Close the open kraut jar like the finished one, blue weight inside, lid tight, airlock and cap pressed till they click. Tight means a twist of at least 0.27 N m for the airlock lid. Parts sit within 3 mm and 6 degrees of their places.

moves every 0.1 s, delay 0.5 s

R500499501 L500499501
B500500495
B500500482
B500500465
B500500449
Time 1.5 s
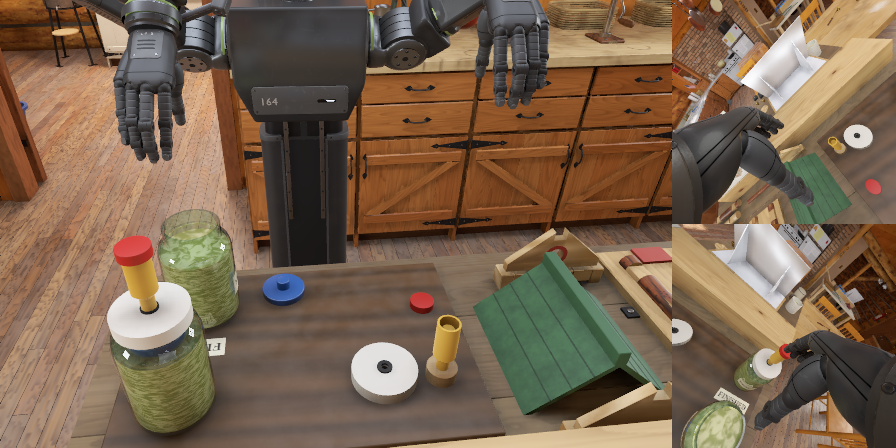C534 R454563392500600500505500400081t513490603i518589604m503590605r489590602l476588586e393521463 L551550400500600500495500600081t513510603i518411604m503410605r489410602l476412586e591520486

B500500437
B500500431
B500500430
B500500436
B500500447
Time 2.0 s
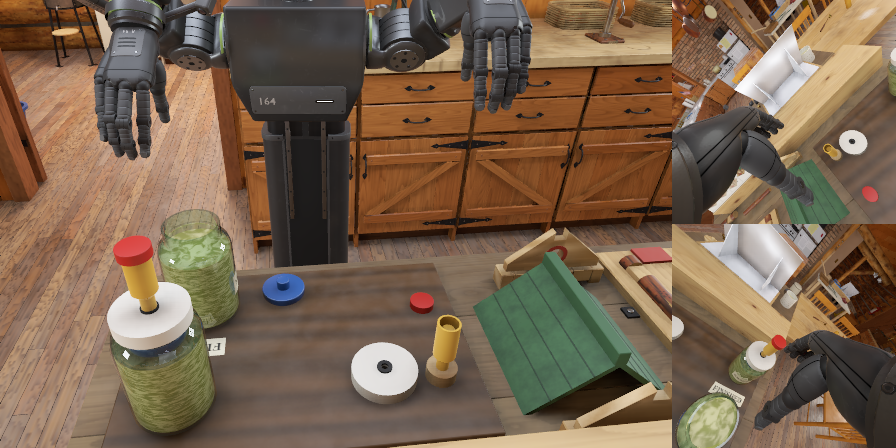C534 R440563396500600500494500400081t513490603i518589604m503590605r489590602l476588586e387521471 L536550394500600500506500600081t513510603i518411604m503410605r489410602l476412586e587520477

B500500462
B500500480
R501500501
hold
hold
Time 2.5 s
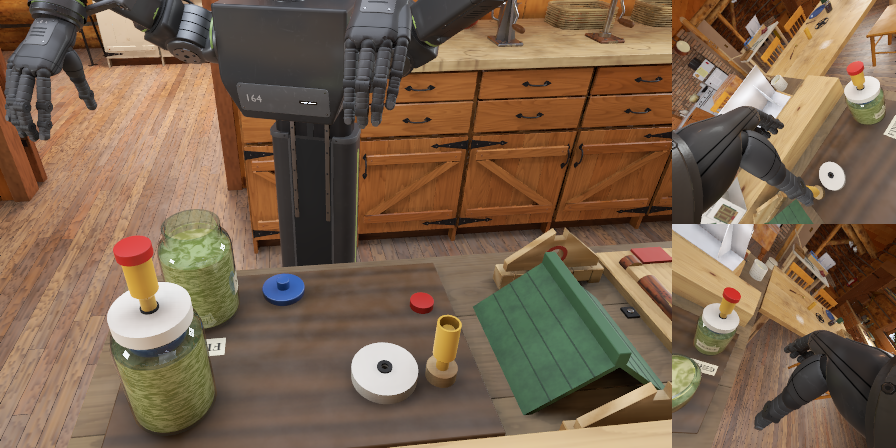C534 R412563408500600500473500404081t513490603i518589604m503590605r489590602l476588586e376521494 L506550386500600500526500596081t513510603i518411604m503410605r489410602l476412586e572520455

hold
hold
hold
Rr500497501
Ri501500500m501500500r500480500l501490505
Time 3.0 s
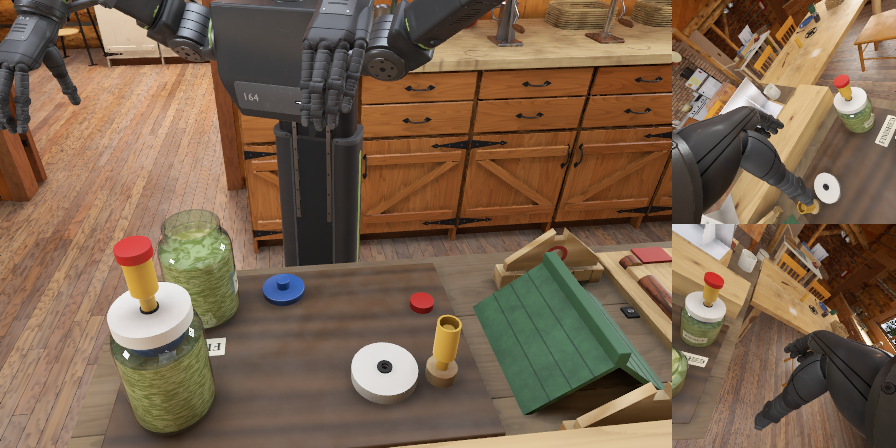C534 R408563411500600500470500405081t513490603i518589604m503590605r489590602l476588586e375521498 L502550385500600500530500595081t513510603i518411604m503410605r489410602l476412586e569520452

Ri502500500r501451484l504464503
Rm502500500r502450462l506447484
Rr502470458l504459461
Rr501492473l502483464
Rl500500481
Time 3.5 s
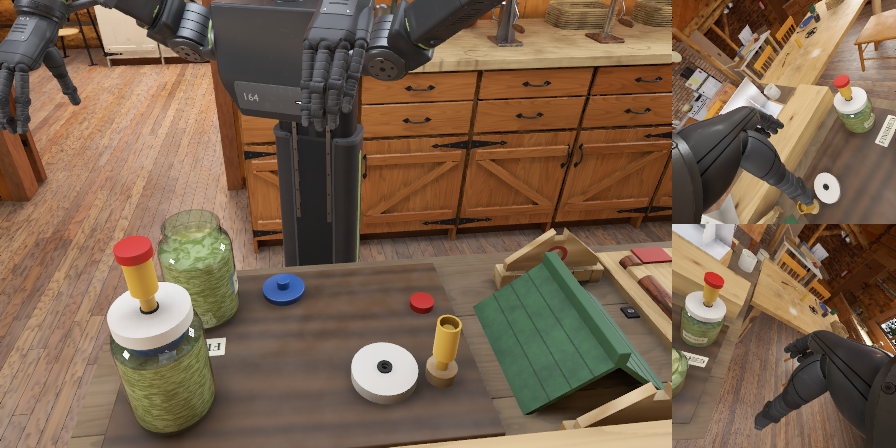C534 R408563411500600500470500405081t513490603i518589604m504590605r489575603l477581589e375521498 L502550385500600500530500595081t513510603i518411604m503410605r489410602l476412586e569520452

Rl501500496
Rr500500498l501500498
Lt500504499i500495498m500498499r500499500
Rr500500498 Lt499511494i500487493m500491495r500495497l500498498
Rl500500499 Lt500516490i500483489m500486492r500491495l500494496
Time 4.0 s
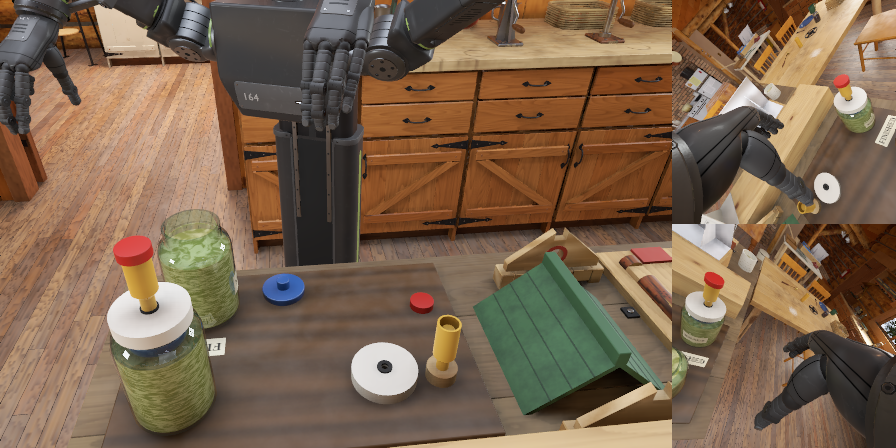C534 R408563411500600500470500405081t513489603i520589604m505590605r491533559l482532553e375521498 L501550385500600500530500595081t513510603i518411604m503410605r489410602l476412586e569520452

Rr500500499 Lt500516488i500484488m500485490r500484489l498487490
Li500489490m500491493l498486487
Li500497496m500492494
Lt500502498i500496495m500495496r500494495
Li500498497
L500500501l499497497
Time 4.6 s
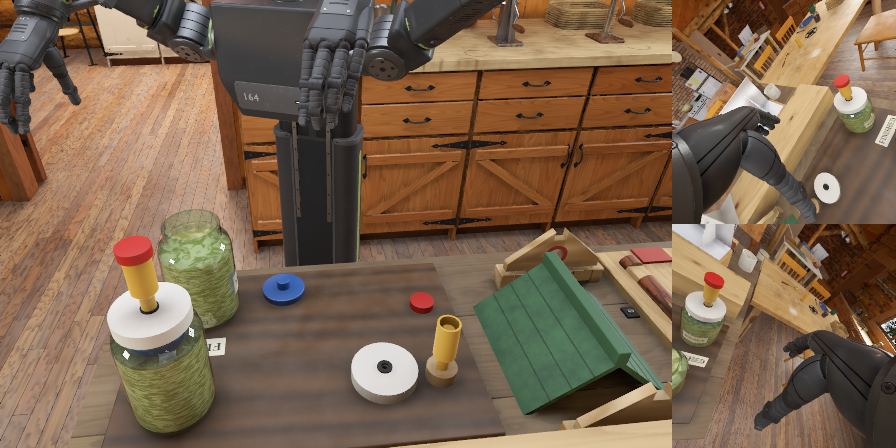C534 R408563411500600500470500405081t513489603i520589604m505590605r492533556l482532550e375521498 L501550385500600500530500595081t512526594i518396597m503397597r489400596l476406582e569520452

L501506497500499500500
L503520489500496500500l499497496e499510490
L506541478500492500500l499497497e499520482
L509564468500489500500e500532474
L513585462500487500500e500542470
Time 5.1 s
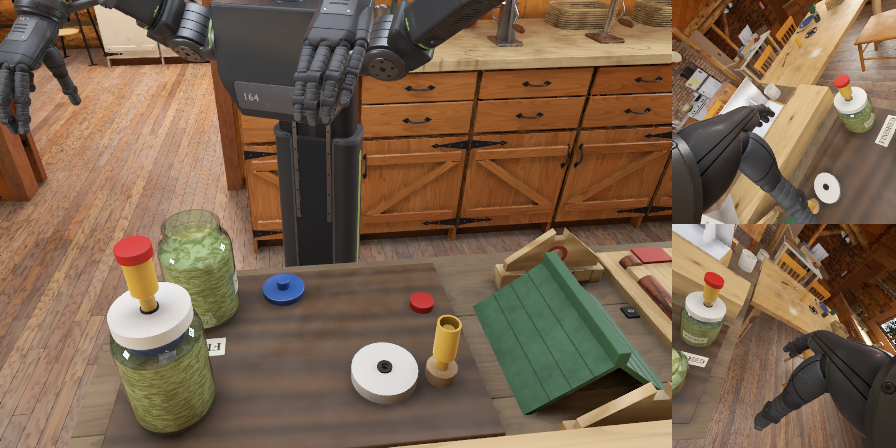C534 R408563411500600500470500405081t513489603i520589604m505590605r492533556l482532550e375521498 L501550385500600500530500595081t512531589i518390590m503389591r489389588l475398574e569520452

L518603463500486500500e503552470
L522615470499485500500e505559473
L525621480499486500500e508564479
L527621492498488500500e510564486
L527613502498490500500e511559493
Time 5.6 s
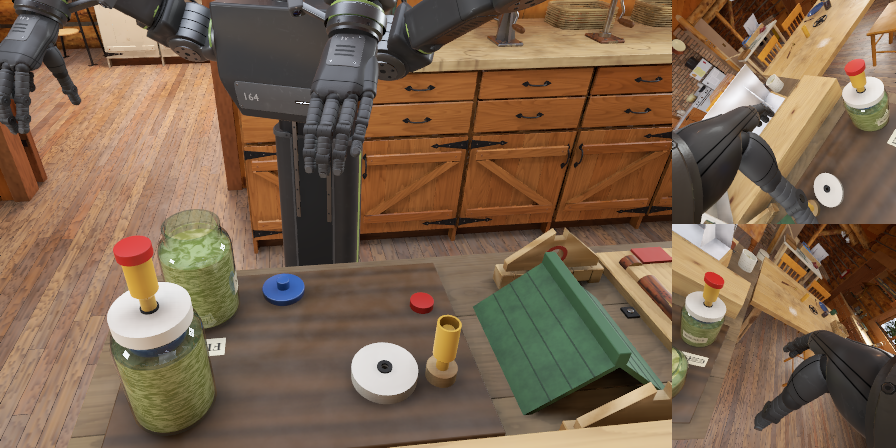C534 R408563411500600500470500405081t513489603i520589604m505590605r492533556l482532550e375521498 L504568376500600501519499598081t512531589i518390589m503389591r489389588l474395570e569529445

L525599511499493500500e510550498
L522579515499495500500e510541502
L516557514
L509533510499498501500
L504515506
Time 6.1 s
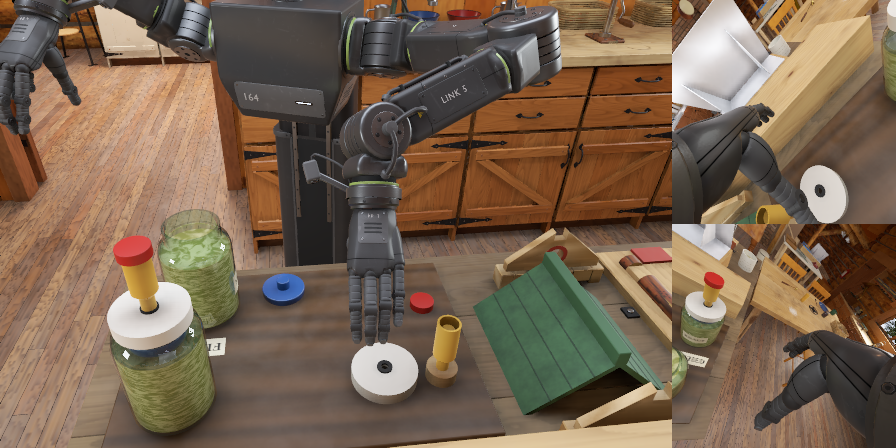C534 R408563411500600500470500405081t513489603i520589604m505590605r492533556l482532550e375521498 L514616367500600501500499600081t512531589i518390589m503389591r489389588l474395569e572553437

hold
hold
L500499501
hold
hold
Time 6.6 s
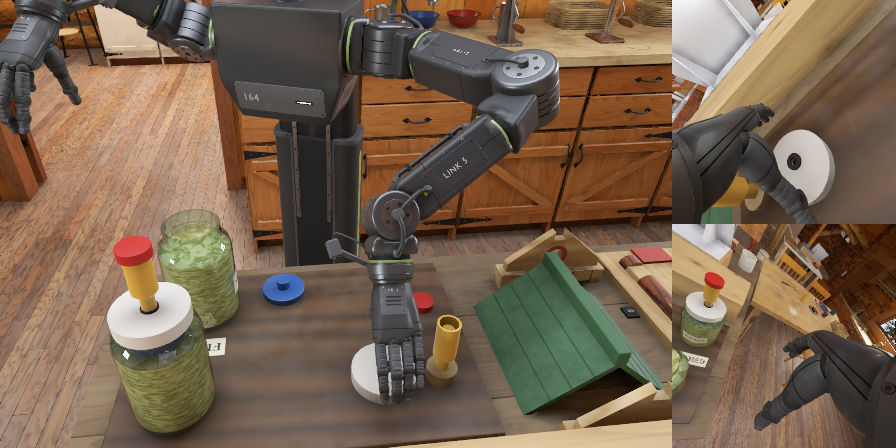C534 R408563411500600500470500405081t513489603i520589604m505590605r492533556l482532550e375521498 L520639371500600500496500600081t512531589i518390589m503389591r489389588l474395569e575565437

hold
hold
L499498502
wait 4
L499499501
Re500502498 L496500502500501500500e499507499
L492500502500502500500e499515500
L490500502e501525502
L491500502500502500500e502531504
L497499501e504533507
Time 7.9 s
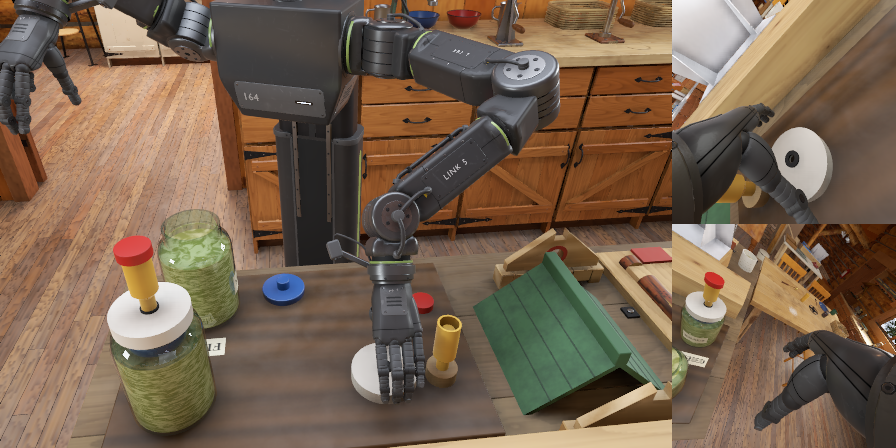C534 R408563411500600500470500405081t513489603i520589604m505590605r492533556l482532550e375521498 L520639372500600500495500600081t512531589i518390589m503389591r489389588l474395569e575565438

L504499501500499500500e505532509
L509498500e506527510
L511499500500498500500e505521509
L508499500e503513506
hold
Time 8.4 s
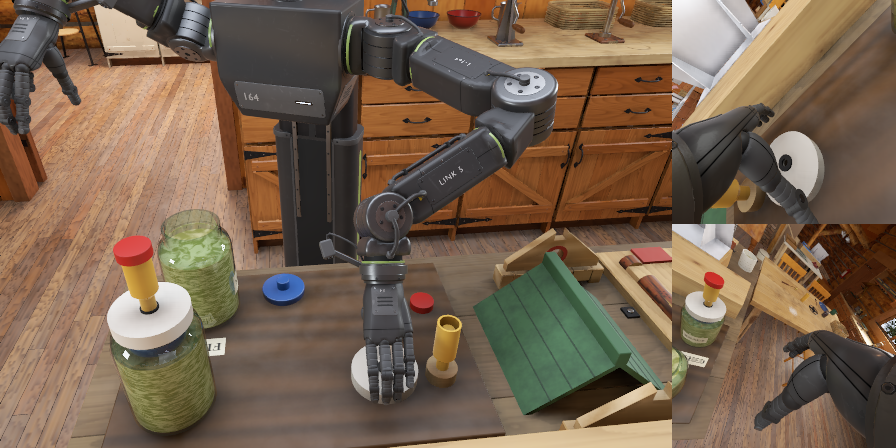C534 R408563411500600500470500405081t513489603i520589604m505590605r492533556l482532550e374521498 L517640372500600500498500600081t512531589i518390589m503389591r489389588l474395569e576574439

hold
L500499501
hold
hold
hold
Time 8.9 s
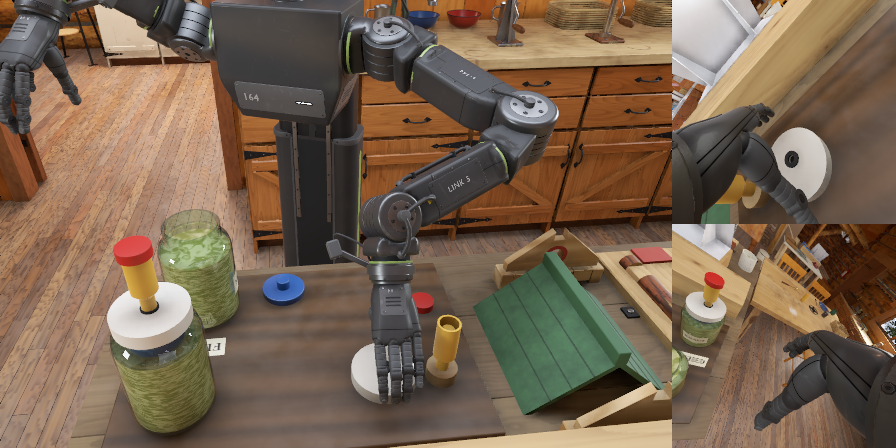C534 R408563411500600500470500405081t513489603i520589604m505590605r492533556l482532550e374521498 L520639372500600501496499600081t512531589i518390589m503389591r489389588l474395569e578582442

L498499501
L496499501e497491495
L494499502e496481492
L496499501e496474491
L500499501e496473492
L504499501e497475494
L505498501e499483497
Le500491499
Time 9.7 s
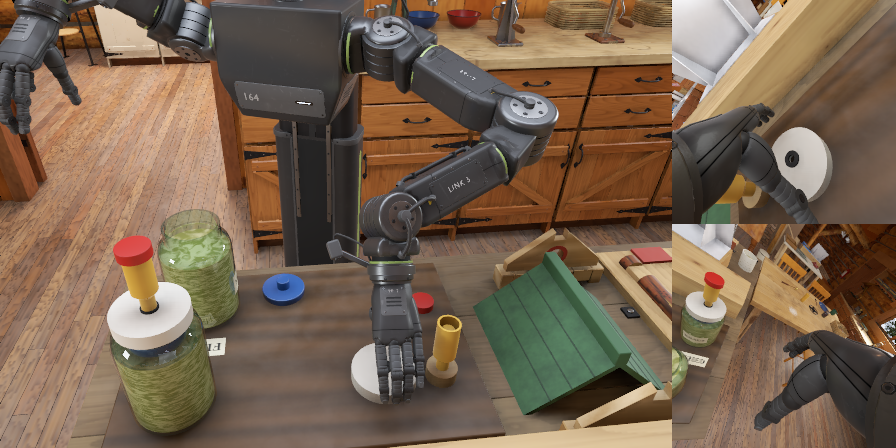C534 R408563411500600500470500405081t513489603i520589604m505590605r492533556l482532550e374522498 L519640372500600500496500600081t512531589i518390589m503389591r489389588l474395569e578580441

hold
hold
hold
R509508502500499500500t500501500i500497501m500499500
R521518503500497500500t500506501i500491501m500493500
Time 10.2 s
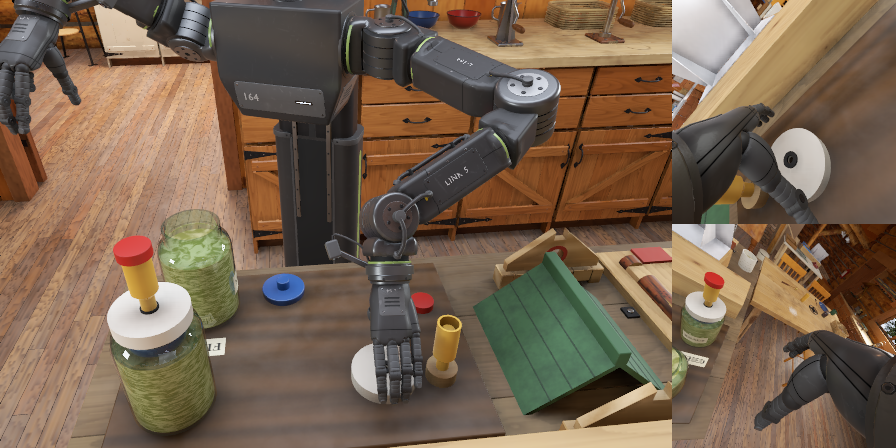C534 R408563411500600500470500405081t513489603i520589604m505590605r492533556l482532550e374522498 L520639372500600500496500600081t512531589i518390589m503389591r489389588l474395569e577571439

R537530505500494500500t500512501i500486501m500488500
R550537506500491500500t500515501i500488500m500488500e513501480
R560539506500488500500t500509500i500499500e518500475
R565538507500486500500t500513500i500495500m500494500r500501498l500501499e523500471
R568535507500484499500t500503500i500498500m500498500r500501499l500501500e526502468
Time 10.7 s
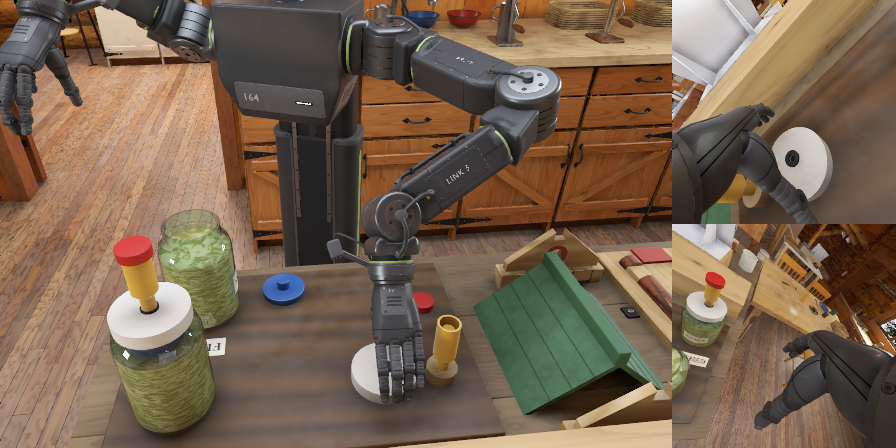C534 R411565411500600500471500404081t513492604i520585605m505587605r492533556l482532550e375522497 L520639372500600500496500600081t512531589i518390589m503389591r489389588l474395569e577571439

R570534508500483499500i500497500m500497500e529504467
R571533508500482499500i500499500e532506465 L500499501
R570534508500482499500m500498500e535510464
R568538507500482499500e536514464
R564542507499482499500e537519464
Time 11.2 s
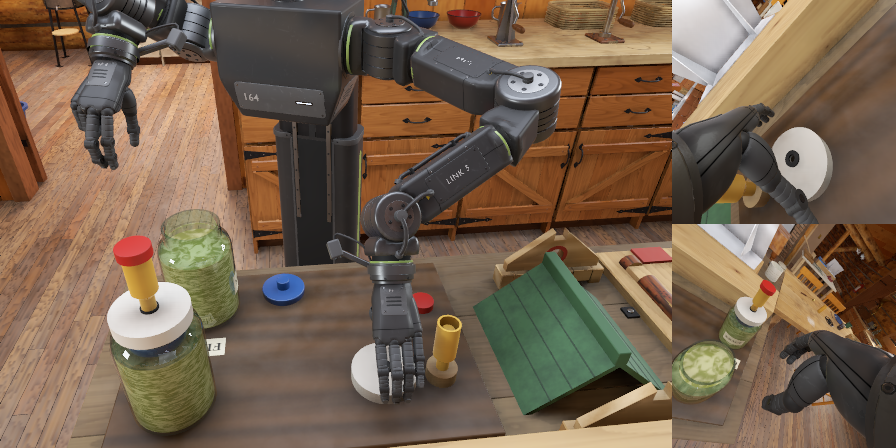C534 R434581413499600500487500401051t513510605i520572606m505574605r492534555l482533550e382522487 L520639372500600500496500600081t512531589i518390589m503389591r489389588l474395569e577571439

R558550506499482499500e535526465
R550557506499483499500e532533466
R539565505500484499500e523545468
R528569504500486499500e514559470
R518567503500488499500e504563476
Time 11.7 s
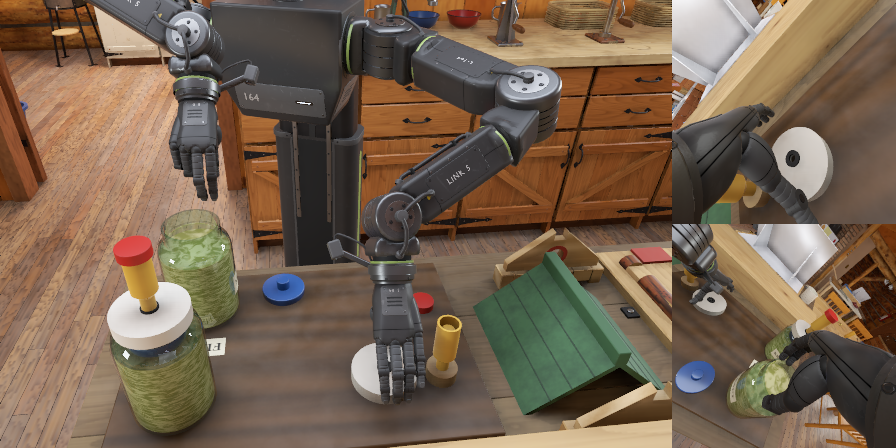C534 R463596416499600501512501401052t513507605i520572606m505572605r492534555l482533550e397525473 L520639372500600500496500600081t512531589i518390589m503389591r489389588l474395569e577571439

R510560502499491499500e497563483
R504547502e496549490
R500534502
R499520501
hold
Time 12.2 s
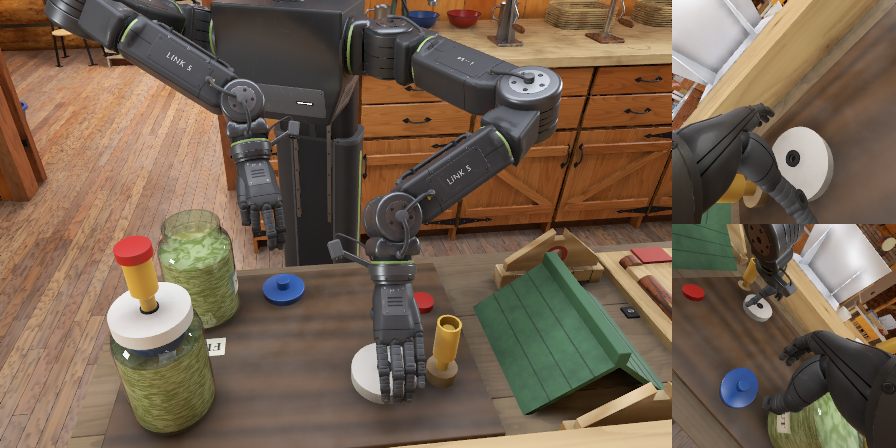C534 R479622417499600501534501406052t513507605i520572606m505572605r492534555l482533550e407544460 L520639372500600500496500600081t512531589i518390589m503389591r489389588l474395569e577571439

hold
hold
hold
hold
hold
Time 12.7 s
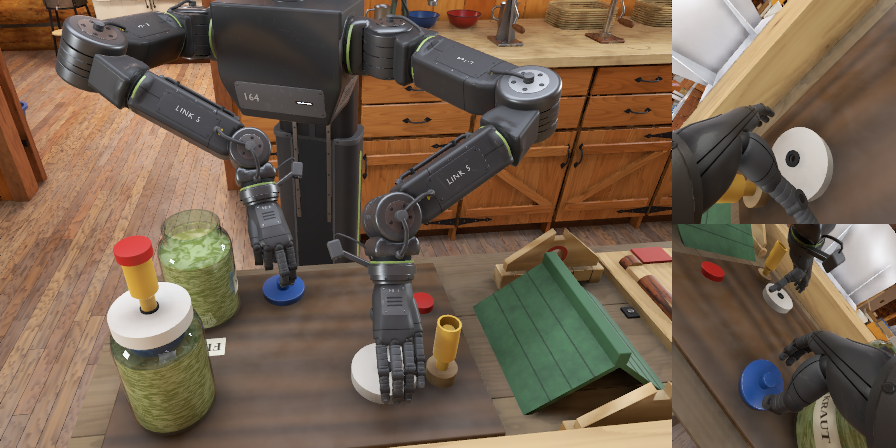C534 R481636417500600500538500408052t513507605i520572606m505572605r492534555l482533550e406557457 L520639372500600500496500600081t512531589i518390589m503389591r489389588l474395569e577571439

R499499502
hold
R498498502
hold
R499499502
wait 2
R501507500t500502500i500498500m500497500
R501513499t500508500i500493500m500492500e502516498
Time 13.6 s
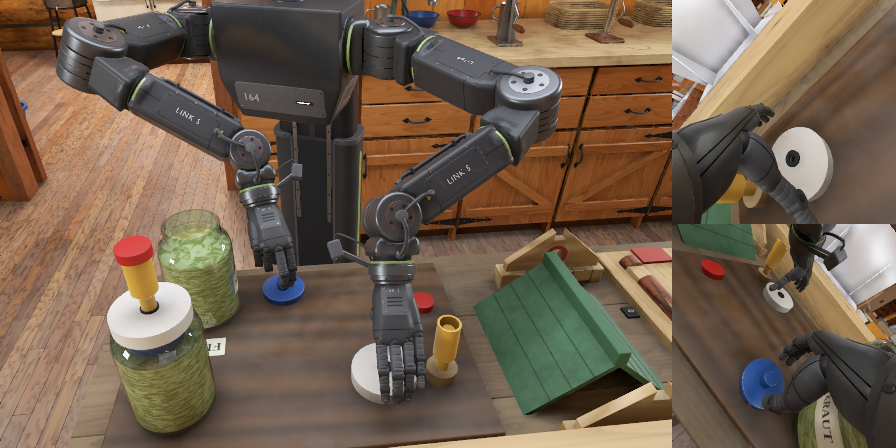C534 R480636418500600500538500407052t513507605i520572606m505572605r492534555l482533550e406557457 L520639372500600500496500600081t512531589i518390589m503389591r489389588l474395569e577571439

R501516499t500512500i500489500m500488500e498522499
R500513500t500511500i500489500m500488500e496522500
R500508501t500510500i500487500m500488500e498515500
Rt500510500i500488500e499509500
R500501502500499500500t500507500i500493500m500494500
Rt500500499i500498499m500499499
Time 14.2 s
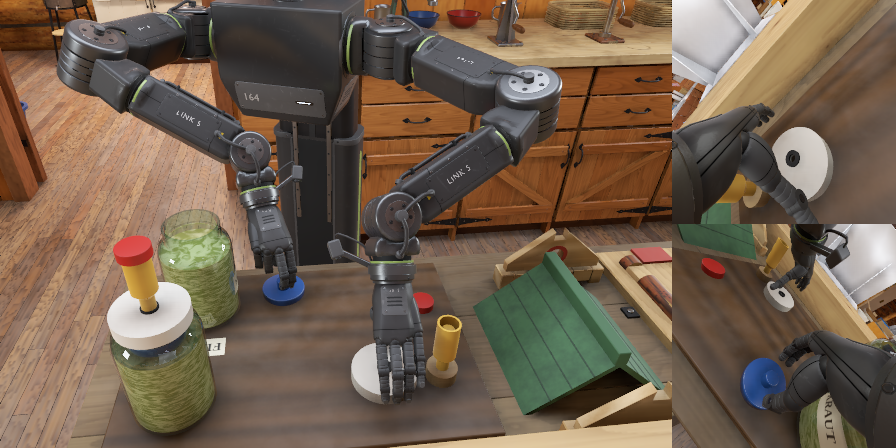C534 R481638417500600500538500407042t513512605i520567606m505566605r492534555l482533550e406561457 L520639372500600500496500600081t512531589i518390589m503389591r489389588l474395569e577571439

Rt501506498i499495498m500497498r500500499l500500499
Rt501513496i499492497m500494497r500500497l500500498
Rt502518494i499490497m499492497
Rl501500498
R500493501t502517494i498490496r500500498l501500498
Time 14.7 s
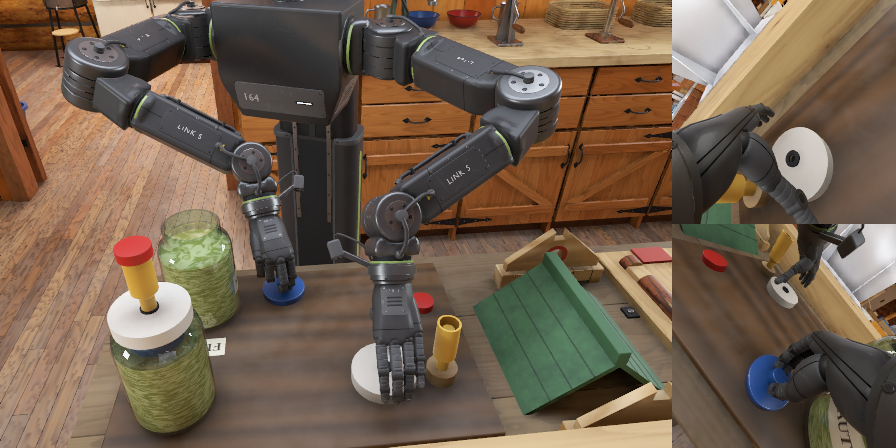C534 R481641417500600500538500408017t513523605i520553606m505553606r492534555l482533550e405565457 L520639372500600500496500600081t512531589i518390589m503389591r489389588l474395569e577571439

R501483502500501500500m500493497r500500498
R503467502500503500500i498489496r500500498l500500498
R505452504500505500500e501469502
R505439504500506500500i498489497r500500498l500500498e502460504
R503432503500508500500e502457506
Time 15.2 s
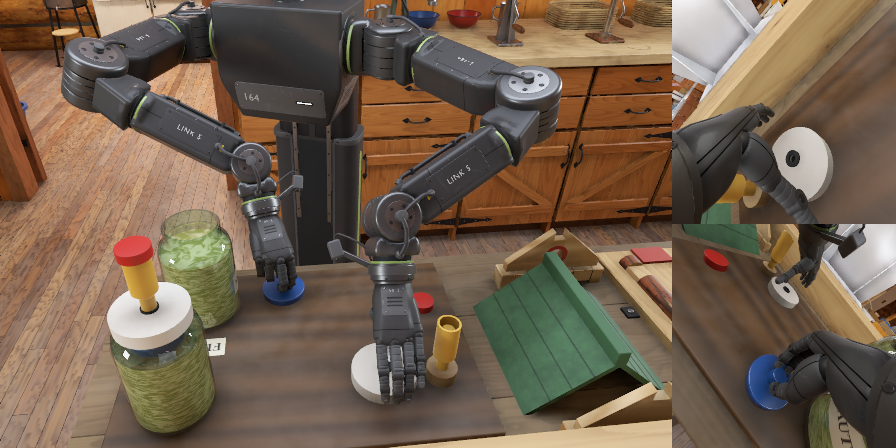C534 R481641417500600500539500408014t513525604i521552606m505551605r492534552l482533548e405565457 L520639372500600500496500600081t512531589i518390589m503389591r489389588l474395569e577571439

R497429501500509500500e498456510
R490429499500511500500r500501498l500501499e494459513
R480432496500511500500e488463516
R469438492500512500500e481469519
R456449487500512500500e474478520
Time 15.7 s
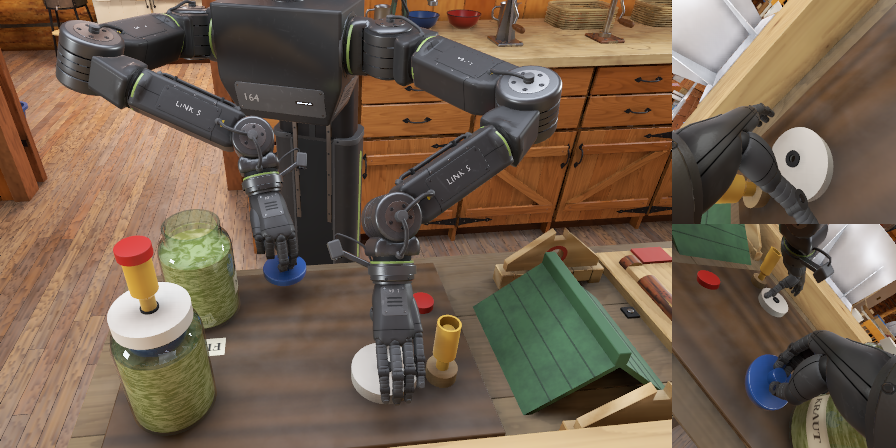C534 R482625418500600500533500406014t513525604i521552606m505551605r492534550l482534545e405553458 L520639372500600500496500600081t512531589i518390589m503389591r489389588l474395569e577571439

R445463483500511500500e468487521
R439479481500510500500e466496520
R438496481500508500500e466505518
R448507484500507500500
R464514489
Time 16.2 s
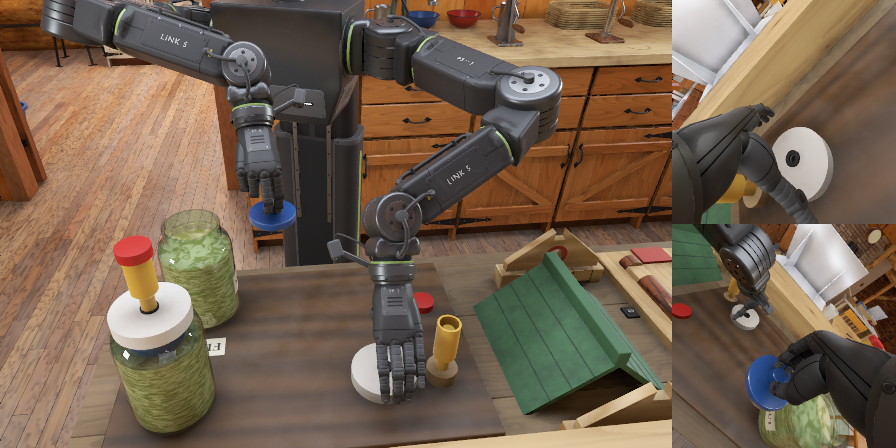C534 R476598416500600500519500402014t513525604i520552606m505551605r492535548l482534544e399538465 L520639372500600500496500600081t512531589i518390589m503389591r489389588l474395569e577571439

R480514494
R491509498500501501500
R497503501
hold
hold
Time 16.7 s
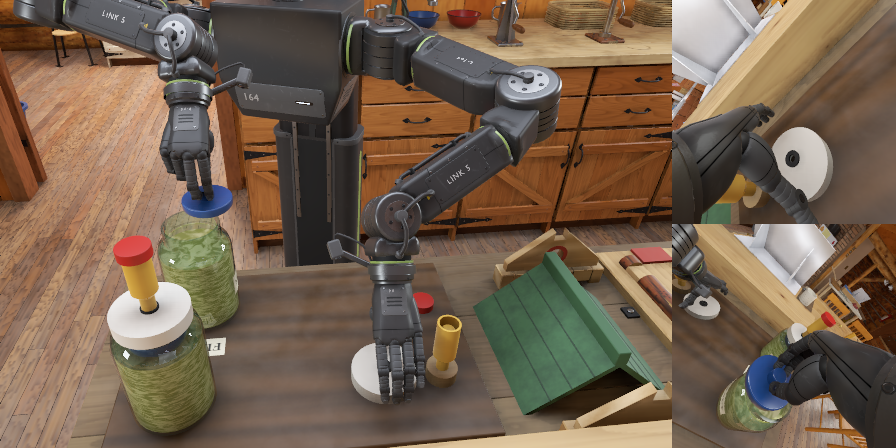C534 R453593408501600500506500400014t513525604i520552606m505551605r492535548l482534544e386539472 L520639372500600500496500600081t512531589i518390589m503389591r489389588l474395569e577571439

hold
R500503501
R500507501i498488496m500493498r500501499l500501499
R500514501
R500519501
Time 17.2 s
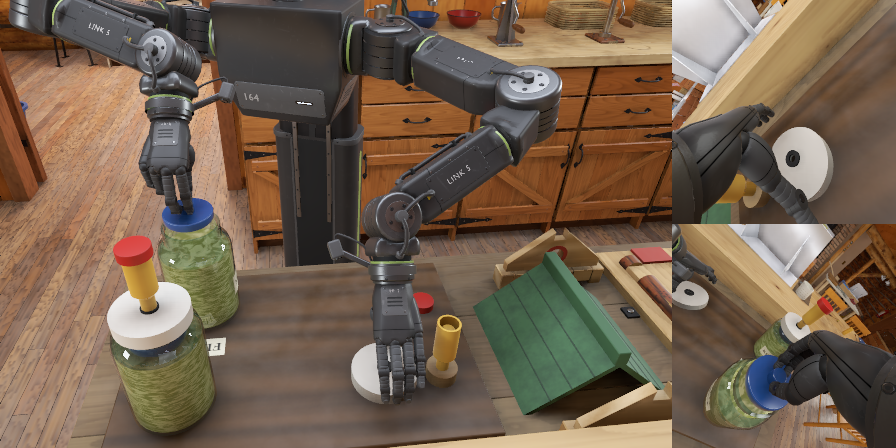C534 R449596407500600500505500400014t513525604i520552606m505551605r492535548l482534544e385540472 L520639372500600500496500600081t512531589i518390589m503389591r489389588l474395569e577571439

R499523501
R499525502
R499521502e501510496
R499517502e501507497
R500511501
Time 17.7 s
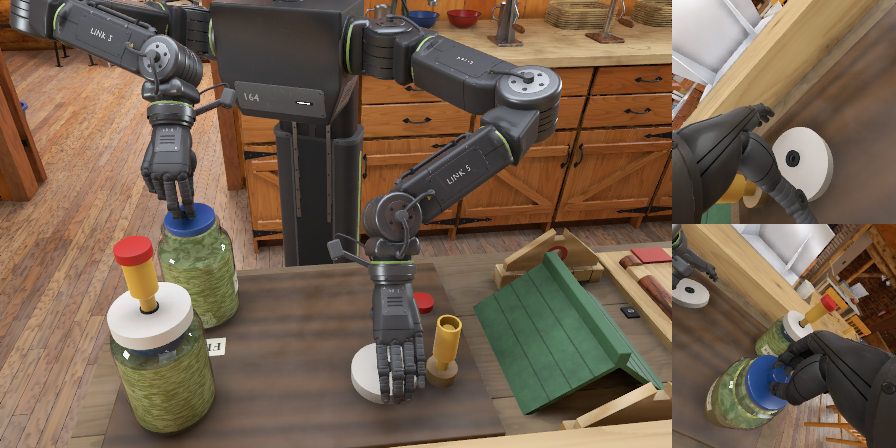C534 R450600407500600500505500400014t513525604i521551606m505551605r492536547l482535543e385543471 L520639372500600500496500600081t512531589i518390589m503389591r489389588l474395569e577571439

R500506501
R499503501
hold
hold
hold
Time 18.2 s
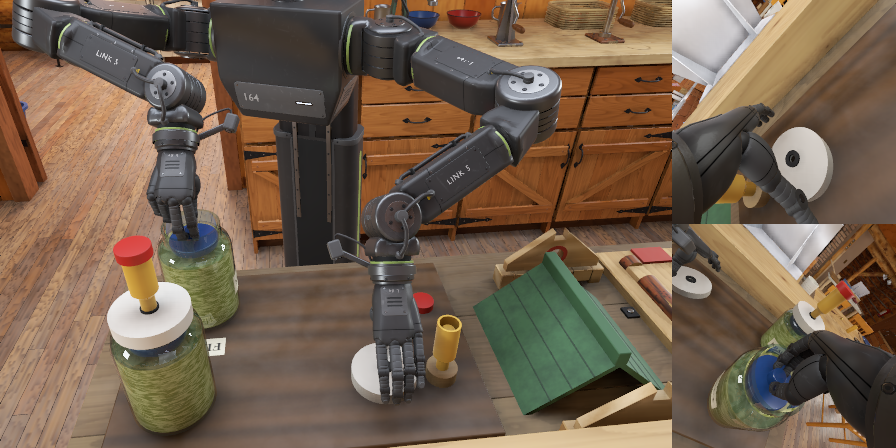C534 R450608407500600500505500400014t513525604i521551606m505551605r492536547l482535543e385546470 L520639372500600500496500600081t512531589i518390589m503389591r489389588l474395569e577571439

Rt501509498i498494498m500497499
R499499501t500501500i500501500m500500501
R499497501t500499500m500501500
R499495501t500499500i500501500m500502500
R499485501t500499500i500502500m500503500
R498475502500501498500t500498500i500503500m500503500
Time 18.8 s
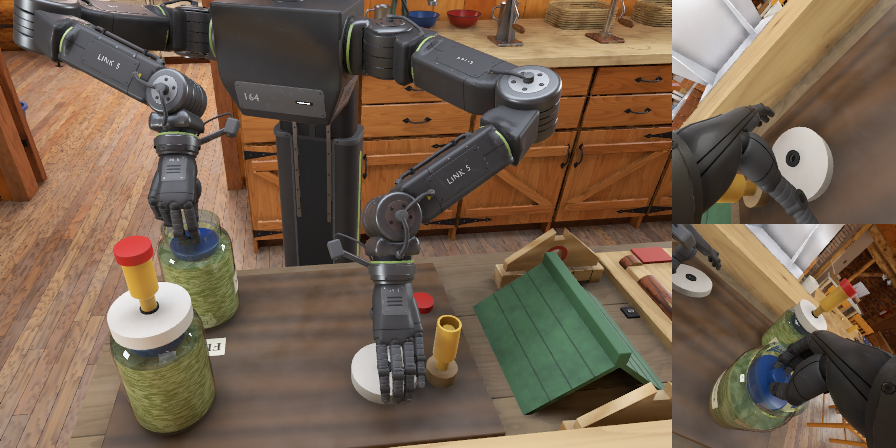C534 R450609407500600500505500400015t513524604i521551606m505551605r492536547l482535543e385547469 L520639372500600500496500600081t512531589i518390589m503389591r489389588l474395569e577571439

R492466505498503492500i500502500
R483465509497505483500t500500499i500503500m500503500r500498502l500499501
R470475514495509473500t500502500i499502500r500499505l501498503e453511540
R460488518494511466500r500499504l501498505
R457501519493513462500i499500499r500500503l500499503
R458510519493513461500r500501503
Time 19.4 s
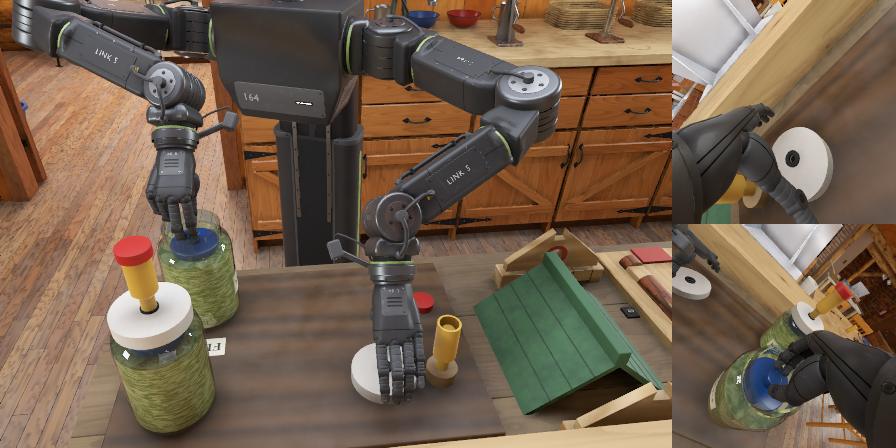C534 R449603407502600500503500400021t512521604i521555606m505554606r492536547l482535543e384544471 L520639372500600500496500600081t512531589i518390589m503389591r489389588l474395569e577571439

R461517518493513460500r500500503l500500501
R464522517493513460500
R468529516493513461500r500500502l500500501
R473535514493513463500l500500501
R483538511495510469500r500500501l500500501
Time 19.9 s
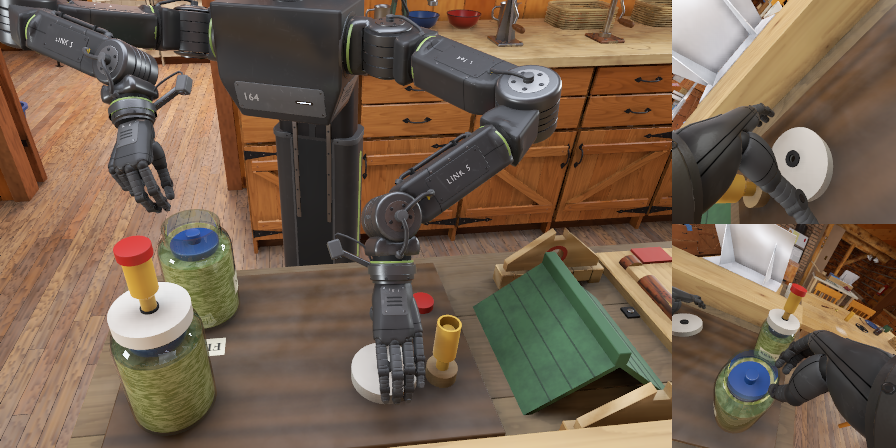C534 R438597412540591489489494401022t513522604i520557605m505557606r492534552l482533547e363555491 L520639372500600500496500600081t512531589i518390589m503389591r489389588l474395569e577571439

R493535506496507476500l501500502
R499524503498504486500
hold
hold
hold
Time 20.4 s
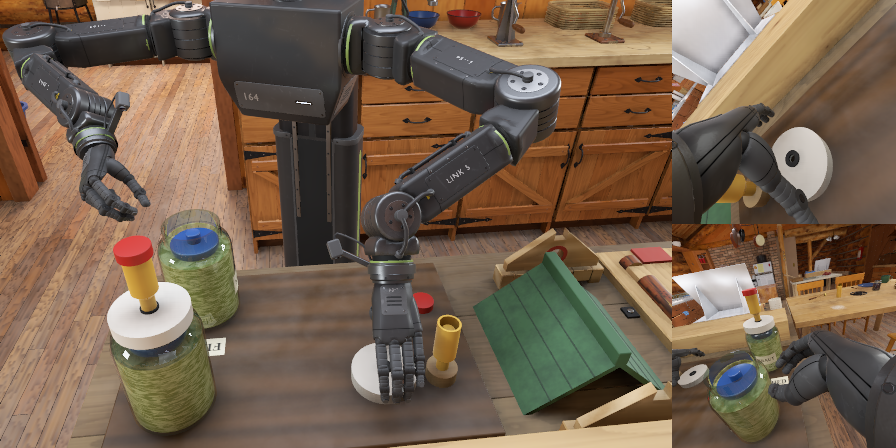C534 R425606417578555471467496406022t513523604i520557605m505557606r492534555l482533548e354576513 L520639372500600500496500600081t512531589i518390589m503389591r489389588l474395569e577571439

hold
hold
hold
R501500501
hold
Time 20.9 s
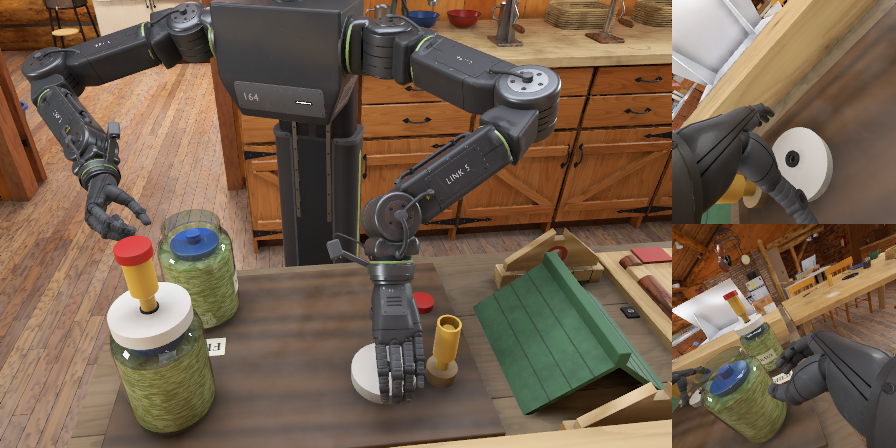C534 R424613418585541466462500407022t513523604i520557605m505557606r492534555l483533550e355585516 L520639372500600500496500600081t512531589i518390589m503389591r489389588l474395569e577571439

hold
R501500501
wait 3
Rt500498501i500503501
Rt500486502i501517501m500509501r499499504l500499501
Rt500467498i500536495m500523499r498507524l500500513
Rt499457489i498542488m499543491r497537540l497516533
Rt498462484i497534485m498539488r497567530l493552532
Rt499477486i498519488m498529486r498564509l491568507
Rt501490492m499514491r501541491l493553487
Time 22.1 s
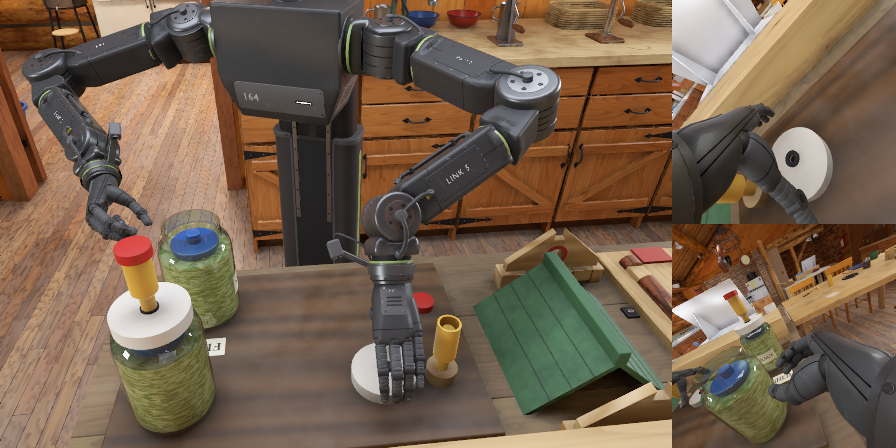C534 R425614418584541466462500407030t512518606i520562606m505559606r492534556l483533550e355585516 L520639372500600500496500600081t512531589i518390589m503389591r489389588l474395569e577571439

Rt502497496r501517491l499525483
Rr501507495l501508491
R505502499l501503496 L501503501t500495505i500505505m500506505r500506505l502504505
R515506494 L501511500t500490508i500511509m500512509r500511509l503509510
R525511490 L502515500t500489508i500512509m500513509r500512509l502509509
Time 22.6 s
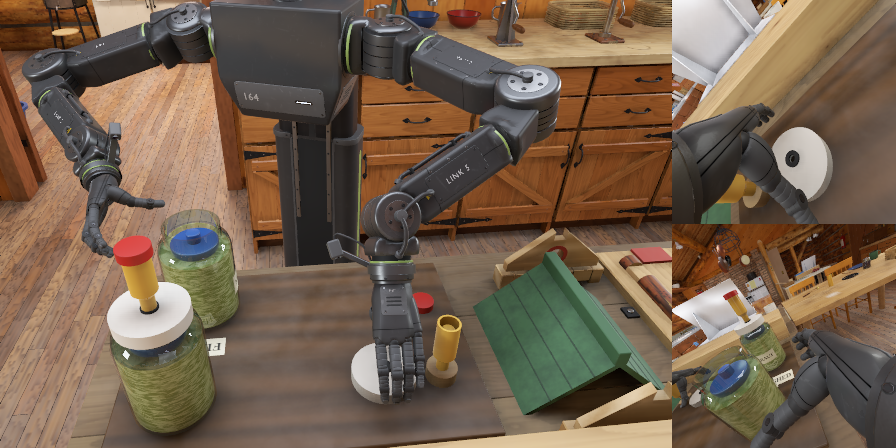C534 R425614418585541466462500407081t511470591i518609590m503609592r488604592l473597578e355585516 L520639372500600500496500600081t512531589i518390589m503389591r489389588l474395569e577571439

R533514486e516526473 L502516500i500514509m500513508r500513508l501510509
R536517485e519528472 L501511500t500495503i500513507m500512506r500513507l500511508
R537517486e521528472 Lt500497502i500513506m500512504r500512504l500510507
R534515487e521526475 Lt500495503i500512503m500511502r500511502l501509506
R530513489e520523479 Lt500495503i500503501r500506500l501506504
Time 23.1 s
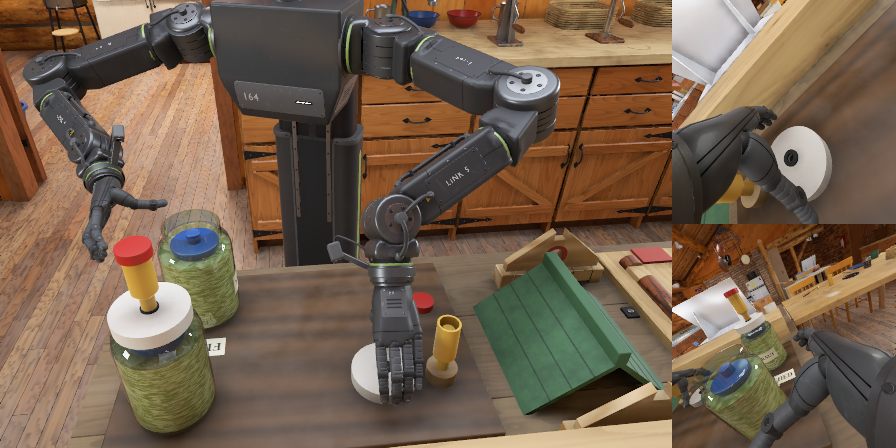C534 R428615416585541466462500407081t513469589i518610589m503611591r489611587l474605571e357589513 L520642372500600500496500600081t512523596i518399597m503400599r489399596l476402578e576572439

R522510492e516517485 Lt500501499i500502501m500500501r500506500l500505503
R513506496e510510491 Lt500495501i500504501m500501500
Re504504496 Lt501487503i500509502m500503500
Lt501482505i500510502m500506500
Lt501483506
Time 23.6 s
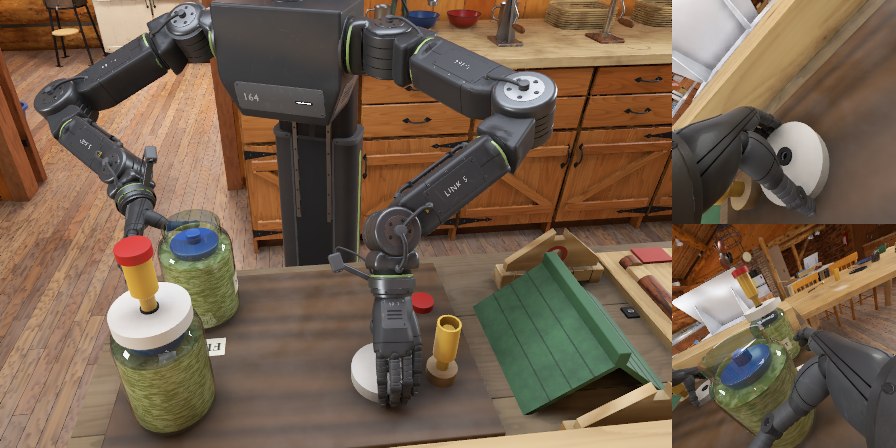C534 R443622410585541466462500407081t513469589i518610589m503611591r489611587l474605570e365600503 L521645371500600500496500600081t512519600i518414605m503415605r489416602l477417588e576573439

R500499501 Lr500504501
L500499501
L498490502499499500500
L494479504t499488502i499512502m500507500r501504500
L483464509499498500500
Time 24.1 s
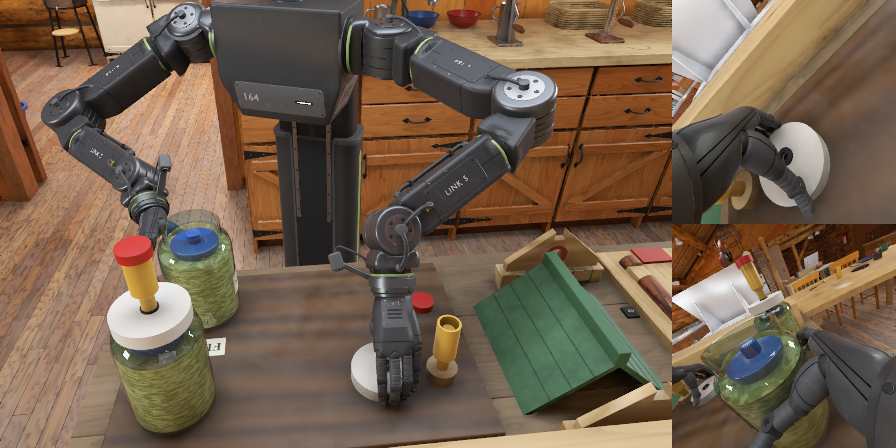C534 R446624409584541466462500407081t513469589i518610589m503611591r489611587l474605570e367602500 L521644371500600501496499600081t512518599i518415605m503415605r489419602l477421590e576573439

L472452515499497500500t496490502i500514503m500509501e494483494
L461447520500496500500e485481488
L455446523500495499500e479479485
L450448525501495499500e470470481
L449450526501494500500e465460481
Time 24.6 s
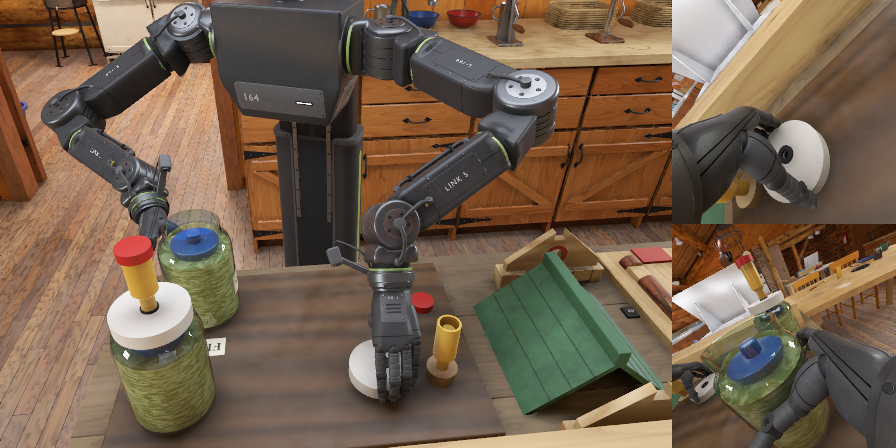C534 R446624408584541466462500407081t513469589i518610589m503611591r489611587l474605570e367602500 L519639372500600500495500600081t515514602i517413604m503414605r489418602l477421590e576572439

L447452527500494500500e457450482
L446453528500494500500t496488502i500511502m500507500e451444486
L446454528500494499500e444440491
L445456529500493499500e439438498
L444459529501493499500e435438505
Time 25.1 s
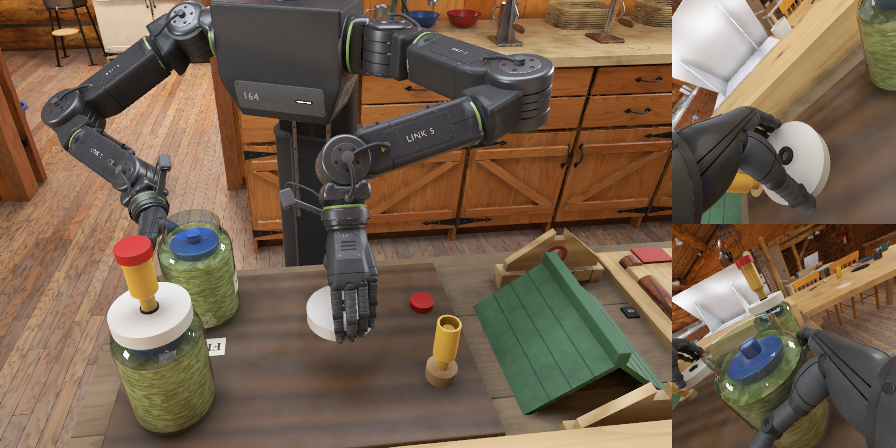C534 R446624409584541466462500407081t513469589i518610589m503611591r489611587l474605570e367602501 L501618381500600500488500599081t513516601i518414605m503415605r490419602l477421590e568561433

L442462530501494500500e431441513
L440467531500494500500t498490502i499513503r500505501e428446520
L439474531500495500500e426454526
L443491529500495500500e428469525
L450508526500496500500e434482523
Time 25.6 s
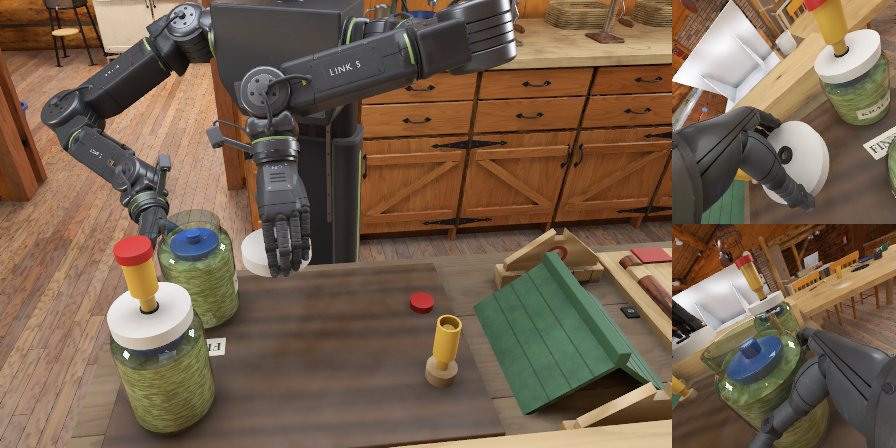C534 R446624409585541466462500407081t513469589i518610589m503611591r489611587l474605570e367602501 L478600392500600500478500598081t512515601i518413605m503414605r490418602l477421590e546537430

L466521518e451496514
L482523510t497491502m501508501e470504505
L495517504e487506499
L501509501500500501500
L502503501
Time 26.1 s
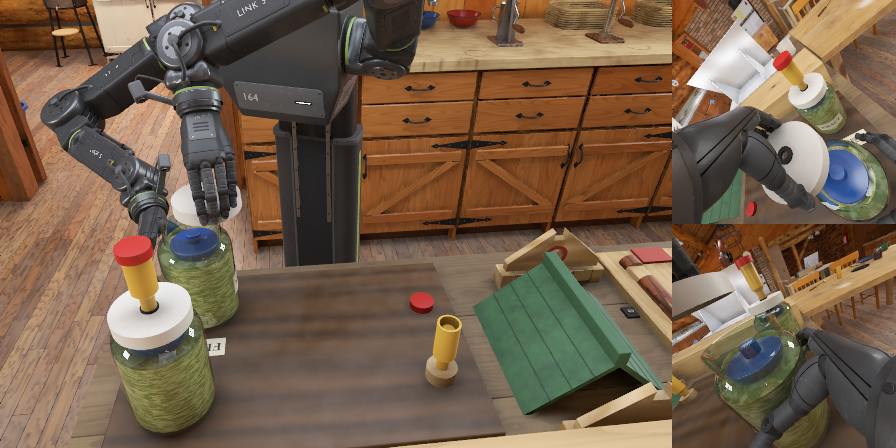C534 R446624409585541466462500407081t513469589i518610589m503611591r489611587l474605570e367602501 L454593404501600500471500596081t513515601i518413605m503414605r489419602l477421590e517520439

hold
hold
hold
hold
L502499500
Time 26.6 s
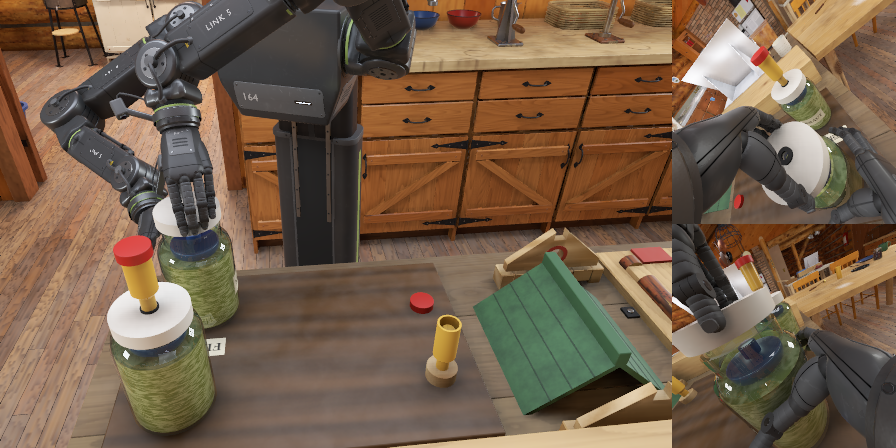C534 R446624409585541466462500407081t513469589i518610589m503611591r489611587l474605570e367602501 L449599406500600500470500595081t512516601i518414605m504415606r489419602l477421590e509520440

L503499500
hold
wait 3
Rt500505506i500495505m500494505r500495505l502495506 L501502501
Rt500510509i500489509m500489509r500489509l502490510 L501505501
Rt500511509i500489509m500488509r500488509l502489510 L501509500
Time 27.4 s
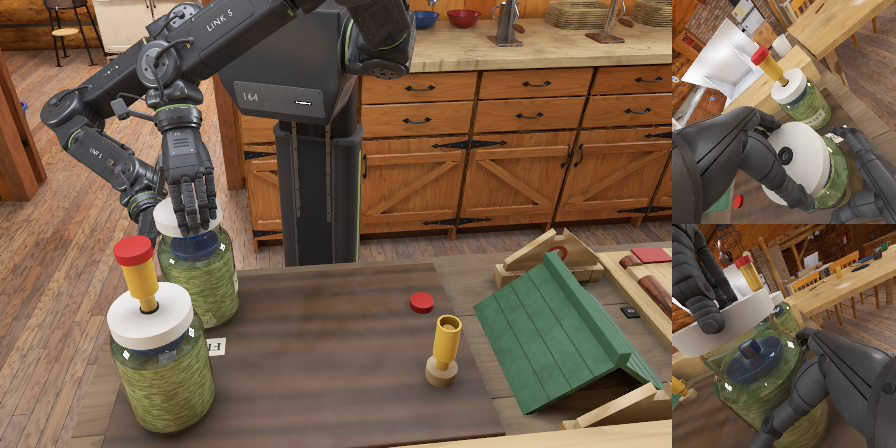C534 R446624409585541466462500407081t513469589i518610589m503611591r489611587l474605570e367602501 L449599406500600500470500595081t512516601i518414605m504415606r489419602l477421590e509520440

Rt500508505i500487508m500488508r500488508l501489509 L501511500t498491502m499507501r501504500
Rt500498499i500492505m500495503r500494504l500497502 L501510500
Rt500497497i500499500m500502498 L501509501
Rt500499498 L501506501
Rt500503501i500494502m500497501r500498501l500499501 L502504501
Rt500506503i500494503r500495502l500496503
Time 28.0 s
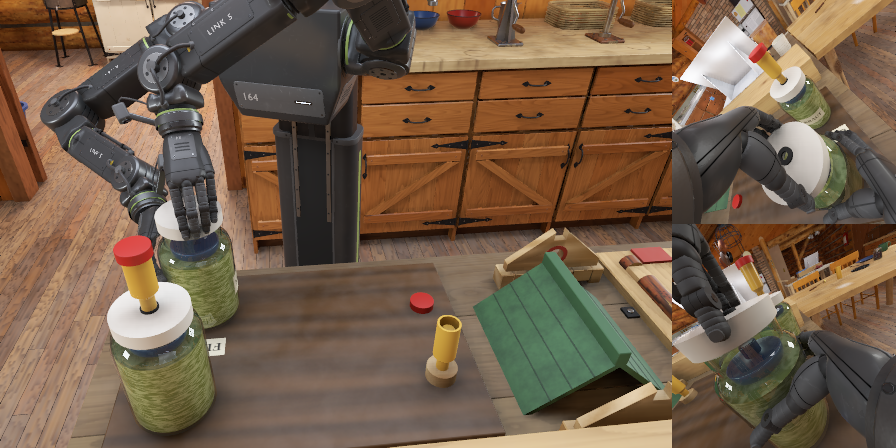C534 R446624409585541466462500407081t513478597i518599599m503598601r489598598l477593582e367602501 L449602406500600500470500595081t512516601i518414605m504415606r489419602l477421590e509522439

Rt500505503i500494503r500496502
Rt500506503i500493504m500496502r500499500l500497502
R503499501500500500500t500506503i500492504m500495502r500499500l500498502
Rt500507503i500490504m500494502r500498501l500498502
R503500501t500506502i500489504r500499500 Lt499492501m501507500
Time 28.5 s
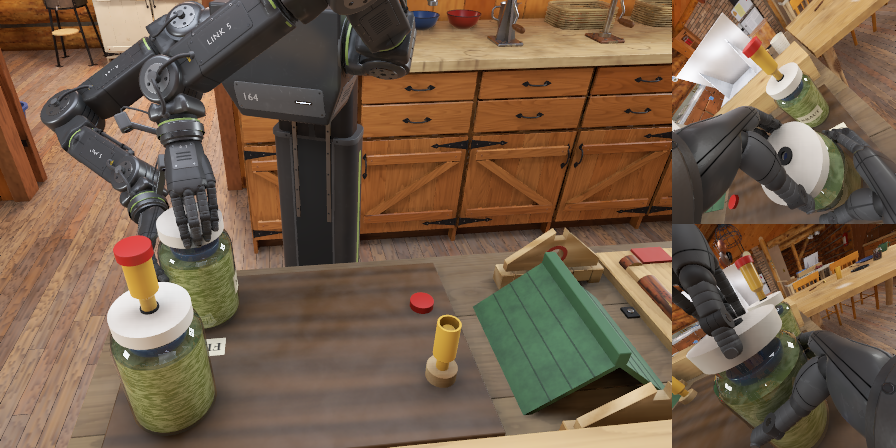C534 R445624409584541465462500408081t513479597i518597600m503596601r489594600l476591584e367602501 L449604405500600500470500595081t512516601i517414605m503415606r489419602l477421590e508523439

Rr500498501
Rt500508503i500489504
R501499501 L502499501
Rt500510503i500488504m500494502r500497501
hold
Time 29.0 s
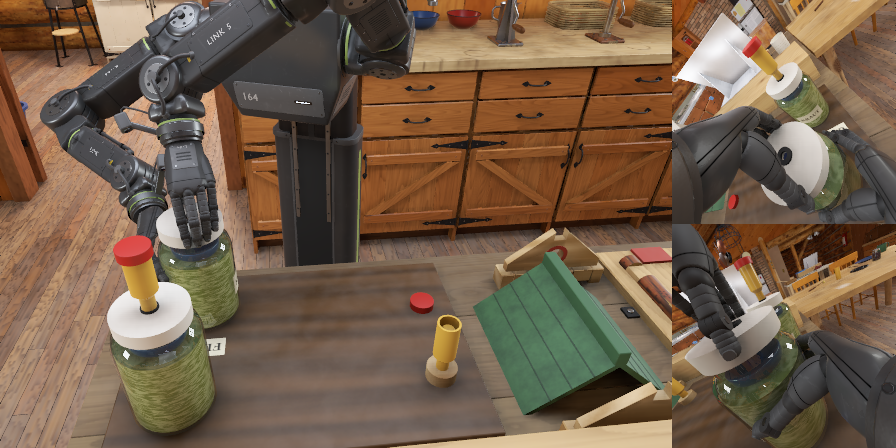C534 R445624409584541465462500408081t513483600i518596601m503595603r489593601l476587586e367602501 L449604405500600500470500595081t512516601i517414605m503415606r489419602l477421590e508523439

Rt500512503i500487504m500493501r500497501
hold
L501500501500503500500
L500500501500514500500
L500501501501527501500
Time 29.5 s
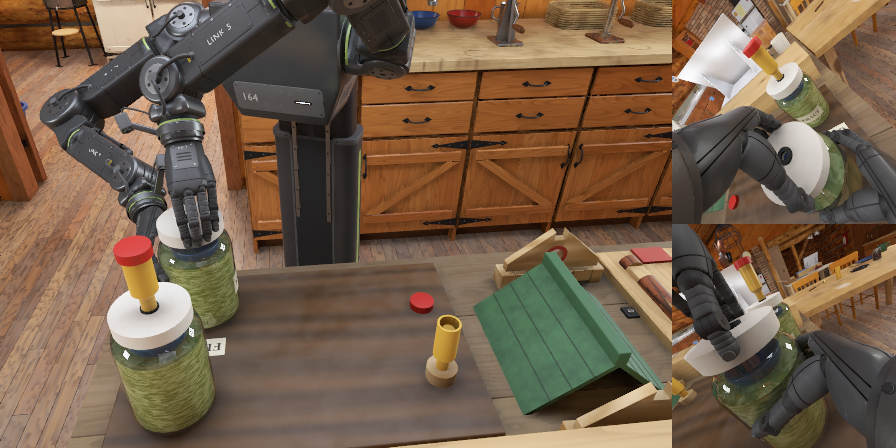C534 R445624409585541466462500407081t513483600i518595601m503594603r489592601l476586587e367602501 L450604405500600500470500595081t512516600i518414605m504415606r490419602l477421590e508523439

L499501501501540501500
L499501501501548501500
L499501502500552500500
L499501502500554500500
Rt500510503i500486505m500493502r501496501 L500501503501555500500
L500501503501555500500
L500501503501555501500
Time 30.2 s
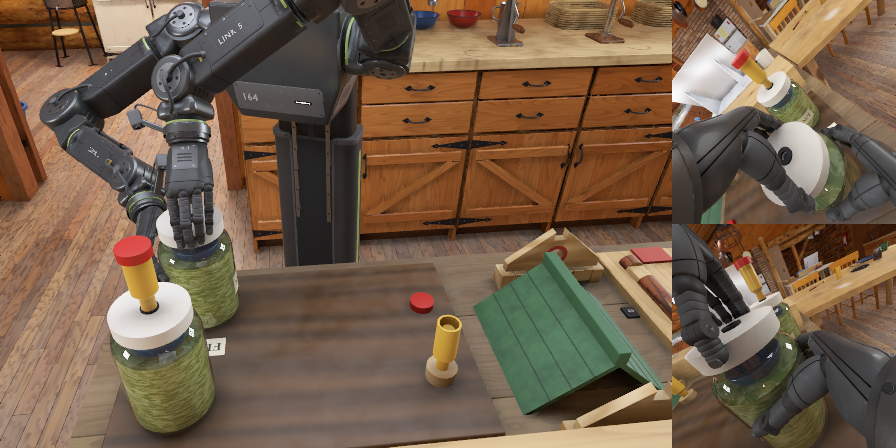C534 R445624409585541466462500407081t513483600i518596601m503595603r489592601l476586587e367602501 L449604405500600500501500600081t512516600i517414605m503415606r489420602l477421590e517523436

L500501503501554501500
L500502503501554501500
L501502503501554501500
L501502503501555501500
L502502503501556500500t498491503i500510502m500506501
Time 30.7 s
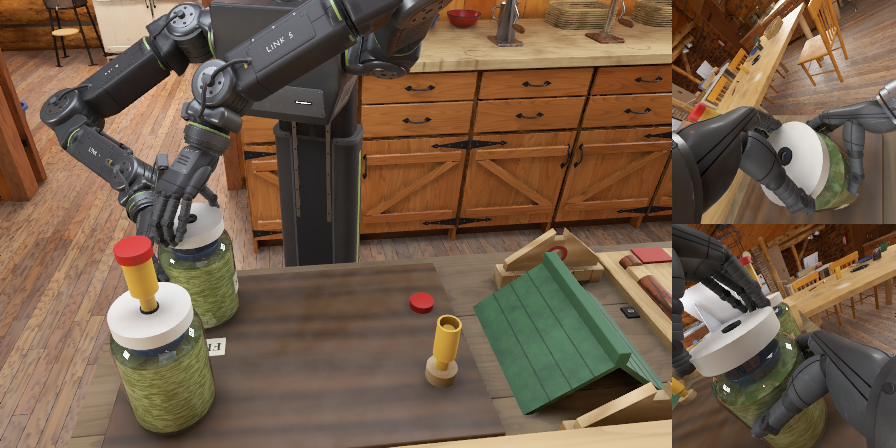C534 R445624409584541465462500408081t513483600i518595601m503594603r489591601l476586587e367602501 L448604406501600500571499571081t512517600i517414605m503416606r489420602l476421590e534529432

L502502503501556500500
L502502503501556500500
L503502503501555500500t495491502
L503502503501553500500
L503503503501548500500
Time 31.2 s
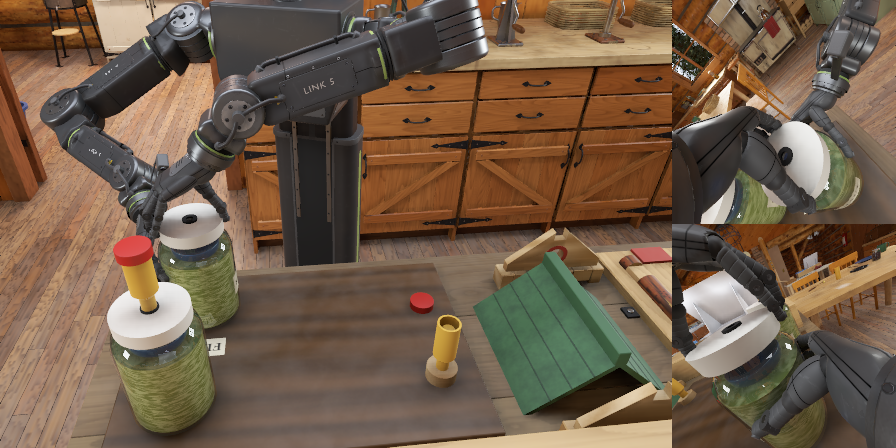C534 R445624409584541465462500408081t513483600i518595601m503594603r489591601l476586587e367602501 L448605407500600499600500501081t514517600i517415605m504416606r490420602l476421590e541549425

Rt499510502 L502502503501540500500
L502502502501525500500
L501501501
Lt495490502i500510502
L501501501500501499500
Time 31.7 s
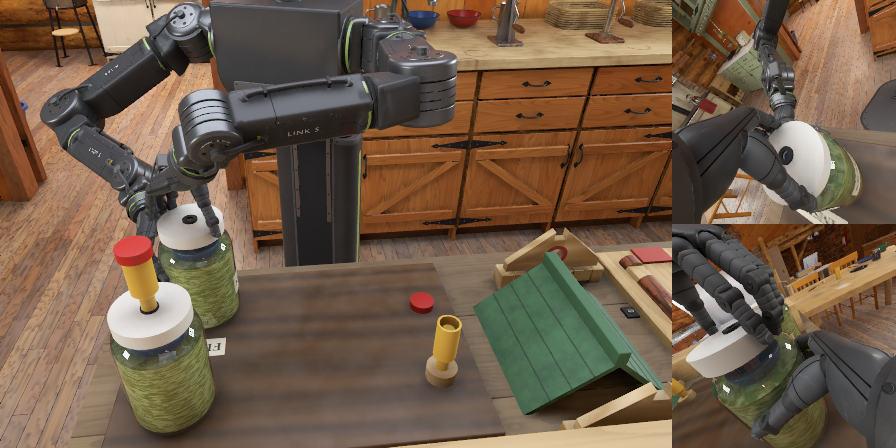C534 R445624409584541465462500408081t513483600i518595601m503594603r489591601l476586587e367602501 L449605408500600499572500431081t514516600i518414605m503416606r490420602l476421590e529560422

hold
R502500500
L501499501500500500500t496491502i500509502m500506500
Lt498496501i500504501m500503500r500502500
L500499501t500501500i500499500m500499500r500499500l500499500e496493502
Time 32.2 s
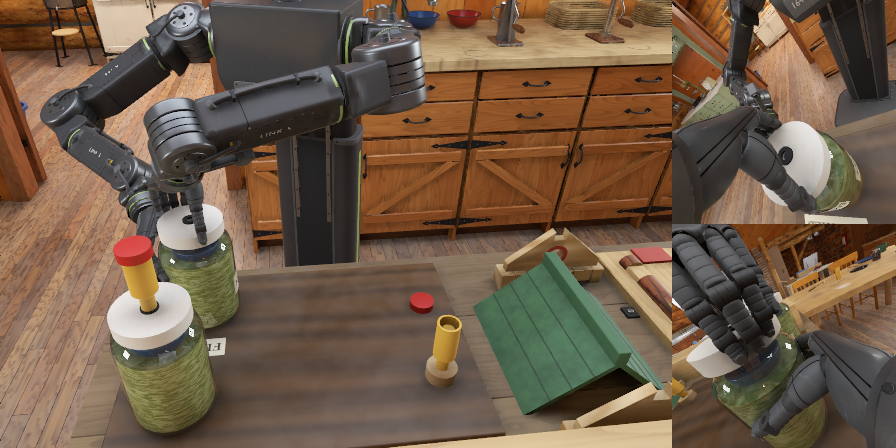C534 R445624409584541465462500408081t513483600i518595601m503594603r489591601l476586587e367602501 L449605408499600500550500413081t514517600i518415605m504416606r490420602l476421590e522554423

Lt500501499e494491502
Rt498509502r500496501 Lt500501499i500499500m500498500r500498500l500498499
L500499501500492500500t499501499i500499500m500497500r500497500l500498499
L500500501501481500500t499503498i500497499m500496499r500496500l500496498
L500500500500467500500t498508494i500486492m500487493r500486497l500492496
L501499500500456500500t497507494i500486492r500483494l500488492
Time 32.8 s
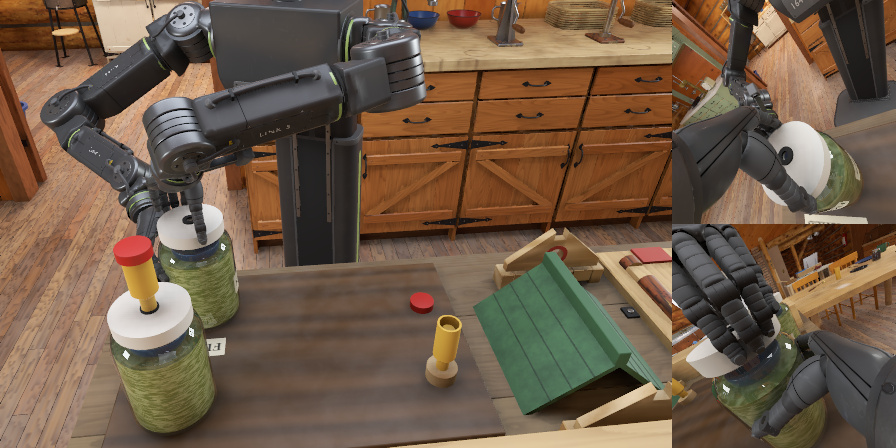C534 R445624409584541465462500408081t513483600i518595601m503594603r490591601l476586587e367602501 L449605408500600500550500413081t514519599i518413605m504415606r490419602l476420590e522552424

L500499499500449500500t500502498i500490494m500491495l500487490
L500499499500446501500t501497502i500495496r500494496l500491493
L500499499500445501500i500496497
L500498499500445501500t500496503
L500498499500446501500i500497497e496449521
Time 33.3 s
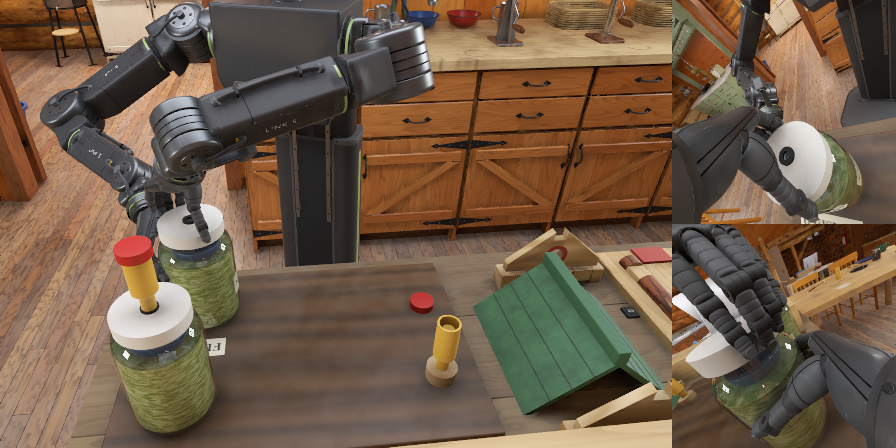C534 R445624408584541465462500408081t513483600i518595601m503594603r489591601l476586587e367602501 L449605408500600500569500427081t513525595i518405602m504405602r490409601l476413586e528549424

L500498499500446501500i500497497e479442527
L500499499500449501500i500497497e461438535
L501499500499453501500i500497497e448440542
L502499500499455500500e451456537
L503499499499453500500e469480520
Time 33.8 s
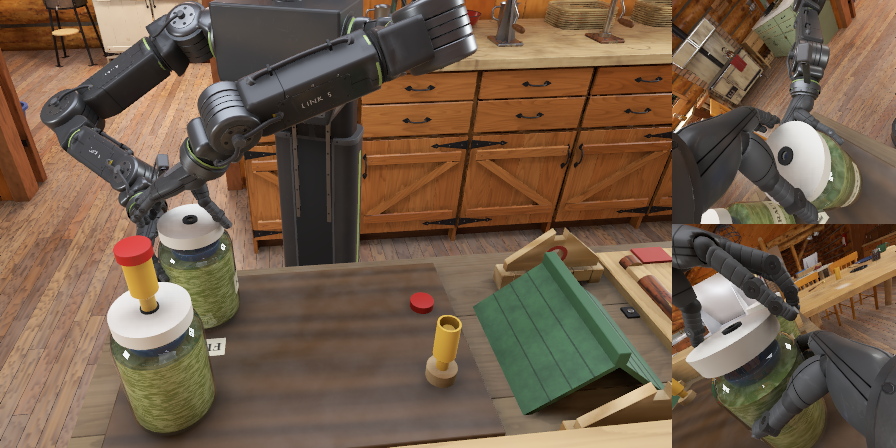C534 R445624408584541465462500408081t513483600i518595601m503594603r489591601l476586587e367602501 L448605407501600500600499496081t513522597i518401600m504400599r490399595l476402578e537535429

L503499497499449500500e486503500
L502498497499447500500e493517486
Rt498508502m501495501r500495502 L502498497498446500500e492526480
L503498498499445500500e487531479
L504499499499446499500
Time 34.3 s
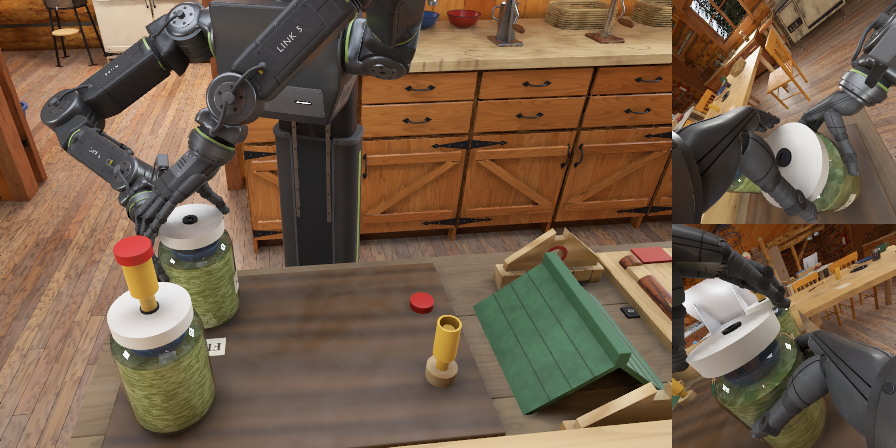C534 R445624409584541465462500408081t513483600i518595601m503594603r489591601l476586587e367602501 L448605407501600501579499562081t512521597i517401599m504400599r490399595l476402578e521514443

L504499500499451499500
Rr500494502 L503500501499460499500
L502499501499474499500
hold
L502499501
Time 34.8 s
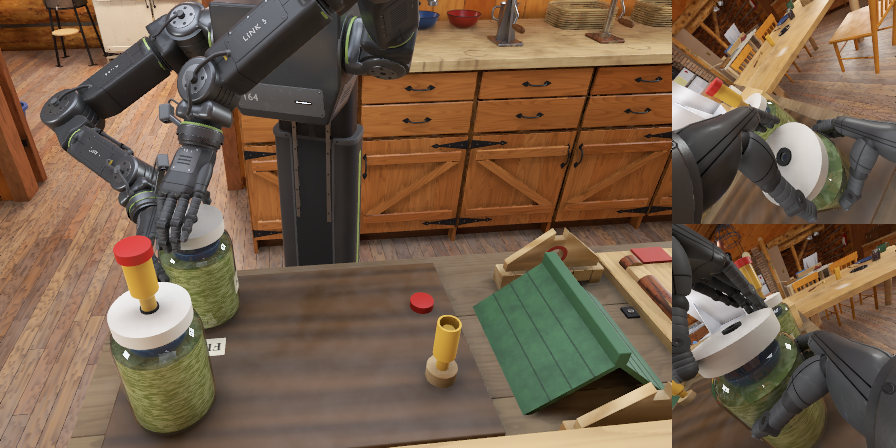C534 R445624408584541465462500408081t513483600i518595601m504594603r489591602l476586587e367602501 L449605406499600501515499599081t512521597i517401599m504400599r490399595l476402578e517523437

hold
hold
Li500500499m500501500l500501501
L502500501t500494504i500514506m500506504r500505504l500506505
L502500502t500488506m500512506r500511507l500510508
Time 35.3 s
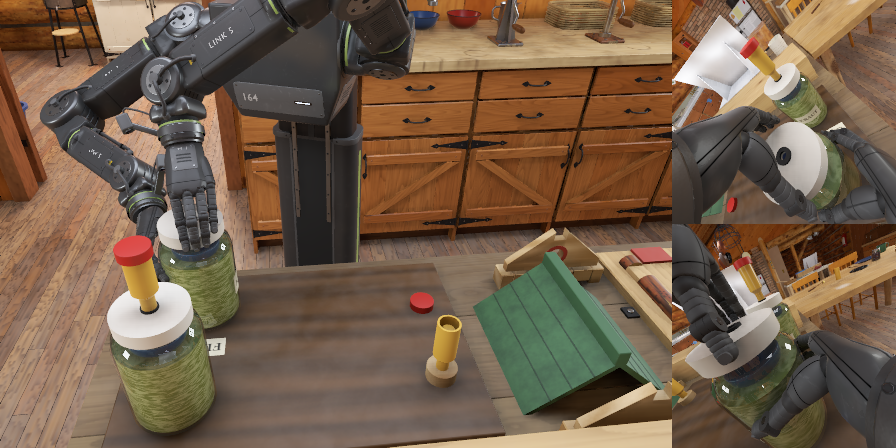C534 R445624408584541465462500408081t513483600i518595601m504594603r489591602l476586587e367602501 L449605405500600500470500596081t512521597i517401599m504400599r490399595l476402578e509525437

L502501502i500509503m500512505r500512506l500510507
Lt500495502i500499500m500512503r500513503l500509506
Lt500495502i500501500m500501500r500506501l500504503
L502501501t500488504i500505502m500497500
L502501501500507500500t500481505i500509503m500499500
L501502501500519500500t500477505i500511503m500503500
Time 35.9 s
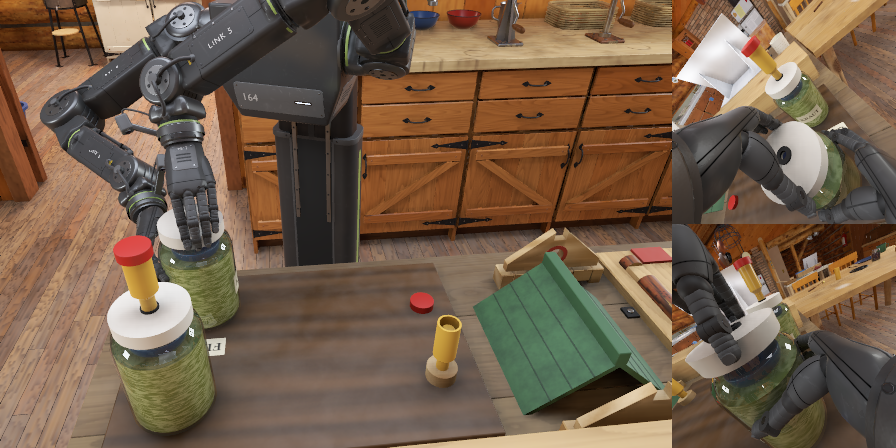C534 R445624408584541465462500408081t513483600i518595601m504594603r489591602l476586587e367602501 L449605406500600500470500595081t512517601i517412604m504408604r490407601l476410584e509525437

L501502501500534500500i500512503m500503500
Ri499486504m499495500r501493502 L501501501500548501500r500501500
L501501501500557501500i500513503r500503501
L501501501500561501500
L500502501500563500500
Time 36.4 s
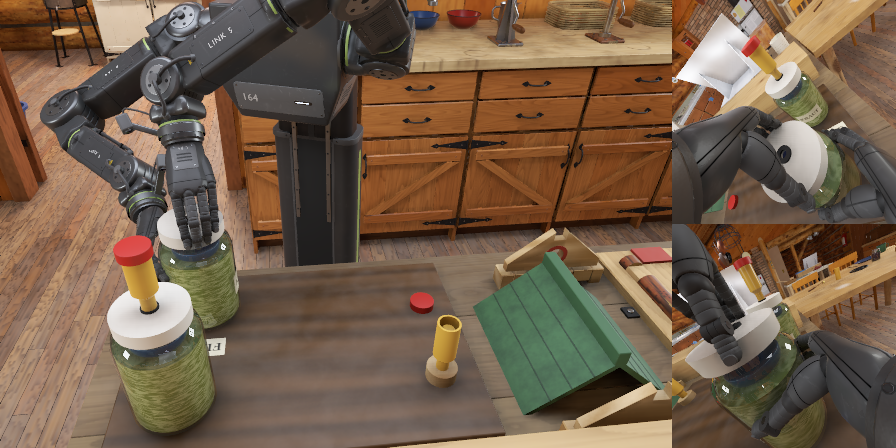C534 R445624409584541465462500408081t513483600i518595601m504594603r489591602l476586587e367602501 L449605406500600500474500596081t513515602i518411604m504410605r490414602l477417588e511524437

L500502502500563500500
L501501502500563501500
L501501502500563502500
L501501501500563502500t499481504m501504501r501502500
L501502501500563502500
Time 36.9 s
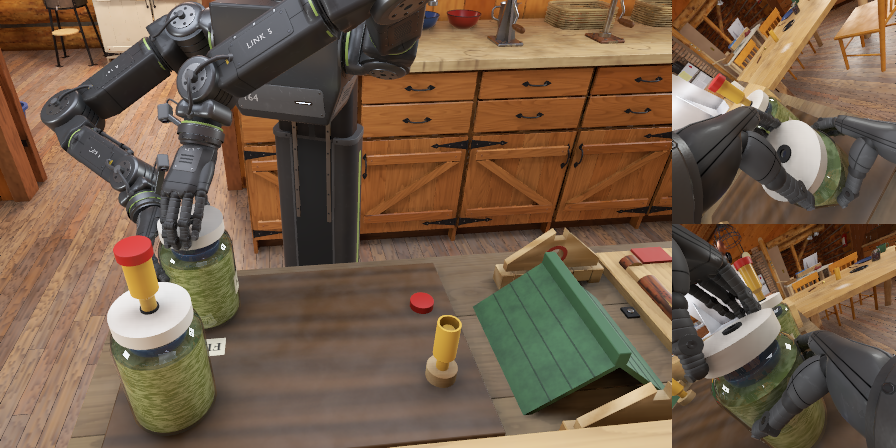C534 R445624408584541465462500408081t513483600i518594601m503594603r489591602l476586587e367602501 L449605407500600501543499590081t513514602i517411604m503410604r489414603l477417588e529527432

L501502501500563502500
L501501502501563502500
L501501502501563502500
L501502502502563502500
L502502502502558502500
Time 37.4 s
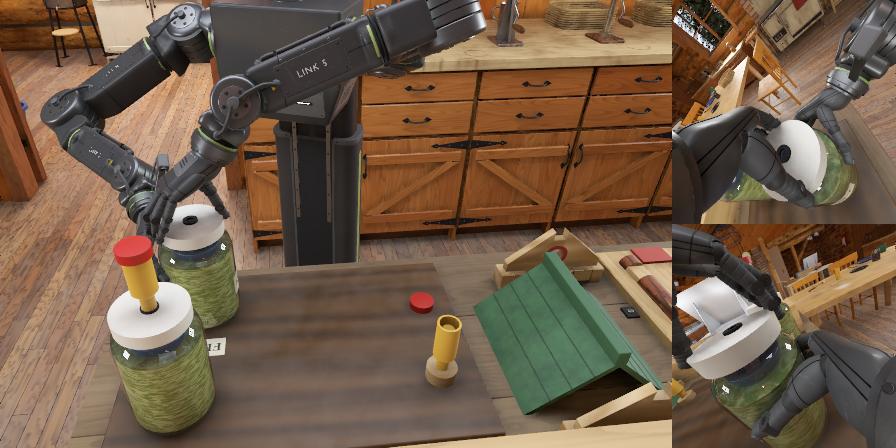C534 R445624408584541465462500408081t513482600i517594601m503594603r489591602l476586587e367602501 L449605407503600500597497523081t512514602i518411604m503410604r489414603l477417588e542543427

L501502503502551501500
L501501503501536501500
L501501502
L501501501500508501500
hold
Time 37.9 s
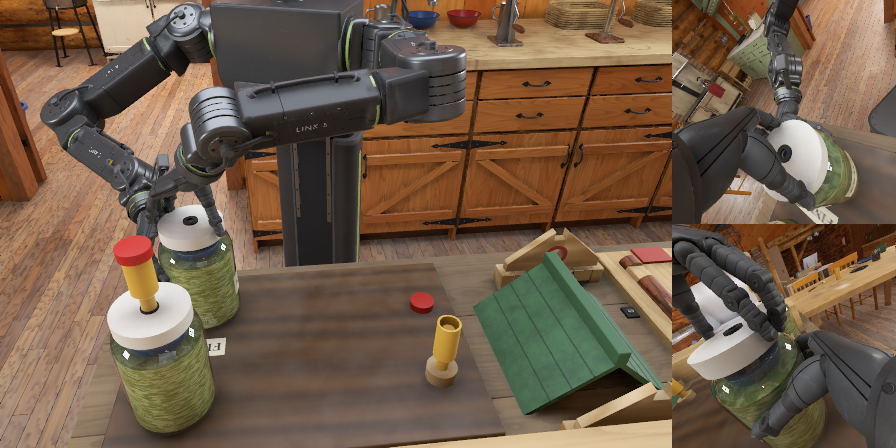C534 R445624408584541465462500408081t513482600i517594601m503594603r489591602l476586587e367602501 L450605408501600499579499439081t513514602i518412604m504411605r490415602l477417588e531560422

hold
hold
L501499501t499486504i499508502m500501500e496496501
L500499502t500496501i500502501l500499500e495492502
Lt500501500i500499500m500499500r500499500
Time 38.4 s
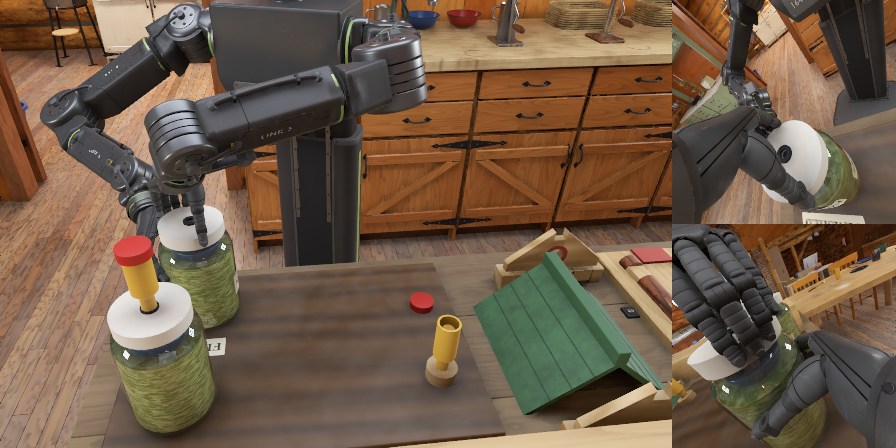C534 R445624408584541465462500408081t513482600i518594601m503593603r489590602l476586587e367602501 L450605408500600500550500413081t513515602i518412605m504412605r490415602l477417588e522554423

L500499502501498500500t500501499i500499500m500498500r500498500l500499499
L501499502501489500500t499502499i500499500m500497500r500497500l500498499
L500499502500476500500t499502498i500498499m500497499r500497500
L500499501500458500500t500504497i500493496m500494497r500492497l500494496
L500499501500444500500t501507495i500488493m500490494r500490495l500490492e545492502
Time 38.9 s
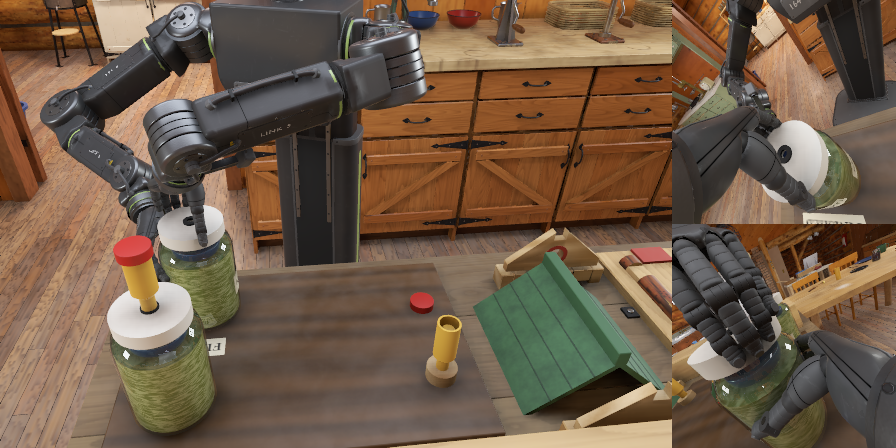C534 R445624408584541465462500408081t513482600i518594602m503593603r489590602l476586587e367602501 L450605408500600500549500413081t513515601i518411604m504411605r490415603l476416588e522551424

Ri500487504m501495501r500494502 L500499500500436501500t497504497i500489493m500492495r500491495
L500498500500433501500t500500499i500493495r500493496l500493495
L498499501499432501500t500498501i500496497e506437524
L498499502500434501500i500497497l499497497
L500498501499444502500i500497497l499497497
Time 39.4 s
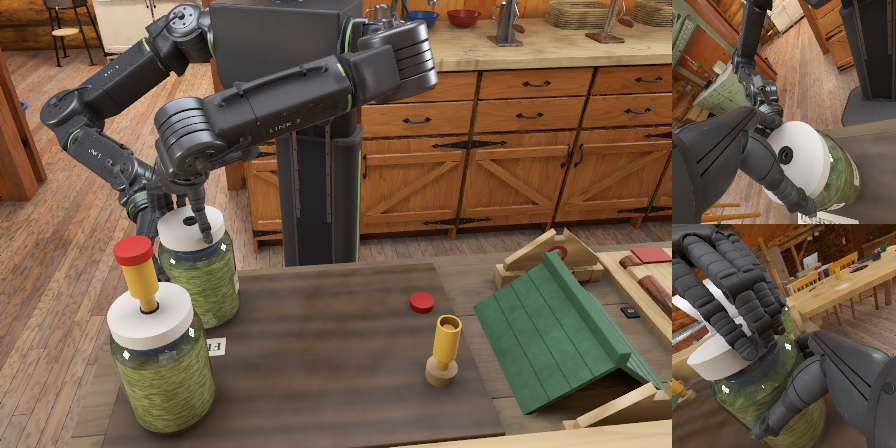C534 R445624408584541465462500408081t513482600i518594602m503593603r489590602l476586587e367602501 L449605408501600500573499432081t513520598i518408603m504405603r490408601l477412586e531548424

L502497499499456502500i500498497e452435543
L504497498499465501500e463461531
L503498498500470500500i500499498e474480519
L502500499500466499500e482491510
L501500499499455500500e489504498
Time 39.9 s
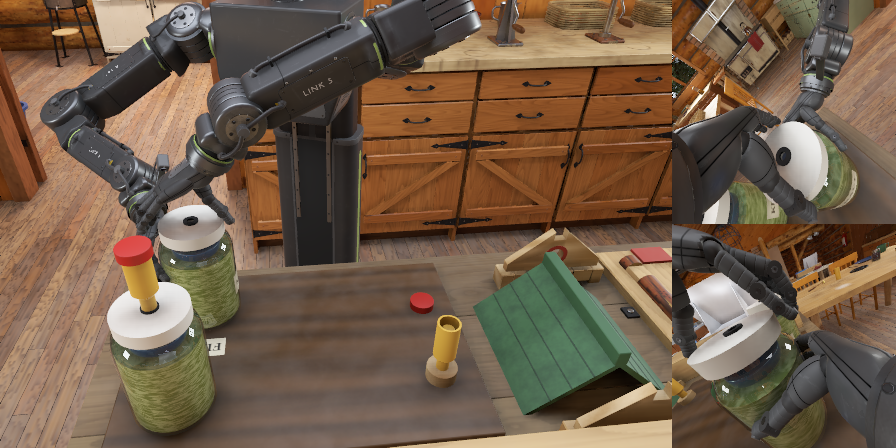C534 R445624408584541465462500408081t513482600i518594602m504593603r489590602l476586587e367602501 L448606408502600501598498520081t512522597i518402600m504399599r490399596l477405580e531524434

L500499499499446500500e493515488
L500498498498448501500e493521484
L501498499499459501500e492520486
L502499500499476500500
L502499501
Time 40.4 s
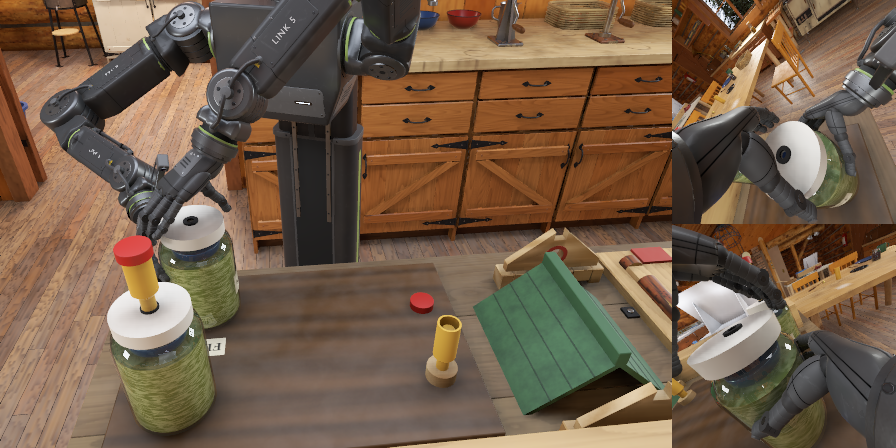C534 R445624408584541465462500408081t513482600i518594602m504593603r489590603l476586587e367602501 L449605407501600502575498566081t512522597i518400598m504399599r490399596l477404580e520514443

Rm499495502r501494501
L501499501500499500500
hold
Lt500499501i500502501m500502501r500502501l500503503
L502500500t500493504i500507505m500508505r500508505l500511508
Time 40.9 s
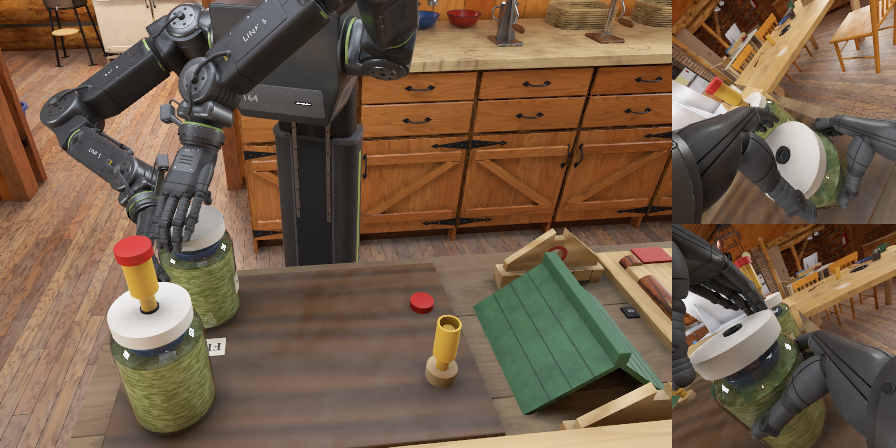C534 R445624408584541465462500408081t513482600i518594602m504593603r489590603l476586587e367602501 L449605407500600500526500597081t512522597i518400598m504399599r490399596l477404580e518520439

L503501499t500488507i500512507m500512507r500512506l500511508
Li500513506m500512505r500512504l500510506
L503501499t500496502i500514503m500513502r500512502l500502501
Lt500491503i500502501m500499500r499504501
L502501500500501500500t499478505i500505502m499500500
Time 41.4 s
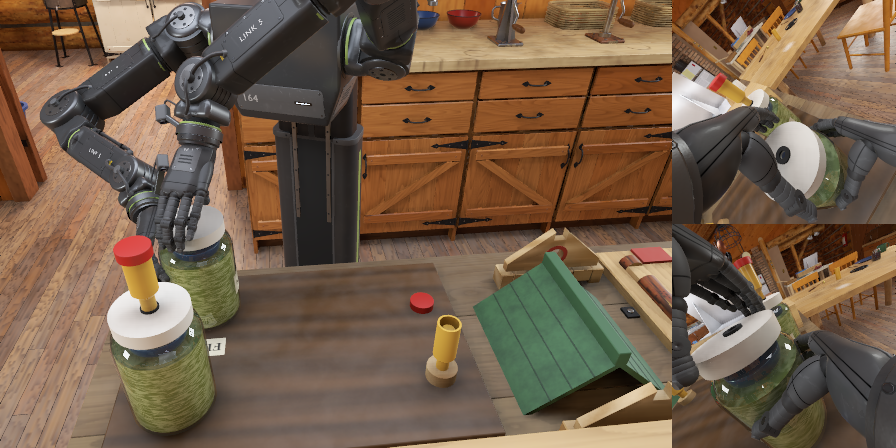C534 R445624408584541465462500408081t513482600i518594602m503593604r490590602l476586587e367602501 L449605407500600500524500597081t512520598i518402599m504402600r490402598l476408583e518520439

L501501501500509500500t499466506i499510503m500503501
L501501501500521500500t499465504i499514503m500506500
L501502500500535500500t499467504i499515503m500507500r501504501
L501501500500544501500
L501501500500550501500
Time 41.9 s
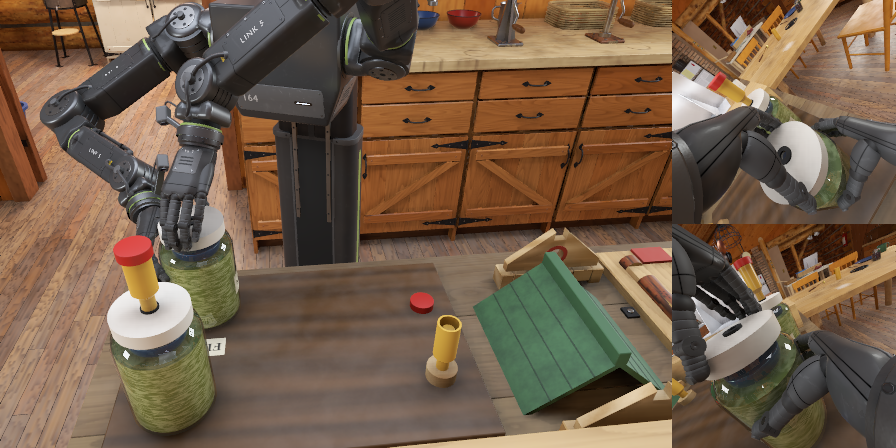C534 R445624408584541465462500408081t513482600i518594602m503593604r490590602l476586587e367602501 L449605406500600501524499597081t513515602i518411604m504411605r489415602l477417588e518520439

L501501501499552501500m501506501
L501501501499552502500
L500501501499550502500
L500501500500544502500
Rt499509502i499486504m501494501r500494502 L500501500500538502500
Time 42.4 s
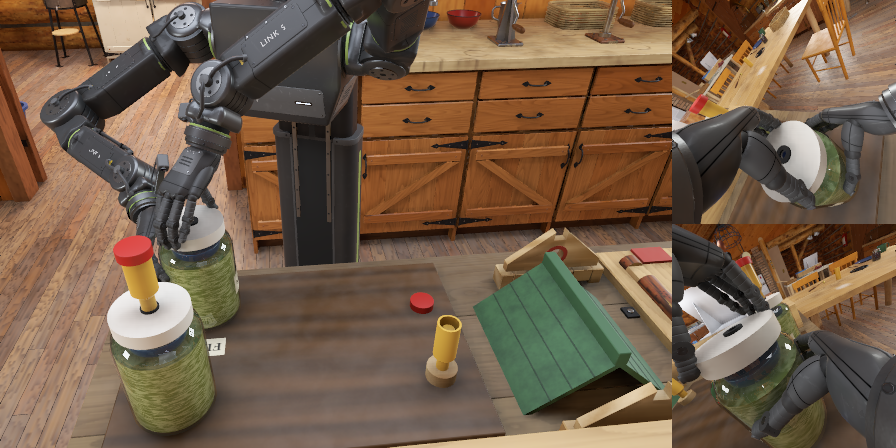C534 R445624408584541465462500408081t513482600i518594602m503594604r490590602l476586587e367602501 L449605407501600502564498576081t514513602i518412604m503411605r489415603l477417588e529523435

L500501500500534502500t498468504
L500501501500531502500
L500501501500530502500
L500501501500530501500
L500501501500530501500t496468504
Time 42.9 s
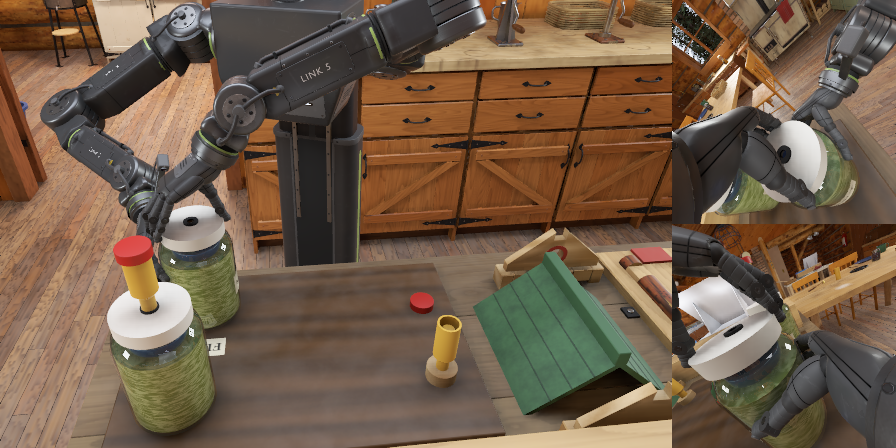C534 R445624408584541465462500408081t513483600i518594601m503594604r490590602l476586587e367602501 L449605407501600501598498520081t514514602i518412604m504412605r490415603l477416588e540539428

L500501501500530501500
L500501501500530502500
L500502501501530502500
L500501501501531501500
L500501501501531501500t493468504m501507501
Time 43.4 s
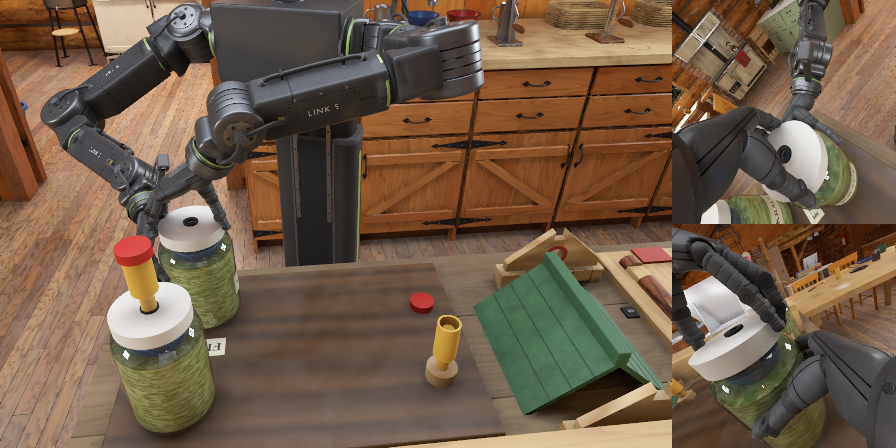C534 R445624408584541465462500408081t513483600i518594601m504593603r489590602l476586587e367602501 L450605408501600500597499477081t514514602i518412604m504412605r490415603l477416588e540552424

L500501502500526501500
L500502502500520501500t490468504m502506501r501502500
R501499501500500500500 L500500501500493500500
Lt488468503i501513503
hold
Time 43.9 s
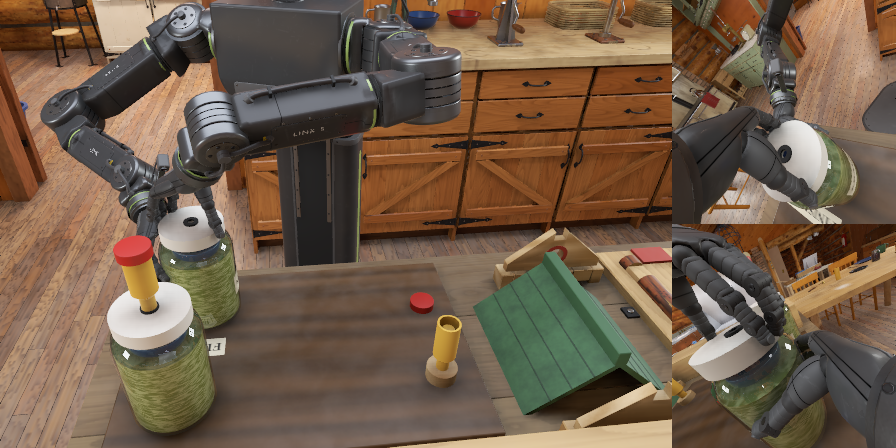C534 R445624408584541465461500408081t513483600i518594601m504593603r489590602l476586587e367602501 L450605408501600500579499439081t517514602i517412604m503412605r489416603l477416588e533559423

hold
L499500500t498469504m500508501r499505501
R500500501t498505502i500493503m500497501r500497501 L499499500t499485504i499507502m500504501r500503501l500499500
Rt499500500i499500500m500500501r500501500 Lt500500501i499500500m499500500r500501500
R499499501t500499499i500501499m500501499l500501500 L499498500t500501500i500499500m500499500r500499500
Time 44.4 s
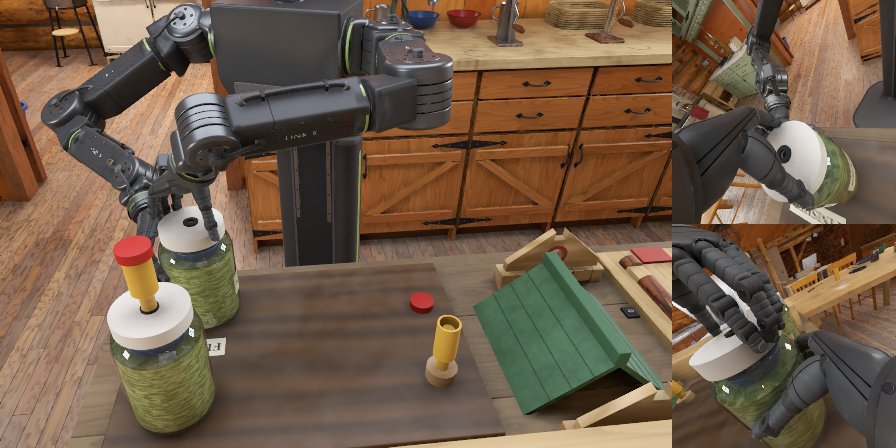C534 R445624408584541464461500408081t513483600i517594601m504593603r489590602l476586587e367602501 L450605408502600500579499438081t510513602i519412604m505411605r490414602l477416588e533559422

R498498502t499499499i500501499m500501499r500502499l500502499 L500497500t499501499i500499499m500498499r500498500l500499499
R493495504t499498499i500502499m500502498r500502498 L501490500500499500500t499501499i500499500m500497499r500497500l500498499e500493501
R484491508t499497499i500503498m500503498r500503498l500503498 L502479501500498500500t499502498i500498499m500497498r500497499e500488501
R476483512t500493495i500508494m500509493r500510493l500509493 L512469497500495500500t501506496i499487492m500492495r500490495l500490493e511483503
R472472514t499490491i500512490m500514489r500517488l498516485 L530464490500490500500t504510494i499485491m499488492r499487492l500487489e527483505
R467460515t500491493i500511492m500512491l498514487 L549469482500484500500t503512492i499484489m499484489r499482488l498486487e546486509
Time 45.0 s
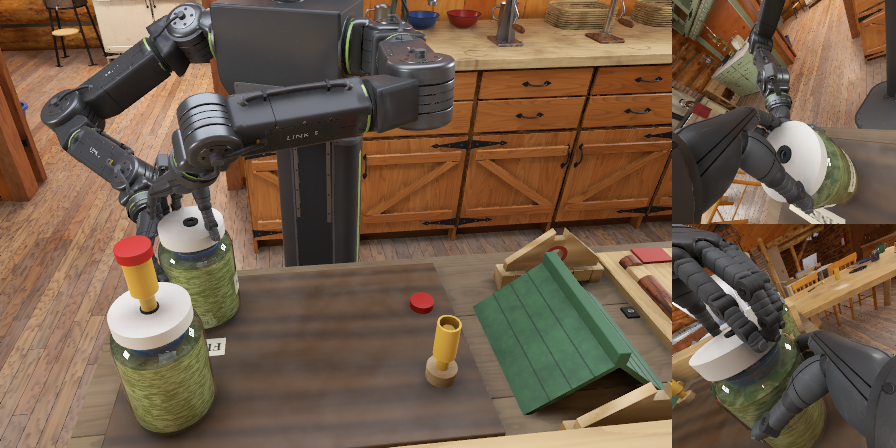C534 R445624409584541465461500408081t513481599i517596601m503595603r489592602l476586587e367602501 L450605408501600500579499438081t511515601i520410604m505410605r491413602l477416588e533560422

R462451517t501495495r500508493 L564481477500479501500t501510492i499487489m499488491l497487487e559493513
R462450518t502498497 L572494474500475501500t501505495i499492492r500492494e564499517
R466458516t500499498l499503496 L575504473500472500500t501502497i500496494r500497497e565505522
R476471512t500500499l499503496 L575510472500469500500t500501499i500498498e561508525
R486484507l499503496 L574514472501468500500i500499499e556509528
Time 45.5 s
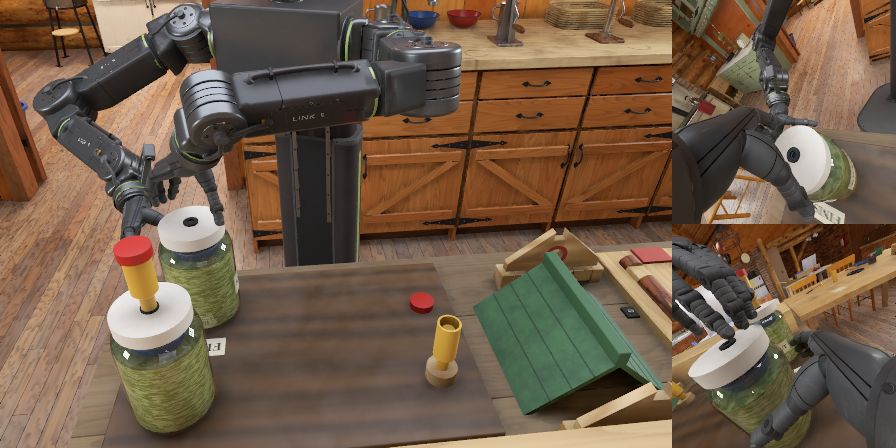C534 R436617412584541465461500408081t511472593i517606593m503607594r489606592l476598578e360593507 L455596406501600500583499444081t512524596i519400599m504398598r490400596l477405581e541553424

L574517472501467500500t498500499e551509530
L573519473500467500500t499500499
L573521474500468499500
L572522474500469499500
L571524474500471500500
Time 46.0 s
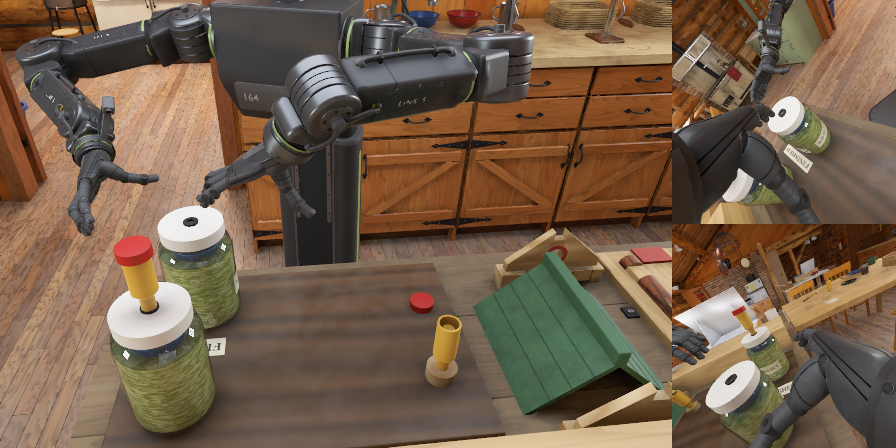C534 R423601418584541464461500408081t512469589i517610590m503611591r489610588l475603573e353577517 L484594394500600500598500480081t513531590i518390590m504389591r490389588l474394569e567555433

L570526474500473500500
L566528475499476500500e517510518
L560528478499481499500e511508512
R500500501 L545527484499486499500e506505507
L528525491
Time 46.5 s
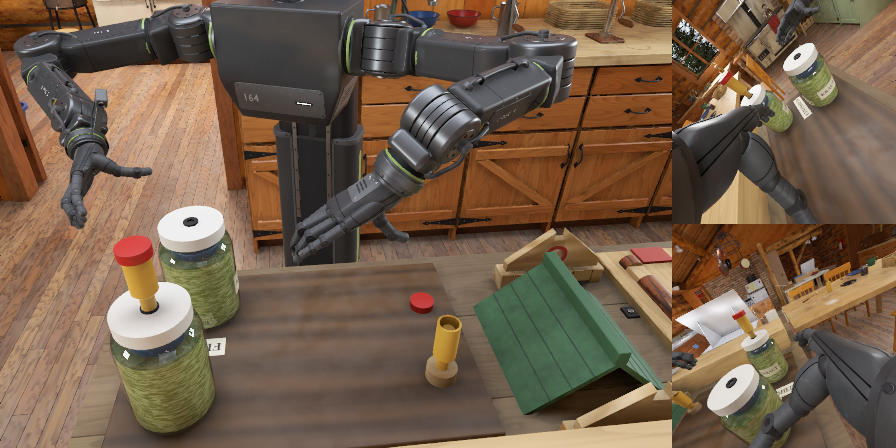C534 R422600418584541465461500408081t513469589i517610590m503611591r489610588l475604572e353576518 L515603383499600501597500526081t512531589i518390590m504389591r490389588l474394569e584560446

L512519496
hold
hold
hold
hold
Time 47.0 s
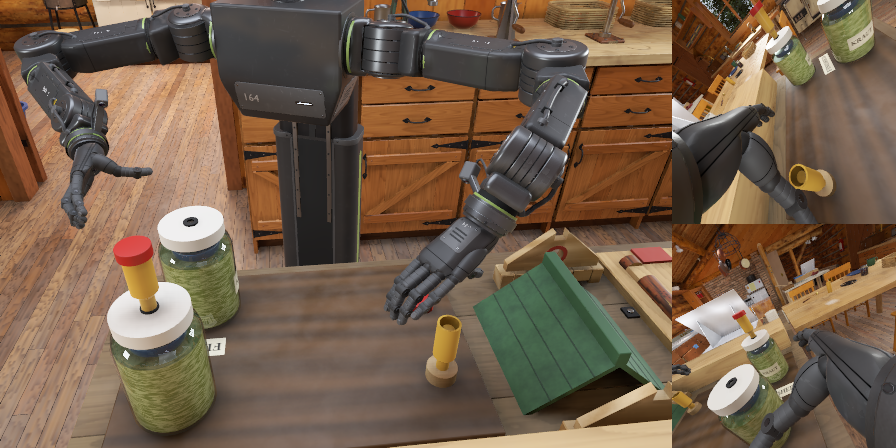C534 R422600418584541465461500408081t513469589i517610590m503611591r489610588l475604572e353576518 L539614374499600501585501553081t512531589i518390590m504389591r490389588l474394569e589564452

hold
hold
L499499501
L498499501
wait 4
Lt500498502i500503503m500501501r500501501
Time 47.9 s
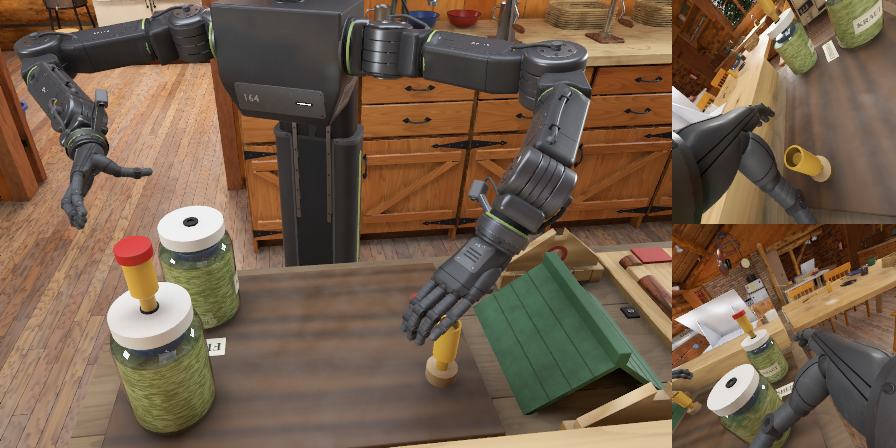C534 R422600418584541465461500408081t513469589i517610590m503611591r489610588l475604572e353576518 L541618373499600500584500554081t512531589i518390590m504389591r490389588l474394569e589564452

Lt501493507i501509508m500506505r499516507l501506507
Lt501487511i502514511m501514510r500557503l503532519
Lt502484512i502514510m501516512r501569480l506562507
Lt502486508i501513507m501515509r503553460l507563476
Lt499492504l505536464
Ll502510474
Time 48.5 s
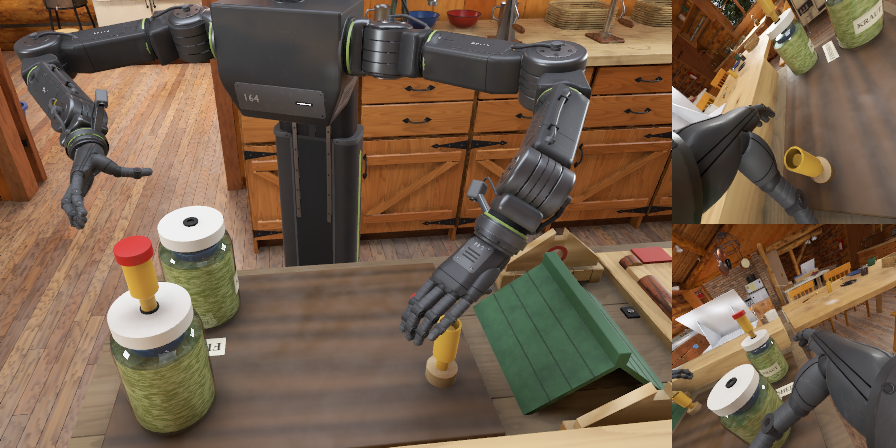C534 R422600418584541465461500408081t513469589i517610590m503611591r489610588l475604572e353576518 L541618373499600500584500554081t513529591i518393593m504391592r489394590l474396571e589564452

Ll500501493
Ll500500498
Lr500500499l500500498
hold
hold
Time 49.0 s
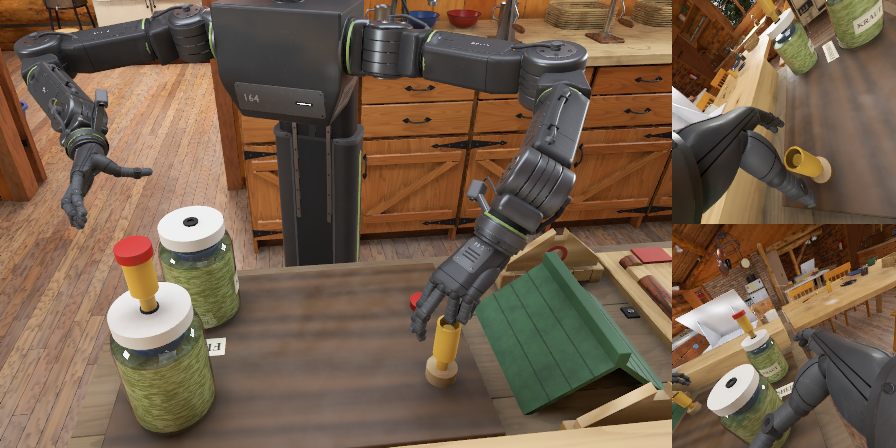C534 R422600418584541465461500408081t513469589i517610590m503611591r489610588l475604572e353576518 L541618373499600500584500554081t513511603i520410604m505410605r492466557l482467554e589564452

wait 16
L501506501t500493501i500505501m500503500
L502512501t500487501i500512501m500508500
L502517500t500484501i500515501m500513500
L501517500t500486500i500513500m500513500
L500514501t500487500i500512500m500512500
L499510501t500486500i500512500m500512500
Lt500486500i500512500m500512500
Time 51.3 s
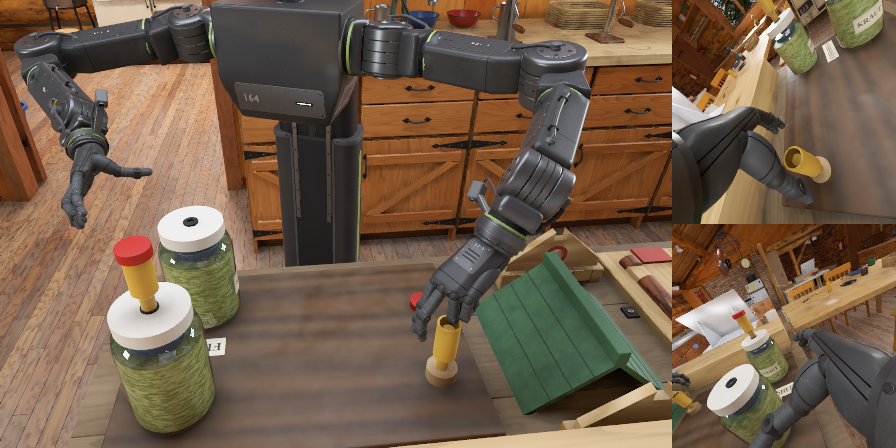C534 R422600418584541465461500408081t513469589i517610590m503611591r489610588l475604572e353576518 L541620373499600500584500554076t513504604i520417605m505414605r492467555l482467550e589565451

L500502501t500489500i500512500m500512500
L500500501t500490500i500512500m500512500
Lt500503500i500499500m500512500
Lt501493498i499503499m500501499l501500499
Lt502479493i499507497m500503497r500500498l501500498
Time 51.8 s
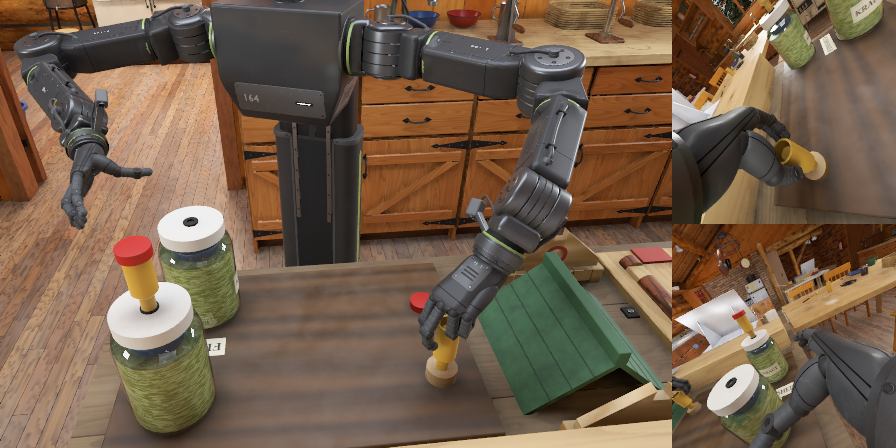C534 R422600418584541465461500408081t513469589i517610590m503611591r489610588l475604572e353576518 L541626373499600500584500554033t513482604i520438605m505434605r492467555l482467550e589566451

Lt502474492i499510497m500504497
Lt502478493i499511497m500507497r500500497l501500498
Li498513497m500510497l501500498
L500497501t503479493i498514496r500500498
L500490501t503478493r500500498l500500498
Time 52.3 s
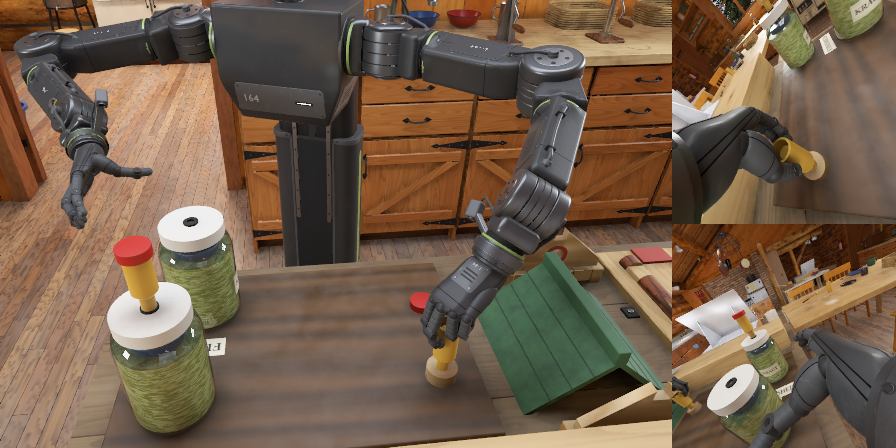C534 R422600418584541465461500408081t513469589i517610590m503611591r489610588l475604572e353576518 L541626373499600500584500554026t513480604i520442606m505441605r492467555l482467550e589566451

L499480502m500510496r500500498l500500498
L493466504t503477492r500500498l500500498
L485456507t504476492i497514496m500511496r500500498l500500498
L471449512t504475491r500499498
L459448516t504472490i497516495m500512496l500499499
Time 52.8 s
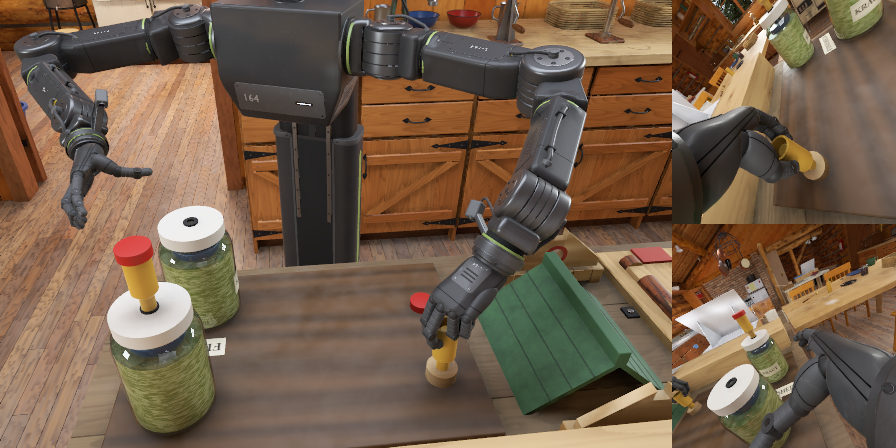C534 R422600418584541465461500408081t513469589i517610590m503611591r489610588l475604572e353576518 L541625373499600500584500554025t512478604i521442605m505441605r492467551l483467547e589566451

L448450520t504471489e492482492
L442454522r499499499l500499499e488481488
L438458524l500499499e484479485
L437462525m499513495e481479483
L435465526
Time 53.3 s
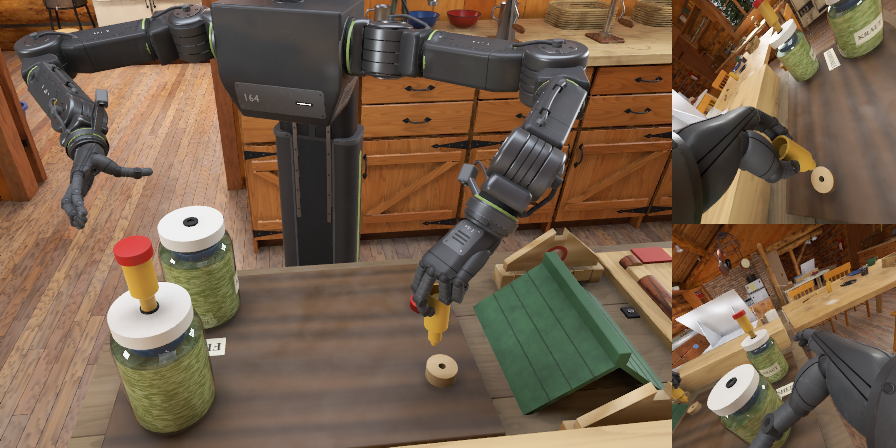C534 R422600418584541465461500408081t513469589i517610590m503611591r489610588l475604572e353576518 L534609375500600500584501554025t512478604i520442605m505441605r492466548l482467544e589562452

L434467526r500499499l500499500
L433470526
L433472526e463474478
L432475527e459472479
L431477527e455472480
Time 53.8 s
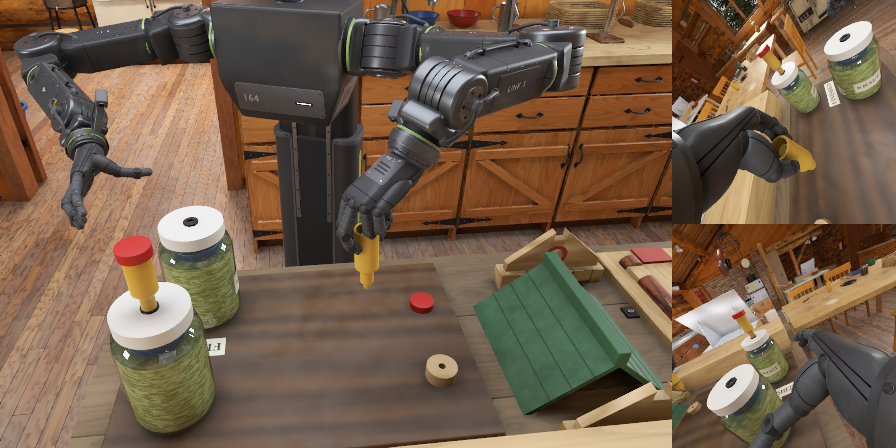C534 R422600418584541465461500408081t513469589i517610590m503611591r489610588l475604572e353576518 L508591384500600500584500554024t513478604i520442605m505441605r491465548l482465543e583554446

L430480528e450474481
L430484528e447476483
L432491527e445478486
L437498525
L453508519
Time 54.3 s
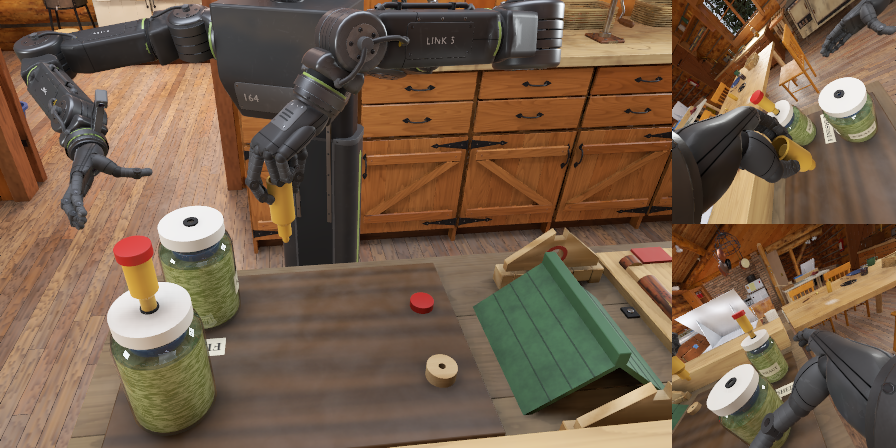C534 R422600418584541465461500408081t513469589i517610590m503611591r489610588l475604572e353576518 L480580395500600500584500554024t513478604i520442605m504441605r491464547l482465543e568543437

L471514512
L488513506
hold
hold
hold
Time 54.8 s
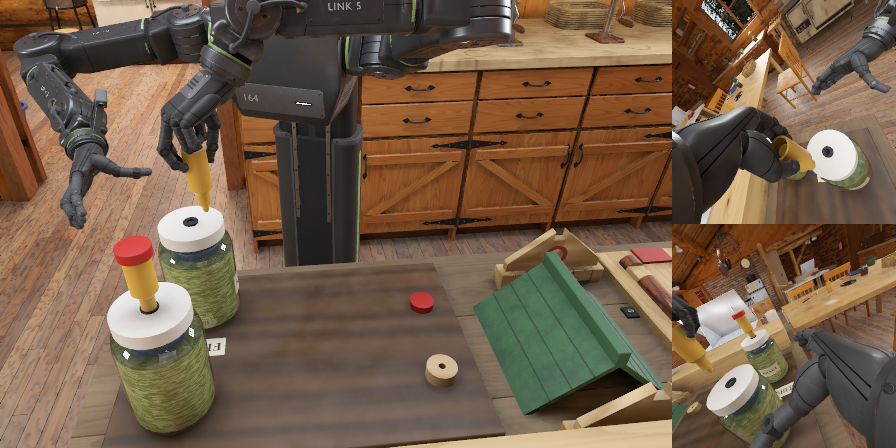C534 R422600418584541465461500408081t513469589i517610590m503611591r489610588l475604572e353576518 L453577405500600500584500554024t513478604i520442605m504441605r491464547l482465543e547535431

hold
hold
hold
L502500500
L503500500
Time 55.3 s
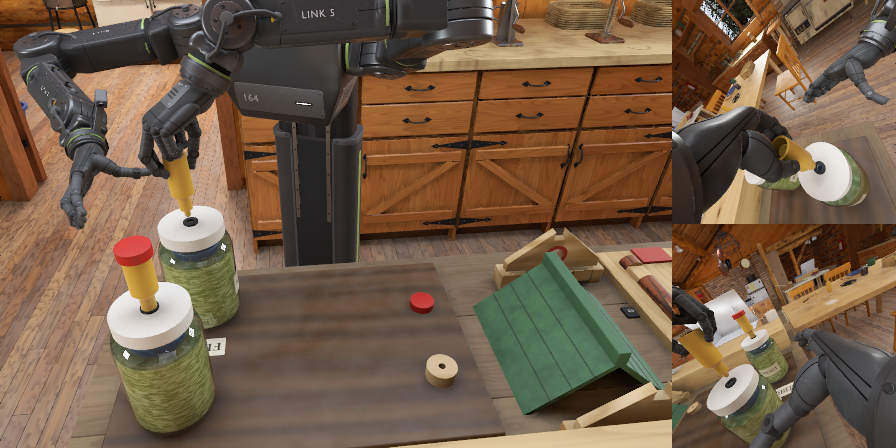C534 R422600418584541465461500408081t513469589i517610590m503611591r489610588l475604572e353576518 L449580406500600500584500554024t513478604i520442605m504441605r491464547l482465543e544535430

hold
hold
Lt503471488m500512496r500499500
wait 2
L502500504500500502500
L503501506500500504500
L503501506
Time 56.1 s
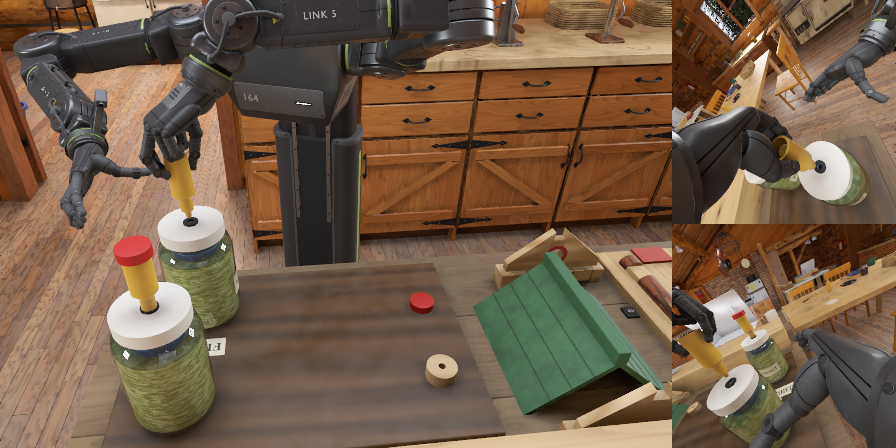C534 R422600418584541465461500408081t513469589i517610590m503611591r489610588l475604572e353576518 L450581406499600500584500554024t513478604i520442605m504441605r491464547l482465543e544536430

L502501504
hold
hold
hold
hold
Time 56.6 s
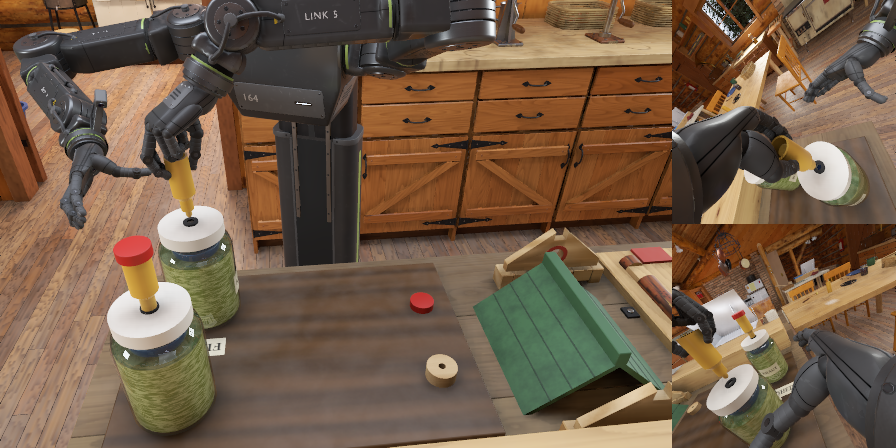C534 R422600418584541465461500408081t513469589i517610590m503611591r489610588l475604572e353576518 L450581407497600500584503554024t512478604i520442605m504441605r492464547l482465543e546536430

L501500501
L501503501
L501505501499500501500
L501507501
L502507501
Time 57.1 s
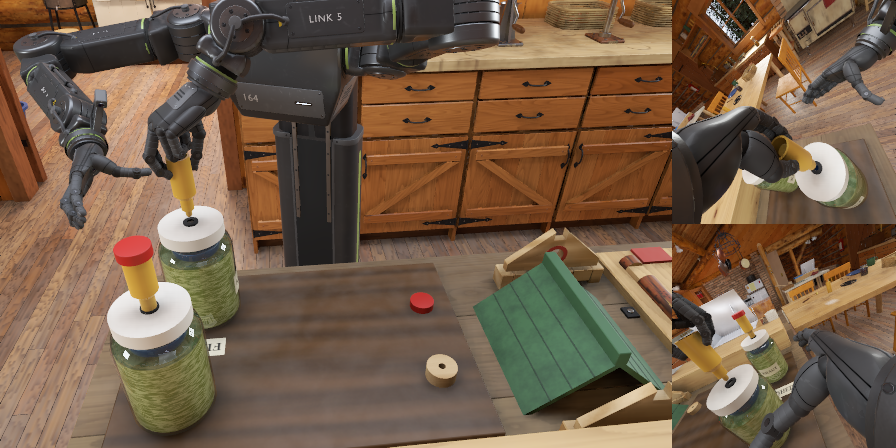C534 R422600418584541465461500408081t513469589i517610590m503611591r489610588l475604572e353576518 L450581407496600500584503554024t512478604i520442605m504441605r492464547l482465543e546536430

L502507501
L501507501
L501507501
L501506501
L501504501
L501502501
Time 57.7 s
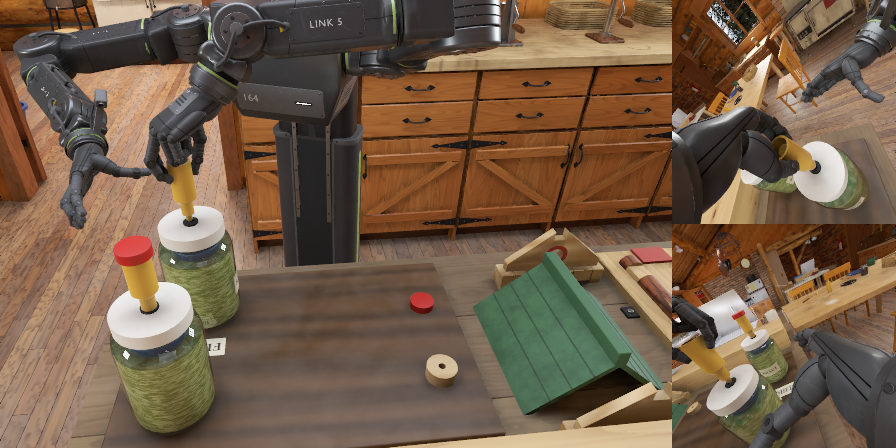C534 R422600418584541465461500408081t513469589i517610590m503611591r489610588l475604572e353576518 L450584407495600499584504554024t512478604i520442605m504441605r492464547l482465543e547538430

hold
hold
hold
L501503501
L501505501t505463482i498522492m500518493
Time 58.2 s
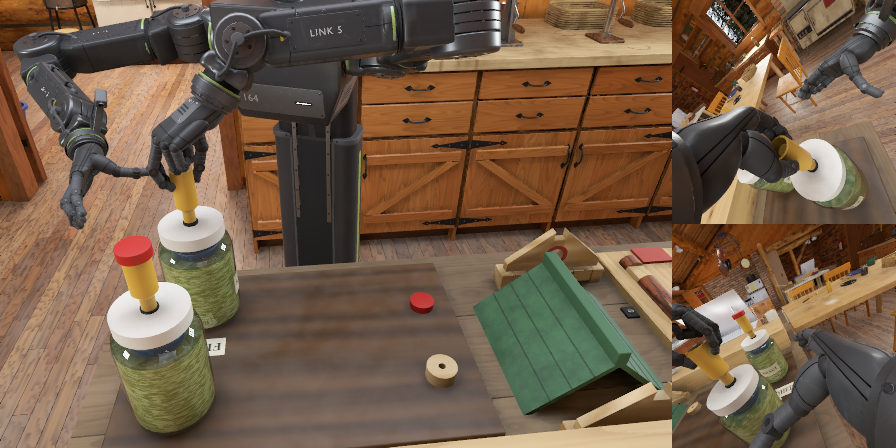C534 R422600418584541465461500408081t513469589i517610590m503611591r489610588l475604572e353576518 L450586407495600499584504554024t512478604i520442605m504441605r492464547l482465543e547539430

L501507501t505461480i497524491m500519492
L501509501t505461479
L501511500m500519491
L501512500
L501513500
L501513500
hold
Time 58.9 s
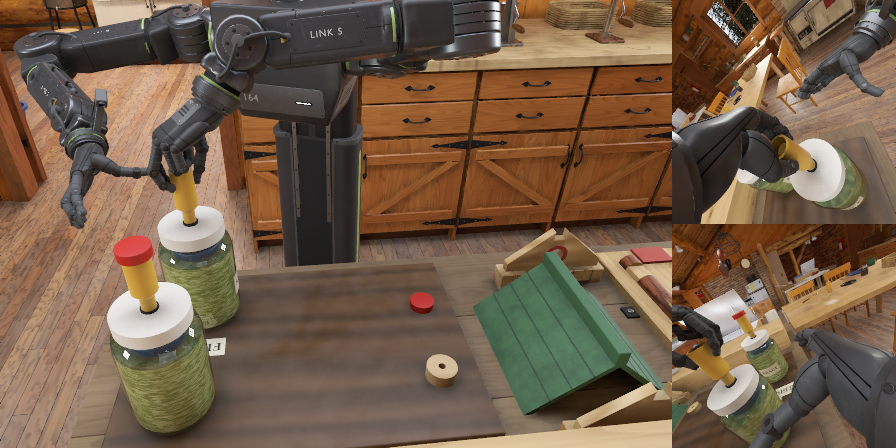C534 R422600418584541465461500408081t513469589i517610590m503611591r489610588l475604572e353576518 L450587407495600499584505554023t511477604i520442605m504441605r492464547l482465543e547539429

L501512499
L501509499
L501505499e499497501
L501502500e499496501
L501500500
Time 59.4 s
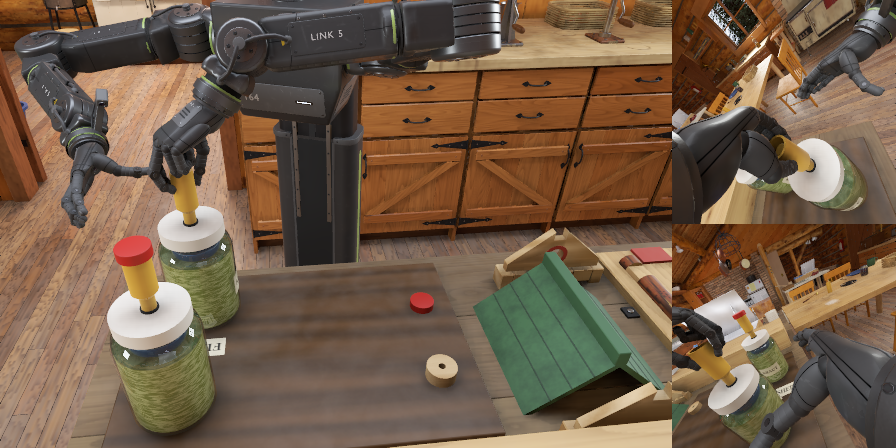C534 R422600419584541465461500408081t513469589i517610590m503611591r489610588l475604572e353576517 L450588408494600499584506554023t510477604i518442605m503441604r492464547l482465543e547540429

hold
hold
hold
L502501500t503478493i500512497m501510497
L502498500t500501500i500501500m500501500
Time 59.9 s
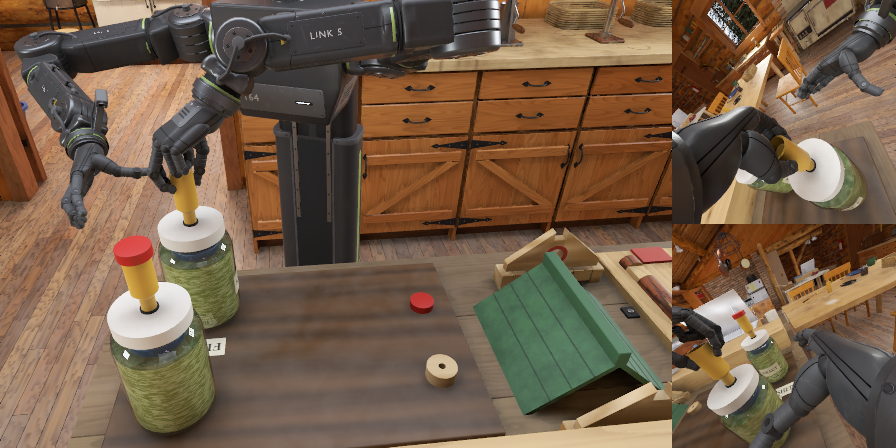C534 R422600418584541465461500408081t513469589i517610590m503611591r489610588l475604572e353576517 L450587408495600499584505554023t511478604i518442605m503441604r492464547l482465543e547539429

L502489500i500499500m500499500
L502478501t500501500i499498500m500499500
L505463501499501500500t500501500i499498500m500498500
L511455502499504500500t500501500i499498500m500498500
L530461502500507500500t501509499i500492499m500491500r500502502l500502502
L550475502500511499500t501514500i501487500m501486501r500501503l500501502e543506513
L565498501500513499500t501517500i502484500m502482501r500502505l501502504e556519516
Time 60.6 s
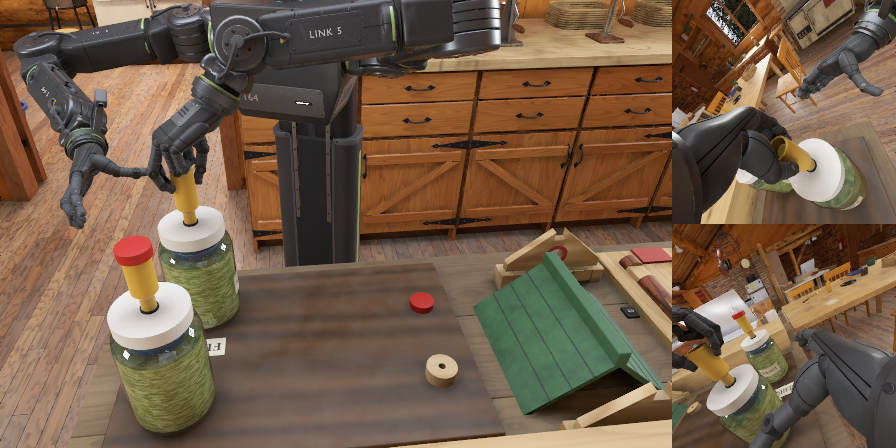C534 R422600418584541465461500408081t513469589i517610590m503611591r489610588l475604572e353576518 L450586407496600499584504554028t511481604i518440606m503440604r492464547l482465543e547538430

L570518501500515499500t501517500i502486500m502482500r500500504e560530518
L570533502500517499500i501491500m501489500r500500502l500500502e558538520
L567542502501518499500t501506500m500496500r500500502l500500501e553541522
L564547503501519498500m500502500l500501502e546539524
L562549503500520498500r500500502e540535526
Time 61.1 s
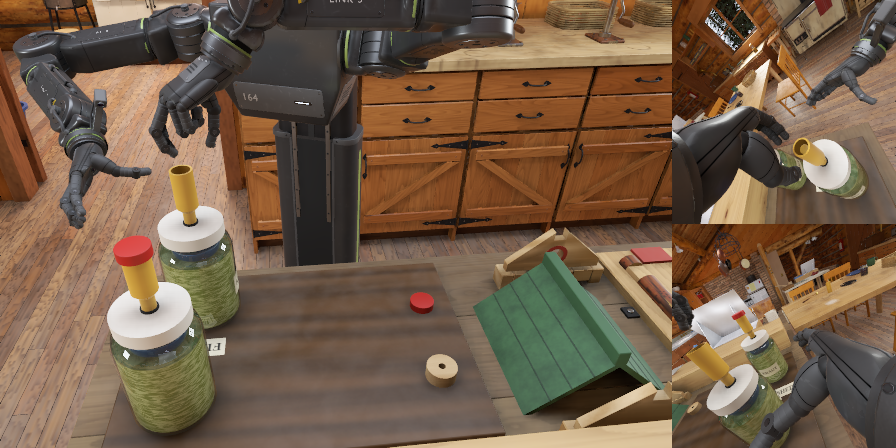C534 R422600418584541465461500408081t513469589i517610590m503611591r489610588l475604572e353576518 L460572408496600499588504547051t511491604i518428606m504428605r492465549l481466545e559537434

L561551503500520498500r500500502l500500501
L560553503500520498500l500500501
L559554503500520499500
L557555503500520499500
L556555502500519499500
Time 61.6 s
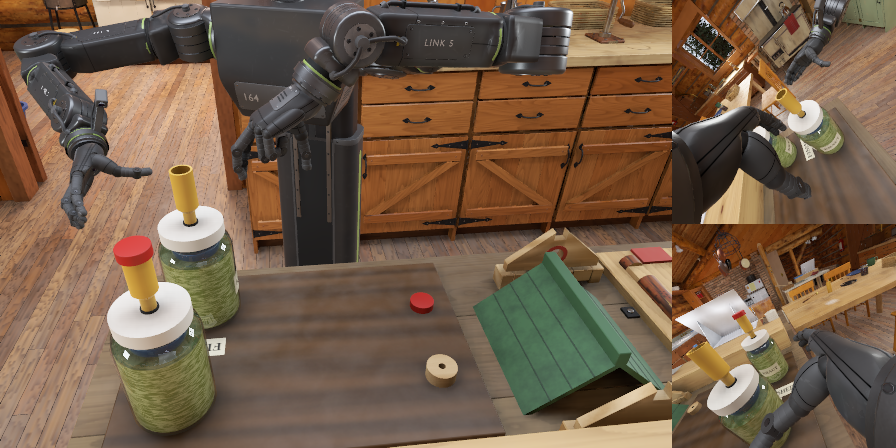C534 R422600418584541465461500408081t513469589i517610590m503611591r489610588l475604572e353576518 L488586408496600500597504524077t513505604i520417606m505416605r492466554l482468549e581553444

L555556502500517498500
L554556502500516498500
L552556503500514498500
L547553503500512499500
L539548502499509499500
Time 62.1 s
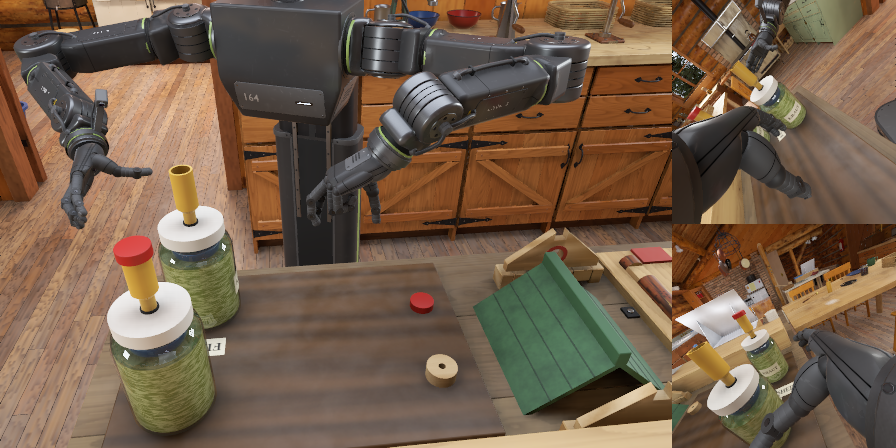C534 R422600418584541465461500408081t513469589i517610590m503611591r489610588l475604572e353576518 L512608409497600500600503495076t513505604i520417606m505416605r492466555l482468550e592564456

L526538502499506499500
L514528501
L504517501
hold
hold
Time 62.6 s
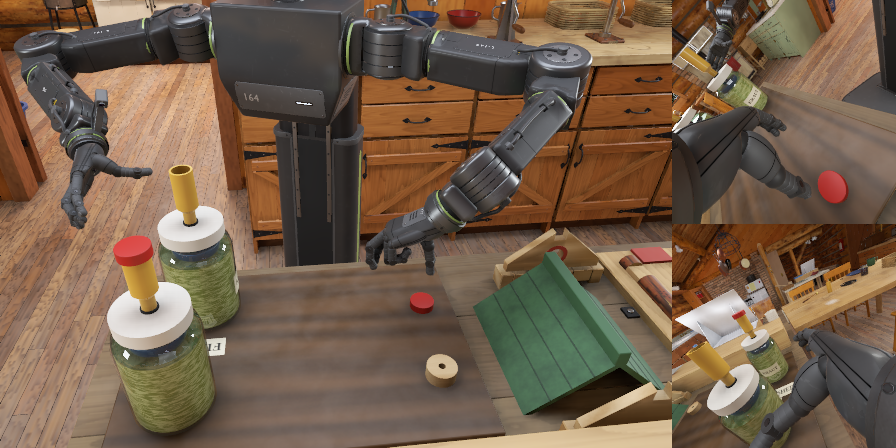C534 R422600418584541465461500408081t513469589i517610590m503611591r489610588l475604572e353576518 L534631410498600501597502475076t513505604i520417606m505417605r492466555l482468550e595569460

hold
L500499501
hold
hold
hold
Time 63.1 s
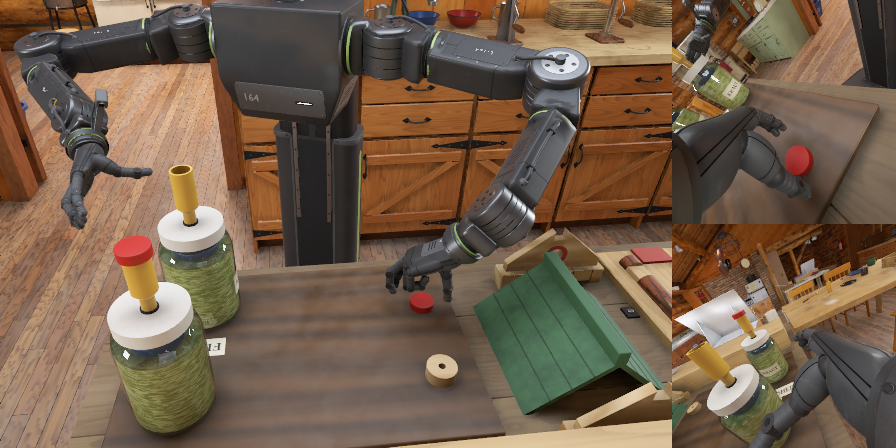C534 R422600418584541465461500408081t513469589i517610590m503611591r489610588l475604572e353576518 L539641410499600500596501471076t513505604i520417606m505417605r492466555l482468550e595570460

L499499501
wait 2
L500505501t500494500i500504499m500506500
L501510500t500488500i500510499m500511500
L501513500t500488500i500510500m500512500
L501511500t500488500i500512500m500512500
L500507501t500488500i500513500m500512500
Lt500488500i500511500m500512500
Lt500490500i500512500m500512500
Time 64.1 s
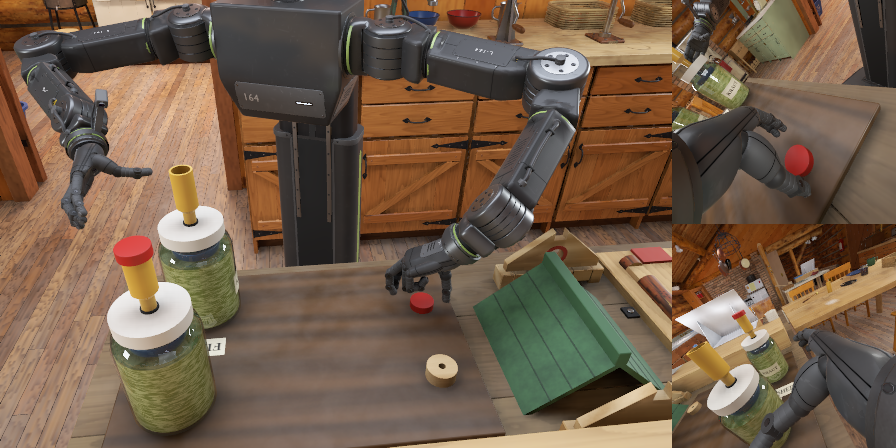C534 R422600418584541465461500408081t513469589i517610590m503611591r489610588l475604572e353576518 L539642410499600500596501471064t513499605i519422605m505422605r492466555l482468550e594570459

Lt500500499i500502500m500501500
Lt500493498i500502499m500501498r500500499l501499499
Lt501486497i499503498m500503497r500500497l501500498
Lt501484498i499505499m500505498l501500498
Lt501485497i499508498m500508498l501500498
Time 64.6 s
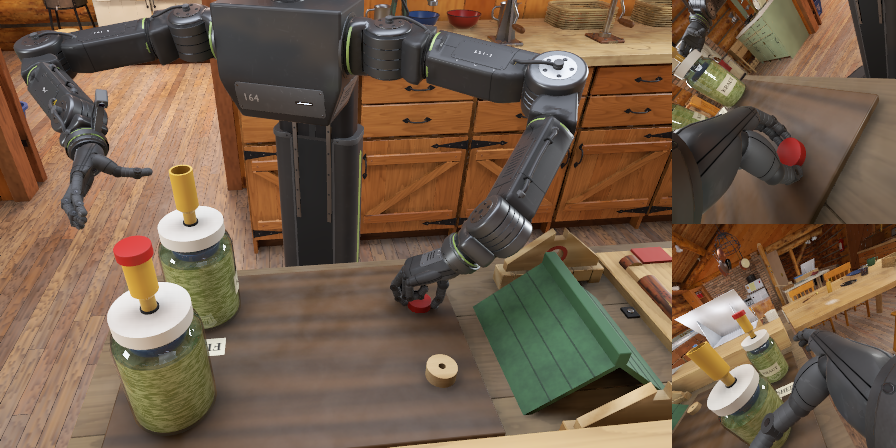C534 R422600418584541465461500408081t513469589i517610590m503611591r489610588l475604572e353576518 L539645410499600500596501471035t513486605i520438606m505439606r492466555l482468550e594571458

Lr500500498l501500498
L500497501r500500498l500500498
L497488500500501500500t501486497r500500498l500500498
L492476499500501499500e500492497
L479462498500499499500i500507499r500500498l500499498
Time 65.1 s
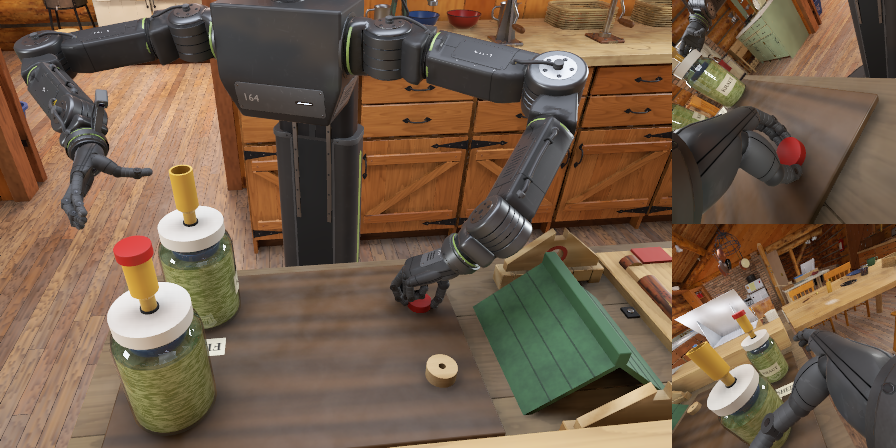C534 R422600418584541465461500408081t513469589i517610590m503611591r489610588l475604572e353576518 L539645409499600500596501471034t513484604i520437605m505438605r492466553l483467548e594571458

L465452498500497500500
L454447500500496500500
L448445500500495500500r500499498l500499499
L446444500500494500500
L445444500500493500500
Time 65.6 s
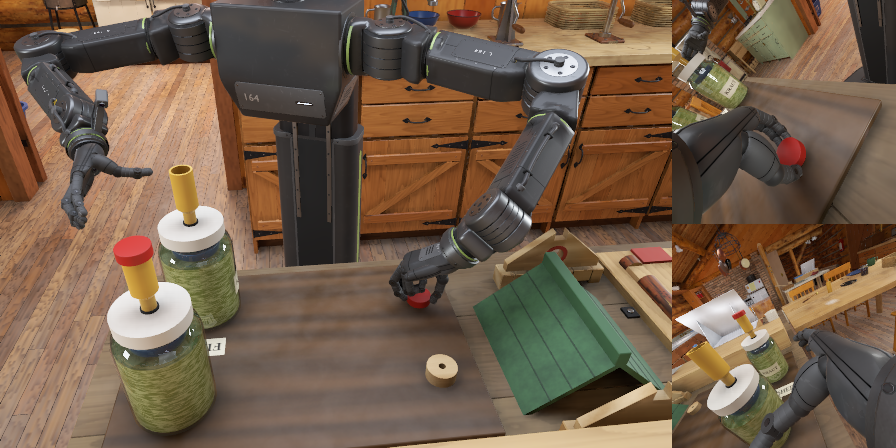C534 R422600418584541465461500408081t513469589i517610590m503611591r489610588l475604572e353576518 L536639409500600500596500471033t513484604i520438605m505439605r492466550l482467545e594569458

L444445501500493501500e478480475
L444446501500493501500
L444447500500492501500r499499499l500499500
L443447500500492501500
L442448500500492501500
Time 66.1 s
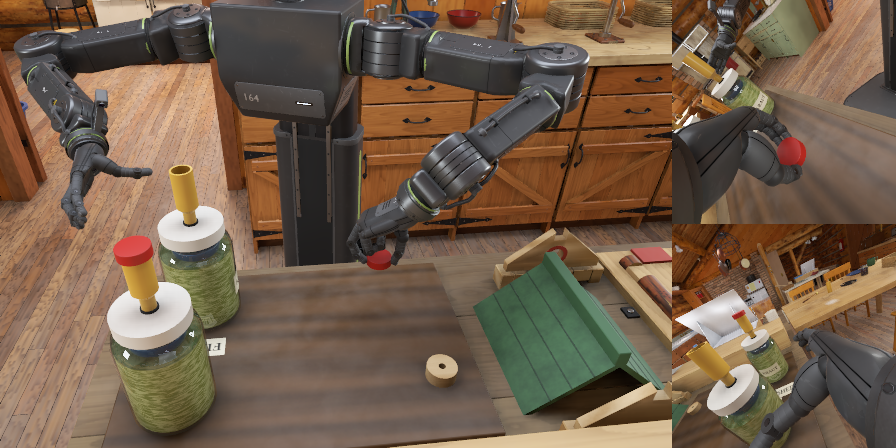C534 R422600418584541465461500408081t513469589i517610590m503611591r489610588l475604572e353576518 L516617408501600500598499478033t513484604i520438605m505439605r492465548l482466543e590565452

L441449500500492501500
L441451501500492501500e455469476
L440452501500493500500e451466479
L438455501500493500500e447466482
L436460500500494501500e443470484
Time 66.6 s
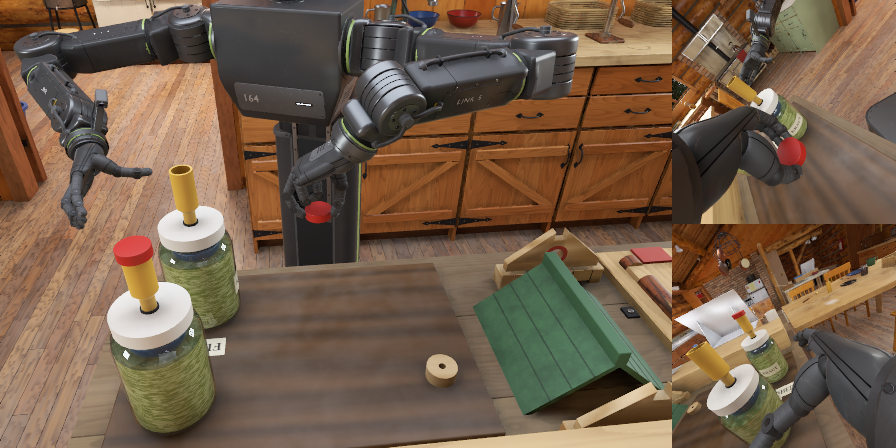C534 R422600418584541465461500408081t513469589i517610590m503611591r489610588l475604572e353576518 L492595407501600500599500489033t513484604i520438605m505439605r491464547l482465543e578555441

L435474500499494501500
L439489500499495501500
L456506500
L476516501
L492516500
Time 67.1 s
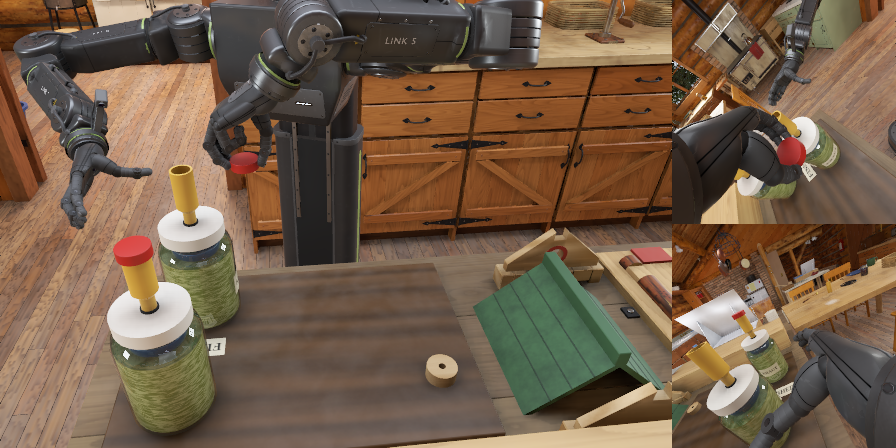C534 R422600418584541465461500408081t513469589i517610590m503611591r489610588l475604572e353576518 L467576407501600501600499499033t513484604i520438605m505439605r491464547l482465543e558541432

Lt502485497i498508499
hold
hold
L501500501
hold
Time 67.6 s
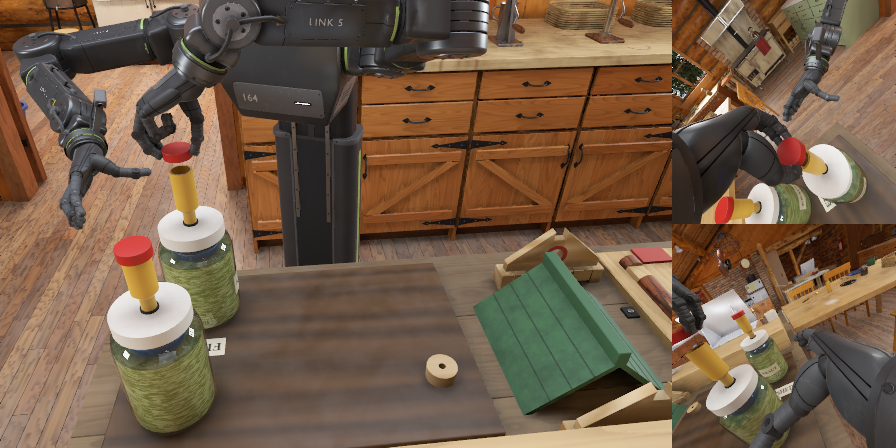C534 R422600418584541465461500408081t513469589i517610590m503611591r489610588l475604572e353576518 L449576407501600501600499504033t513484604i520438605m505439605r491464547l482465543e543539428

hold
hold
L503500501
hold
hold
hold
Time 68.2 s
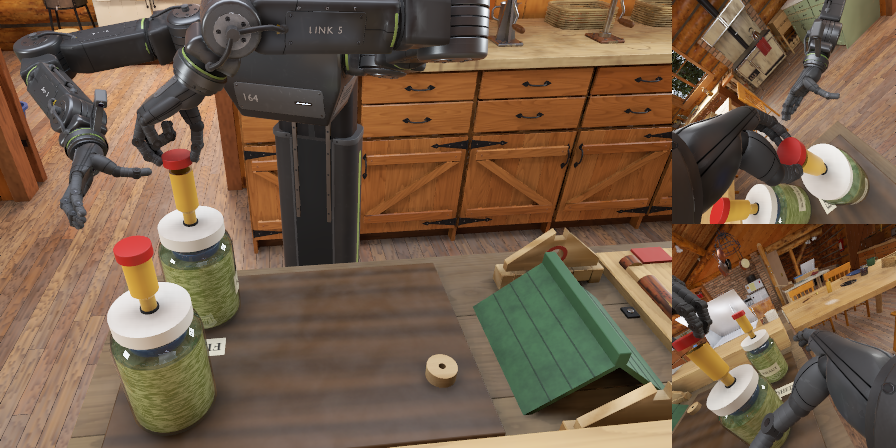C534 R422600418584541465461500408081t513469589i517610590m503611591r489610588l475604572e353576518 L449577407500600500600500504033t514484604i519438605m505439605r491464547l482465543e543540428

hold
L501501501t500485497m500506499
L501503500
L501505500501500501500
L501506500
L501507501
L501507501e500500500
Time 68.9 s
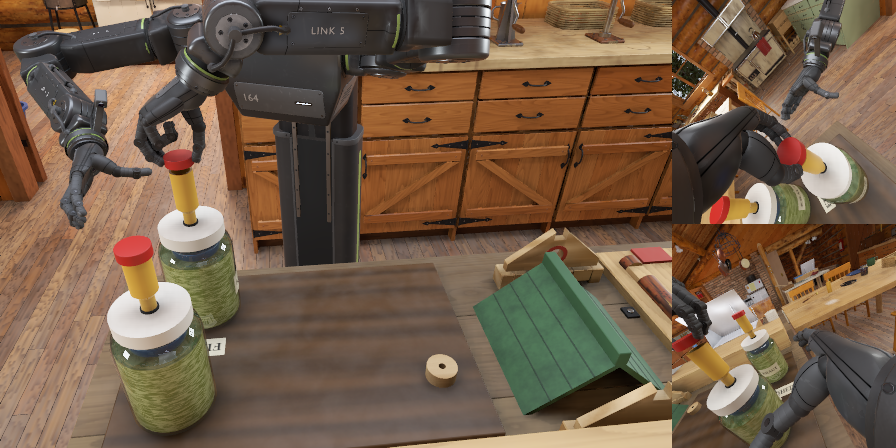C534 R422600418584541465461500408081t513469589i517610590m503611591r489610588l475604572e353576518 L450577407500600500600500504033t514484604i519438605m505439605r491464547l482465543e544540428

L501506501e499500500
L501505501
L501504501
hold
hold
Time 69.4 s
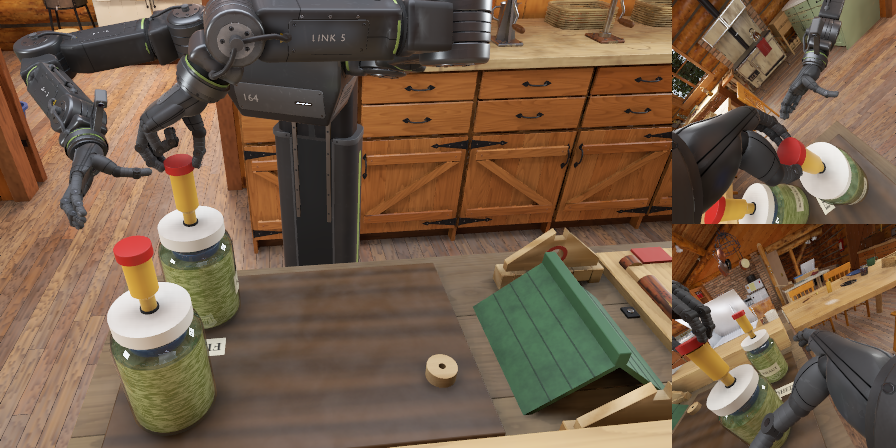C534 R422600418584541465461500408081t513469589i517610590m503611591r489610588l475604572e353576518 L450580406499600501600501504034t513484604i519438605m505439605r491464547l482465543e544541428

hold
L501502501t500482496i500510498m500508497
L501504501t501472492i499515497m500513496
L501505501t502470490i499516496m500514495
L501506501t503469489i498516495m500515495
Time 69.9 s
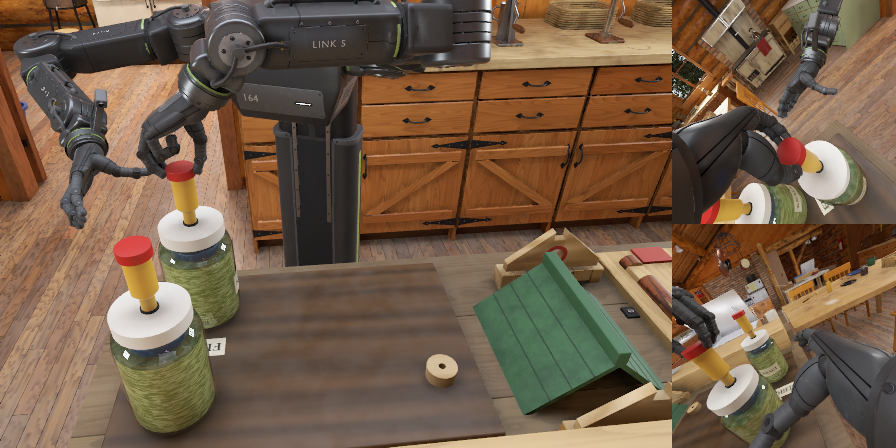C534 R422600418584541465461500408081t513469589i517610590m503611591r489610588l475604572e353576518 L450582406499600501600501504033t513484604i519438605m505439605r491464547l482465543e544541428

L501507501
L501508501i498516496
hold
hold
L501504501
L501501501
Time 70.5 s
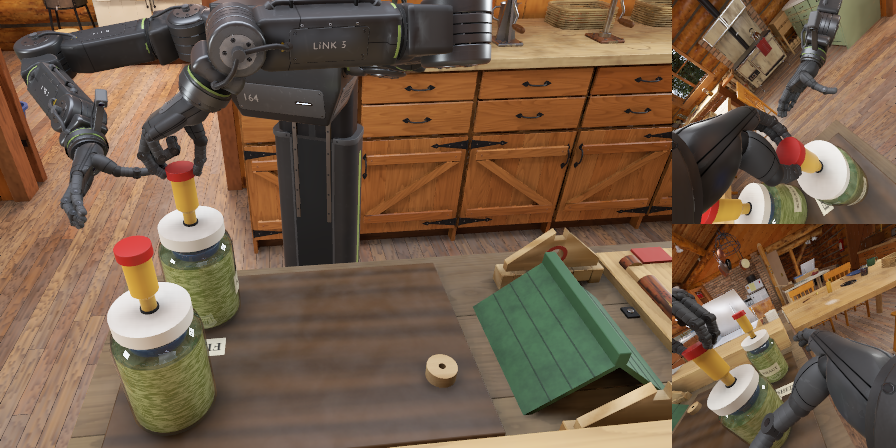C534 R422600418584541465461500408081t513469589i517610590m503611591r489610588l475604572e353576518 L450582406499600501600501504032t512484604i520439605m506439605r491464547l482465543e544542428

L501499501
L501497501
L501497501
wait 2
Lt503476494i498513497m499511497
Lt501492499i499504499m500504499
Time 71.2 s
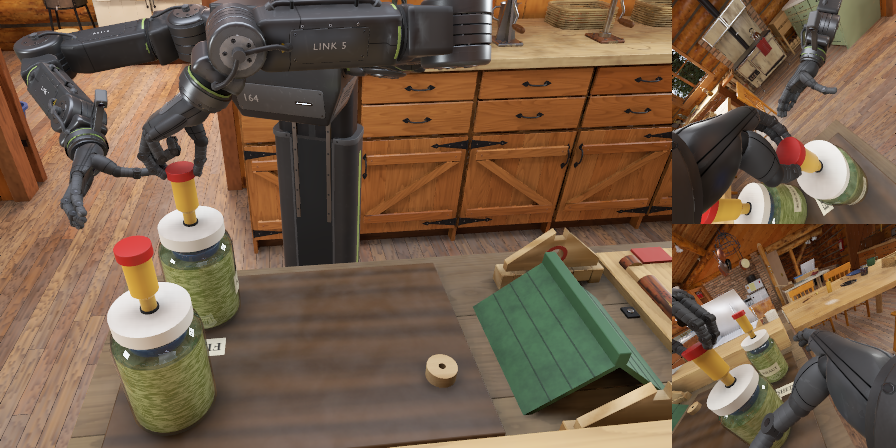C534 R422600418584541465461500408081t513469589i517610590m503611591r489610588l475604572e353576518 L450582406499600501600501504032t512484604i520439605m506439605r491464547l482465543e544542428

L501498501t500501500i500499500m500499500
Lt500501500i500499500
Lt500501500i500498500m500498500
Lt500501500i500498500m500498500
L501499501t500505500i500495500m500495500r500501501l500501501
Lt500509500i500490500m500490500r501502503l500500502
Lt500513500i500486500m500485500r500501505l500501503
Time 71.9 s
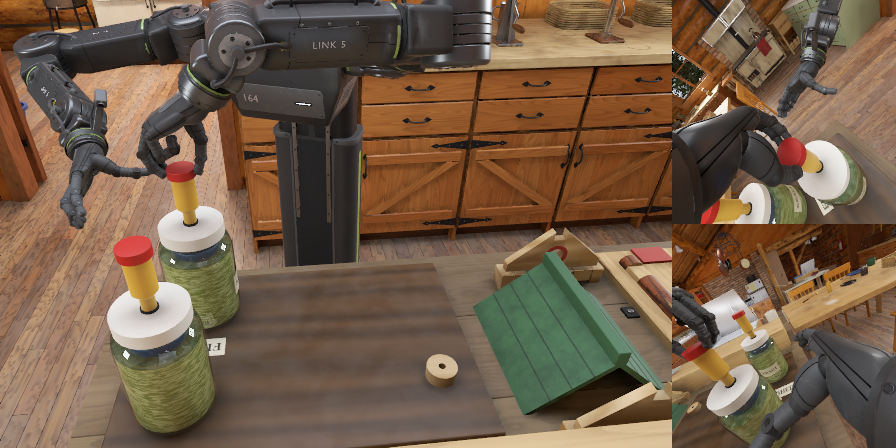C534 R422600418584541465461500408081t513469589i517610590m503611591r489610588l475604572e353576518 L450582406499600501600501504037t513486604i520437605m506438605r491464547l482465543e544542428

Lt500515500i500484500m500483500l501503503
Lt500516499i500485499m500484500r500500502l501502504
Lr500500502
Lt500505499i500496499l500499502
Lr500500502l500500501
Lr500500502l500500501
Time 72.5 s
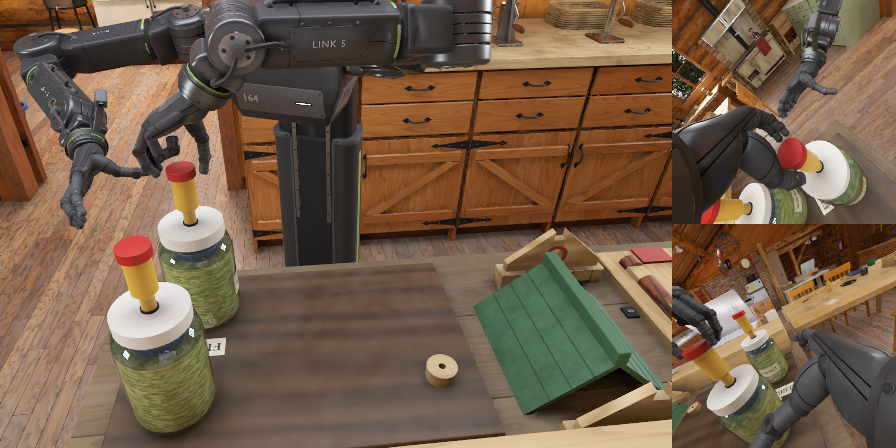C534 R422600418584541465461500408081t513469589i517610590m503611591r489610588l475604572e353576518 L450581406499600501600501504062t513498605i520423606m506424606r492466551l481466545e544541428

hold
hold
L501498501
L501495501
L502486501
L506476503
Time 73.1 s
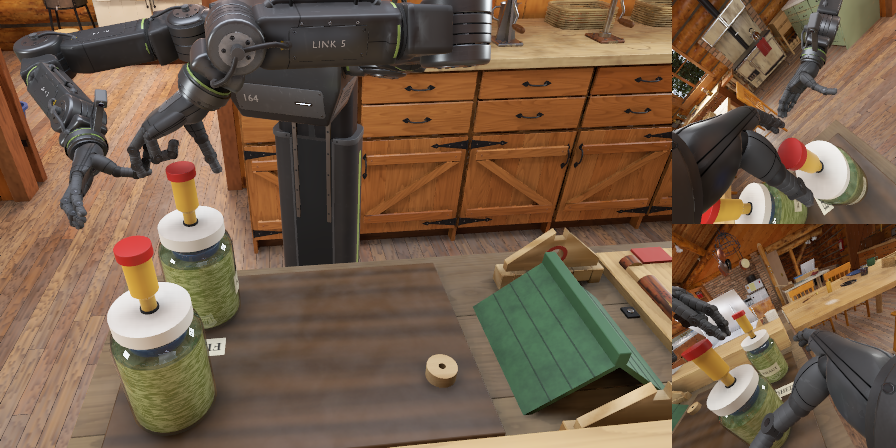C534 R422600418584541465461500408081t513469589i517610590m503611591r489610588l475604572e353576518 L450581406499600501600501504081t513511603i520411604m506411606r492466555l482467550e544541428

L521468508e516487509
L538464514
L552462518499500500500
L557462520
L549467517500500499500
L537474513
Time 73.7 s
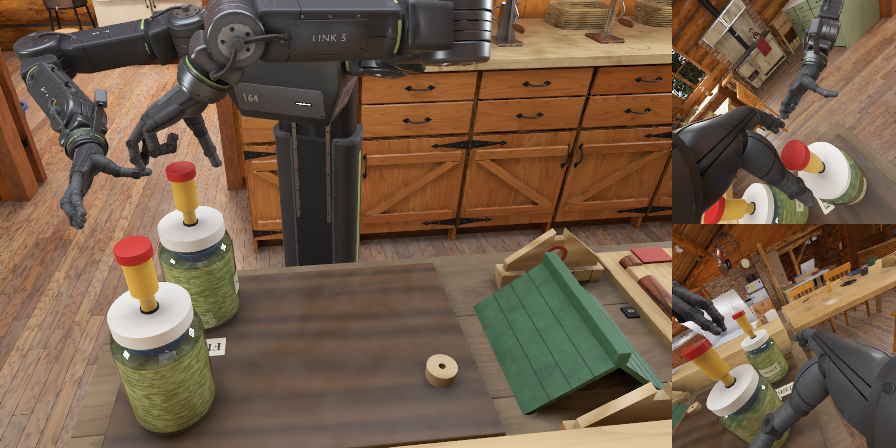C534 R422600418584541465461500408081t513469589i517610590m503611591r489610588l475604572e353576518 L451577407499600501600501504081t513511603i520411604m506411606r492466555l482467550e545539429

L521484508
L510491504
hold
hold
hold
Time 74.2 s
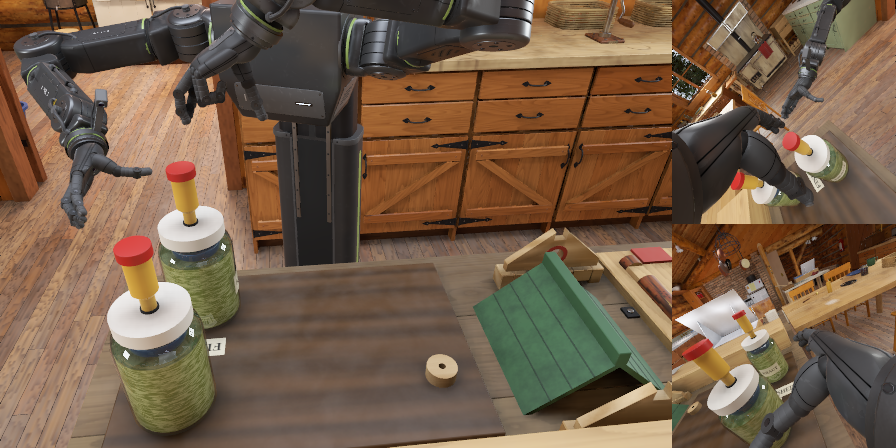C534 R422600418584541465461500408081t513469589i517610590m503611591r489610588l475604572e353576518 L470562413499600500600501504081t513511603i520411604m506411606r492466555l482467550e562536437

hold
hold
hold
hold
hold
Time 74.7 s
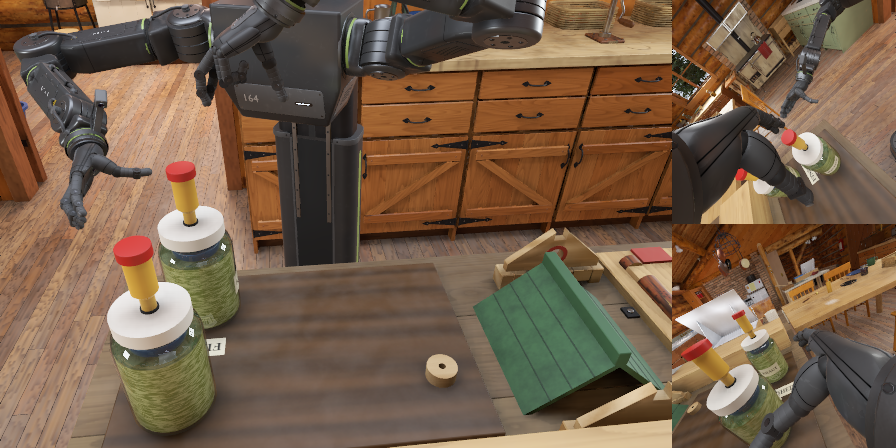C534 R422600418584541465461500408081t513469589i517610590m503611591r489610588l475604572e353576518 L473559415500600501600500504081t513511603i520411604m506411606r492466555l482467550e564536438

hold
hold
hold
hold
hold
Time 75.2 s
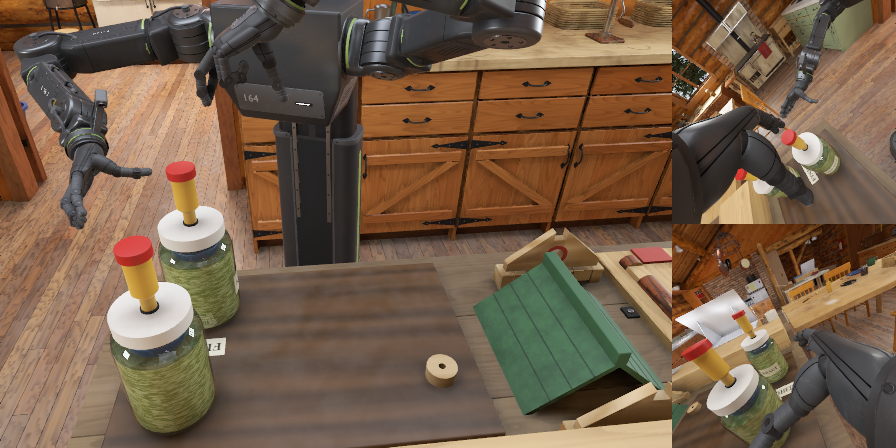C534 R422600418584541465461500408081t513469589i517610590m503611591r489610588l475604572e353576518 L473559415500600501600500504081t513511603i520411604m506411606r492466555l482467550e564536438

hold
hold
hold
hold
hold
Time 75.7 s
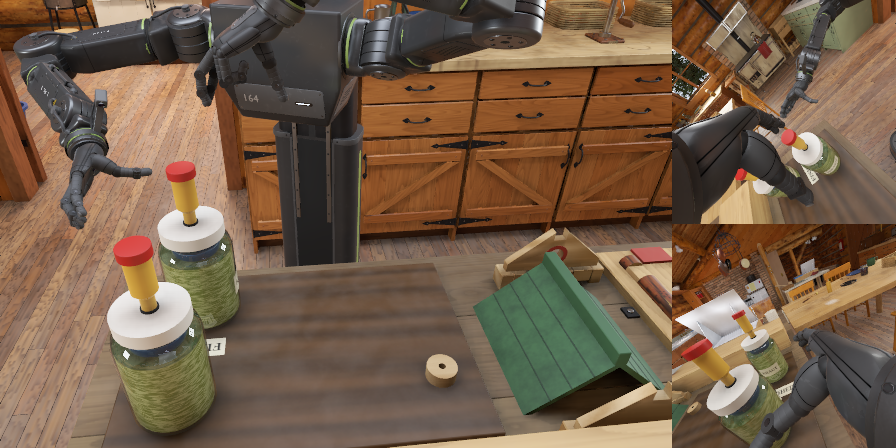C534 R422600418584541465461500408081t513469589i517610590m503611591r489610588l475604572e353576518 L473559415500600501600500504081t513511603i520411604m506411606r492466555l482467550e564536438

done
